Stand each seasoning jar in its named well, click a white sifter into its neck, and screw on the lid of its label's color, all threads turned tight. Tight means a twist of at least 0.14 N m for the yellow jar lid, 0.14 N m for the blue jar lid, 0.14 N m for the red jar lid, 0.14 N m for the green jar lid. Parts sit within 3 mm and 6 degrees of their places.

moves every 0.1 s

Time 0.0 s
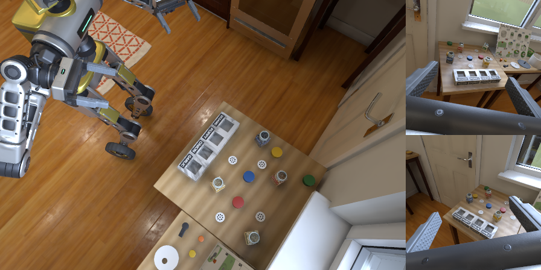C569 R437655346594533496504477403110e359686303 L482683425549526417415494447110e446733503

hold
B503500498
B511500491
B523500482
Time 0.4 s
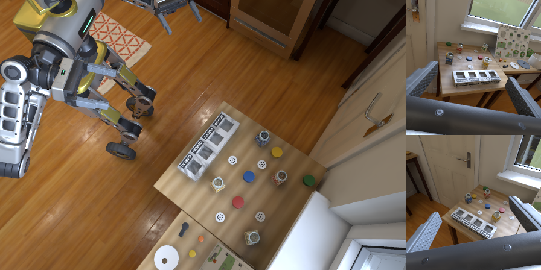C569 R438655344594533494502477403110e359686302 L484683423548526416414494449110e448733502

B535499473
B544498466
L501501498 B552498459
R500500499 B559498454
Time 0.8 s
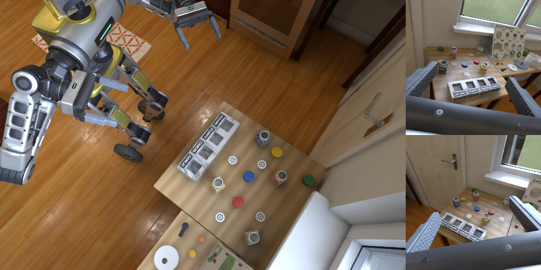C569 R446655333593533486493477403110e363686298 L499683407540526412410494457110e472733488

B563497450
B565497449
B566497448
R499500500 B564497449
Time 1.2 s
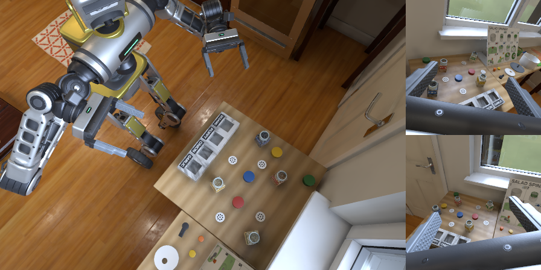C569 R457655310589533470477477406110e369686291 L522683374524526407404494473110e506733462

B560497452
B555498457
B548498463
B538499470
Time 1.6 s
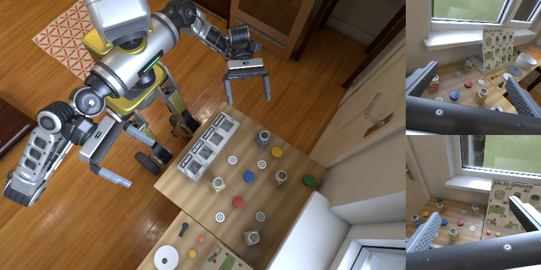C569 R462655294585534460466477409110e374686284 L535683350513526404401493484110e531733435

L499499501 B528499477
R499499501 B517500486
L500499502
hold
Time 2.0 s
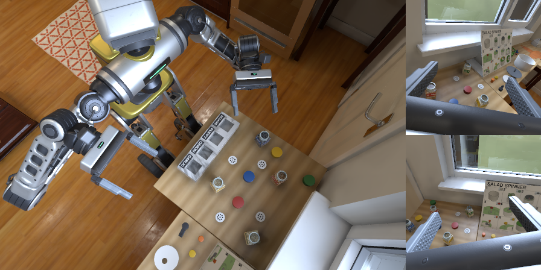C569 R464655287583534456462477410110e375686282 L539683340509526404401494489110e539733425

R499499502
hold
hold
hold
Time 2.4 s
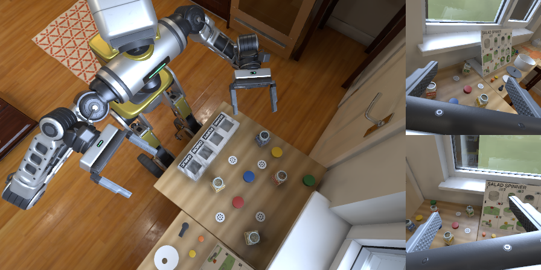C569 R464655287583533456462477410110e374686282 L538683340509526404401494489110e539733426

R502501500500500500460 L501501499500500500460
R513504496501498501460 L509507493502499500460
R526510492503495503460e474468517 L517516487505499500464
R533521491504493504482e467450527 L523526484507498500500
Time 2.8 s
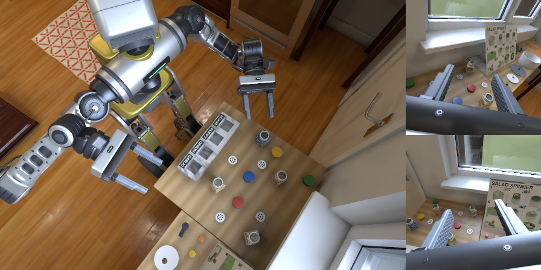C569 R471658285584537461467479408059e369679285 L543688336510531405401494488059e539733426

R535531493505492504500e477441528 L525534484509498500500
R535540496505491504500e496450516 L525540484509498500500
R533544497505491505500 L525542484509497500500
R530548500505490505500 L523543483510497500500
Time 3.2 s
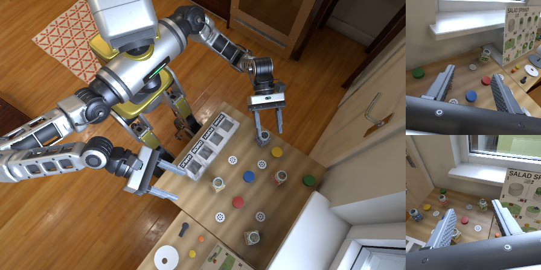C569 R486675283585546475480484403059e366658293 L554705329514544411402496483059e538734426

R528549502504490505500 L523543484510498500500
R525550503504491505500 L522543484510498501500
R523551504504491506500 L522543484509497501500
R521552505504491506500 L521543483509497501500
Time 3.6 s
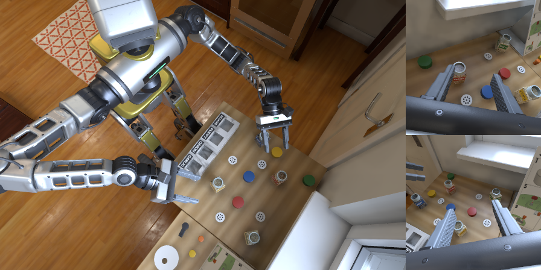C569 R495694284584553487493488401059e378649287 L563722323515555418402497480059e537734424

R519553507504491506500 L520543483509498501500
R518553509504491506500 L517539484510498500500e498499482
R516553510503491506500 L514534484509498501500
R514553512503491506500 L510526486508498501500
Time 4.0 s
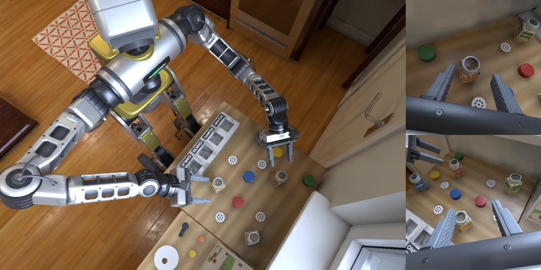C569 R503720288579562503508494401059e395652279 L571741315517567428403499476059e537733416

R512553513503492506500 L507517489507499500500
R509549516502492506500 L503508494504499500500
R505543518502492507500 L501502498
R501531517502493506500
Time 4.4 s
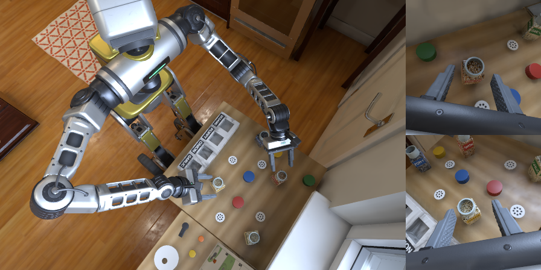C569 R507738294572568513519498402059e409660274 L572744312518571432403500475059e537732412

R498520515501495504500
R498510509501497502500
hold
R500500500
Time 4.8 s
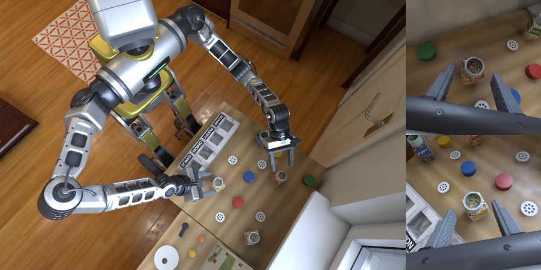C569 R506744298569570518524500403059e414660273 L572744313518571431403500475059e537732412

hold
L500501499
L501508492
L502515483
L503516481
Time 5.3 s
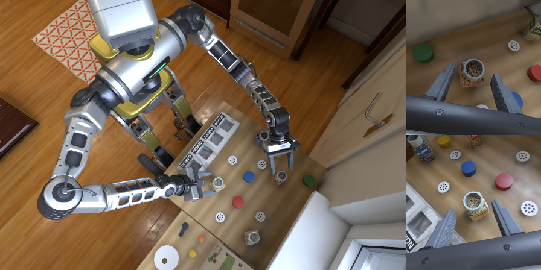C569 R506744298569570518524500403059e414660273 L572747309518571432403500475059e536732410

L503512485
L502507492
hold
hold
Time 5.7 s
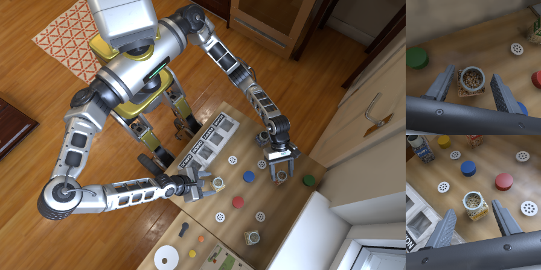C569 R506744298569570518524500403059e414660273 L573750305518571431403500475059e536731406

L500500501500500500473
hold
L500500500
hold
L499499500
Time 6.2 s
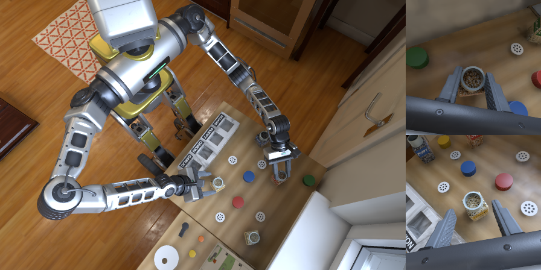C569 R506744298569570518524500403059e414660273 L573750305518571431403500475036e536731406

L493492502500505500495
L485483504500510500500
L473479508500514500500
L462480512500517500500
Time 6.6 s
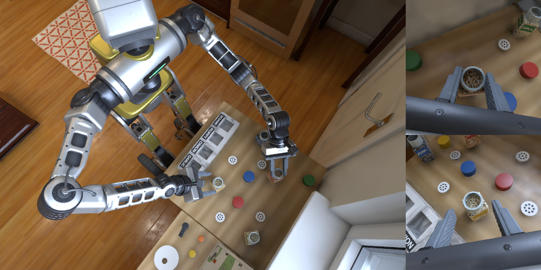C569 R506744298569570518524500403059e414660273 L569746306511571430401500485036e537730409

L456484515500519501500e499505513
L454486515500519501500
L453489515500519500500
L452491516500520500500
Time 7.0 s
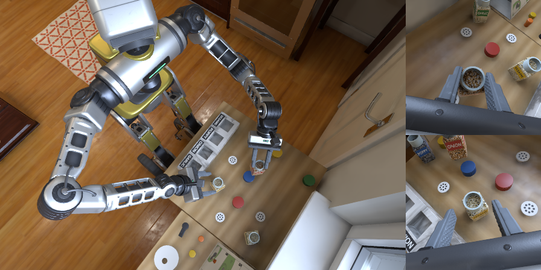C569 R506744298569570518524500403059e414660273 L550739312492571430401500512036e537732414

L453492517500520501500
L453492517500519501500
L452494517500519500500e496505503
L452496517500519500500e495506502
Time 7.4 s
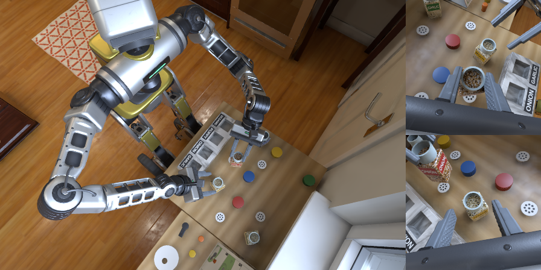C569 R506744298569570518524500403059e414661273 L529736320472571435408500540036e537734417

L453497517500520501500e495505501
L454498518500520501500e495504500
L458501516500519500500
L464503514500518500500
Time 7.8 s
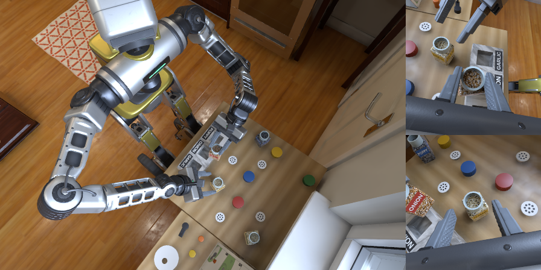C569 R506744298569570518524500403059e414660273 L507735328453571448426500567036e534736417

L474506511500516500500
L483508507500513500500
L492506503500508501500
L498502501
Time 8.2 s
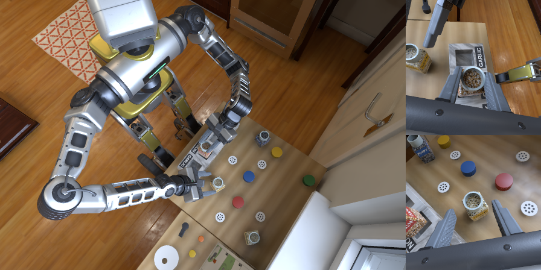C569 R506744298569570518524500403059e414660273 L499738331443571458440500580036e534736416

L500500500500500500500
L501500500
hold
L501503500
L500507500
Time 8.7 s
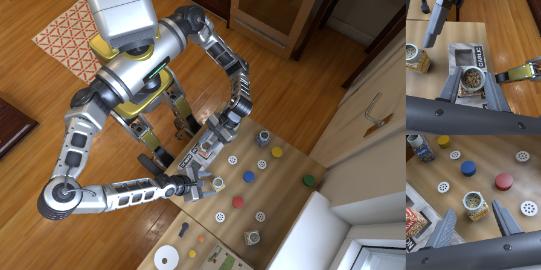C569 R506744298569570518524500403059e414661273 L499738331443571458440500580036e534736417

L500510500
L500512500
L500513500
L500513500
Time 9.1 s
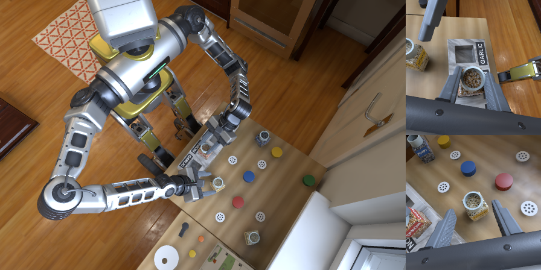C569 R506744298569570518524500403059e414661273 L499743331443571458440500580036e532738419

L500510500
L500506500
L500503500
hold
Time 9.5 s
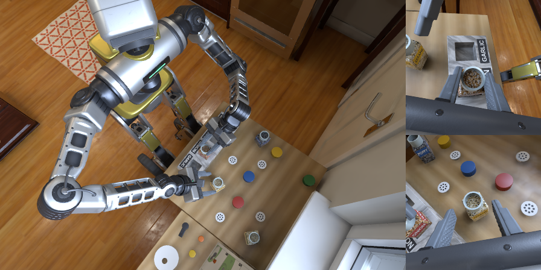C569 R506744298569570518524500403059e414660273 L499746331443571458440500580036e532738420

hold
R487491495499505501500e483495502 L500501500500500500514
R474481490498510502500
R467476488497513502500
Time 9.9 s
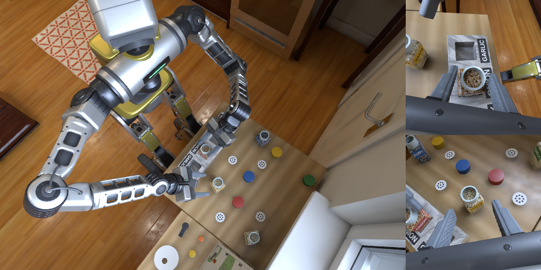C569 R499738296569572509515499401059e406659274 L499747331443571458440500580050e532738420

R466476488498513502500
R466477487498513502500
R466478486498512502500 L500496500500499500500
R467482486499511503500 L502486501501495499500e500500498
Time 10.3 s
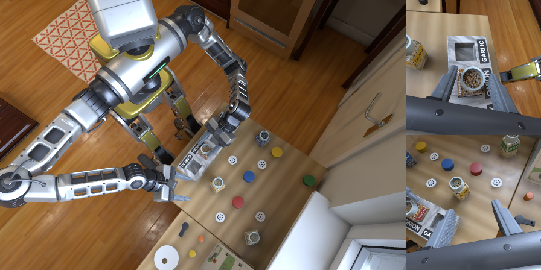C569 R484728290568573494496496400059e384660280 L499745331444571457439500579050e532738420

R469485486500510502500e452538518 L506475501501490499500
R475491488501507502500e457568515 L511471504501488499500
R482496493502503501500e474588516 L515471506501487499500
R484499493503502501500e486582519 L521472509500486500509
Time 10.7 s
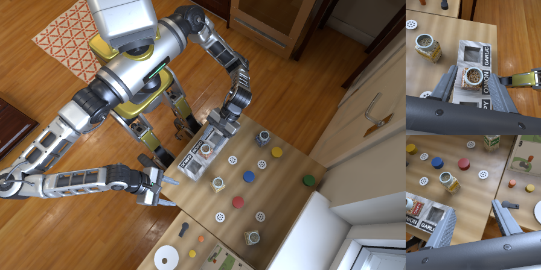C569 R475725286566574490488498401059e367686287 L504733333454572448425500567053e534736420

R486503493503500500500e493560520 L529473514501484499500
R487507493503499498500e492541522 L537476518501482499500
R492508496502497496500 L542482520501481499500
R497508499501496494500 L544489522501481500500
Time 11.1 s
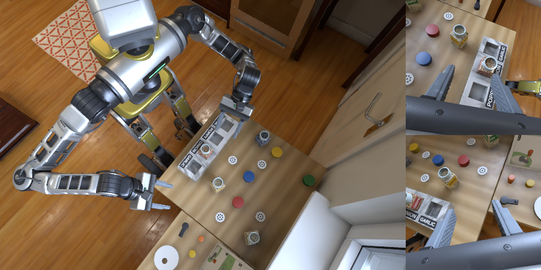C569 R470727283569572495491502400059e364706296 L521724341470573439410500544059e539732427

R503508503499495490500 L546496522502481500500
R507508508498494488500 L547502521502481499500
R512508512497493488500 L547508520502481499500e497498528
R516508514497492488500 L546514518501481500500e493502526
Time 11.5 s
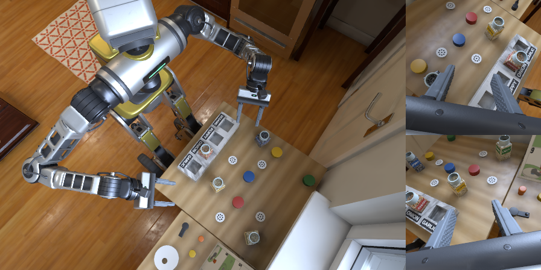C569 R474731287581559500501500400059e362716305 L541725351489575435401500517059e540730440

R520508515497492490500 L544523515501481500500
R523508515497493493500 L539529511502481499500
R526510513498493497500 L530532505502481499500
R528511512499493501500 L520531500501482500500
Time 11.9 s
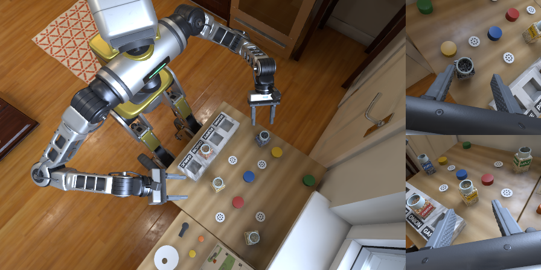C569 R485735293585552508512496401059e367721303 L556738354507576436401500488059e536732449

R530512510499494505500e535513480 L511525497501485500500
R531512508499495508500e542517482 L506517496501489500500
R530513507500495510500 L502509498
R529513506501495511500
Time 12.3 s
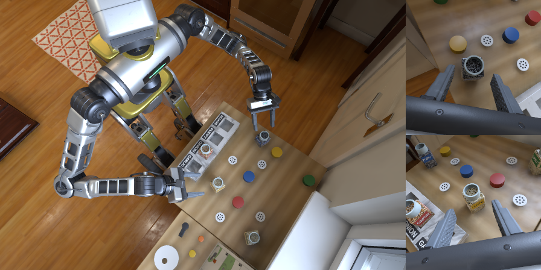C569 R496740297579560513519497402059e384727295 L559744353515577438403500475059e532736449

R528511506500496512500 L500500500
R524509505500496510500
R514505502500498506500
hold
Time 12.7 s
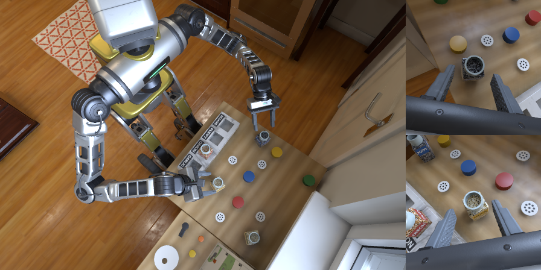C569 R506744298568571517525500403059e401730291 L559744353515577438403500476059e532736448

hold
L500500500500499500500
L500500500
L499500500500500500500
hold
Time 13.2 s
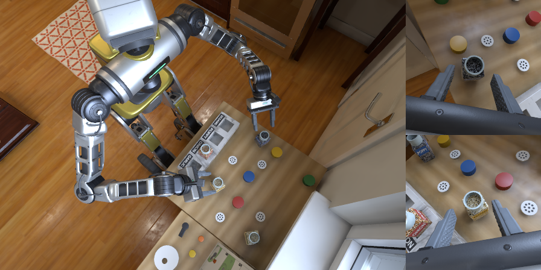C569 R506744298568571517524500403059e401730291 L559744353516577438403500475059e532736448

hold
R507506502
R516513504
R519516505
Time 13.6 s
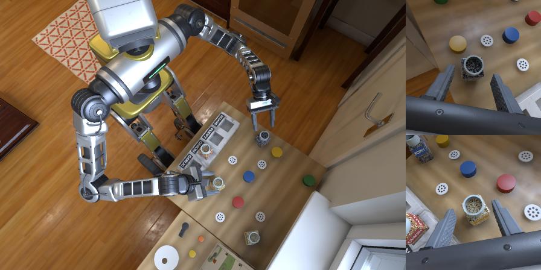C569 R511747300568571517524500403059e404732292 L558744353516577438403500475059e532736448

R516514504500500499500
R509508503
R504503501
hold
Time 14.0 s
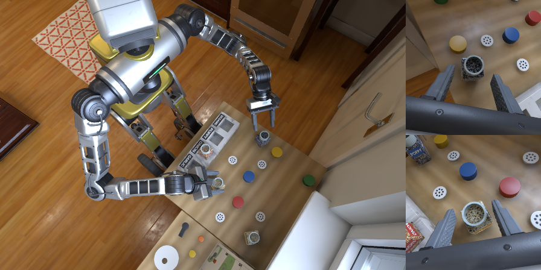C569 R514750301569570517524500403059e407734294 L558744353516577438403500475059e532736448

R500500500500500500474
hold
hold
hold
hold
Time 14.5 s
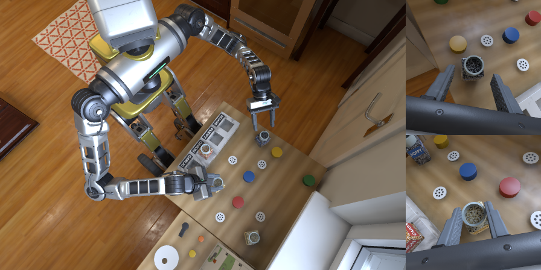C569 R514750301569570517524500403036e407734294 L559744353516577438403500475059e532736448

R507495502500499500495
R518488505500497500500
R527481516500495500500
R529478529500494500500
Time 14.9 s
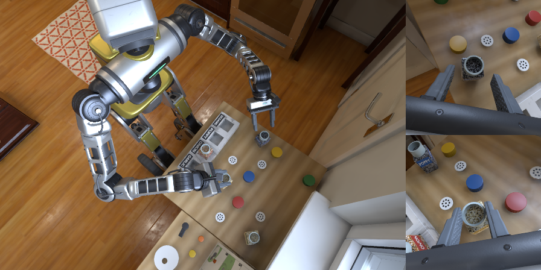C569 R521746304568570520529500404036e416733293 L559744353516577438403500475059e532736448

R526479539500494500500
R521482544500493500500
R516485547500493499500
R513488549500493499500e528504515
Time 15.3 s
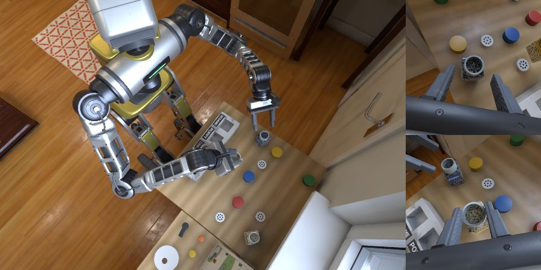C569 R531738325566570528539500408036e431733296 L559744353516577438403500475059e532736448

R509490551501493500500
R506492552501493500500
R501494552500494500500
R496496552500493500500
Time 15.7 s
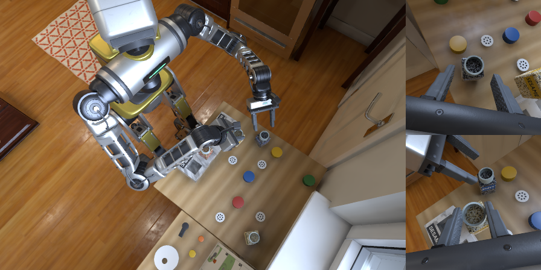C569 R533735347562571534548500412036e442734303 L559744353516577438403500475059e532736448

R490500547500493500500
R484505540500493500500
R482507528501494500500
R483507515501495500500
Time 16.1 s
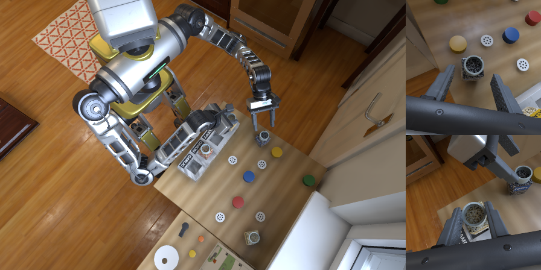C569 R526737363559570540556500417036e443737308 L558744353516577438403500475059e532736448

R488506506500497500500
R495502502
hold
hold
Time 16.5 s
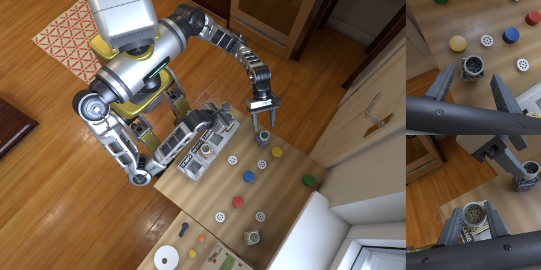C569 R524738364558570541558500418036e441738308 L559744353516577438403500475059e532736448

R501503500
R501506499
R500510499
R500512500
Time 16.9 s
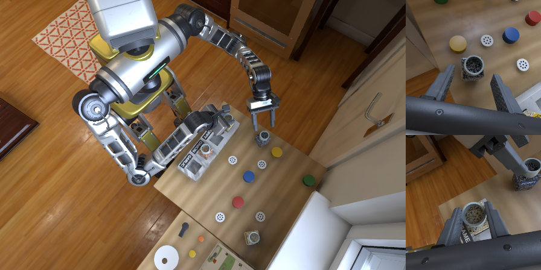C569 R524740363558570541558500418036e440739308 L559744353516577438403500475059e532736448

R500514500e492506505
R500513500
R500509500
R500506500
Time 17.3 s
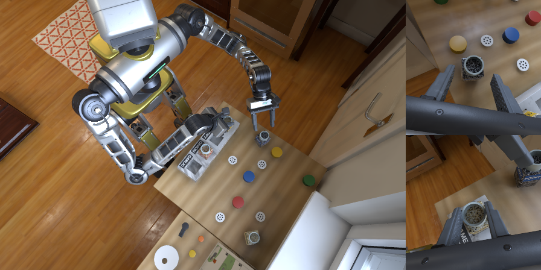C569 R524746364558570541558500418036e437741309 L559744353516577438403500475059e532736449

R500503500
hold
hold
R500501500500500500514 L502508491
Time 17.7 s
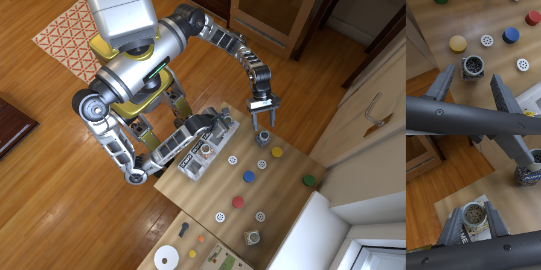C569 R524746363558570541558500418039e437741309 L559744353516577438403500475059e532736449

L504515483
L505515482
L504511486500501500473
R500499500 L502506493
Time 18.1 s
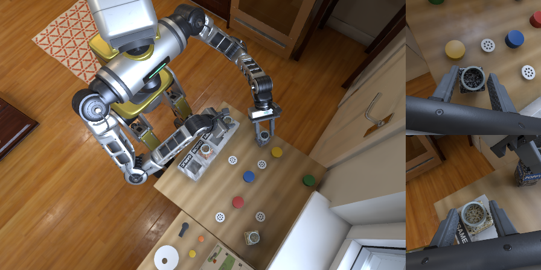C569 R524747363558570541558500418050e436741310 L560750346515577438403500476036e531738443

R500495499 L500502498
R500484498500503500500
R501472494500505500500
R501463484500508500500 L500501500500500500495
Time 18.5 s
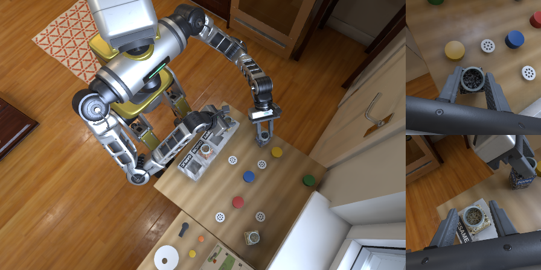C569 R525738361560570538553500415050e439739309 L560750346515577438403500476036e531738443

R502461473500510501509 L499499500
R502466462500510500500 L496492500500504500500
R503474454500510500500 L492483499500510500500
R503484449500511500500 L484475499500515499500e510493496
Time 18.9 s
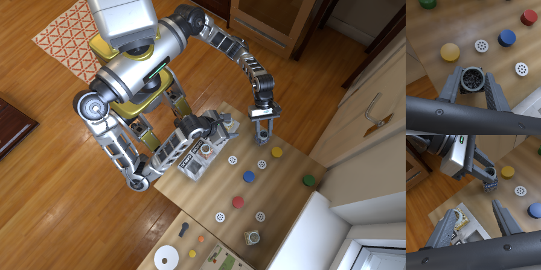C569 R525725347565570530541500409059e442733302 L559747346511577437402500482036e533736442

R503491447500511500500 L476472499500518500500
R502496446499510500500e486495487 L470473499499519500500
R503500445499510500500 L468474499499519500500
R503504446500511500500 L466477499500519500500
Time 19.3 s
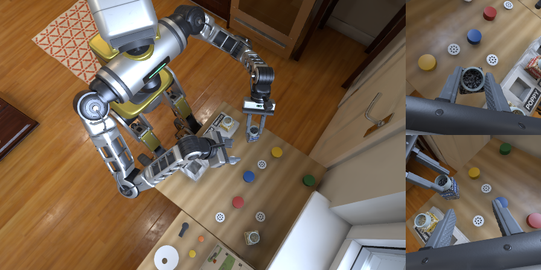C569 R527723320569571517525500403059e437731296 L545734346492577436401500513036e538733440

R504506446500511500500 L464479499500519500500
R504508446500511500500 L462482500500519500500
R504509446500511500500 L461484501500519501500
R504511447500511500500 L460489500500519501500
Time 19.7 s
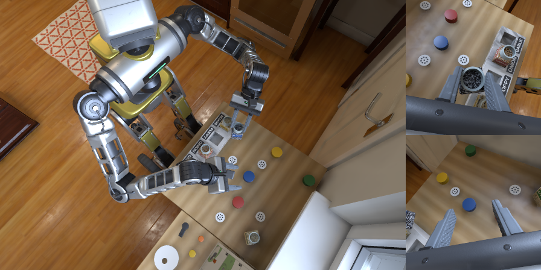C569 R529727297570571506508501400059e431729292 L528727345474577441409500541036e541731434

R504513447499511500500 L460495500500519500500e498503483
R505514448499510500500 L463505500500519500500
R506515448500510500500 L467514501500519500500
R507517449500511500500 L477520502500519500500
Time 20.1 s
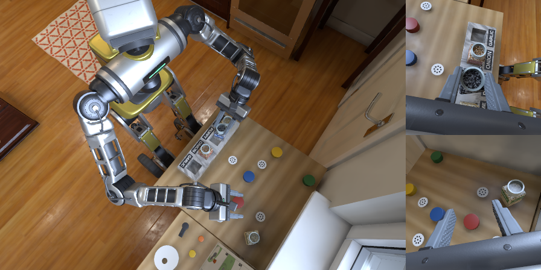C569 R531732277571571497495501400059e429727290 L514729346460577450422500563036e539733429

R507519451499511500500e507499501 L487522502500518501500
R509518456499511500500 L494519502500516501500
R510518462500510500500 L497514501500512500500
R510515473500509500500 L499507501500506500500
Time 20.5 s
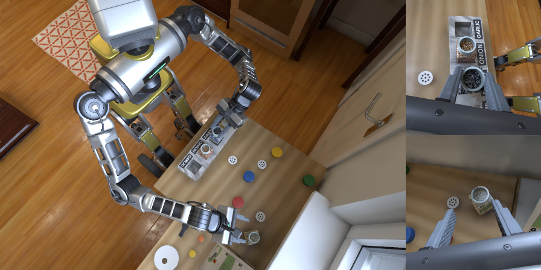C569 R535741256569571485478500403059e433726290 L510738346449577461440500580036e538734429

R509512484500507500500 L500502500500502500500
R506507494499504500500
R503502499
hold
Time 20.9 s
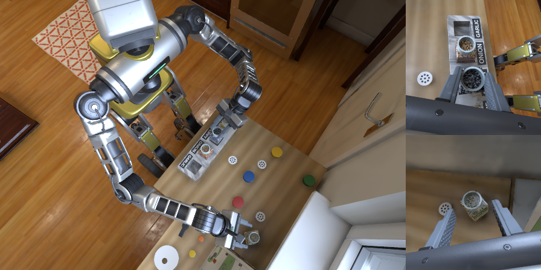C569 R537744253568571481473500404059e436725290 L510738346448577462440500580036e538734429

hold
hold
L500502501
L500505501
L500509500
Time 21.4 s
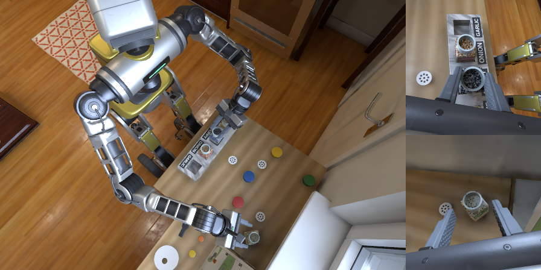C569 R537744253568571481473500404059e436725290 L510740346448577462440500580036e537734429

L500512500
L500513500
L500513500
L500510500
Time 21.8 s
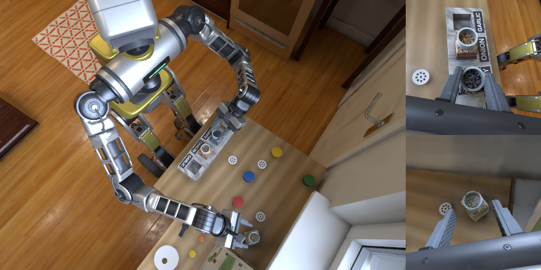C569 R537744253568571481473500404059e436725290 L510745346448577462440500580036e536736431

L500506500
L501503500
hold
hold
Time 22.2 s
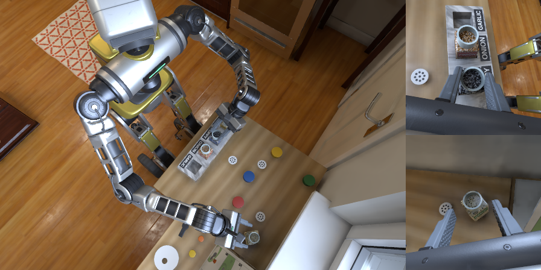C569 R537744253568571481473500404059e436725290 L510746346448576462440500580036e535736432

R509508497 L500500500500500500514
R518515495
R520516496500500499500
R515512497500500499473
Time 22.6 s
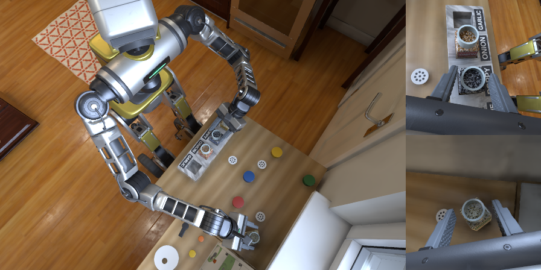C569 R544749251568571481473500404056e441724292 L510746346448576462440500580050e535736432

R508506498 L500499500
L500496500
L501486499500498500500
L504474497500496500500e506495489
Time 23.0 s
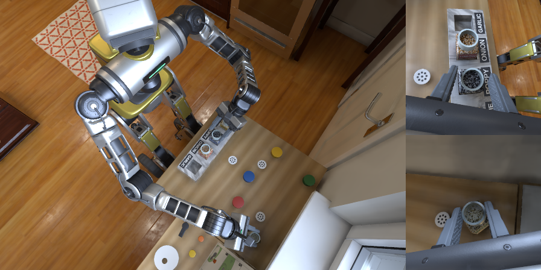C569 R545750251568570481473500404036e443723293 L510742346449577461439500579050e536735431

R500502500500500500495 L512469490500494500500
R499500501 L520473481500493500508
R494492508501497500500 L527494475500492500500
R488483516501494500500 L529518473500492500500
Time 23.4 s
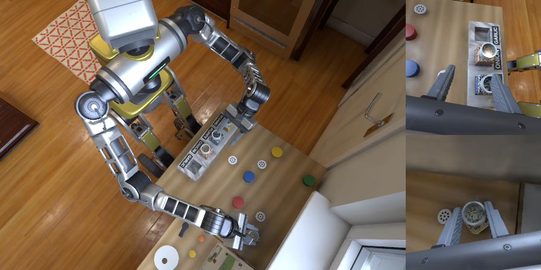C569 R543748254569571483476501403036e442724292 L520736338454577456431500572058e540732424

R479478526500491500500 L526534476500492500500
R472480535500489500500 L521541478500492499500
R469484540500488500500e468512499 L515541482500492499500e487512499
R468486541500487500500e469511501 L510538487500492499500
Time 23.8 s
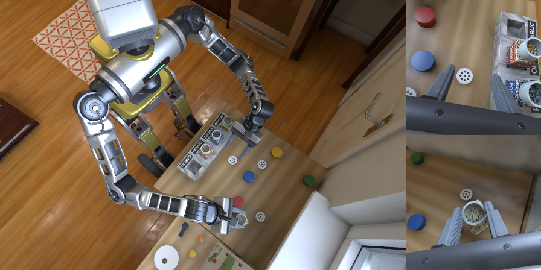C569 R533741266570571492489500401036e430728290 L528750329458577451424500565058e537734422

R467488541500487500500 L506531492500493500500
R467490542500487500500 L502522495500495500500
R467492542500488500500 L500512498
R466492542501488500500
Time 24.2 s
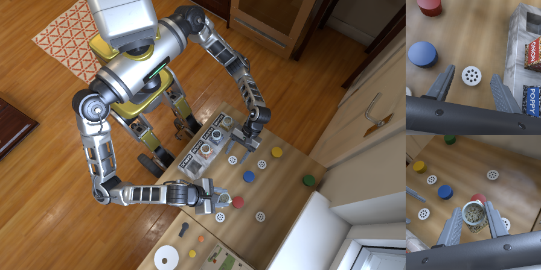C569 R517736286571571507509500400036e416731291 L529760327462577448419500559058e533737423

R466493542501487500500
R466495542500487500500 L500500500
R466497542500488500500e472501506
R466498541500488500500e473501507
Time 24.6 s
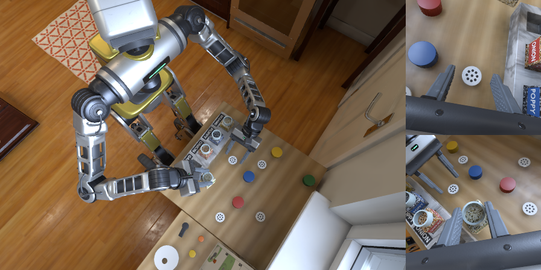C569 R502735304568571519527500404036e403731292 L529760327462577448419500559058e533737423

R469500538500487500500
R473503534500487500500
R480507525501490500500
R487508516501492500500
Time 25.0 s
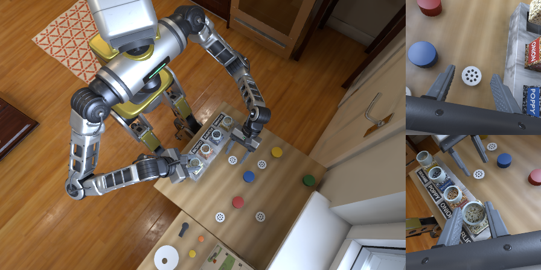C569 R491737317564570531543501410036e393730294 L529760327462577448419500559058e533737423

R494505507
R498502502
hold
hold
R500501500
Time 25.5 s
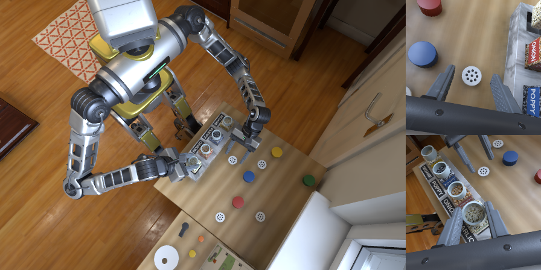C569 R490738318563571532545501411036e391730295 L529760327462577448419500559058e533737423

R500504499
R500508499
R500511500
R500513500
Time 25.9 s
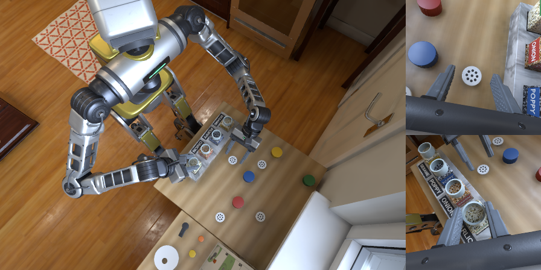C569 R490740318563570532545501411036e389731296 L529760327462577449419500559058e533737423

R500513500
R500510500
R500507500
R500503500
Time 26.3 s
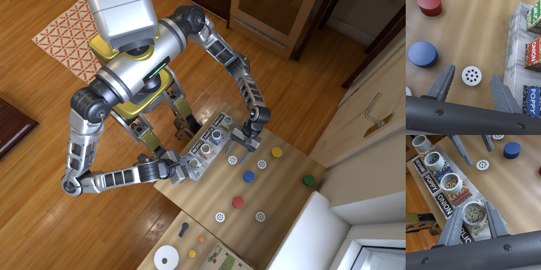C569 R491746318563570532545501411036e388732298 L529760327462577449419500559058e533737423

hold
hold
R500500500500499500514 L498507498499499500500
L496513495
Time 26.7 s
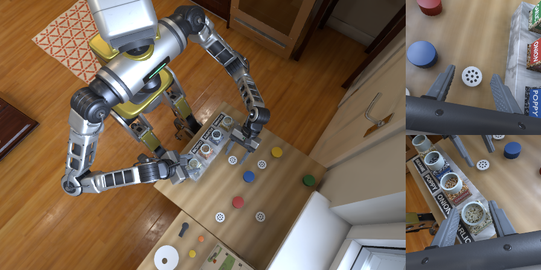C569 R491746318563570533546500411050e388732298 L529762326463577448419500558058e533738423

L496514495
L497511496500500500475
R500499500 L498506498
R500496500
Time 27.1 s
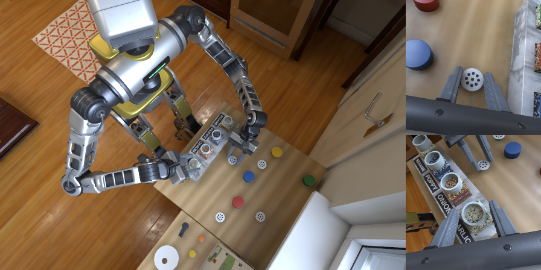C569 R491745318563570533546501411050e388731298 L527765325463576447419500558035e531739422

R501485499500501500500
R503473497500502500500
R511464491500503500500 L500501500500500500497
R520462484500503500508 L500498501
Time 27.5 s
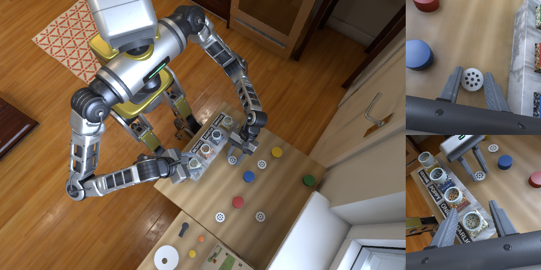C569 R493735316564570531543500410050e394730293 L527765325463576447419500558035e531739422

R529471476500503500500 L500487502
R536484471500503500500 L499474505
R539497468500503500500e538499495 L497463512
R540507468499503500500e534501499 L494458520
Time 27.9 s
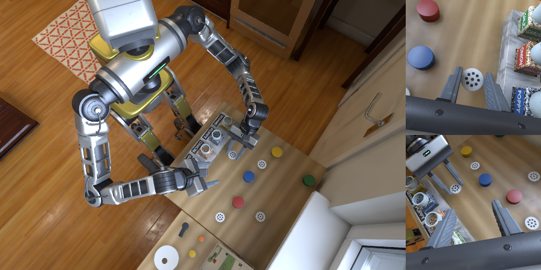C569 R509728303565571528539501408058e411728288 L526753329463577447419500558035e534737424

R540514469499503500500e530500501 L492459527
R539518469500504500500e528500502 L490462531e506495517
R537522469500504499500e527500503 L489466535
R537524470499503499500e527499504 L487472538
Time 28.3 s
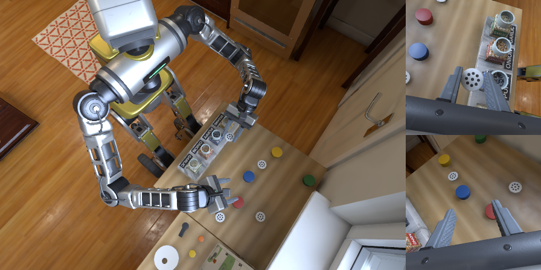C569 R526736289566571525535501406058e424727289 L522737343463577447418501558035e537735431

R536526471499504500500e528497505 L485484537
R535528472499504500500e529496506 L484496531
R535530472499504500500e531495507 L487508518
R534531473499504499500 L492514506
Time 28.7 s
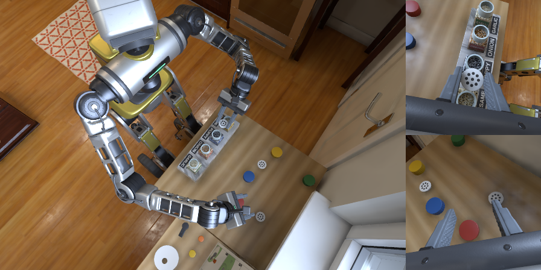C569 R542747278567571521530500405058e437725291 L516737354463577447418501558035e535735442

R531530476499504499500 L497511500
R526528480499503500500
R519523487499503500500 L500500500
R512518493
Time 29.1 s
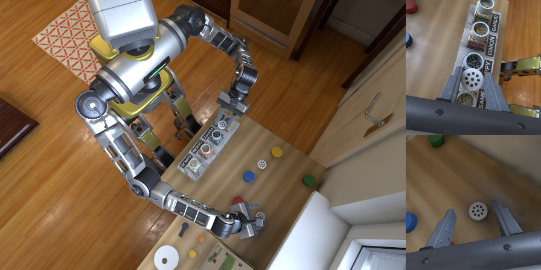C569 R552758271568571518526500403058e450720294 L516739354463577448419500558035e534735443

R506511496
R502504498500501500500
hold
R499501500
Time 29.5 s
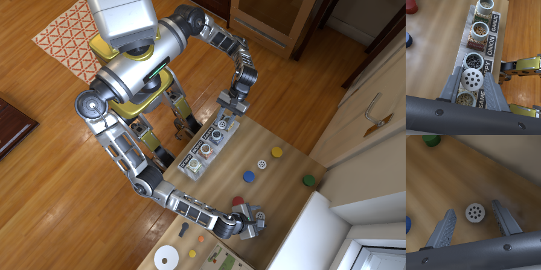C569 R553759270568571518525500403058e452719295 L516739354463577448419500558035e534735443

L499500498
L493501490
L487503482
L487506482
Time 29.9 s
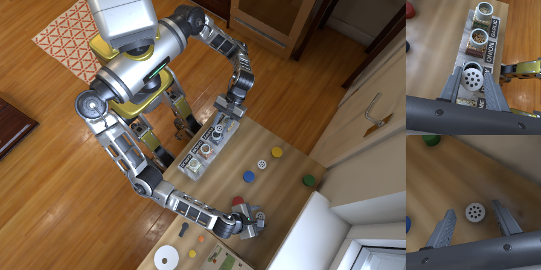C569 R553760270568571518525500403058e452720295 L513739350463577448419500558035e534737439

L490508486
L495508492
L498506497
L500504500
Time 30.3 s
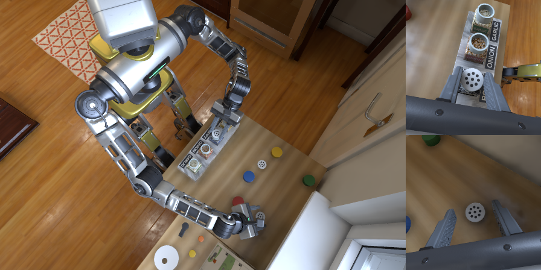C569 R553760270568571518525500403058e452720295 L510742346463577448419500558035e533738436

L500503501500500500509
hold
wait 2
L500499500
L500496500
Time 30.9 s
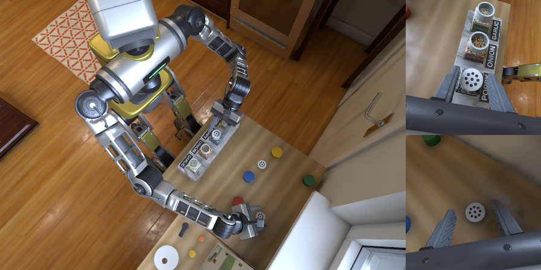C569 R553760270568571518525500403058e452720295 L510743346463577448419500558044e532738436

L500493500
hold
L500498499
hold
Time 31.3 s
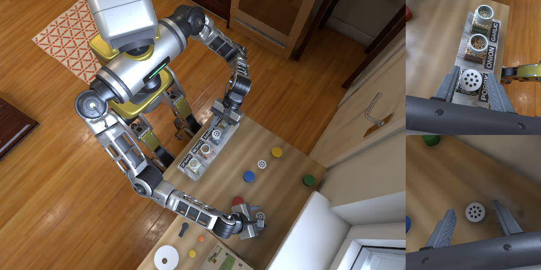C569 R553760270568571518525500403058e452720295 L510741346463577448419500558044e533738435

L500500500500500500471
hold
hold
hold
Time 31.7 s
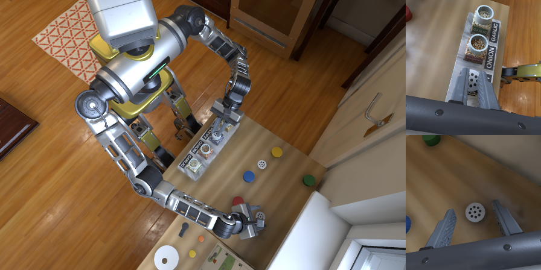C569 R553760270568571518525500403058e452720295 L510741346463577448419500558015e533738435

L500502500
L500507500
L500511500
L500513501
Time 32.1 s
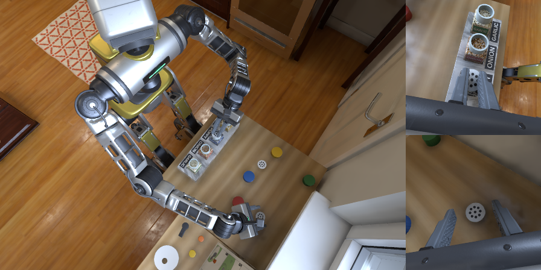C569 R553759270568571518525500403058e452720295 L510742346463576447419501558015e533738436

L500516500
L500518500
L500519500
R501501499
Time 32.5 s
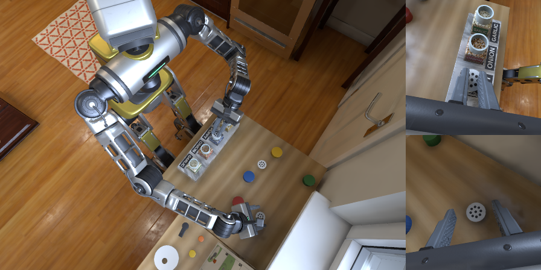C569 R552759270568571517525500403058e452720295 L510742346462575445419502558015e532738438

L500512500
L500499500e500501492
L500493500
hold
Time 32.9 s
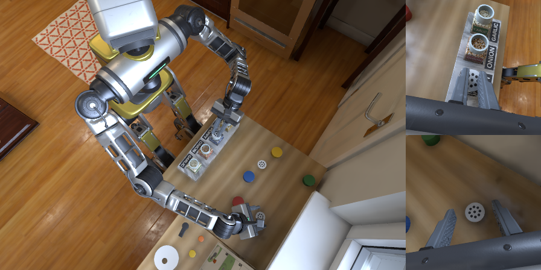C569 R553760270568571518525500403058e452720295 L510741346462576447419500558015e532738435

L500497500
L500499500
hold
R501504500 L503494499500499500500
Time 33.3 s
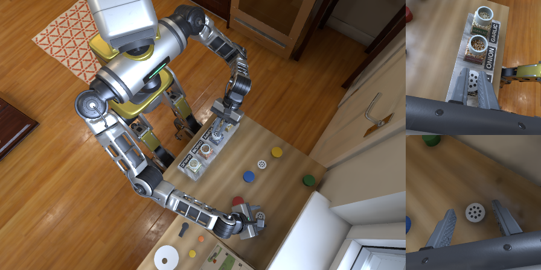C569 R553760270568571518525500403058e452719295 L510740346463577448419500558015e533738435

R504511501 L509484496499496500500
R506515502 L520482491499493501500
R505513503500501500500 L535491485499490501500
R503508501500501500475 L544503481498489501540
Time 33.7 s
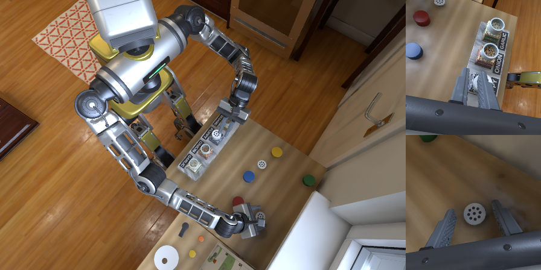C569 R555765271568571517525500403058e455719297 L519735342467576443413500550015e536735432

L546513480498489501540
R501501500 L545519481498489500540e498502496
L544522481498489500513e496504495
L542525481498488500500
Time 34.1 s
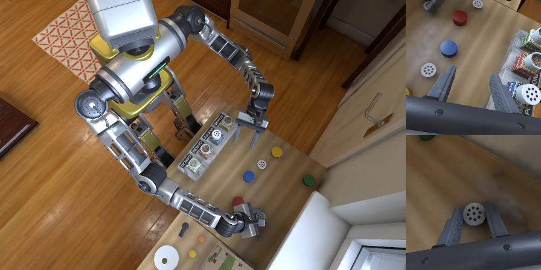C569 R555766271568571517524500403035e455719298 L536741335475574437407500537055e536736430

R500500500500500500497 L541528481498488500500
R497494503 L537528482498489500500
R490484508500498500500 L532527484498489500500
R480478516500496500500 L524523487498489500500
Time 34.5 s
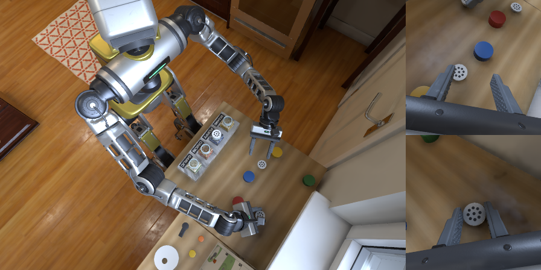C569 R554764272568571517525500403035e452721296 L553752327485572432402500521058e535737426

R471476525500495500500e463521493 L514519490499491500500
R465477531501494500500 L507513493499494500500
R462479532501494500500 L503506497
R462481533501494500500
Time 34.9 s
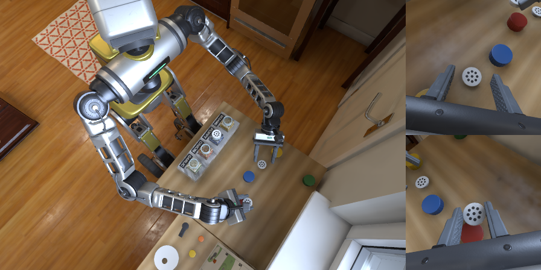C569 R539752284567571523533500406035e435729293 L559759323493571430401500510058e533738425

R462482534500494500500
R462483534500494500500
R461484535501494500500e468506501
R461486535501493500500e470505502
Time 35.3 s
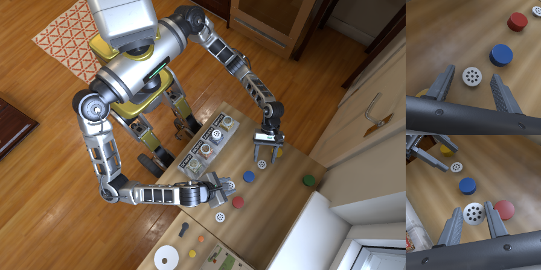C569 R522745299565571528540499409035e420732292 L559759323493571430401500510058e533738425

R462486535501494500500e471503501
R462487535501494500500e471501501
R462488536500494501500e472499501
R464491535500494500500e474498502
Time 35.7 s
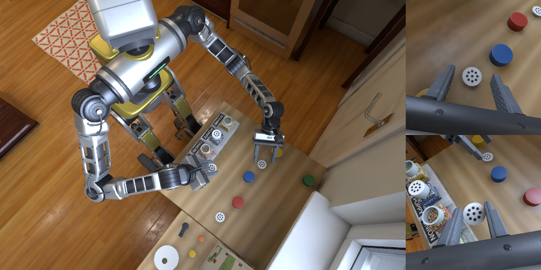C569 R508740312563571533547499412035e407732293 L559759323493571430401500510058e533738425

R468493533501494500500e477499503
R475498528501494500500e483500504
R485503521500495500500
R493504514500497500500
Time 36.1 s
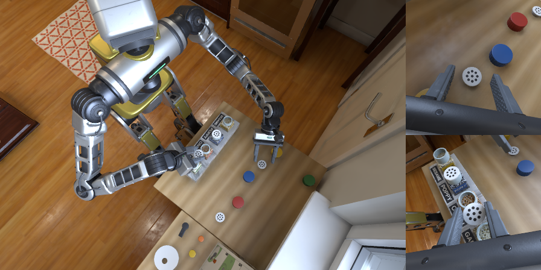C569 R495738326559571539555499416035e399733294 L559759323493571430401500510058e533738425

hold
R500501501501499501500
R500500500
R500500500
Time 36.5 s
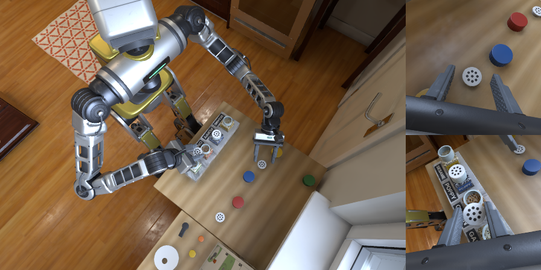C569 R494739328558571540556500417035e399733295 L559759323493571430401500510058e533738425

R505501503
R514502509
R519504513
R517507512
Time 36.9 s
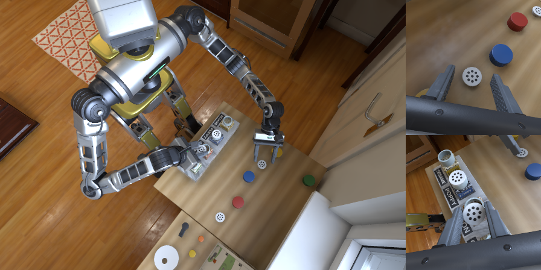C569 R499740331558571540556500417035e405735296 L559759323493571430401500510058e533738425

R511508507
R504507503
R500505501
R500504500
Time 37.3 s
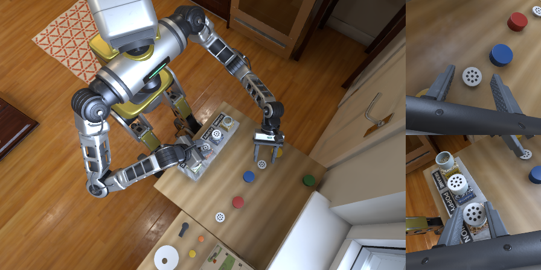C569 R502742333558571540556500417035e407737297 L559759323493571430401500510058e533738425

R500502499500500500509
R500501500
hold
hold
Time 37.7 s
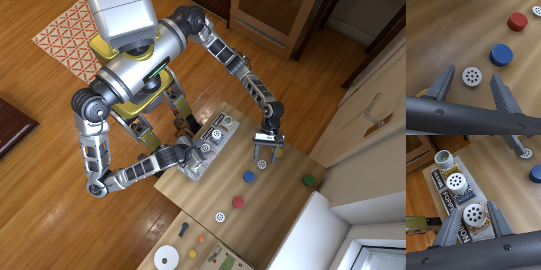C569 R502743333558571540556500417044e407737297 L559759323493571430401500510058e533738425

R500498500
R500494500
R500493500500500500471
hold
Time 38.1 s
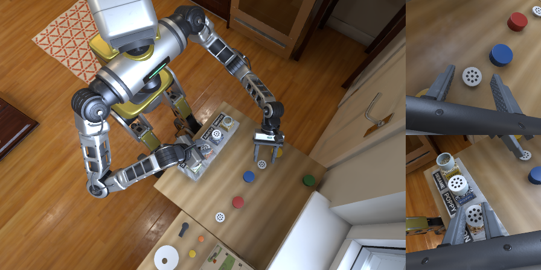C569 R502741333558571540556500417015e408736297 L559759323493571430401500510058e533738425

hold
hold
R500503500
R500507500
R500511500
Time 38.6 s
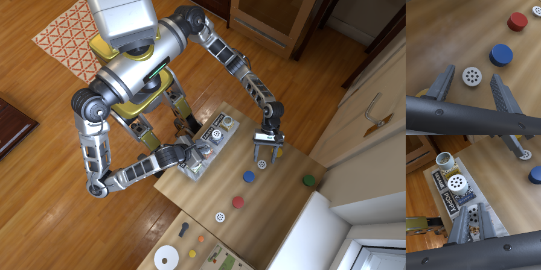C569 R502742333558571540556500417015e407737297 L559759323493571430401500510058e533738425

R499514500
R499518499
R498520498
R498520499
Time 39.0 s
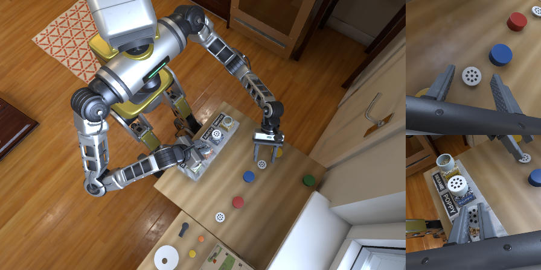C569 R502742333561568541556499417015e405737298 L559759323493571429401500510058e533738425

R498520499
R498513499
R498500499
R500494499
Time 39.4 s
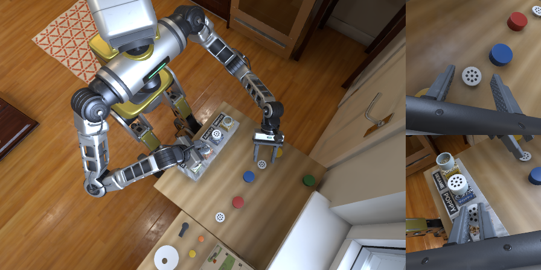C569 R501742333559570540556500417015e406737297 L559760323493571430401500510058e533738425

R501493500499500501500
hold
hold
R500500500
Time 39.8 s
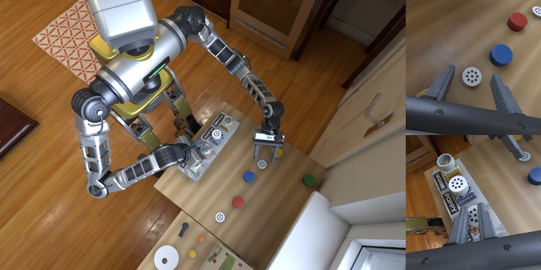C569 R502741333559570540556500417015e408736296 L559759323493571430401500510058e533738425

R501494495500502500500 L499504498
R502482487500504500500 L498511495
R505481472500507500500e505492492 L498515493
R507492456500510500500e497492493 L499514494
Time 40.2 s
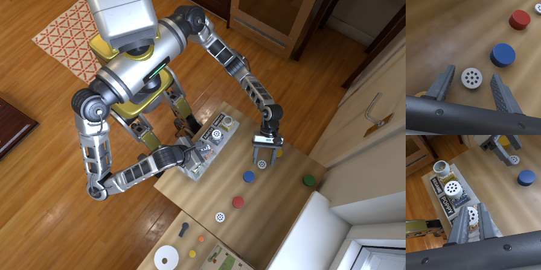C569 R502736329560570537553500415015e409734294 L559762321493571430401500510058e532739423

R508504446500511500540e491493494 L499509496500500500475
R509512443500511500540e490495496 L499505498
R509518445500511500525e493497499
R509522446499512500500
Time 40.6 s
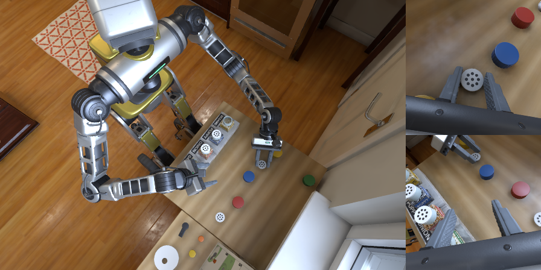C569 R506738306565570528538500408058e405732292 L558765320493570429401500510035e531739423

R509524446499512500500
R509526448500511500500 L500501500501500500497
R510527451500511500500 L498495504501501500500
R510527456499512500500 L495484510500504500500
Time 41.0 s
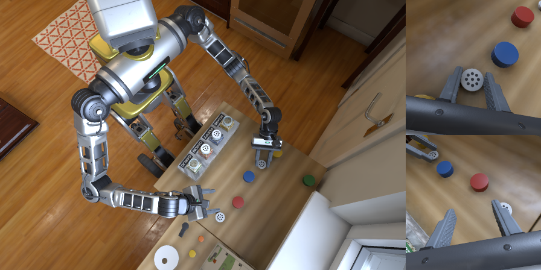C569 R510749283569571516522501403058e406732292 L558765320493571430401500510035e531739423

R508524465499511500500 L490474519499507500500e504498515
R507521478500509500500 L484470530500510500500e504497523
R506514488500506500500 L479471537500511500500
R503506496 L477474540500511500500
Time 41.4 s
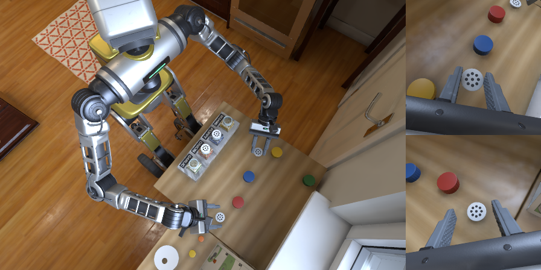C569 R514759270570571506508500400058e409733294 L552753332484571431403501523035e533738433

L476476542500512501500
L476477543500512501500
L475479543500512500500e499492534
L474481543500512500500e496492534
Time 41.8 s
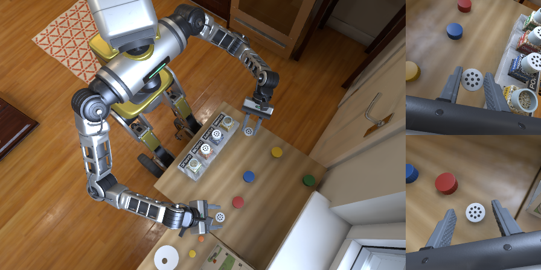C569 R514759270570571505507500400058e409734294 L541743351473571435408501539035e534734448

L474484541500512500500
R500500500 L475487538501511501500
L478493529501510501500
L482501518500509500500
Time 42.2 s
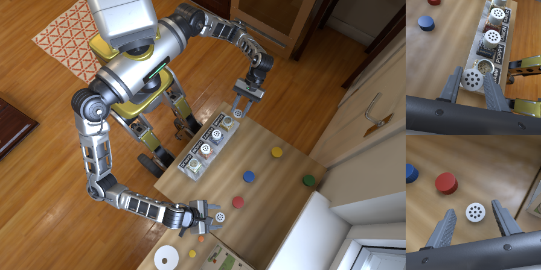C569 R514759270570571505507500400058e409734294 L531737366463571440416501554035e532730461

L488504509500506500500
L495502503500503501500
hold
L500500500
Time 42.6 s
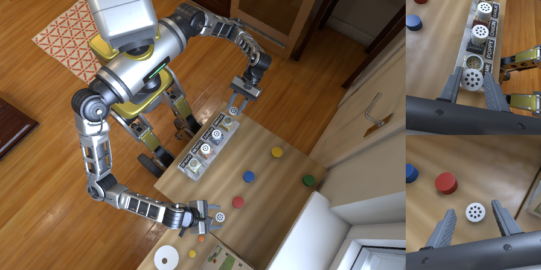C569 R514759270570571505507500400058e409734294 L528739369459571443419500558035e531729463

hold
L496501495
L490502486
L486504481
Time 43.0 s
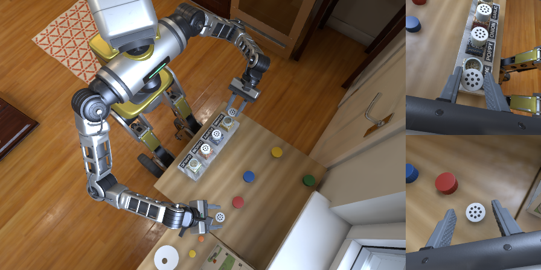C569 R514759270570571505507500400058e409734294 L525739366459571443419500558035e531731461

L487506483
L492508489
L497507495
L499505499
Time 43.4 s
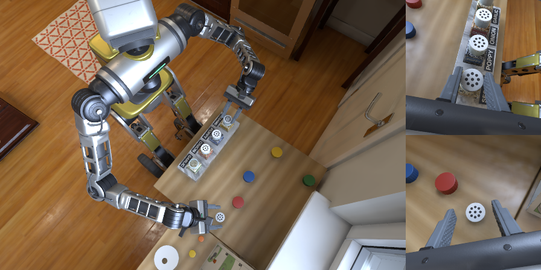C569 R514759270570571505507500400058e409734294 L522742361459571443419500558035e531733456

L500504500
L500503500500500500509
L500501500
hold
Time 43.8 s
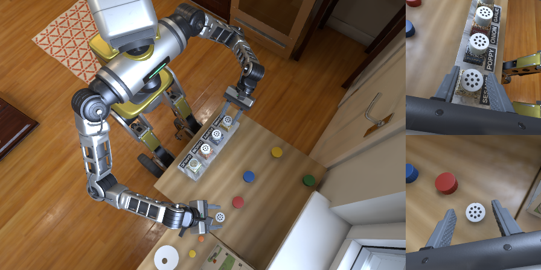C569 R514759270570571505507500400058e409734294 L522743361459571443419500558044e530734457

hold
L500498500
L500494500
L500493501500500499471
hold
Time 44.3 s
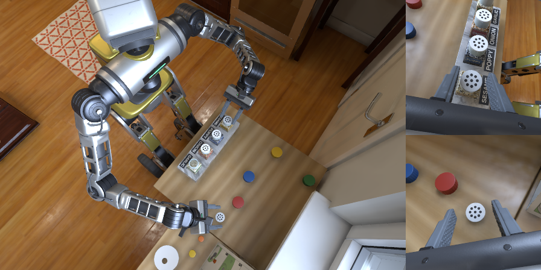C569 R514759270570571505507500400058e409734294 L522741361459571443419500558032e531733456

L500499500500500500500
hold
L500503499e496504499
L500508500
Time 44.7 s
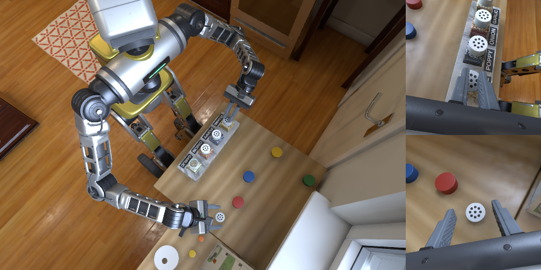C569 R514759270570571505507500400058e409734294 L522741361459571443419500558015e531733456

L500511500
L500514501
L500517501
L501519501
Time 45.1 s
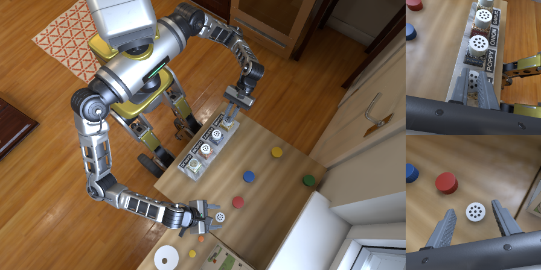C569 R514759270570571505507500400058e409733294 L522742361459569441419502558015e529734457

L501520501
L500520502
L500513503
L500500503
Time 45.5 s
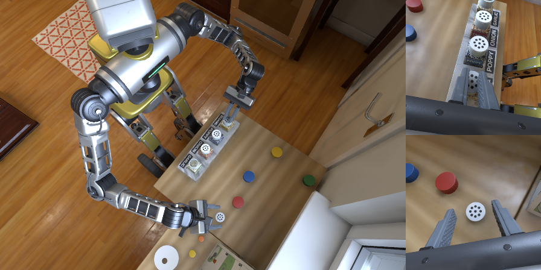C569 R513759270570571505507500400058e409734294 L522742361458568440419502558015e529734457

L500494501
L499493499
hold
hold
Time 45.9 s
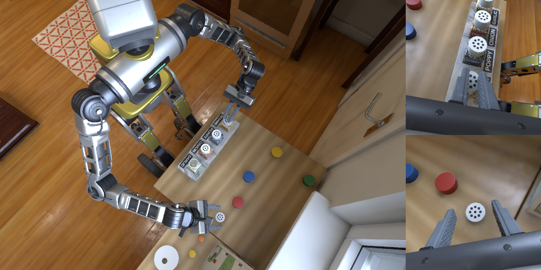C569 R514759270570571505507500400058e409734294 L521741361459571442419500558015e531733456

L501500500
R502505500 L505494497500497500500
R504512501 L511484492500492500500
R506515501 L522481484499487501500
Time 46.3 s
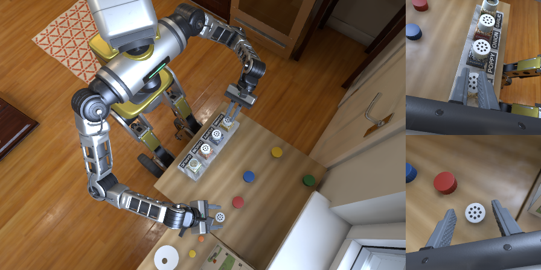C569 R514761270570571505507500400058e410734294 L523739360461571441417500556015e532733454

R505514501 L535487475499483501500e509502479
R504509500499500500475 L544495469499481500540e507504475
R502504500 L546501467499480500540e506503475
L546505468498480500540e503503476
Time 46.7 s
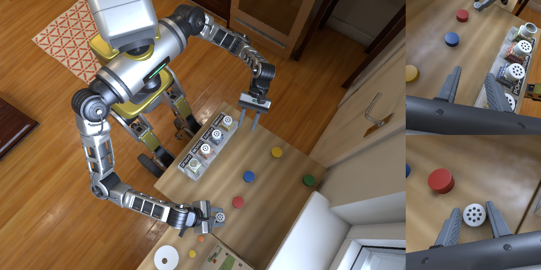C569 R516766270570571505507499400035e412735295 L541734347479570431404500529054e536733444

L546509469498480500513e501504476
L546511469499479500500e501504475
R500500500501500500497 L545512469499479500500e500503473
R497494503501498500500 L545514470498479499500e499503472
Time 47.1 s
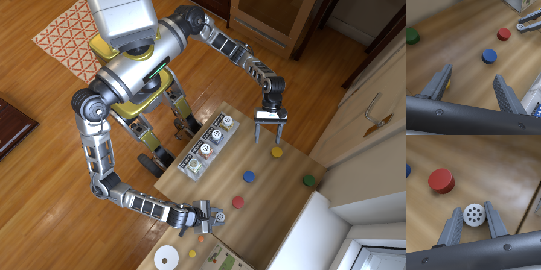C569 R516766270570571505507499400035e412735295 L558738335497568427400500503067e537735433

R493484507500495500500 L545515470498480499500e498502471
R487475514500493500500 L545516471499480499500
R480470524500491500500 L545517471499479499500
R474471530500489500500e475494498 L544519472499479499500
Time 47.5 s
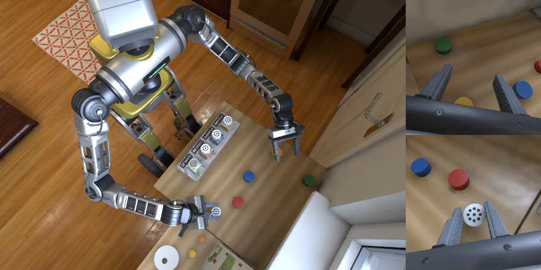C569 R512758274570571510515500401035e406733293 L578744322519567428404500474067e537734419

R471473533500488500500 L544520473498479499500
R470476535500488500500 L541520474498479499500
R470478536501489500500 L536521477499480499500e498487465
R470479537501489500500 L529519482499482499500e501485472
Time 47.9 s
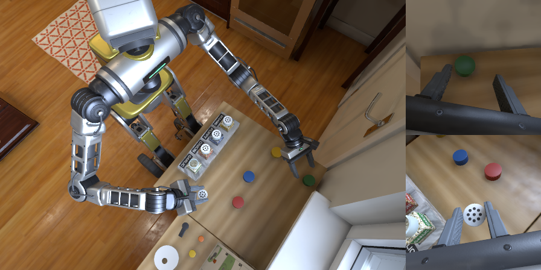C569 R500746289567571521531499405035e394729292 L596752311541565436416499446067e536730404

R470481538501488500500 L520516488499484498500e505485482
R472484537500488500500 L512511494500489499500e507487491
R475488535500488500500 Le505493498
R481494530501489500500 L502502501500499500500
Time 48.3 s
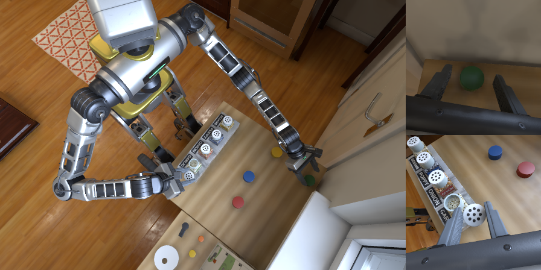C569 R486738307562571534549499413035e384724293 L604758306553565445428500430067e538724398

R490501522501491500500
R496504513501494500500
R500502506
hold
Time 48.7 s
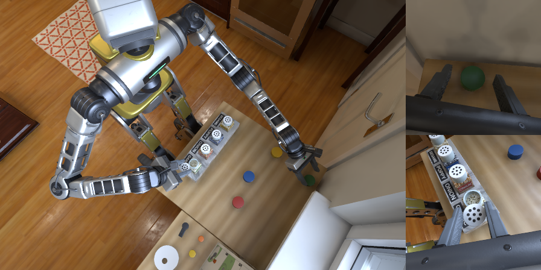C569 R483739313559571540556500417035e383724293 L604758306553565445428500430067e538724399

R500500500
hold
R505501503
R514502509
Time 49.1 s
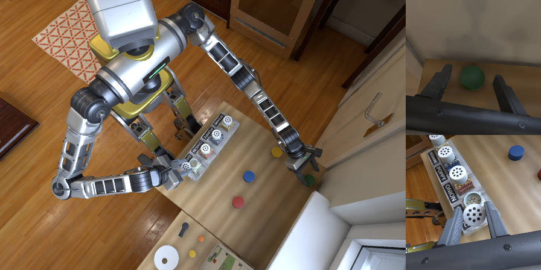C569 R484739314559570540556500417035e384725293 L604758306553565445428500430067e538724399

R519504513
R517507512
R511508507
R505507503
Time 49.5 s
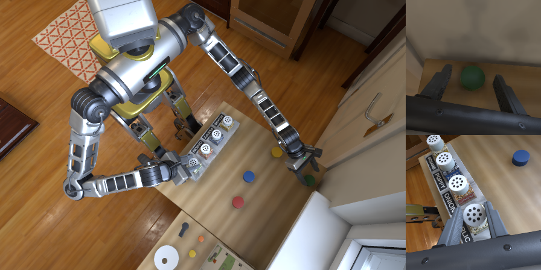C569 R491741318558571540557500418035e391729294 L604758306553565445428500430067e538724399

R501505500
R499504500
R499502500500500500509
R500501500
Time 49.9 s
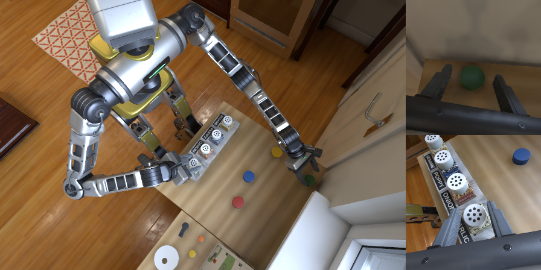C569 R491743318559570540556500417044e391730295 L604758306553565445428500430067e538724399

hold
hold
R500497500
R500494500
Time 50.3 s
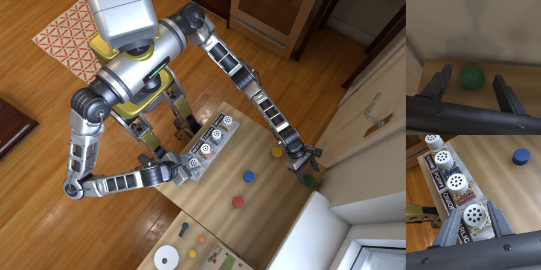C569 R491742318559570540556500417044e391730294 L604758306553565445428500430067e538724399

R500494500499500500471
hold
R500499500
hold
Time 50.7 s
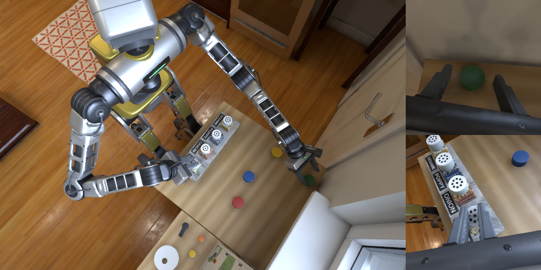C569 R491741318559571539556499417015e392729294 L604758306553565445428500430067e538724399

R500503500
R500508500
R500511500
R499514500
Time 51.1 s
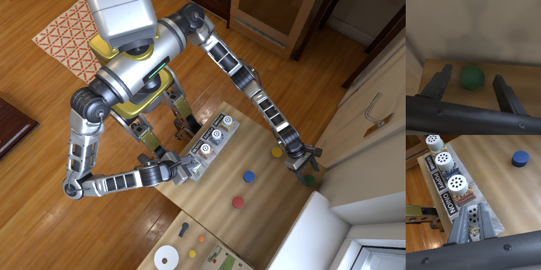C569 R491742319560569540556498417015e391730294 L604758307553564445428500430067e538724399

R499518500
R499520499
R498520499
hold
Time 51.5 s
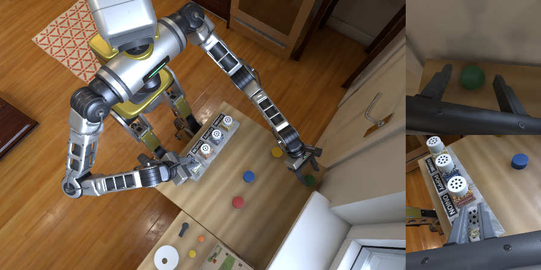C569 R491742319562568540556498417015e390730295 L604758307553564445428500430067e538724399

R498513499
R498501499
R499494500
R500493501
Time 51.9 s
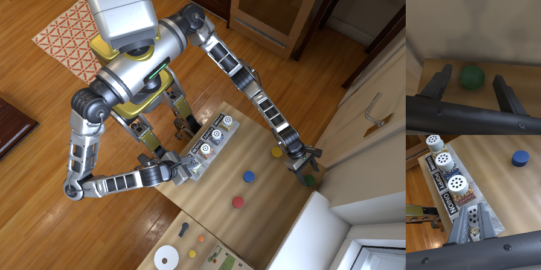C569 R491741318559570540556499417015e391730294 L604759306553565445428500430067e538725399

hold
hold
hold
R499493496497489504500e518496491 L501509497
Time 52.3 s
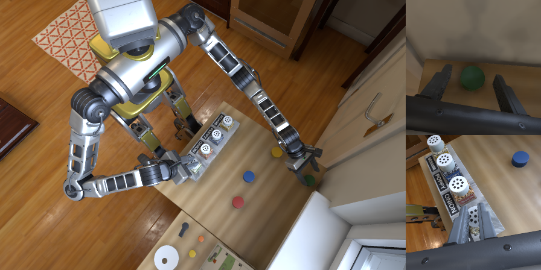C569 R490740319557571540558500419015e392729293 L604758306553564445428500430067e538724399

R499486491493478509500 L502517494
R501484481488467511500 L503519493500500499500e499494491
R502486472485460511540 L503514495500500499473e501494493
R504488465483457509540e553462475 L502507498e500496496
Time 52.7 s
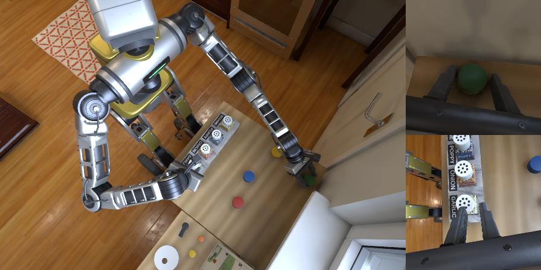C569 R491734309522586546591499458036e412722283 L605765304554564445428500430044e537722395

R505491461481456507535e541449475
R506493458481456503500e530442478 L500501501
R508495456482456500500e522443484
R510497456483456496500e515447489 L500501501500500500495
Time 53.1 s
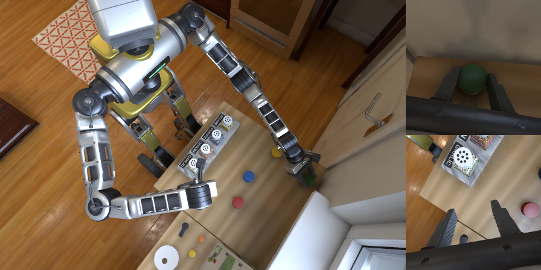C569 R494732293496596528599500515056e427699274 L605765304554564445428500430044e537722395

R511498456484455494500e509458494 L499500501
R511498459486454492500e505475498 L491491502500503500500e507503514
R511499465489455491500 L479482504500508500500e511505526
R509500472493461493500 L465478507500512501500e510510534
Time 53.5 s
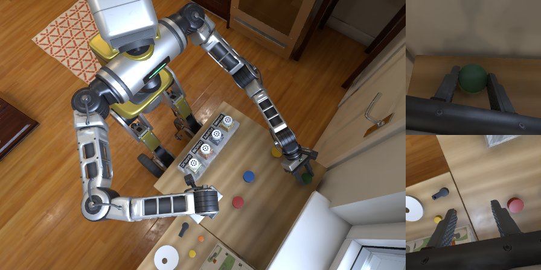C569 R498731276496600505568499573056e429686273 L601761305551564442425501434044e540723401

R507500478496469495500 L454478509500515501500
R505500488498482497500 L449481510500517500500
L448482510500517500500
L447483511500516500500
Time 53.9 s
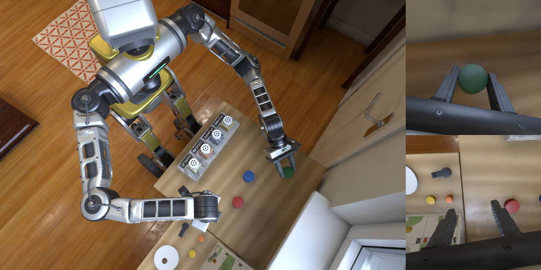C569 R501731270500600500544500590056e429686273 L577752310535564431410501456044e542728415

L446484511500516500500
L446486511500517501500
L446486511500517501500
L446486511500516500500
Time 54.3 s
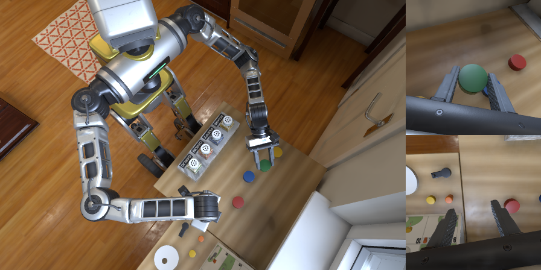C569 R501731270500600500544500590056e429686273 L554746315517564425402500478044e542729425

L445487511500516500500
L446488511500517500500
L446488511500517500500
L445489511500516501500
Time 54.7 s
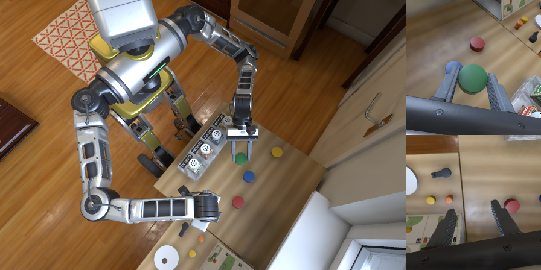C569 R501731270500600500544500590056e429686273 L534741319501564423400501499044e543729429

L445490511500516501500
L445491511500517500500
L445492511500516500500
L449494509500516500500
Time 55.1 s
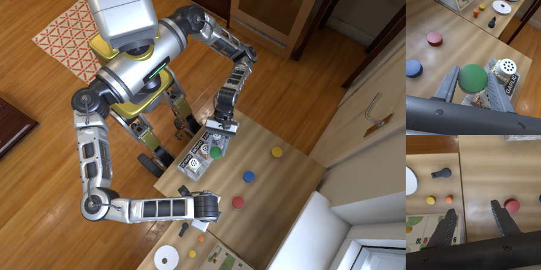C569 R501731270500600500544500590056e429686273 L507737325481564426403500526044e542730428

L455497507500516500500
L465501503500514501500
L476504501500510500500
L488504499500505500500
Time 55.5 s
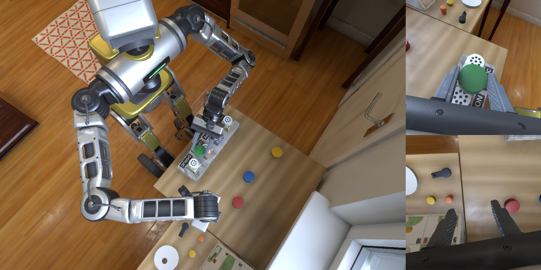C569 R501731270500600500544500590056e429686273 L493738326468564430410501543044e540731424

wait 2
L501500500500500500500
L500500499
L497500493
L494501486
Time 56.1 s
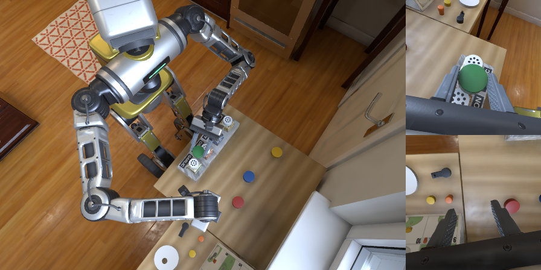C569 R501731270500600500544500590056e429686273 L493738325467564431410500543044e540732422

L492502481
L491503481
L493505486
L496506491
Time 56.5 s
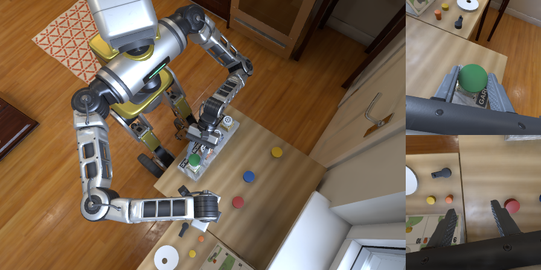C569 R501731270500600500544500590056e429686273 L489739317467564431410500543044e537733415

L498507496
L499506499500501500500
L500505500500504500500
L500505500500507500500
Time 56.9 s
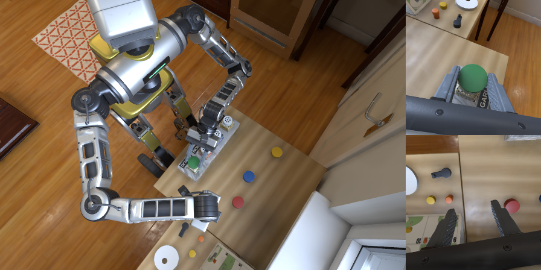C569 R501731270500600500544500590056e429686273 L489742316465564431411500546044e536733414

L500505500500509500500
L500506501501509500500
L500502500500509500500
L500501500500509500500
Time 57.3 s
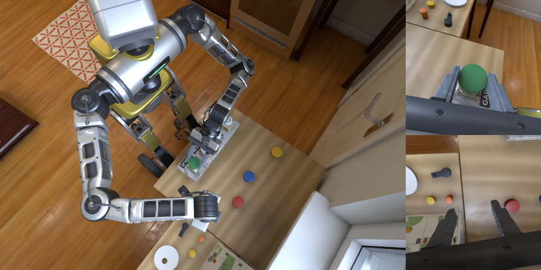C569 R501731270500600500544500590056e429686273 L488743316456564437418500557044e539731414

hold
L500501500500502500500
hold
hold
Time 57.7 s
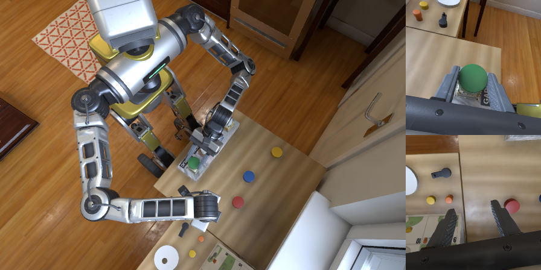C569 R501731270500600500544500590056e429686273 L488743316453564439421500561044e539730414

L501501500500500500512
hold
hold
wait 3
L499501500501498499500
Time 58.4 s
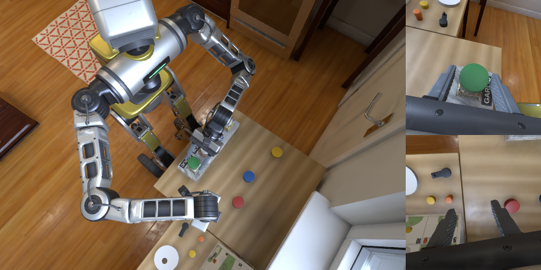C569 R501731270500600500544500590056e429686273 L489744316453564439421500561056e539730414

L499502500505490497500
L499502499510480494500
L501502498515469493500
L502501498518462493500
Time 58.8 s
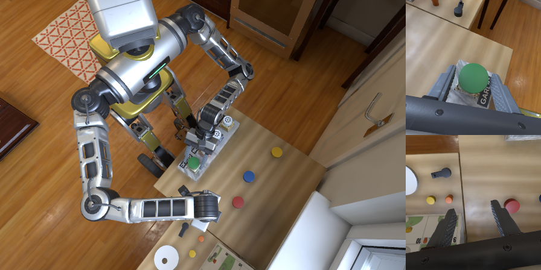C569 R501731270500600500544500590056e429686273 L489745316475575439407499537056e536731407

L503500499519458496500e479493452
L503500501519457499500e486479451
L503501502519457502500e492469454
L502501503518457505500e494466460
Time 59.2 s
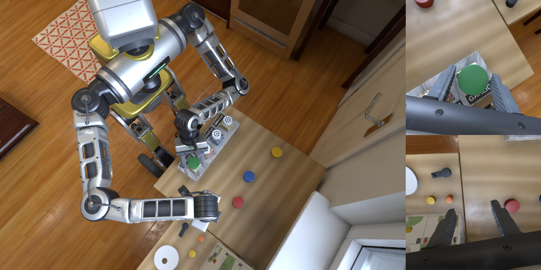C569 R501731270500600500544500590056e429686273 L490745316510591459403500475056e530723387

L501502503515457507500e494468468
L500501503513456508500e496471476
L499501503510455510500e498474482
L499501502508455511500e502476488
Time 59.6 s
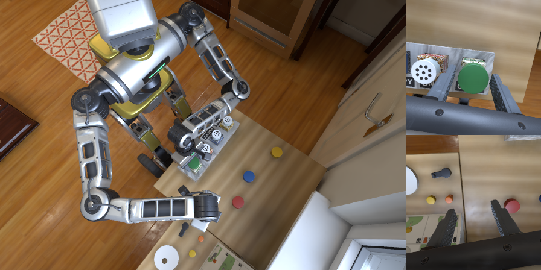C569 R501731270500600500544500590056e429686273 L490746317516598488438500421056e528711375

L499501501505455511500e506477493
L499501501503455510500e509478497
L500500500501454509500e512477500
L500500500500455507500
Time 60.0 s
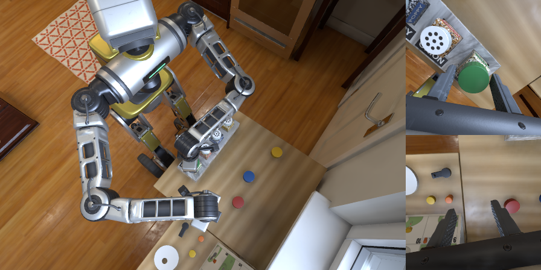C569 R501731270500600500544500590056e429686273 L489746318504600500502500400056e531701374

L500500500499461504500
L499501500499470503484
L500500500500484501500
L500500500500495500500
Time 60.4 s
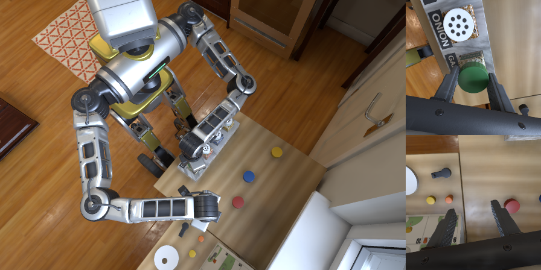C569 R501731270500600500544500590056e429686273 L489746318499600500543500410044e532702375

hold
hold
L500500500500500500495
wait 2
L500501500500523500500
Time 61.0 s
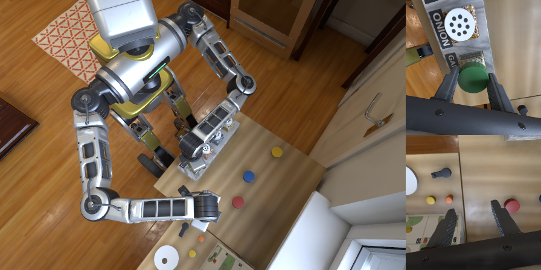C569 R501731270500600500544500590056e429686273 L489746318500600500542500409044e532702375

L500501500500546500500
L500501500500554500500
L500501500500554500500
L500501500500555500500
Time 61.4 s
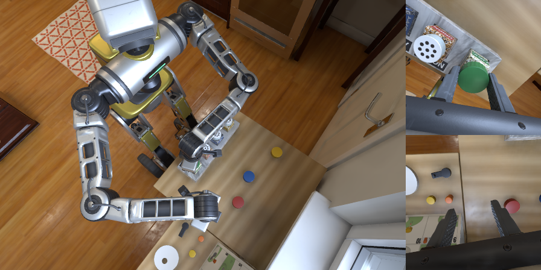C569 R501731270500600500544500590056e429686273 L489746317500600500464500407044e533699374

L500501500500555500500
L500501500500555500500
L501501500500555500500
L501501500500555500500
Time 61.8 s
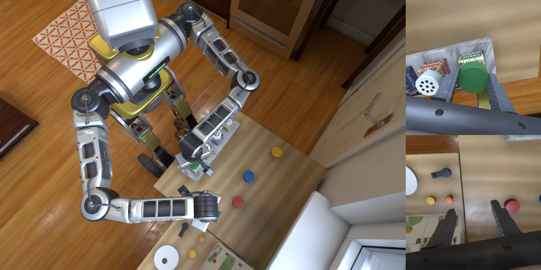C569 R501731270500600500544500590056e429686273 L489746317500600500407500463044e534695374

L501501500500554500500
L501501500500554500500
L501501500500555500500
L501501500500555500500
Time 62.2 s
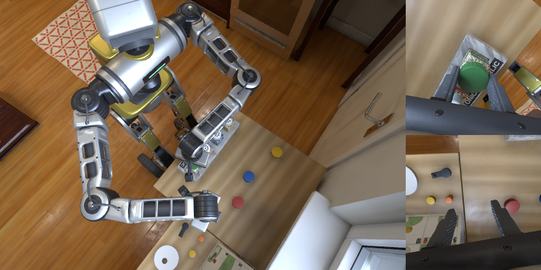C569 R500731270500600500544500590056e429686273 L489746317500600500409500542044e534692374

L501501500500555500500
L501501500500555500500
L500502500500555499500
L500502500500555499500
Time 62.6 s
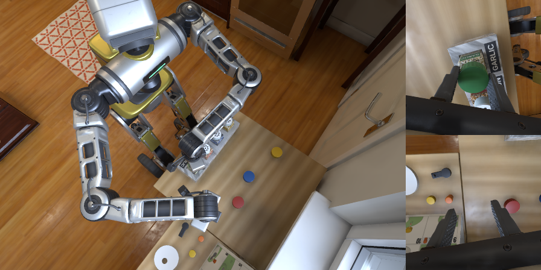C569 R500731270500600500544500590056e429686273 L489747317500600500469500595044e535690373

L501501500500555500500
L501501500500555500500
L501501500500555499500
L501501500500555499500
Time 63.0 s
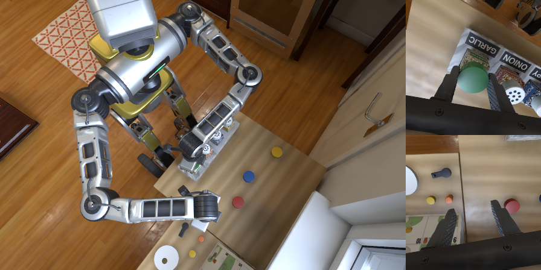C569 R500731270500600500544500590056e429686273 L489747318500600500548500587044e535688373

L501501500500555500500
R500500500 L501501500500555500500
L501501500500554499500
L500501500500554499500
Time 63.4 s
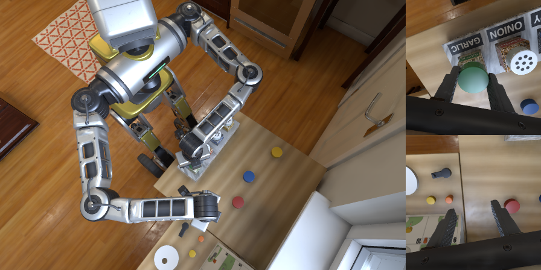C569 R500731270500600500544500590056e429686273 L489747318499600500594501535044e535686373

L500501500500554499500
L500501500500549500500
L500501500500540500511
L500501500500523499500
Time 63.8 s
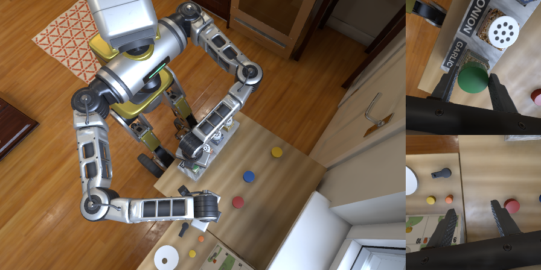C569 R500731270500600500544500590056e429686273 L489747318499600500594500465049e535685373

L500500500500504499500
L500499500500479500500
L500499500500459500500e500506501
L500500500500450500500
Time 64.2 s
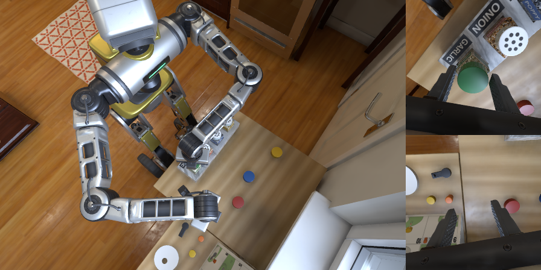C569 R501731270500600500544500590056e429686273 L489747318500600500600500498055e535686373

L500500499500448500500
L500500500500448500500
L500500500499448500500
L500500500499448500500
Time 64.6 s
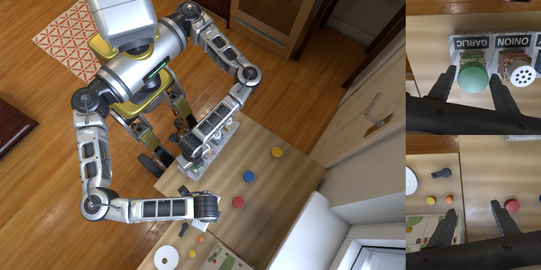C569 R500731270500600500544500590056e429685273 L489747318500600500573500569055e535688373

L500500500500448500500
L500500500500448500500
L499500500500448500500
L500500500500448500500
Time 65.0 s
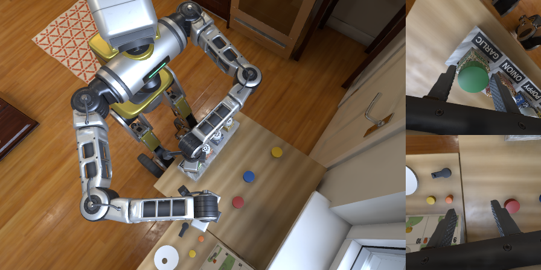C569 R500731270500600500544500590056e429685273 L489747318500600500503500600055e535689373

L500500500500448500500
L500500500499447500500
L500500500499447500500
L500500500500448500500
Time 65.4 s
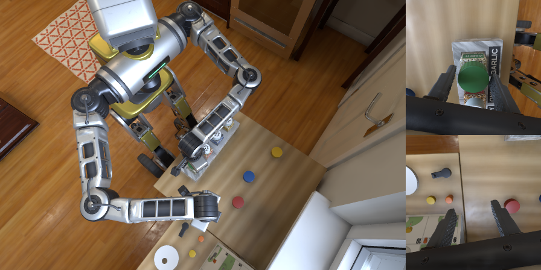C569 R500731270500600500544500590056e429685273 L489747318500600500432500573055e535691374

L500500500500448500500
L500500500500448500500
L500500500500448500500
L500500500500448500500
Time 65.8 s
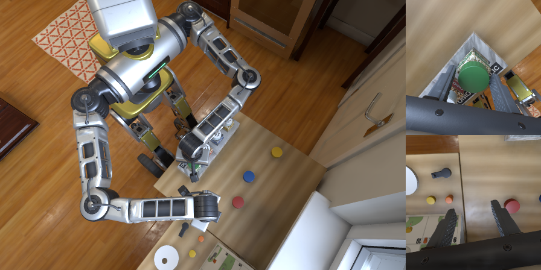C569 R500731270500600500544500590056e429685273 L489747318500600500401500514055e534692374

L500500500500449500500
L500500500500455500500
L500500500500463500500
L500500500500478500500
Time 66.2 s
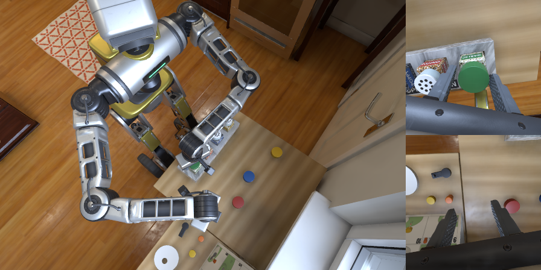C569 R500731270500600500544500590056e429685273 L489747318500600500416500446055e534694374

L500500500500492500500
hold
L500500500500500500485
hold
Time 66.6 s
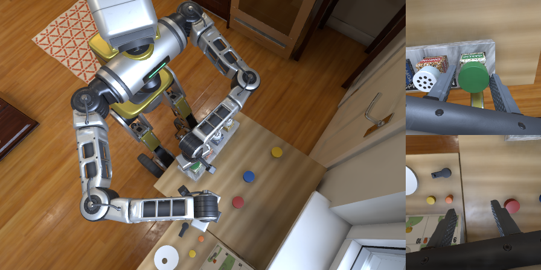C569 R500731270500600500544500590056e429685273 L489747317500600500418500443044e534695374

hold
hold
L500501500500504500500
L500501500500523500495
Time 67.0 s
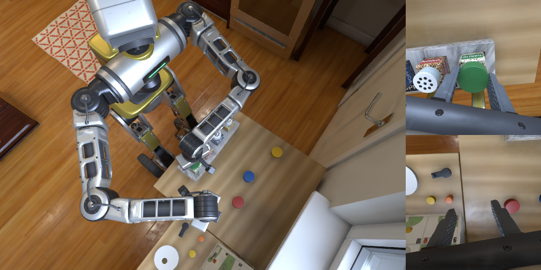C569 R500731270500600500544500590056e429685273 L489747317500600500414500449044e534694374

L500502500500543500500
L500502500500552500500e501498500
L500502500500554500500
L500502500500554500500
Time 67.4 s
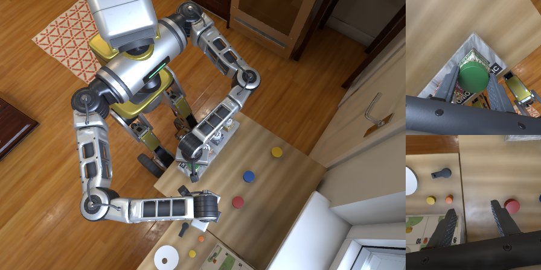C569 R500731270500600500544500590056e429686273 L489747317500600500403500522044e534693374

L500502500500554500500
L500502500500554500500
L501502500500554500500
L501502500500554500500
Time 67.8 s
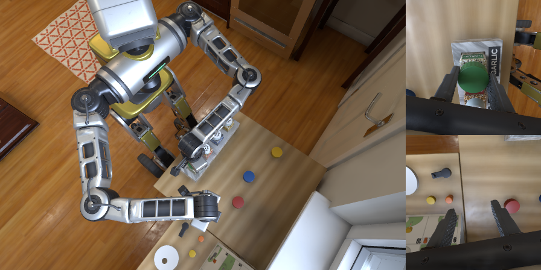C569 R500731270500600500544500590056e429686273 L489747317500600500448500586044e535690373

L501502500500554500500
L501502500500554500500
L501502500501554500500
L500502500501554500500
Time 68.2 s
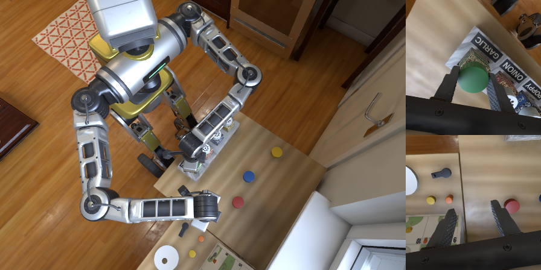C569 R500731270500600500544500590056e429686273 L489747317500600500526500597044e535688373

L500502500500554500500
L501502500500554500500
L501502500500554500500
L501502500500554500500
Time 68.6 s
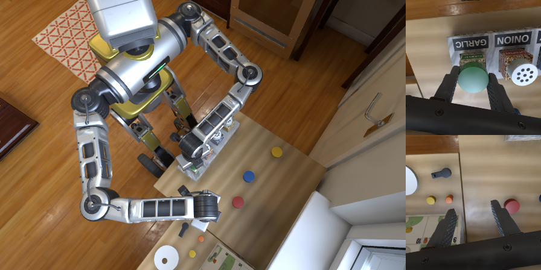C569 R500731270500600500544500590056e429686273 L489747318500600499588501548044e535687373

L500502500500554499500
L500502500500550499500
L501502500500545500500
L501502500500539500500
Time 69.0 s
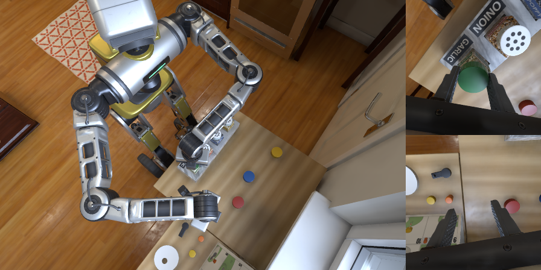C569 R500731270500600500544500590056e429686273 L489747317499600499598501480044e535686373

L502502500500531499500
L501501500501519499500
L501501500
hold
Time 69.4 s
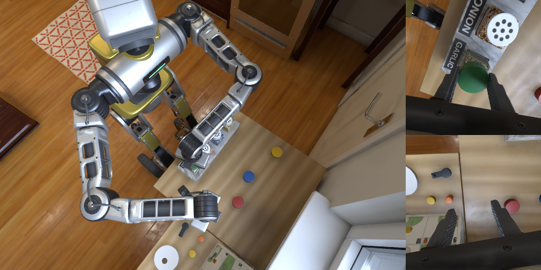C569 R500731270500600500544500590056e429686273 L489748317500600500592501460044e535685373

hold
L501501500500502500512
hold
hold
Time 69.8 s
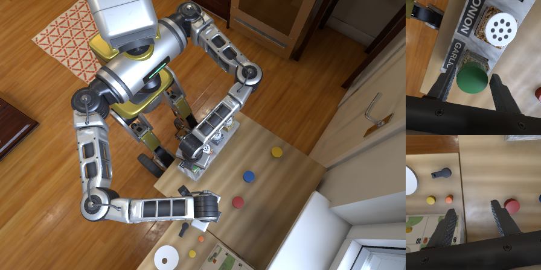C569 R501731270500600500544500590056e429686273 L489748317500600500591501459056e535685373

hold
hold
L500499500
L501490501499493500500
L503475502499481500500e505491504
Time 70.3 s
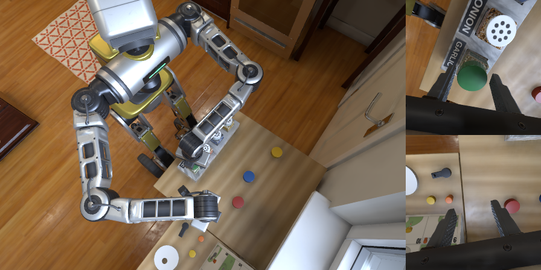C569 R500731270500600500544500590056e429686273 L490745318500600500594500466056e535685373

L509463505500468500500
L518458509501457500500
R506502505500500500511 L529460515500451500500
R516504514 L538467520500450500500
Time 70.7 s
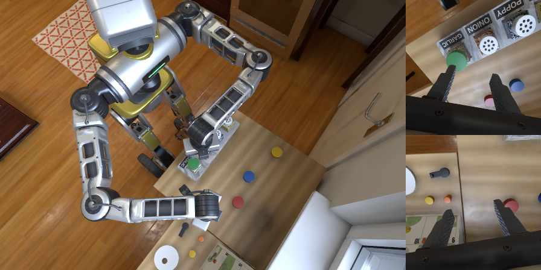C569 R502731272500600500544500590067e430685273 L499728323500600499596500529056e541677379

R526508523 L545477524501450500500
R533512529 L548485525501449500500
R537516532 L549492525500449500500
R538519533 L549497526500449500500
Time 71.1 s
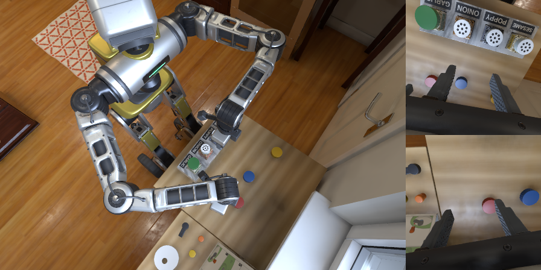C569 R517737284500600500544500590067e443687278 L520722334500600500549500587056e552673395

R537521533 L549500526500449500500
R536522532 L550503526501450500500
R536523531499499499500 L550505526501450500500
R535525531 L549507526501449499500
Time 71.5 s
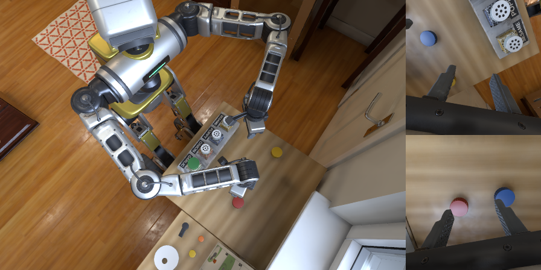C569 R533747298500600500543500590067e459691288 L541723345500600500475500597056e559674413

R532526529 L549508526500449499500
R528526525 L549509526500450500500e504502534
R522524519 L549510526500450500500e502501529
R514521512 L549509525500450500500
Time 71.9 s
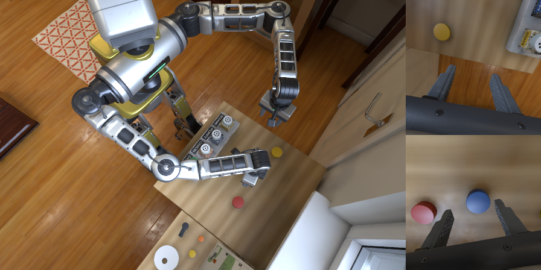C569 R543757308500600500543500590067e471696301 L560727355500600500420499561056e561675427

R507513505 L548509525500450500500
R502505502 L547509525501449500500
L542508522501454499500
L534505518500462499500
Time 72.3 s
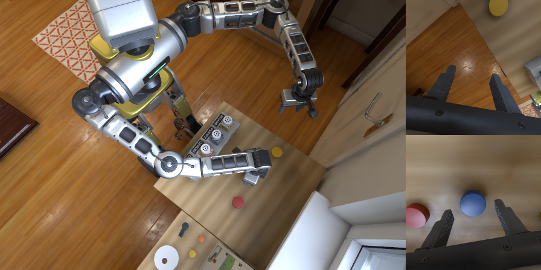C569 R544760309500600499543500590067e473697304 L582731366499600500401499484056e561677434

L522502512500475499500
L510501505500489500500
hold
hold
hold
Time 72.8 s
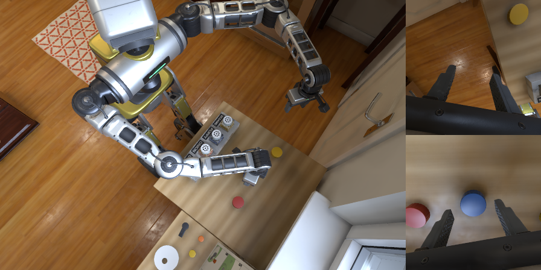C569 R544760309500600499543500590067e473697304 L586731369499600500405499469056e560678436

hold
hold
L499499500
hold
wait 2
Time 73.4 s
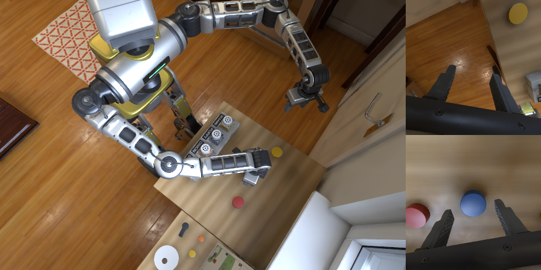C569 R544760309500600499543500590067e473697304 L586731369499600500405499469056e560678436

R500510500
R500518499 L500501499500498500511
R499519500 L498503493500488500500
R500513500501500500473 L495505486500476500500
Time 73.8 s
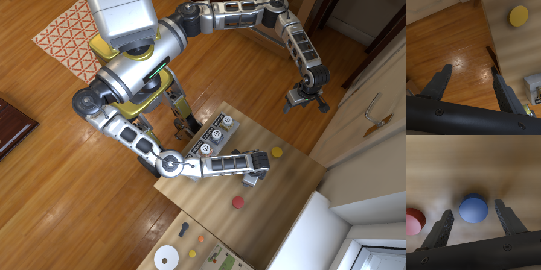C569 R544766309500600500543500590067e473700305 L586731367499600500408499462067e561678435

R500508500 L493509479500465499500
L492513474500457499500e500500478
L492517472500453500500e500503475
L492518472500453500500
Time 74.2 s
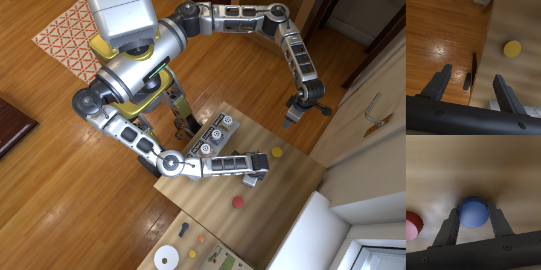C569 R544768309500600500543500590044e473701306 L582737357500600500445500416067e561679426

R500500500500500500495 L491520473500453500500
R500498501 L491521473500453499500
R497487507500495500500 L492522474500452499500
R493474515500489500500 L492523475500452500500
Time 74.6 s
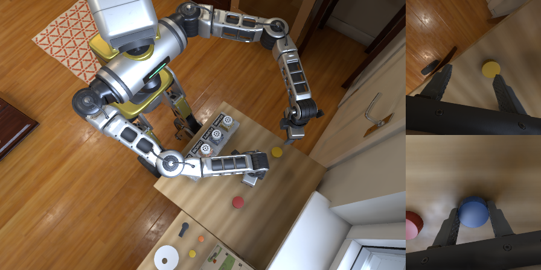C569 R544766310500600500541500591044e472700305 L579746345500600500513500401067e559684414

R486467525500483500500 L493523478500453500500
R481466535500479500500 L493523480500453500500
R477468540500477501500 L495521485500453500500
R476470542500477501500 L497518489500454499500
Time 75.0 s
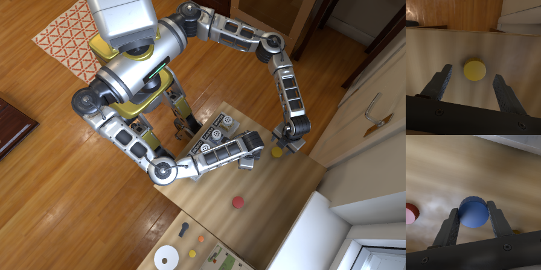C569 R536751324501600500513500599044e469695298 L576756337499600500574501433067e556689405

R475473544500478501500 L498514494500460499500
R474475544500478501500e501495500 L499510497500469500500
R473480542501477501500 L499506499499483500500
R474486537501478501500
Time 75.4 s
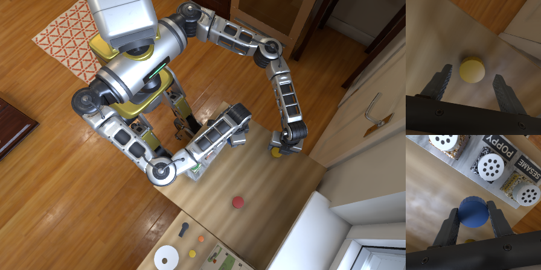C569 R525741342500600500479500598044e469692297 L575760335500600500596500472067e555692403

R478494526500481500500 L500500500500499500500
R483501516500485500500
R490503507
R497502502501498501500
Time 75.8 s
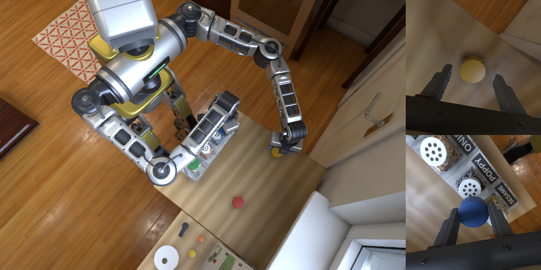C569 R518740350500600500459500591044e469692297 L575760335500600500596500473067e555692403

hold
R501500500500500500500
R499500499
R495500497
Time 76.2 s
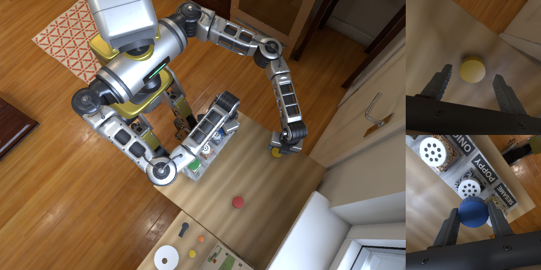C569 R517740350500600500458500591044e469692297 L575760335500600500596500473067e555692403

R490501495
R488503495
R488505495
R492506496
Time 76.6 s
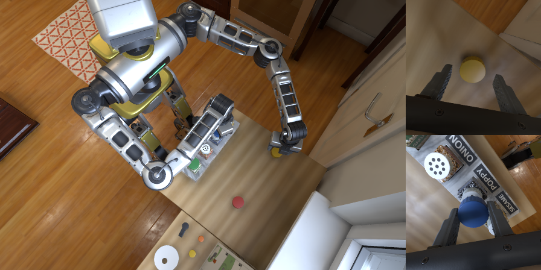C569 R513741348500600500458500591044e465693294 L575760335500600500596500473067e555692403

R495506498
R498506499
R499506499500501500500
R500505500500508500500
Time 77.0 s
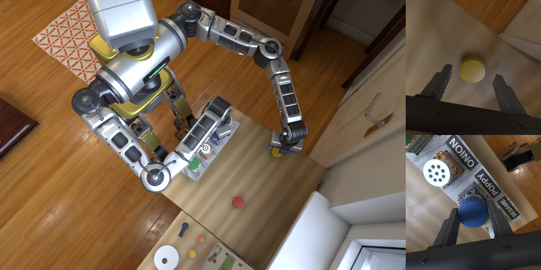C569 R511744347500600500459500591044e464694293 L575760335500600500596500473067e555692403

R500504500500515500500
R501504500500518500500
R500503500500518500500
R500503500500518500500
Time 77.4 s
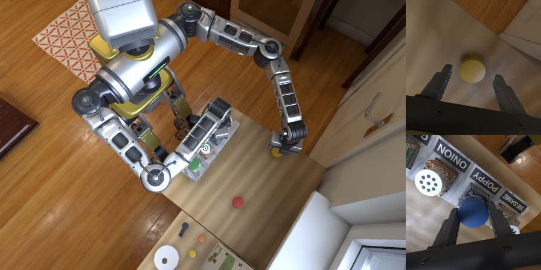C569 R512745347500600500479500598044e464696293 L575760335500600500596500473067e555692403

R500502500500517500500
R500501500500511500500
R500501500
hold
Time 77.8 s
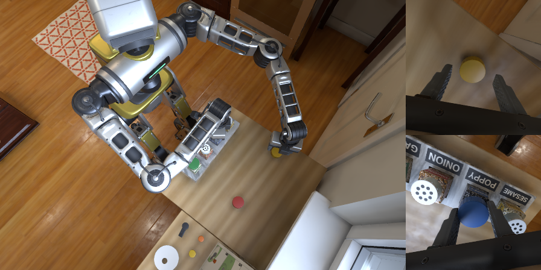C569 R512746347500600500499500600044e464696293 L575760335500600500596500473067e555692403

hold
R500502500500522500500
R500502500499544500500e499511503
R500502500499553500500
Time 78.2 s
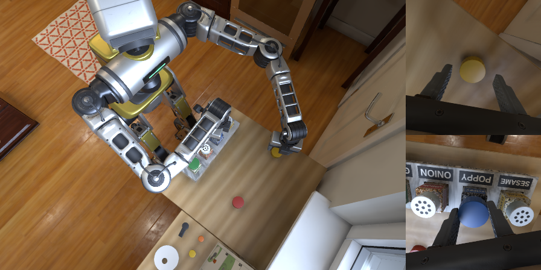C569 R512746347500600500539500592044e464698294 L575760335500600500596500473067e555692403

R500502500500554500500
R500502500500554500500
R500502500499554500500e501498500
R500502500499554500500
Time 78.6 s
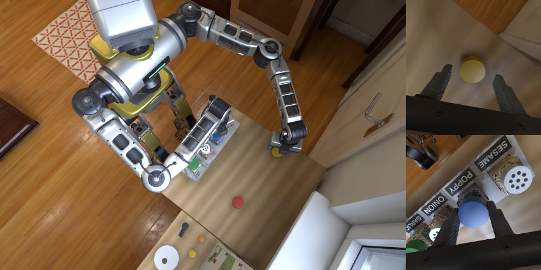C569 R512746347500600500589500545044e464700294 L575760335500600500596500473067e555692403

R500502500500554500500
R500502500500554500500e499505501
R500502500500554500500e500497499
R500502500500555500500
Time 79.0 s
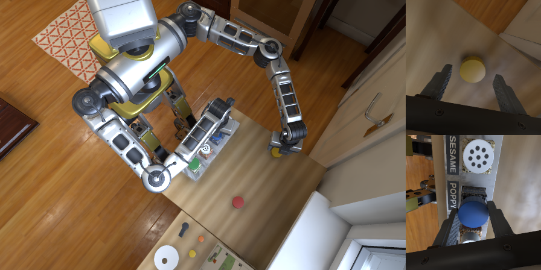C569 R512746347500600500591500458044e464701294 L575760335500600500596500473067e555692403

R500502500500555500500
R500502500500554500500e500501500
R500502500500554500500e500496498
R500502500501554500500
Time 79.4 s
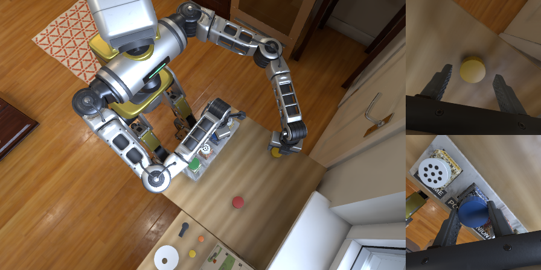C569 R512746347500600500541500409044e463701294 L575760335500600500596500473067e555692403

R500502500501554500500
R500502500500554500500e500500500
R500502500500554500500e501495499
R500502500501554500500
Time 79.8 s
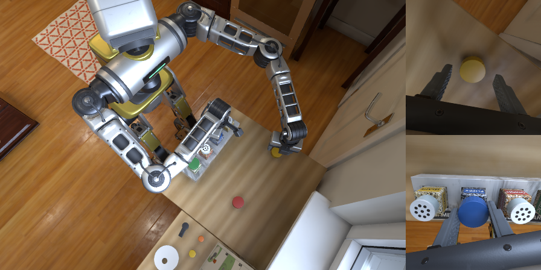C569 R512746347500600500463500407044e463701294 L575760335500600500596500473067e555692403

R500502500501554500500
R500502500500554500500e500498499
R500502500500554500500
R500502500500554500500
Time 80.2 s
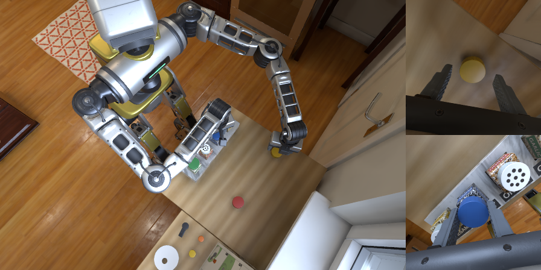C569 R512746347500600500404500472044e463701294 L575760335500600500596500473067e555692403

R500502500500553500500
R500502500500547500500
R500502500500538500511
R500502500500523499500
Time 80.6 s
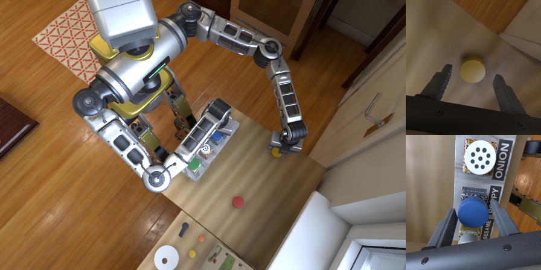C569 R512747347500600500406500534055e463705296 L575760335500600500596500473067e555692403

R500500500500505499500
R500499500500479500500
R500499500500457500500
R500500500500448500500
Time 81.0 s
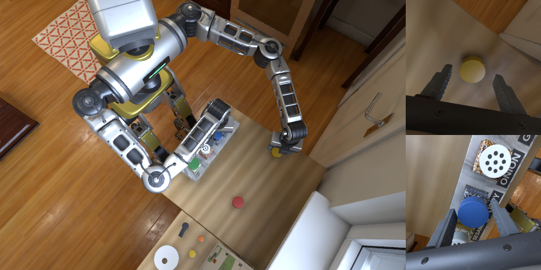C569 R512747347500600500400500495055e463704295 L575760335500600500596500473067e555692403

R500500500500447500500
R500500500500447500500
R500500500500446500500
R500500500500446500500
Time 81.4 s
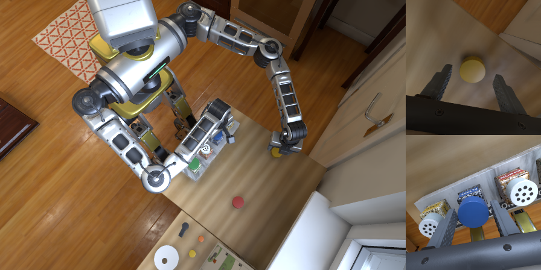C569 R512747347500600500434500425055e463699294 L575760335500600500596500473067e555692403

R500500500500447500500
R500500500500447500500
R500500500500447500500
R500500500500446500500
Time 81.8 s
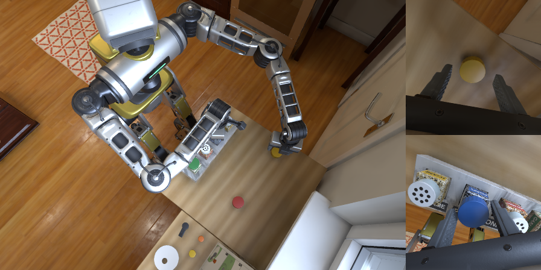C569 R512747347500600500507500400055e464696293 L575760335500600500596500473067e555692403

R500500500500446500500
R500500500500447500500
R500500500500447500500
R500500500500446500500
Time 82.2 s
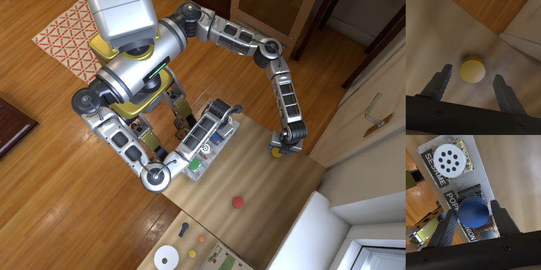C569 R511747347500600500576500436055e464693293 L575760335500600500596500473067e555692403

R500500500500446500500
R500500500500447500500
R500500500500447501500
R500500500500446501500
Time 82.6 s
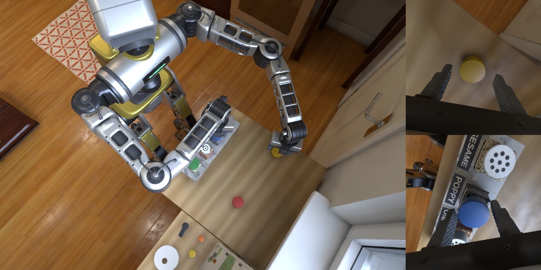C569 R512747347499600500600501510055e465690292 L575760335500600500596500473067e555692403

R500500500500446500500
R500500500500447500500
R500500500500448500500
R500500500500453500500
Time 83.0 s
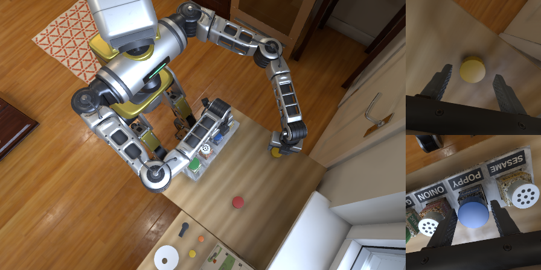C569 R512747347500600499564500577055e465688292 L575760335500600500596500473067e555692403

R500500500500462500500
R500500500500478500500
R500500500500492500500
hold
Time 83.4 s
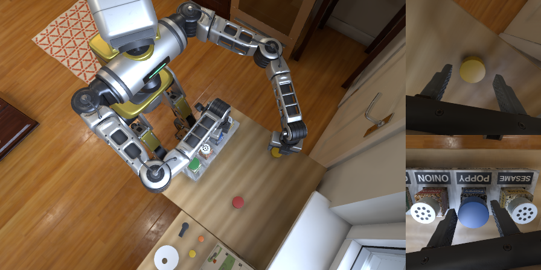C569 R511747347500600499540500592055e465687292 L575760335500600500596500473067e555692403

R500500500500500500485
hold
hold
hold
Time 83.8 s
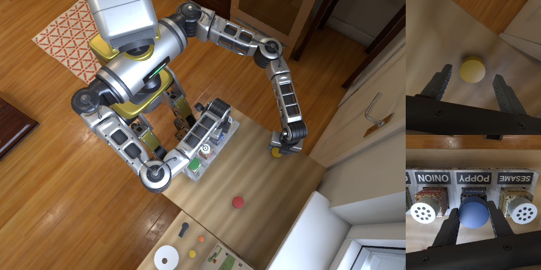C569 R511747347500600499540500592044e465687292 L575760335500600500596500473067e555692403

R500500500500504500500
R500501500500523500495
R500501500500544500500
R500501500500553500500
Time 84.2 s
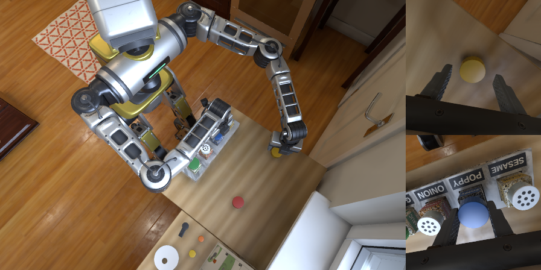C569 R512747347500600499575500566044e465688292 L575760335500600500596500473067e555692403

R500501500500555500500
R500501500500555500500
R500501500500555500500
R500501500500555500500
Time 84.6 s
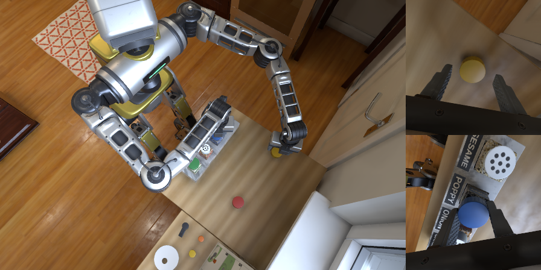C569 R512747347500600500600500501044e465690293 L575760335500600500596500473067e555692403

R500501500500556500500
R500501500500556500500
R500502500500555500500e498512501
R500501500500555500500
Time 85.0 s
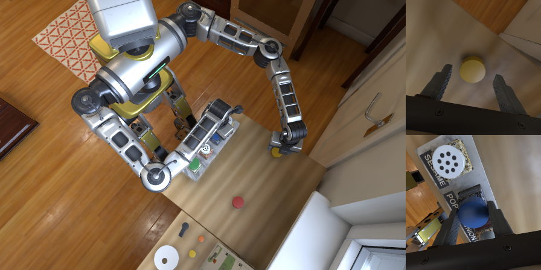C569 R512747347500600500561500420044e464693293 L575760335500600500596500473067e555692403

R500501500500555500500
R500501500500555500500
R500501500500555500500
R500501500500555500500
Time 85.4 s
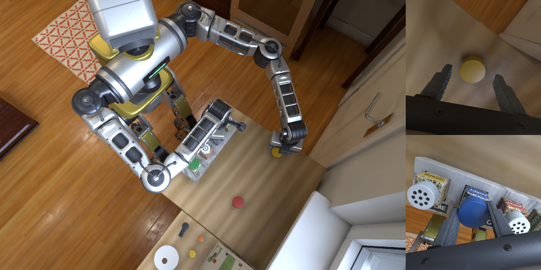C569 R512747347500600501483501401044e464697293 L575760335500600500596500473067e555692403

R500501500500555500500
R500501500500555500500
R500501500499555500500
R500502500499555500500
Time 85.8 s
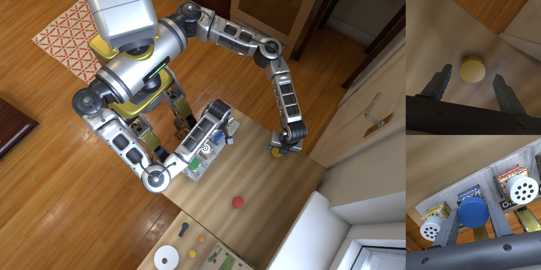C569 R512747347500600500422500437044e463700294 L575760335500600500596500473067e555692403

R500502500500555500500
R500502500500551500500
R500502500500546500500
R500501499500539500500
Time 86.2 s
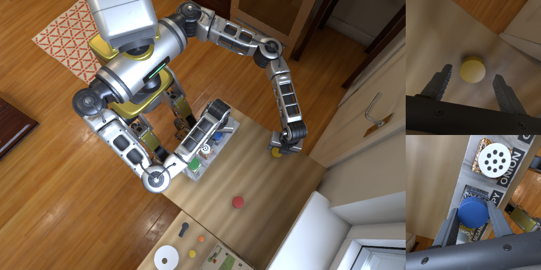C569 R512748347501600500401501514045e463704295 L575760335500600500596500473067e555692403

R500501499500532500500
R500501500500520500500
R500501500500508500500
hold
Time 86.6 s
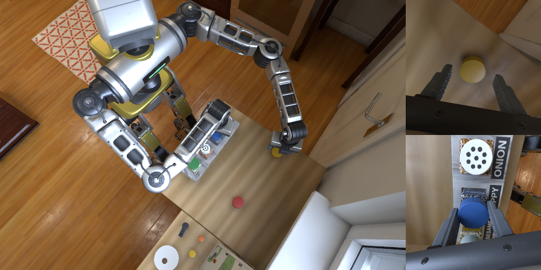C569 R511748347500600500406500535044e462706296 L575760335500600500596500473067e555692403

R500501500500502500500
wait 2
R500501500500501500512 L500508499
L499516498500501500500
L499518499
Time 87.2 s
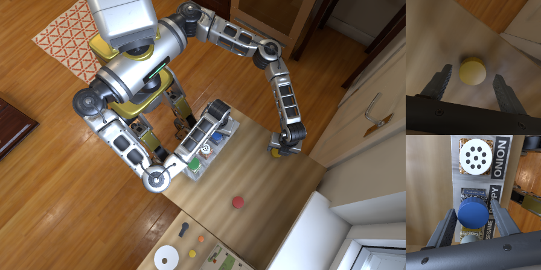C569 R511748347500600500407500536056e462706296 L575764334500600500596500473067e554693402

R500500500500501500500 L500514500500500500473
R500499500 L500507500
R501496500500499500500
R501484499500491500500
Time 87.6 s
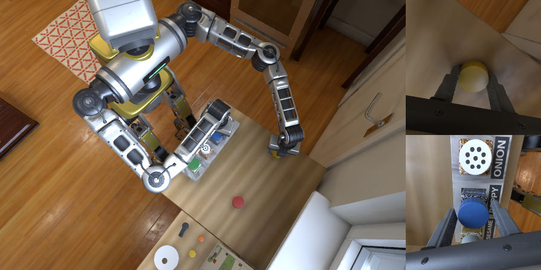C569 R511748347500600500407500536056e463706296 L575767334500600500596500473044e554695401

R502471496500482500500e505470492
R504461487500474500500e503452486 L500500500500500500495
R507460476500468500511e497450484 L499499501500501500500
R511471464500465500500e490467485 L494489502500504500500
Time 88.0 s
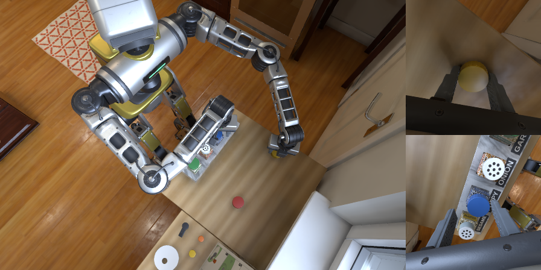C569 R513732342500600500400500500056e463689291 L574767335500600500596500472044e554695401

R515485456500465500500 L486478505500508500500
R516500451500464500500 L476471509500512500500
R516511451500464500500 L466469513500514500500
R515519452499464500500 L461470515500515500500e509480521
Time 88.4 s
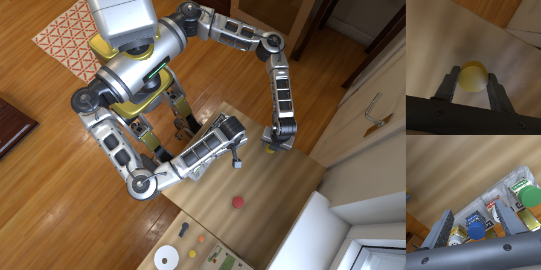C569 R520731322500600501414500450067e458685286 L565756338501600500590499457044e557689409

R515522454499464500500 L459472516500515501500e506484517
R514526456500464500500 L458474517501515501500e504488514
R514528457500464499500 L457476517500515501500e503486511
R513532458500464499500e499508501 L456479517501516500500e502489509
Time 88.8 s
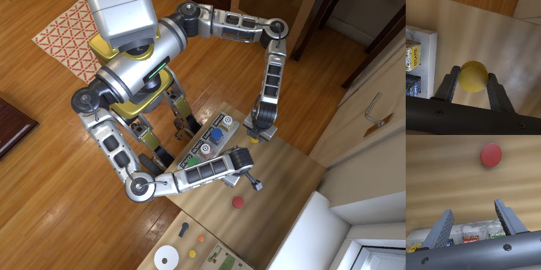C569 R526742302500600501451500413067e456689285 L547745345500600499578499438044e560682416

R514532460499464499500e507509506 L456478517501516500500
R512532465499464499500 L455481519500515501500
R510531472500465500500 L455485520500515501500
R507525480500470500500 L458492519501515501500
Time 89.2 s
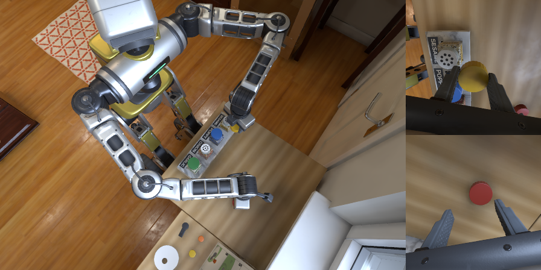C569 R531755286500600501501501400067e460693288 L527737353500600499562499421044e560679418

R505519489499477499500 L465499517501515500500
R503511496499487499500 L478507513500513500500
L490512509500510501500
R500500501500499500500 L498509504500505501500
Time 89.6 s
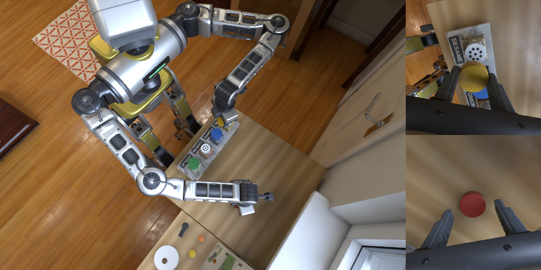C569 R533760283500600500523500403067e461695290 L517739359500600500545500411044e560680417

L500504501
R500500500
hold
hold
hold
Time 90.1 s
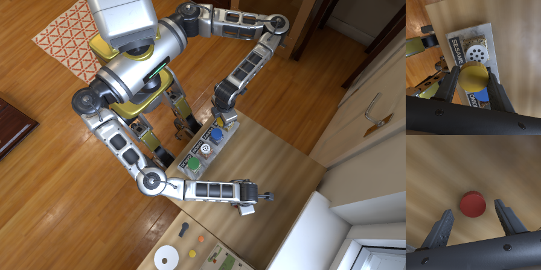C569 R533760283500600500523500403067e461695290 L517740359500600500544500410044e560681417

L505500502
L510501505
L512503506
L511504506
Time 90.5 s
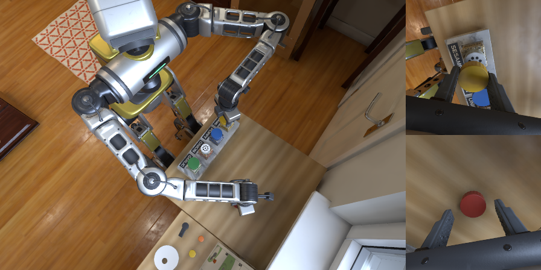C569 R533760284500600500523500403067e461695290 L520740361500600500544500410044e560681421

L508505504
L505506503
L502506501
L501506500500502500500
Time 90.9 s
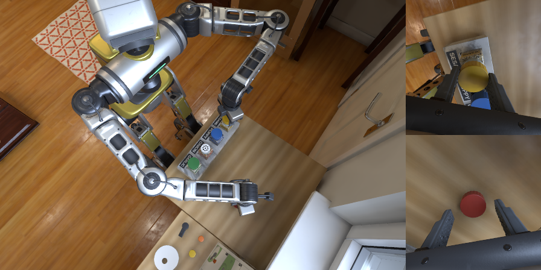C569 R533760284500600500523500403067e461695290 L523743362500600500544500410044e561682424

L500505500500508500500
L500504500500515500500
L500504500500518500500
L500504500500518500500e500497499
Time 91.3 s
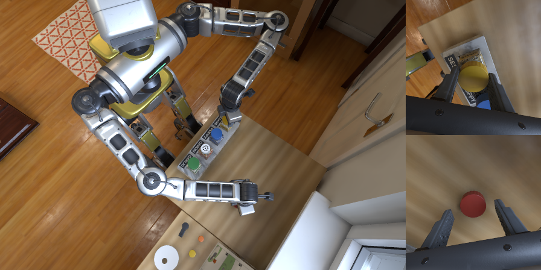C569 R533760284500600500523500403067e461695290 L523744362500600500530500405044e561683424

L500503500500518500500
L500502500500517500500
L500501499500511500500
hold
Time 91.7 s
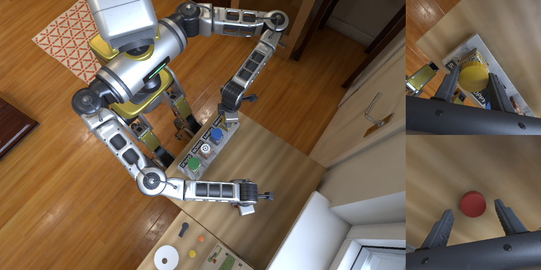C569 R533760284500600500523500403067e461695290 L523746362500600500505500400044e561682423

hold
L500502500499522500500
L500502500499544500500
L500502500499553500500
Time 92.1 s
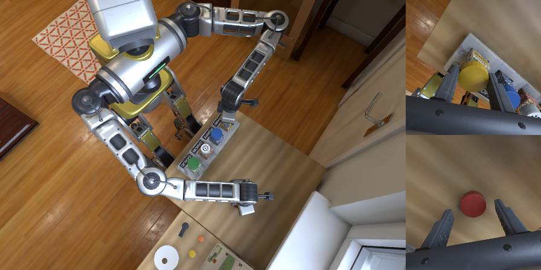C569 R533760284500600500523500403067e461695290 L523746362500600500472500404044e561682423

L500502500500554500500
L500503500500554501500e500495499
L500503500500554501500
L500502500500554500500
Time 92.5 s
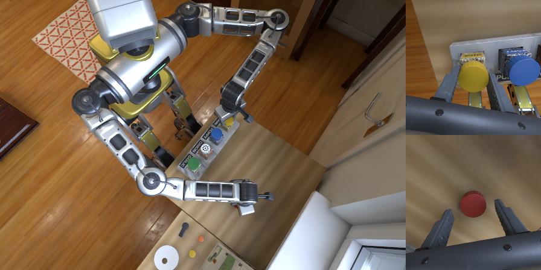C569 R532760284500600500523500403067e461695290 L523746362500600500412500453044e561681423

L500502500500554500500
L501502500500553500500
L501502500500553500500
L501502500500554500500e499497499
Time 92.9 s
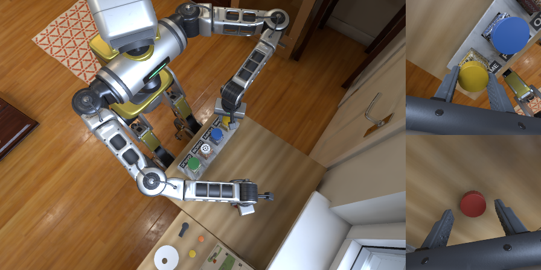C569 R532760284500600500523500403067e461695290 L523746362500600500405500531044e561681423

L501502500501554500500
L501502500501554500500
L501503500500554500500
L501503500500554500500e500498500
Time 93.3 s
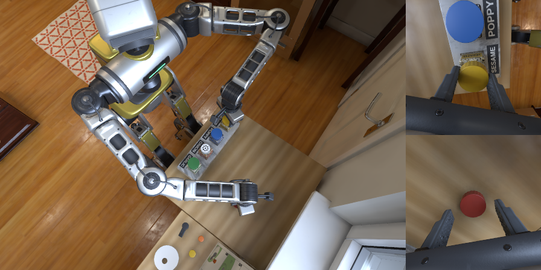C569 R532760284500600500523500403067e461695290 L523746362500600500456500590044e561680423

L501502500500554500500
L501502500500554500500
L501503500500553500500
L501503500500553499500e500497499
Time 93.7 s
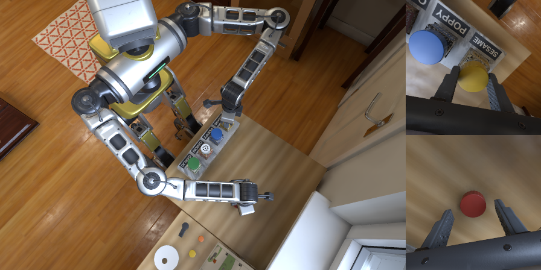C569 R532760284500600500523500403067e461695290 L523746362500600500534500594044e560679423

L501503500500554499500
L501502500501554499500
L501502500501554500500
L501502500500554500500e499497498
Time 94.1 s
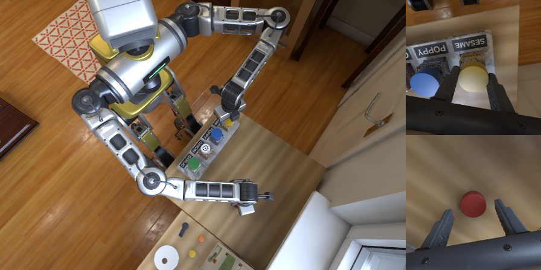C569 R533760284500600500523500403067e461695290 L523746362500600500591500541044e560678422

L501503500500553499500
L501502500500547499500
L501502500500539500511
L501502500500523499500
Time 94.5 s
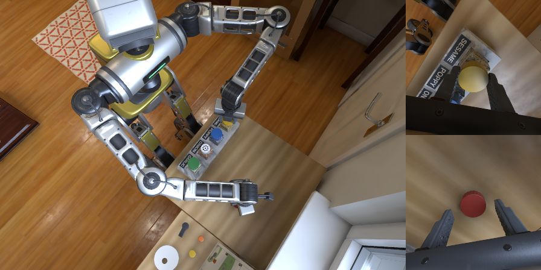C569 R533760284500600500523500403067e461695290 L523746362500600500596500473046e560677423

L501501499500504499500
L500499500500479500500
L500499500500458500500e500500500
L500500500500448500500
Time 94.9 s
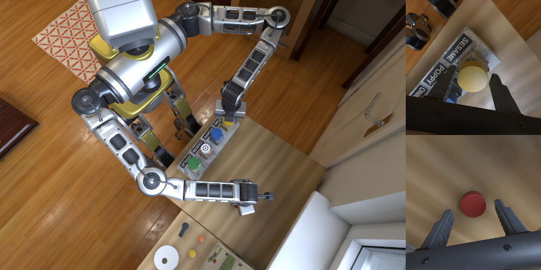C569 R533760284500600500523500403067e461695290 L523746362500600500599500488055e560677422

L500500500500446500500
L500500500500446500500e500499499
L500500500500446500500
L500500500500447500500
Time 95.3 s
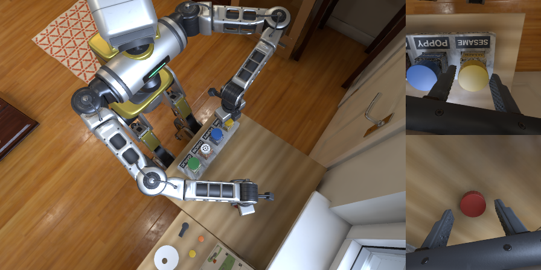C569 R533760284500600500523500403067e461694291 L523746362500600500571500570055e560677422

L500501500500447500500
L500500500500446500500
L500500500500446500500e500500501
L500500500500446500500
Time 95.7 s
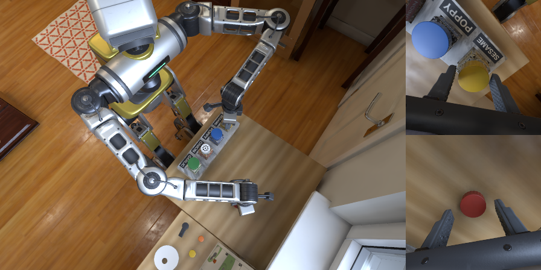C569 R533760284500600500523500403067e461695291 L523747362500600501499499600055e560679422

L500500500500447500500
L500500500500447500500
L500500500500446500500
L500500500500446500500e501501501
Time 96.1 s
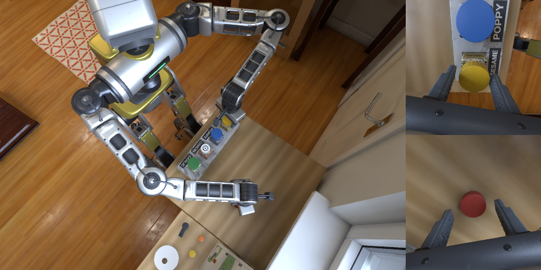C569 R533760284500600500523500403067e461695290 L523747362500600501428499569055e561680423

L500500500500447500500
L500500500500447500500
L499500500500446500500
L499500500500446499500e500501499
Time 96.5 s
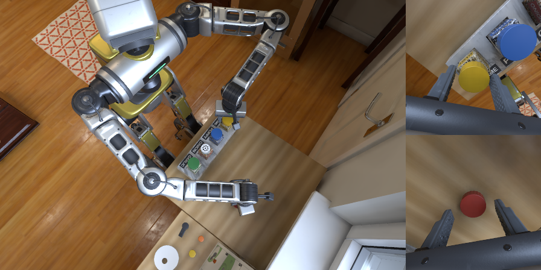C569 R533760284500600500523500403067e461695290 L523747362499600500400499496055e561681423

L500500500500447499500
L500500500500447500500
L500500500500447500500
L501500500500453500500e500501501
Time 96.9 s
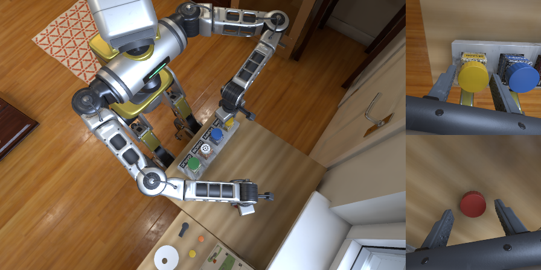C569 R533760284500600500523500403067e461695290 L523746362500600500433500426055e561683423

L500500500500462500500
L500500500500477500500
hold
hold
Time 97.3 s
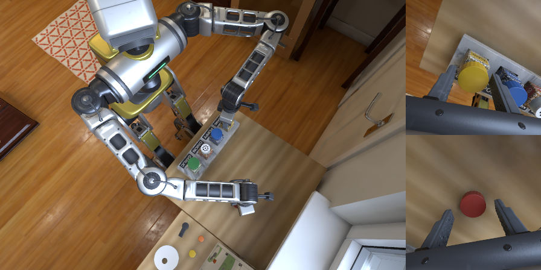C569 R533760284500600500523500403067e461695291 L523746362500600500464500407055e561683423

L500500500500500500485
hold
hold
hold
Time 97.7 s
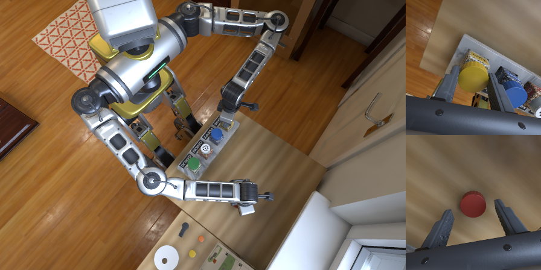C569 R533760284500600500523500403067e461695291 L523746362500600500464500407043e560683423

L500501500500504500500
L500501500500523500495
L500502500500544500500
L500502500500554500500e500494498
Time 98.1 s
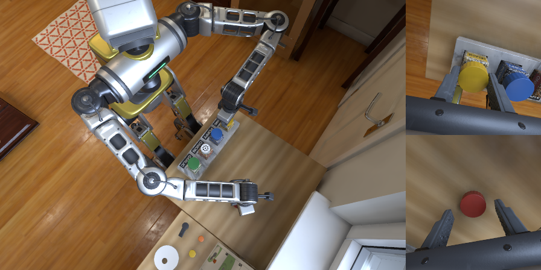C569 R533760284500600500523500403067e461695291 L523747362500600500435500424043e561683423

L500502500500555500500
L500502500500555500500
L500502500500556500500
L500502500500556500500
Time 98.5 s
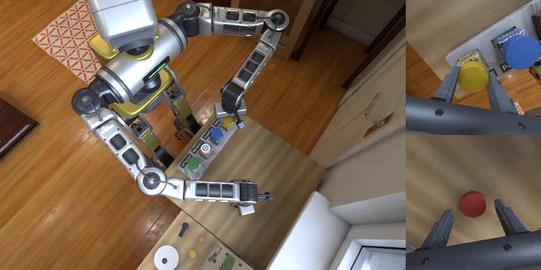C569 R533760284500600500523500403067e461695290 L523747362500600500400500496043e561681423

L501502500500555500500
L501502501500555500500e500497499
L501502500500555500500
L501502500500556500500
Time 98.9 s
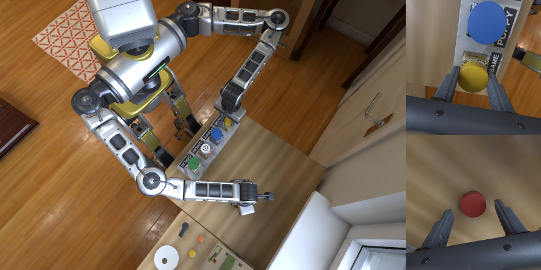C569 R532760284500600500523500403067e461695290 L523747362500600500429500570043e561680423

L501502500500556500500
L501502500500555500500e500497500
L501502500500555500500
L501502500500556500500
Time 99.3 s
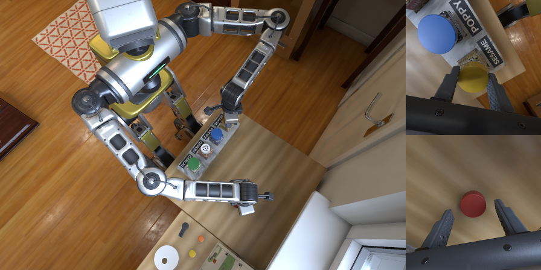C569 R532760284500600500523500403067e461695290 L523747362500600500503500600043e560679422

L501502500500556499500e500497499
L501502500500555499500
L501502499500555500500
L502502499500556500500e500495499
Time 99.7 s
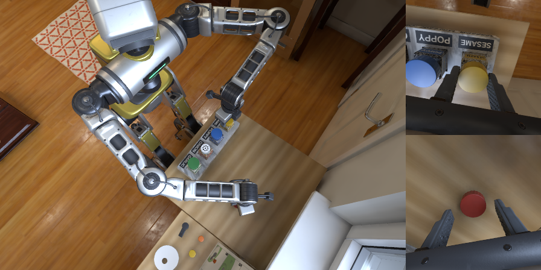C569 R532760284500600500523500403067e461696290 L523747362500600500568500573043e560678422

L501502499500555500500
L501502499500551499500
L501502499500546499500
L501502499500540500500
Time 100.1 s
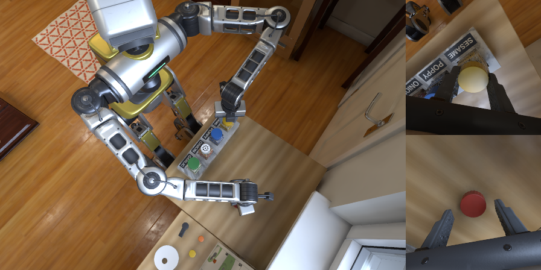C569 R532760284500600500523500403067e461695291 L523747363500600500600500504044e560677422

L501502500500533500500
L501502501500520499500
L501501500500508499500
hold
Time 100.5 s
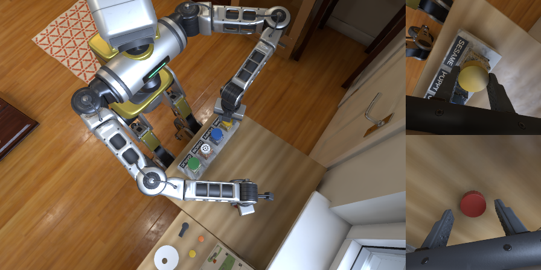C569 R532760284500600500523500403067e461695291 L523747362500600500595500468044e560677422

hold
R500509500 L502501500500502499512
R499517501
R499519501500499500500
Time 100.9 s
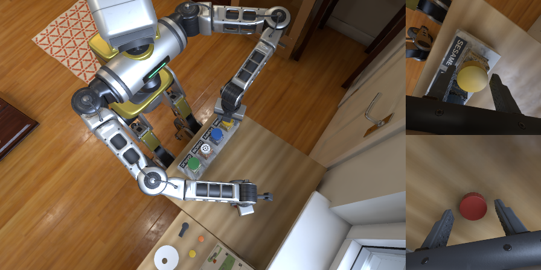C569 R532764284500600500523500403067e462697291 L523748362501600500594499467056e560677422

R500513500500499500473 L499500500500501500500
R500507500500499500500 L499499500
L500497500
L501491501500496500500
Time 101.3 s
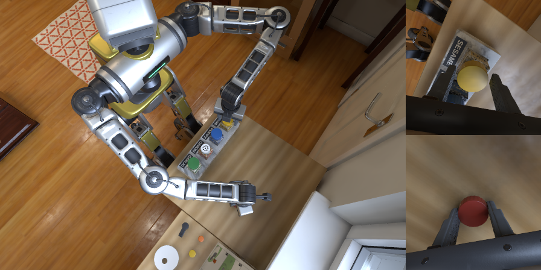C569 R532767284500600500525500403044e462698292 L523747362501600500594499466056e560676422

L503484501500491500500
R500502499500500500495 L508477503500487500500
R500501500500498500500 L514473506500485500500
R499495503500488500500 L521476509500483500500
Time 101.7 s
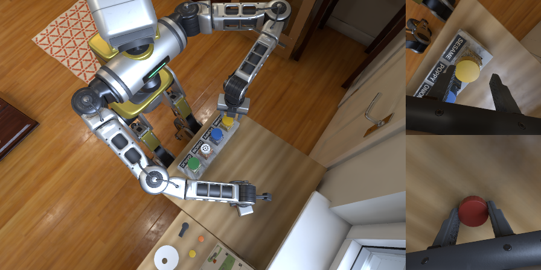C569 R532767284500600500525500403044e462698292 L525739363501600500598499481056e560672426

R497487507500476500500 L526481511500483500500
R494479514500465500500 L530486513500483500500e497493525
R491477521500457500500 L532491513500483500500
R489477525500454500500 L533495513500483500500
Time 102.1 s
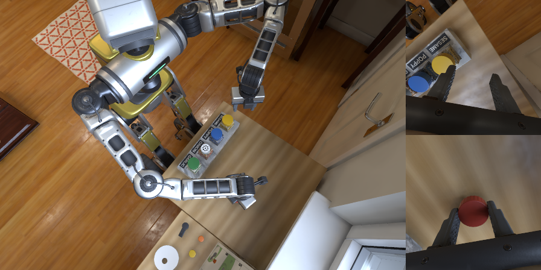C569 R530760290500600500568500427044e458695288 L539731369501600500600499509056e560670438

R488478528500453501500 L533498514500484500500
R488481530500453501500 L530500513501484500500
R488482530501453501500 L526501511501484500500
R487483530501454500500 L521501509500486500500
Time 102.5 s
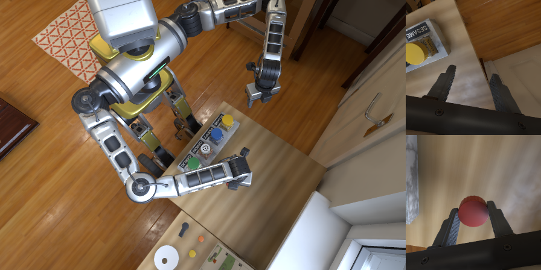C569 R525752301500600499598500480044e455690284 L551731374500600500595500531056e558671446

R486484530500454500500 L517501507500489500500
R486485531500453500500 L509501504500494500500
R486486531500453501500
R486486531500453501500 L500500500
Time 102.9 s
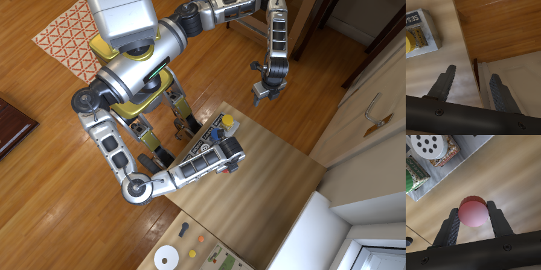C569 R519744316500600499583500556044e454687283 L556731376500600500590500543056e558672448

R485487532501453501500
R485489530501453500500
R485491528500453500500
R485494524500453500500
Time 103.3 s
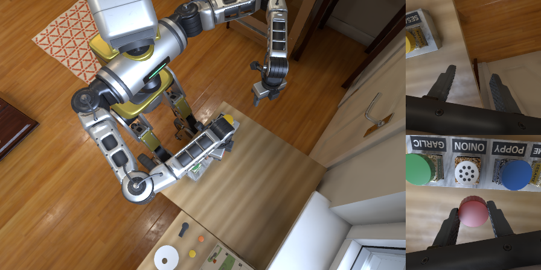C569 R513740327500600500535500594044e455684284 L556731376500600500590500543056e558672448

R487498519500454501500
R489502512500461501500
R492504507500470500500
R496503503501483500500
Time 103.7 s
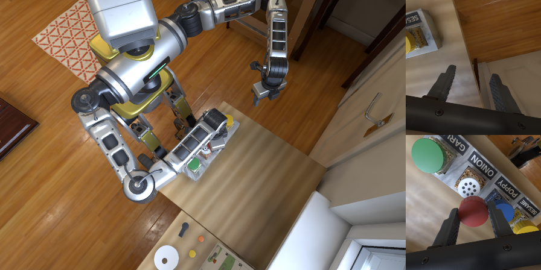C569 R507739334500600500473500596044e456684284 L556731376500600500590500543056e558672448

hold
R500501500500500500500
hold
R499500499
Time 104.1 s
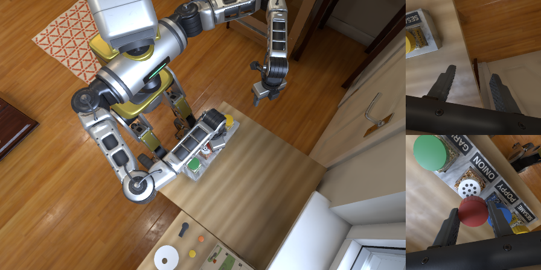C569 R507740335500600500464500593044e455684284 L556731376500600500590500543056e558672448

R494500498
R489501496
R487502495
R488504495
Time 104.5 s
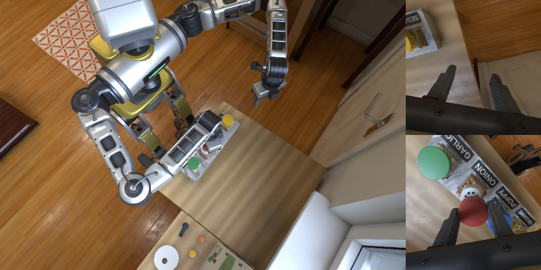C569 R504740334500600500464500593044e452685282 L556731376500600500590500543056e558672448

R491506496
R494506498
R498505499
R500505500500501500500
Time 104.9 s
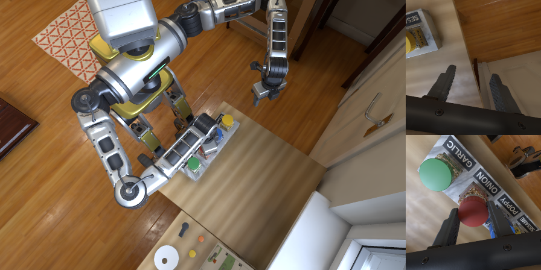C569 R500743332500600500464500593044e450686281 L556731376500600500590500543056e558672448

R500505500500508500500
R500505500500515500500
R500504500500518500500
R500504500500518500500
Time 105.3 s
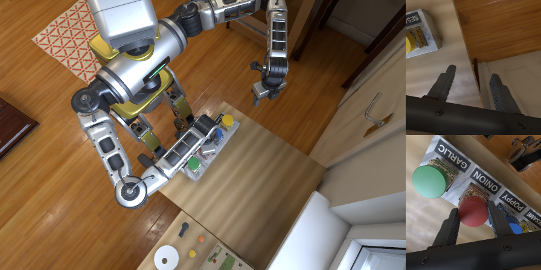C569 R500745332500600500482500598044e450687281 L556731376500600500590500543056e558672448

R500503500500518500500
R500503500500517500500
R500502500500511500500
hold
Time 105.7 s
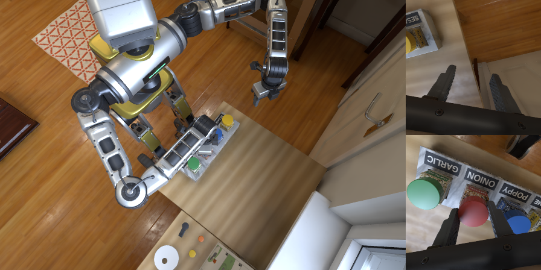C569 R500745332500600500505500600044e450688281 L556731376500600500590500543056e558672448

hold
R500502500500522501500
R501503500500544501500
R501503501500553501500
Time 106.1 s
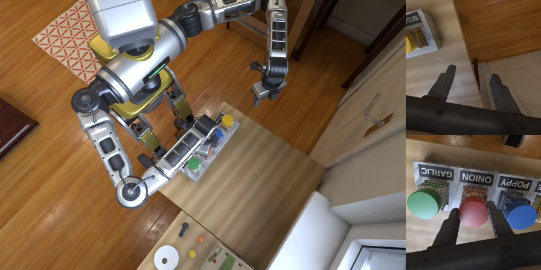C569 R500745332500600500536500593044e450689281 L556731376500600500590500543056e558672448

R501503501500554500500
R501503501500554500500
R501503500500554500500
R501503500501554500500
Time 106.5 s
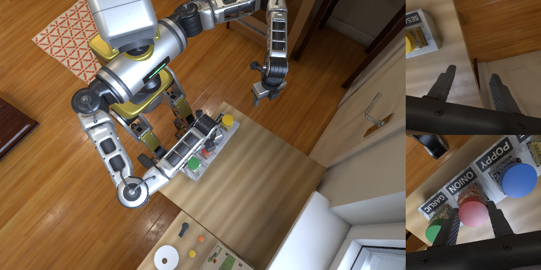C569 R500746332499600500592501539044e450691281 L556731376500600500590500543056e558672448

R502503500501554499500
R502503500500554499500
R502503500500554499500
R502503500500554499500
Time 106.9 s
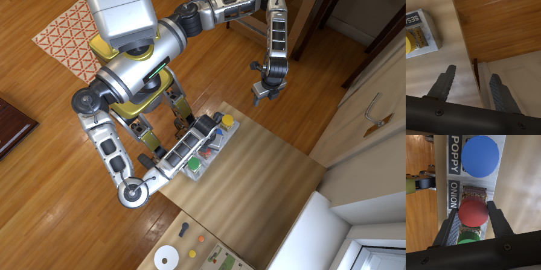C569 R500746333499600500592501461044e450694282 L556731376500600500590500543056e558672448

R502503499500554499500
R502503499500554499500e498505500
R502503499500554499500
R502503499500554499500
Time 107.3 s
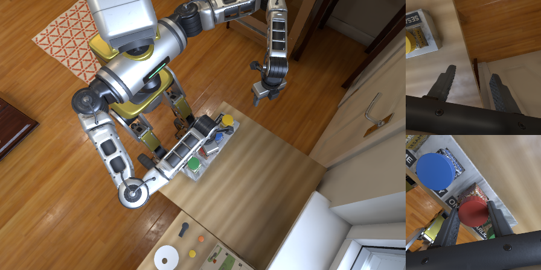C569 R500746333500600500536500407044e449696282 L556731376500600500590500543056e558672448

R502503498500554499500
R502503498500554499500
R502503498499554499500
R502503498499554499500
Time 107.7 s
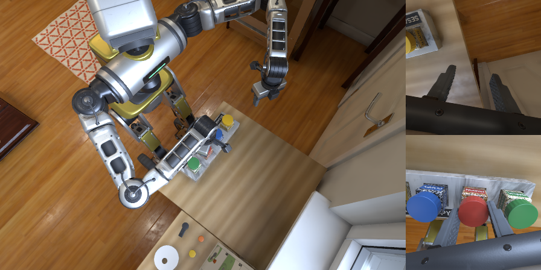C569 R500746332500600500458500409044e449699283 L556731376500600500590500543056e558672448

R501503498499554500500
R501503498500554500500
R501503498500554499500
R501503498499554500500e499499499
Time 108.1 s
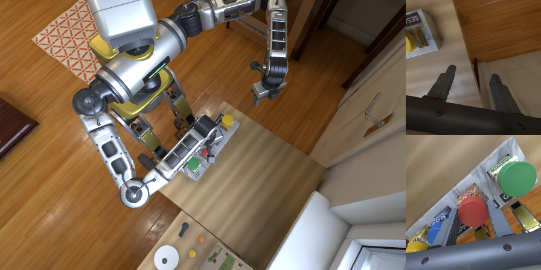C569 R500746332500600500410500457044e448703284 L556731376500600500590500543056e558672448

R501503498499553500500e500495498
R500503498499548500500
R500503498499539500511
R500502498500523500500
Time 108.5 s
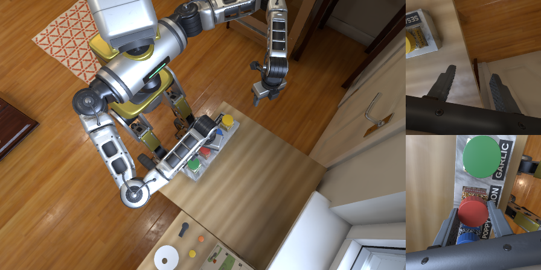C569 R500746332500600500406500534053e448703284 L556731376500600500590500543056e558672448

R500501499500505500500
R501499500500479499500
R501500500500457499500
R500500499500448500500
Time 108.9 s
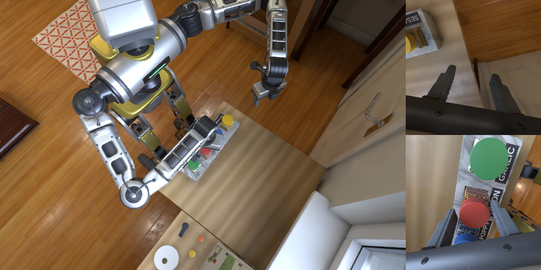C569 R501747332500600500401500510055e448702283 L556731376500600500590500543056e558672448

R500500500500447500500
R501500500500447500500
R501500500500446500500
R501500500500446500500
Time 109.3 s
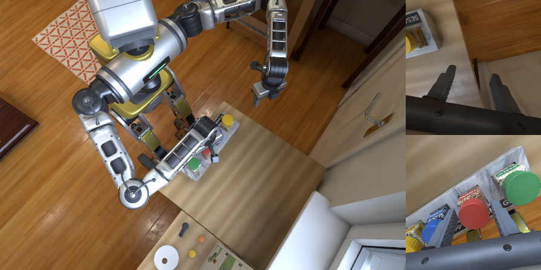C569 R501747332500600500423500436055e449698282 L556731376500600500590500543056e558672448

R501500501500447500500
R500500501500447500500
R500500501500446500500
R500500500500446500500
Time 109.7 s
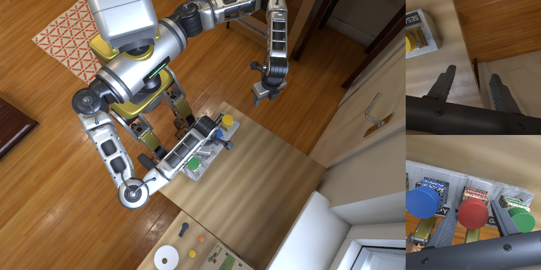C569 R501747332500600500493500400055e449696282 L556731376500600500590500543056e558672448

R500500500500446500500
R500500501500447500500
R500500501501447500500
R500500501501446500500
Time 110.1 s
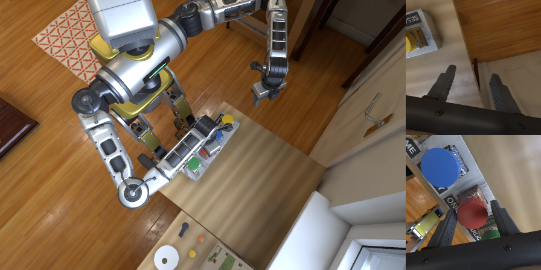C569 R501747333500600501566500425055e450693282 L556731376500600500590500543056e558672448

R499500500500446500500
R499500500500446500500
R500500501500446500500
R500500500500447500500
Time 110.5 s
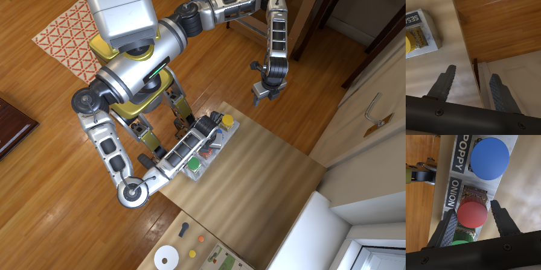C569 R501747333500600500600500496055e450691281 L556731376500600500590500543056e558672448

R499500500500447500500
R499500499500446500500e500492499
R499500500500447500500
R500500500500453500500
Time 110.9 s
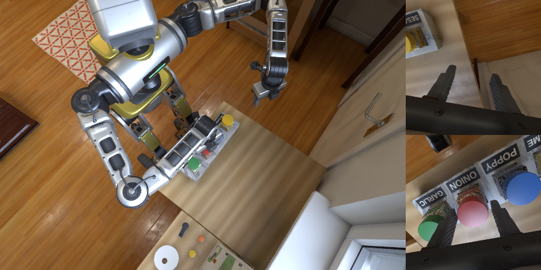C569 R500747332500600500573500569055e450688281 L556731376500600500590500543056e558672448

R499500500500462500500
R500500500500478500500
R500500500
R500500500500499500500
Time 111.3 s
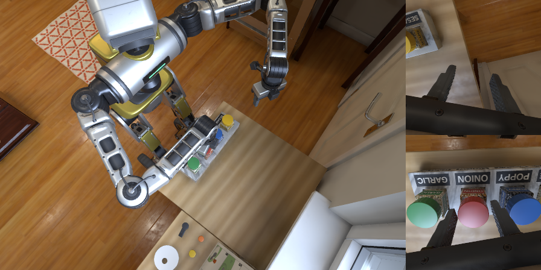C569 R500747332500600500544500590055e450687281 L556731376500600500590500543056e558672448

R500500500500500500485
hold
hold
hold
hold
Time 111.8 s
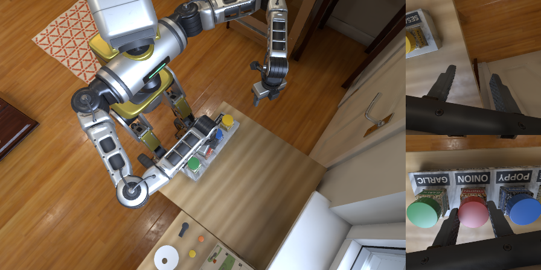C569 R500747332500600500544500590044e450687281 L556731376500600500590500543056e558672448

hold
R500500500500504500500
R500500500500523500495
R500501500500543500500
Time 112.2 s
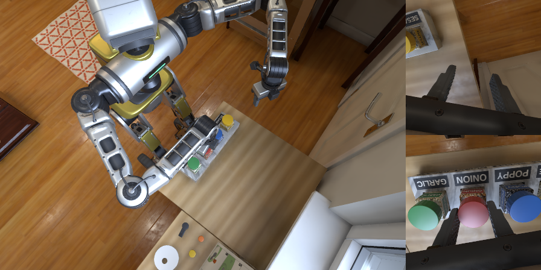C569 R500747332500600500549500587044e450688281 L556731376500600500590500543056e558672448

R501501500500553500500
R501501500500555500500
R501501500500556500500
R502501500500556500500
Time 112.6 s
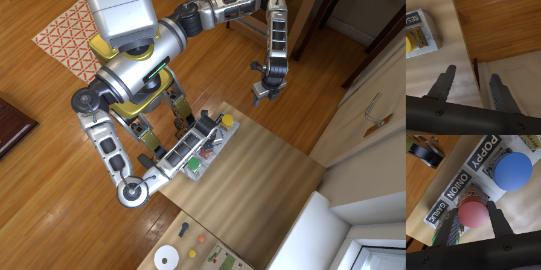C569 R500747333499600500599501517044e450690281 L556731376500600500590500543056e558672448

R502501500500555499500
R502501500500555499500
R502501500500555499500
R502501499500556499500e499503500
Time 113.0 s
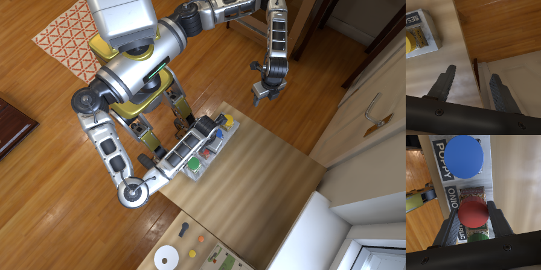C569 R500747333499600500585501448044e450693282 L556731376500600500590500543056e558672448

R502501499500556499500
R502501499500555499500
R502501499500555499500
R502501498499556499500
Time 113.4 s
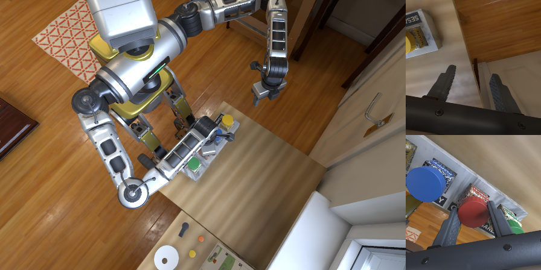C569 R501747332500600501509501400044e449695282 L556731376500600500590500543056e558672448

R502501498499556499500
R502501499499555499500
R501501499499555499500
R501502499500556499500
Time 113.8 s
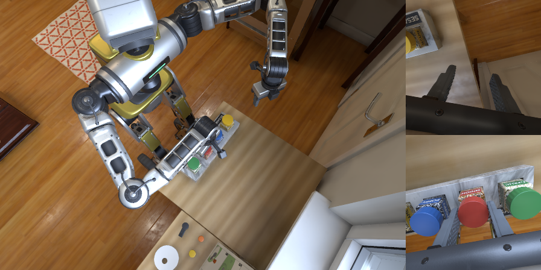C569 R501747332500600500433500426044e449698282 L556731376500600500590500543056e558672448

R501501499500556499500
R501501499499555500500
R500501499500551500500
R500501499500546499500
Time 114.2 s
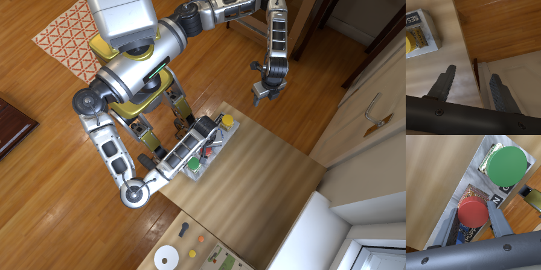C569 R500747332500600500400500496044e448702283 L556731376500600500590500543056e558672448

R500501498499539499500
R500501499500532500500
R501501499500521500500
R501501500
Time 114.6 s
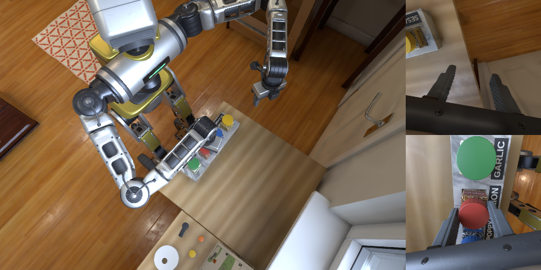C569 R500747332500600500408500539045e448704284 L556731376500600500590500543056e558672448

hold
hold
R500500500500500500500
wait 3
R500500500500500500512
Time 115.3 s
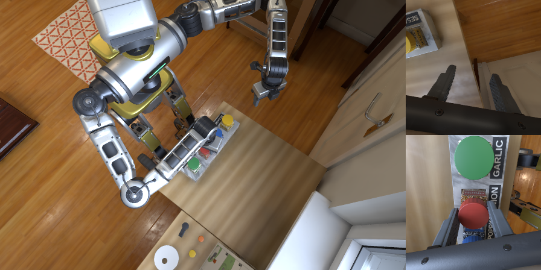C569 R500747332500600499408500540044e448704284 L556731376500600500590500543056e558672448

hold
hold
hold
R500495499500501500500
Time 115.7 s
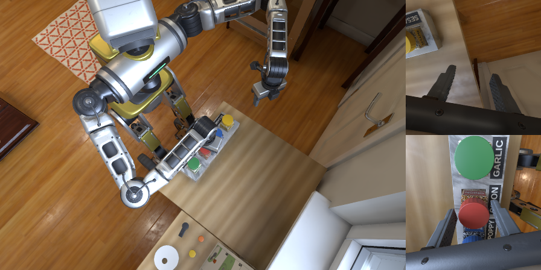C569 R500747332500600499408500540056e448704284 L556731376500600500590500543056e558672448

R498482498500502500500
R493468495e498474490
R486459489e491455483
R480458484500500500506e482452482
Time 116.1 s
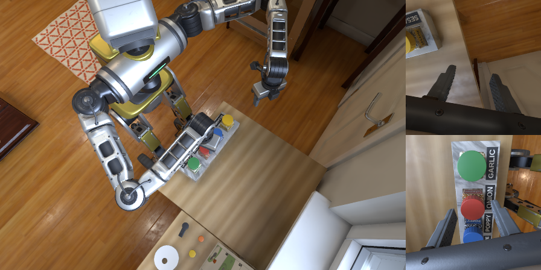C569 R497735329500600499409500541056e446694280 L556731376500600500590500543056e558672448

R475462480e472457483
R474472480e468469485
R477489482
R483502487
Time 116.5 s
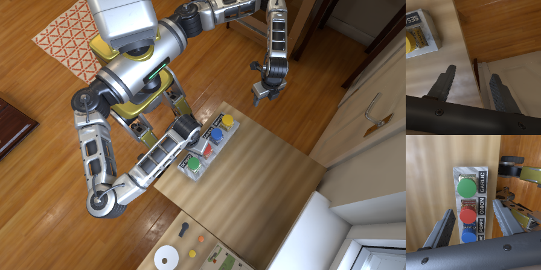C569 R488724322500600499409501542062e434681274 L556731376500600500590500543056e558672448

R491504493
hold
hold
hold
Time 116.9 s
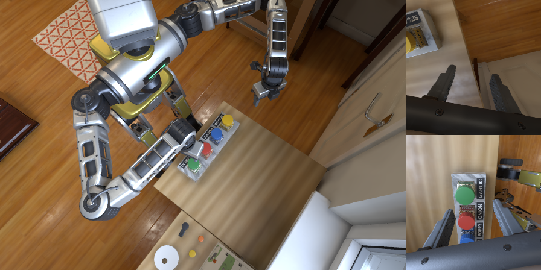C569 R484725319500600499409500541062e430681273 L556731376500600500590500543056e558672448

hold
hold
hold
hold
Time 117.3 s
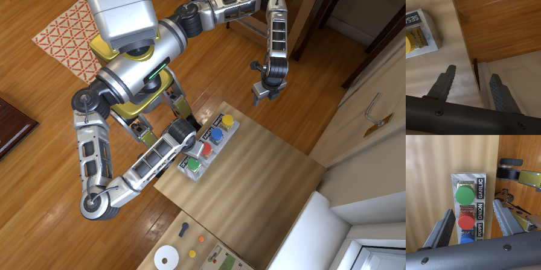C569 R484725319500600499409500541062e431681273 L556731376500600500590500543056e558672448

hold
hold
hold
hold
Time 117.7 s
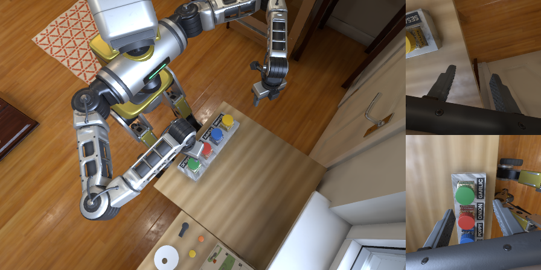C569 R484725319500600499409500541062e431681273 L556731376500600500590500543056e558672448

done
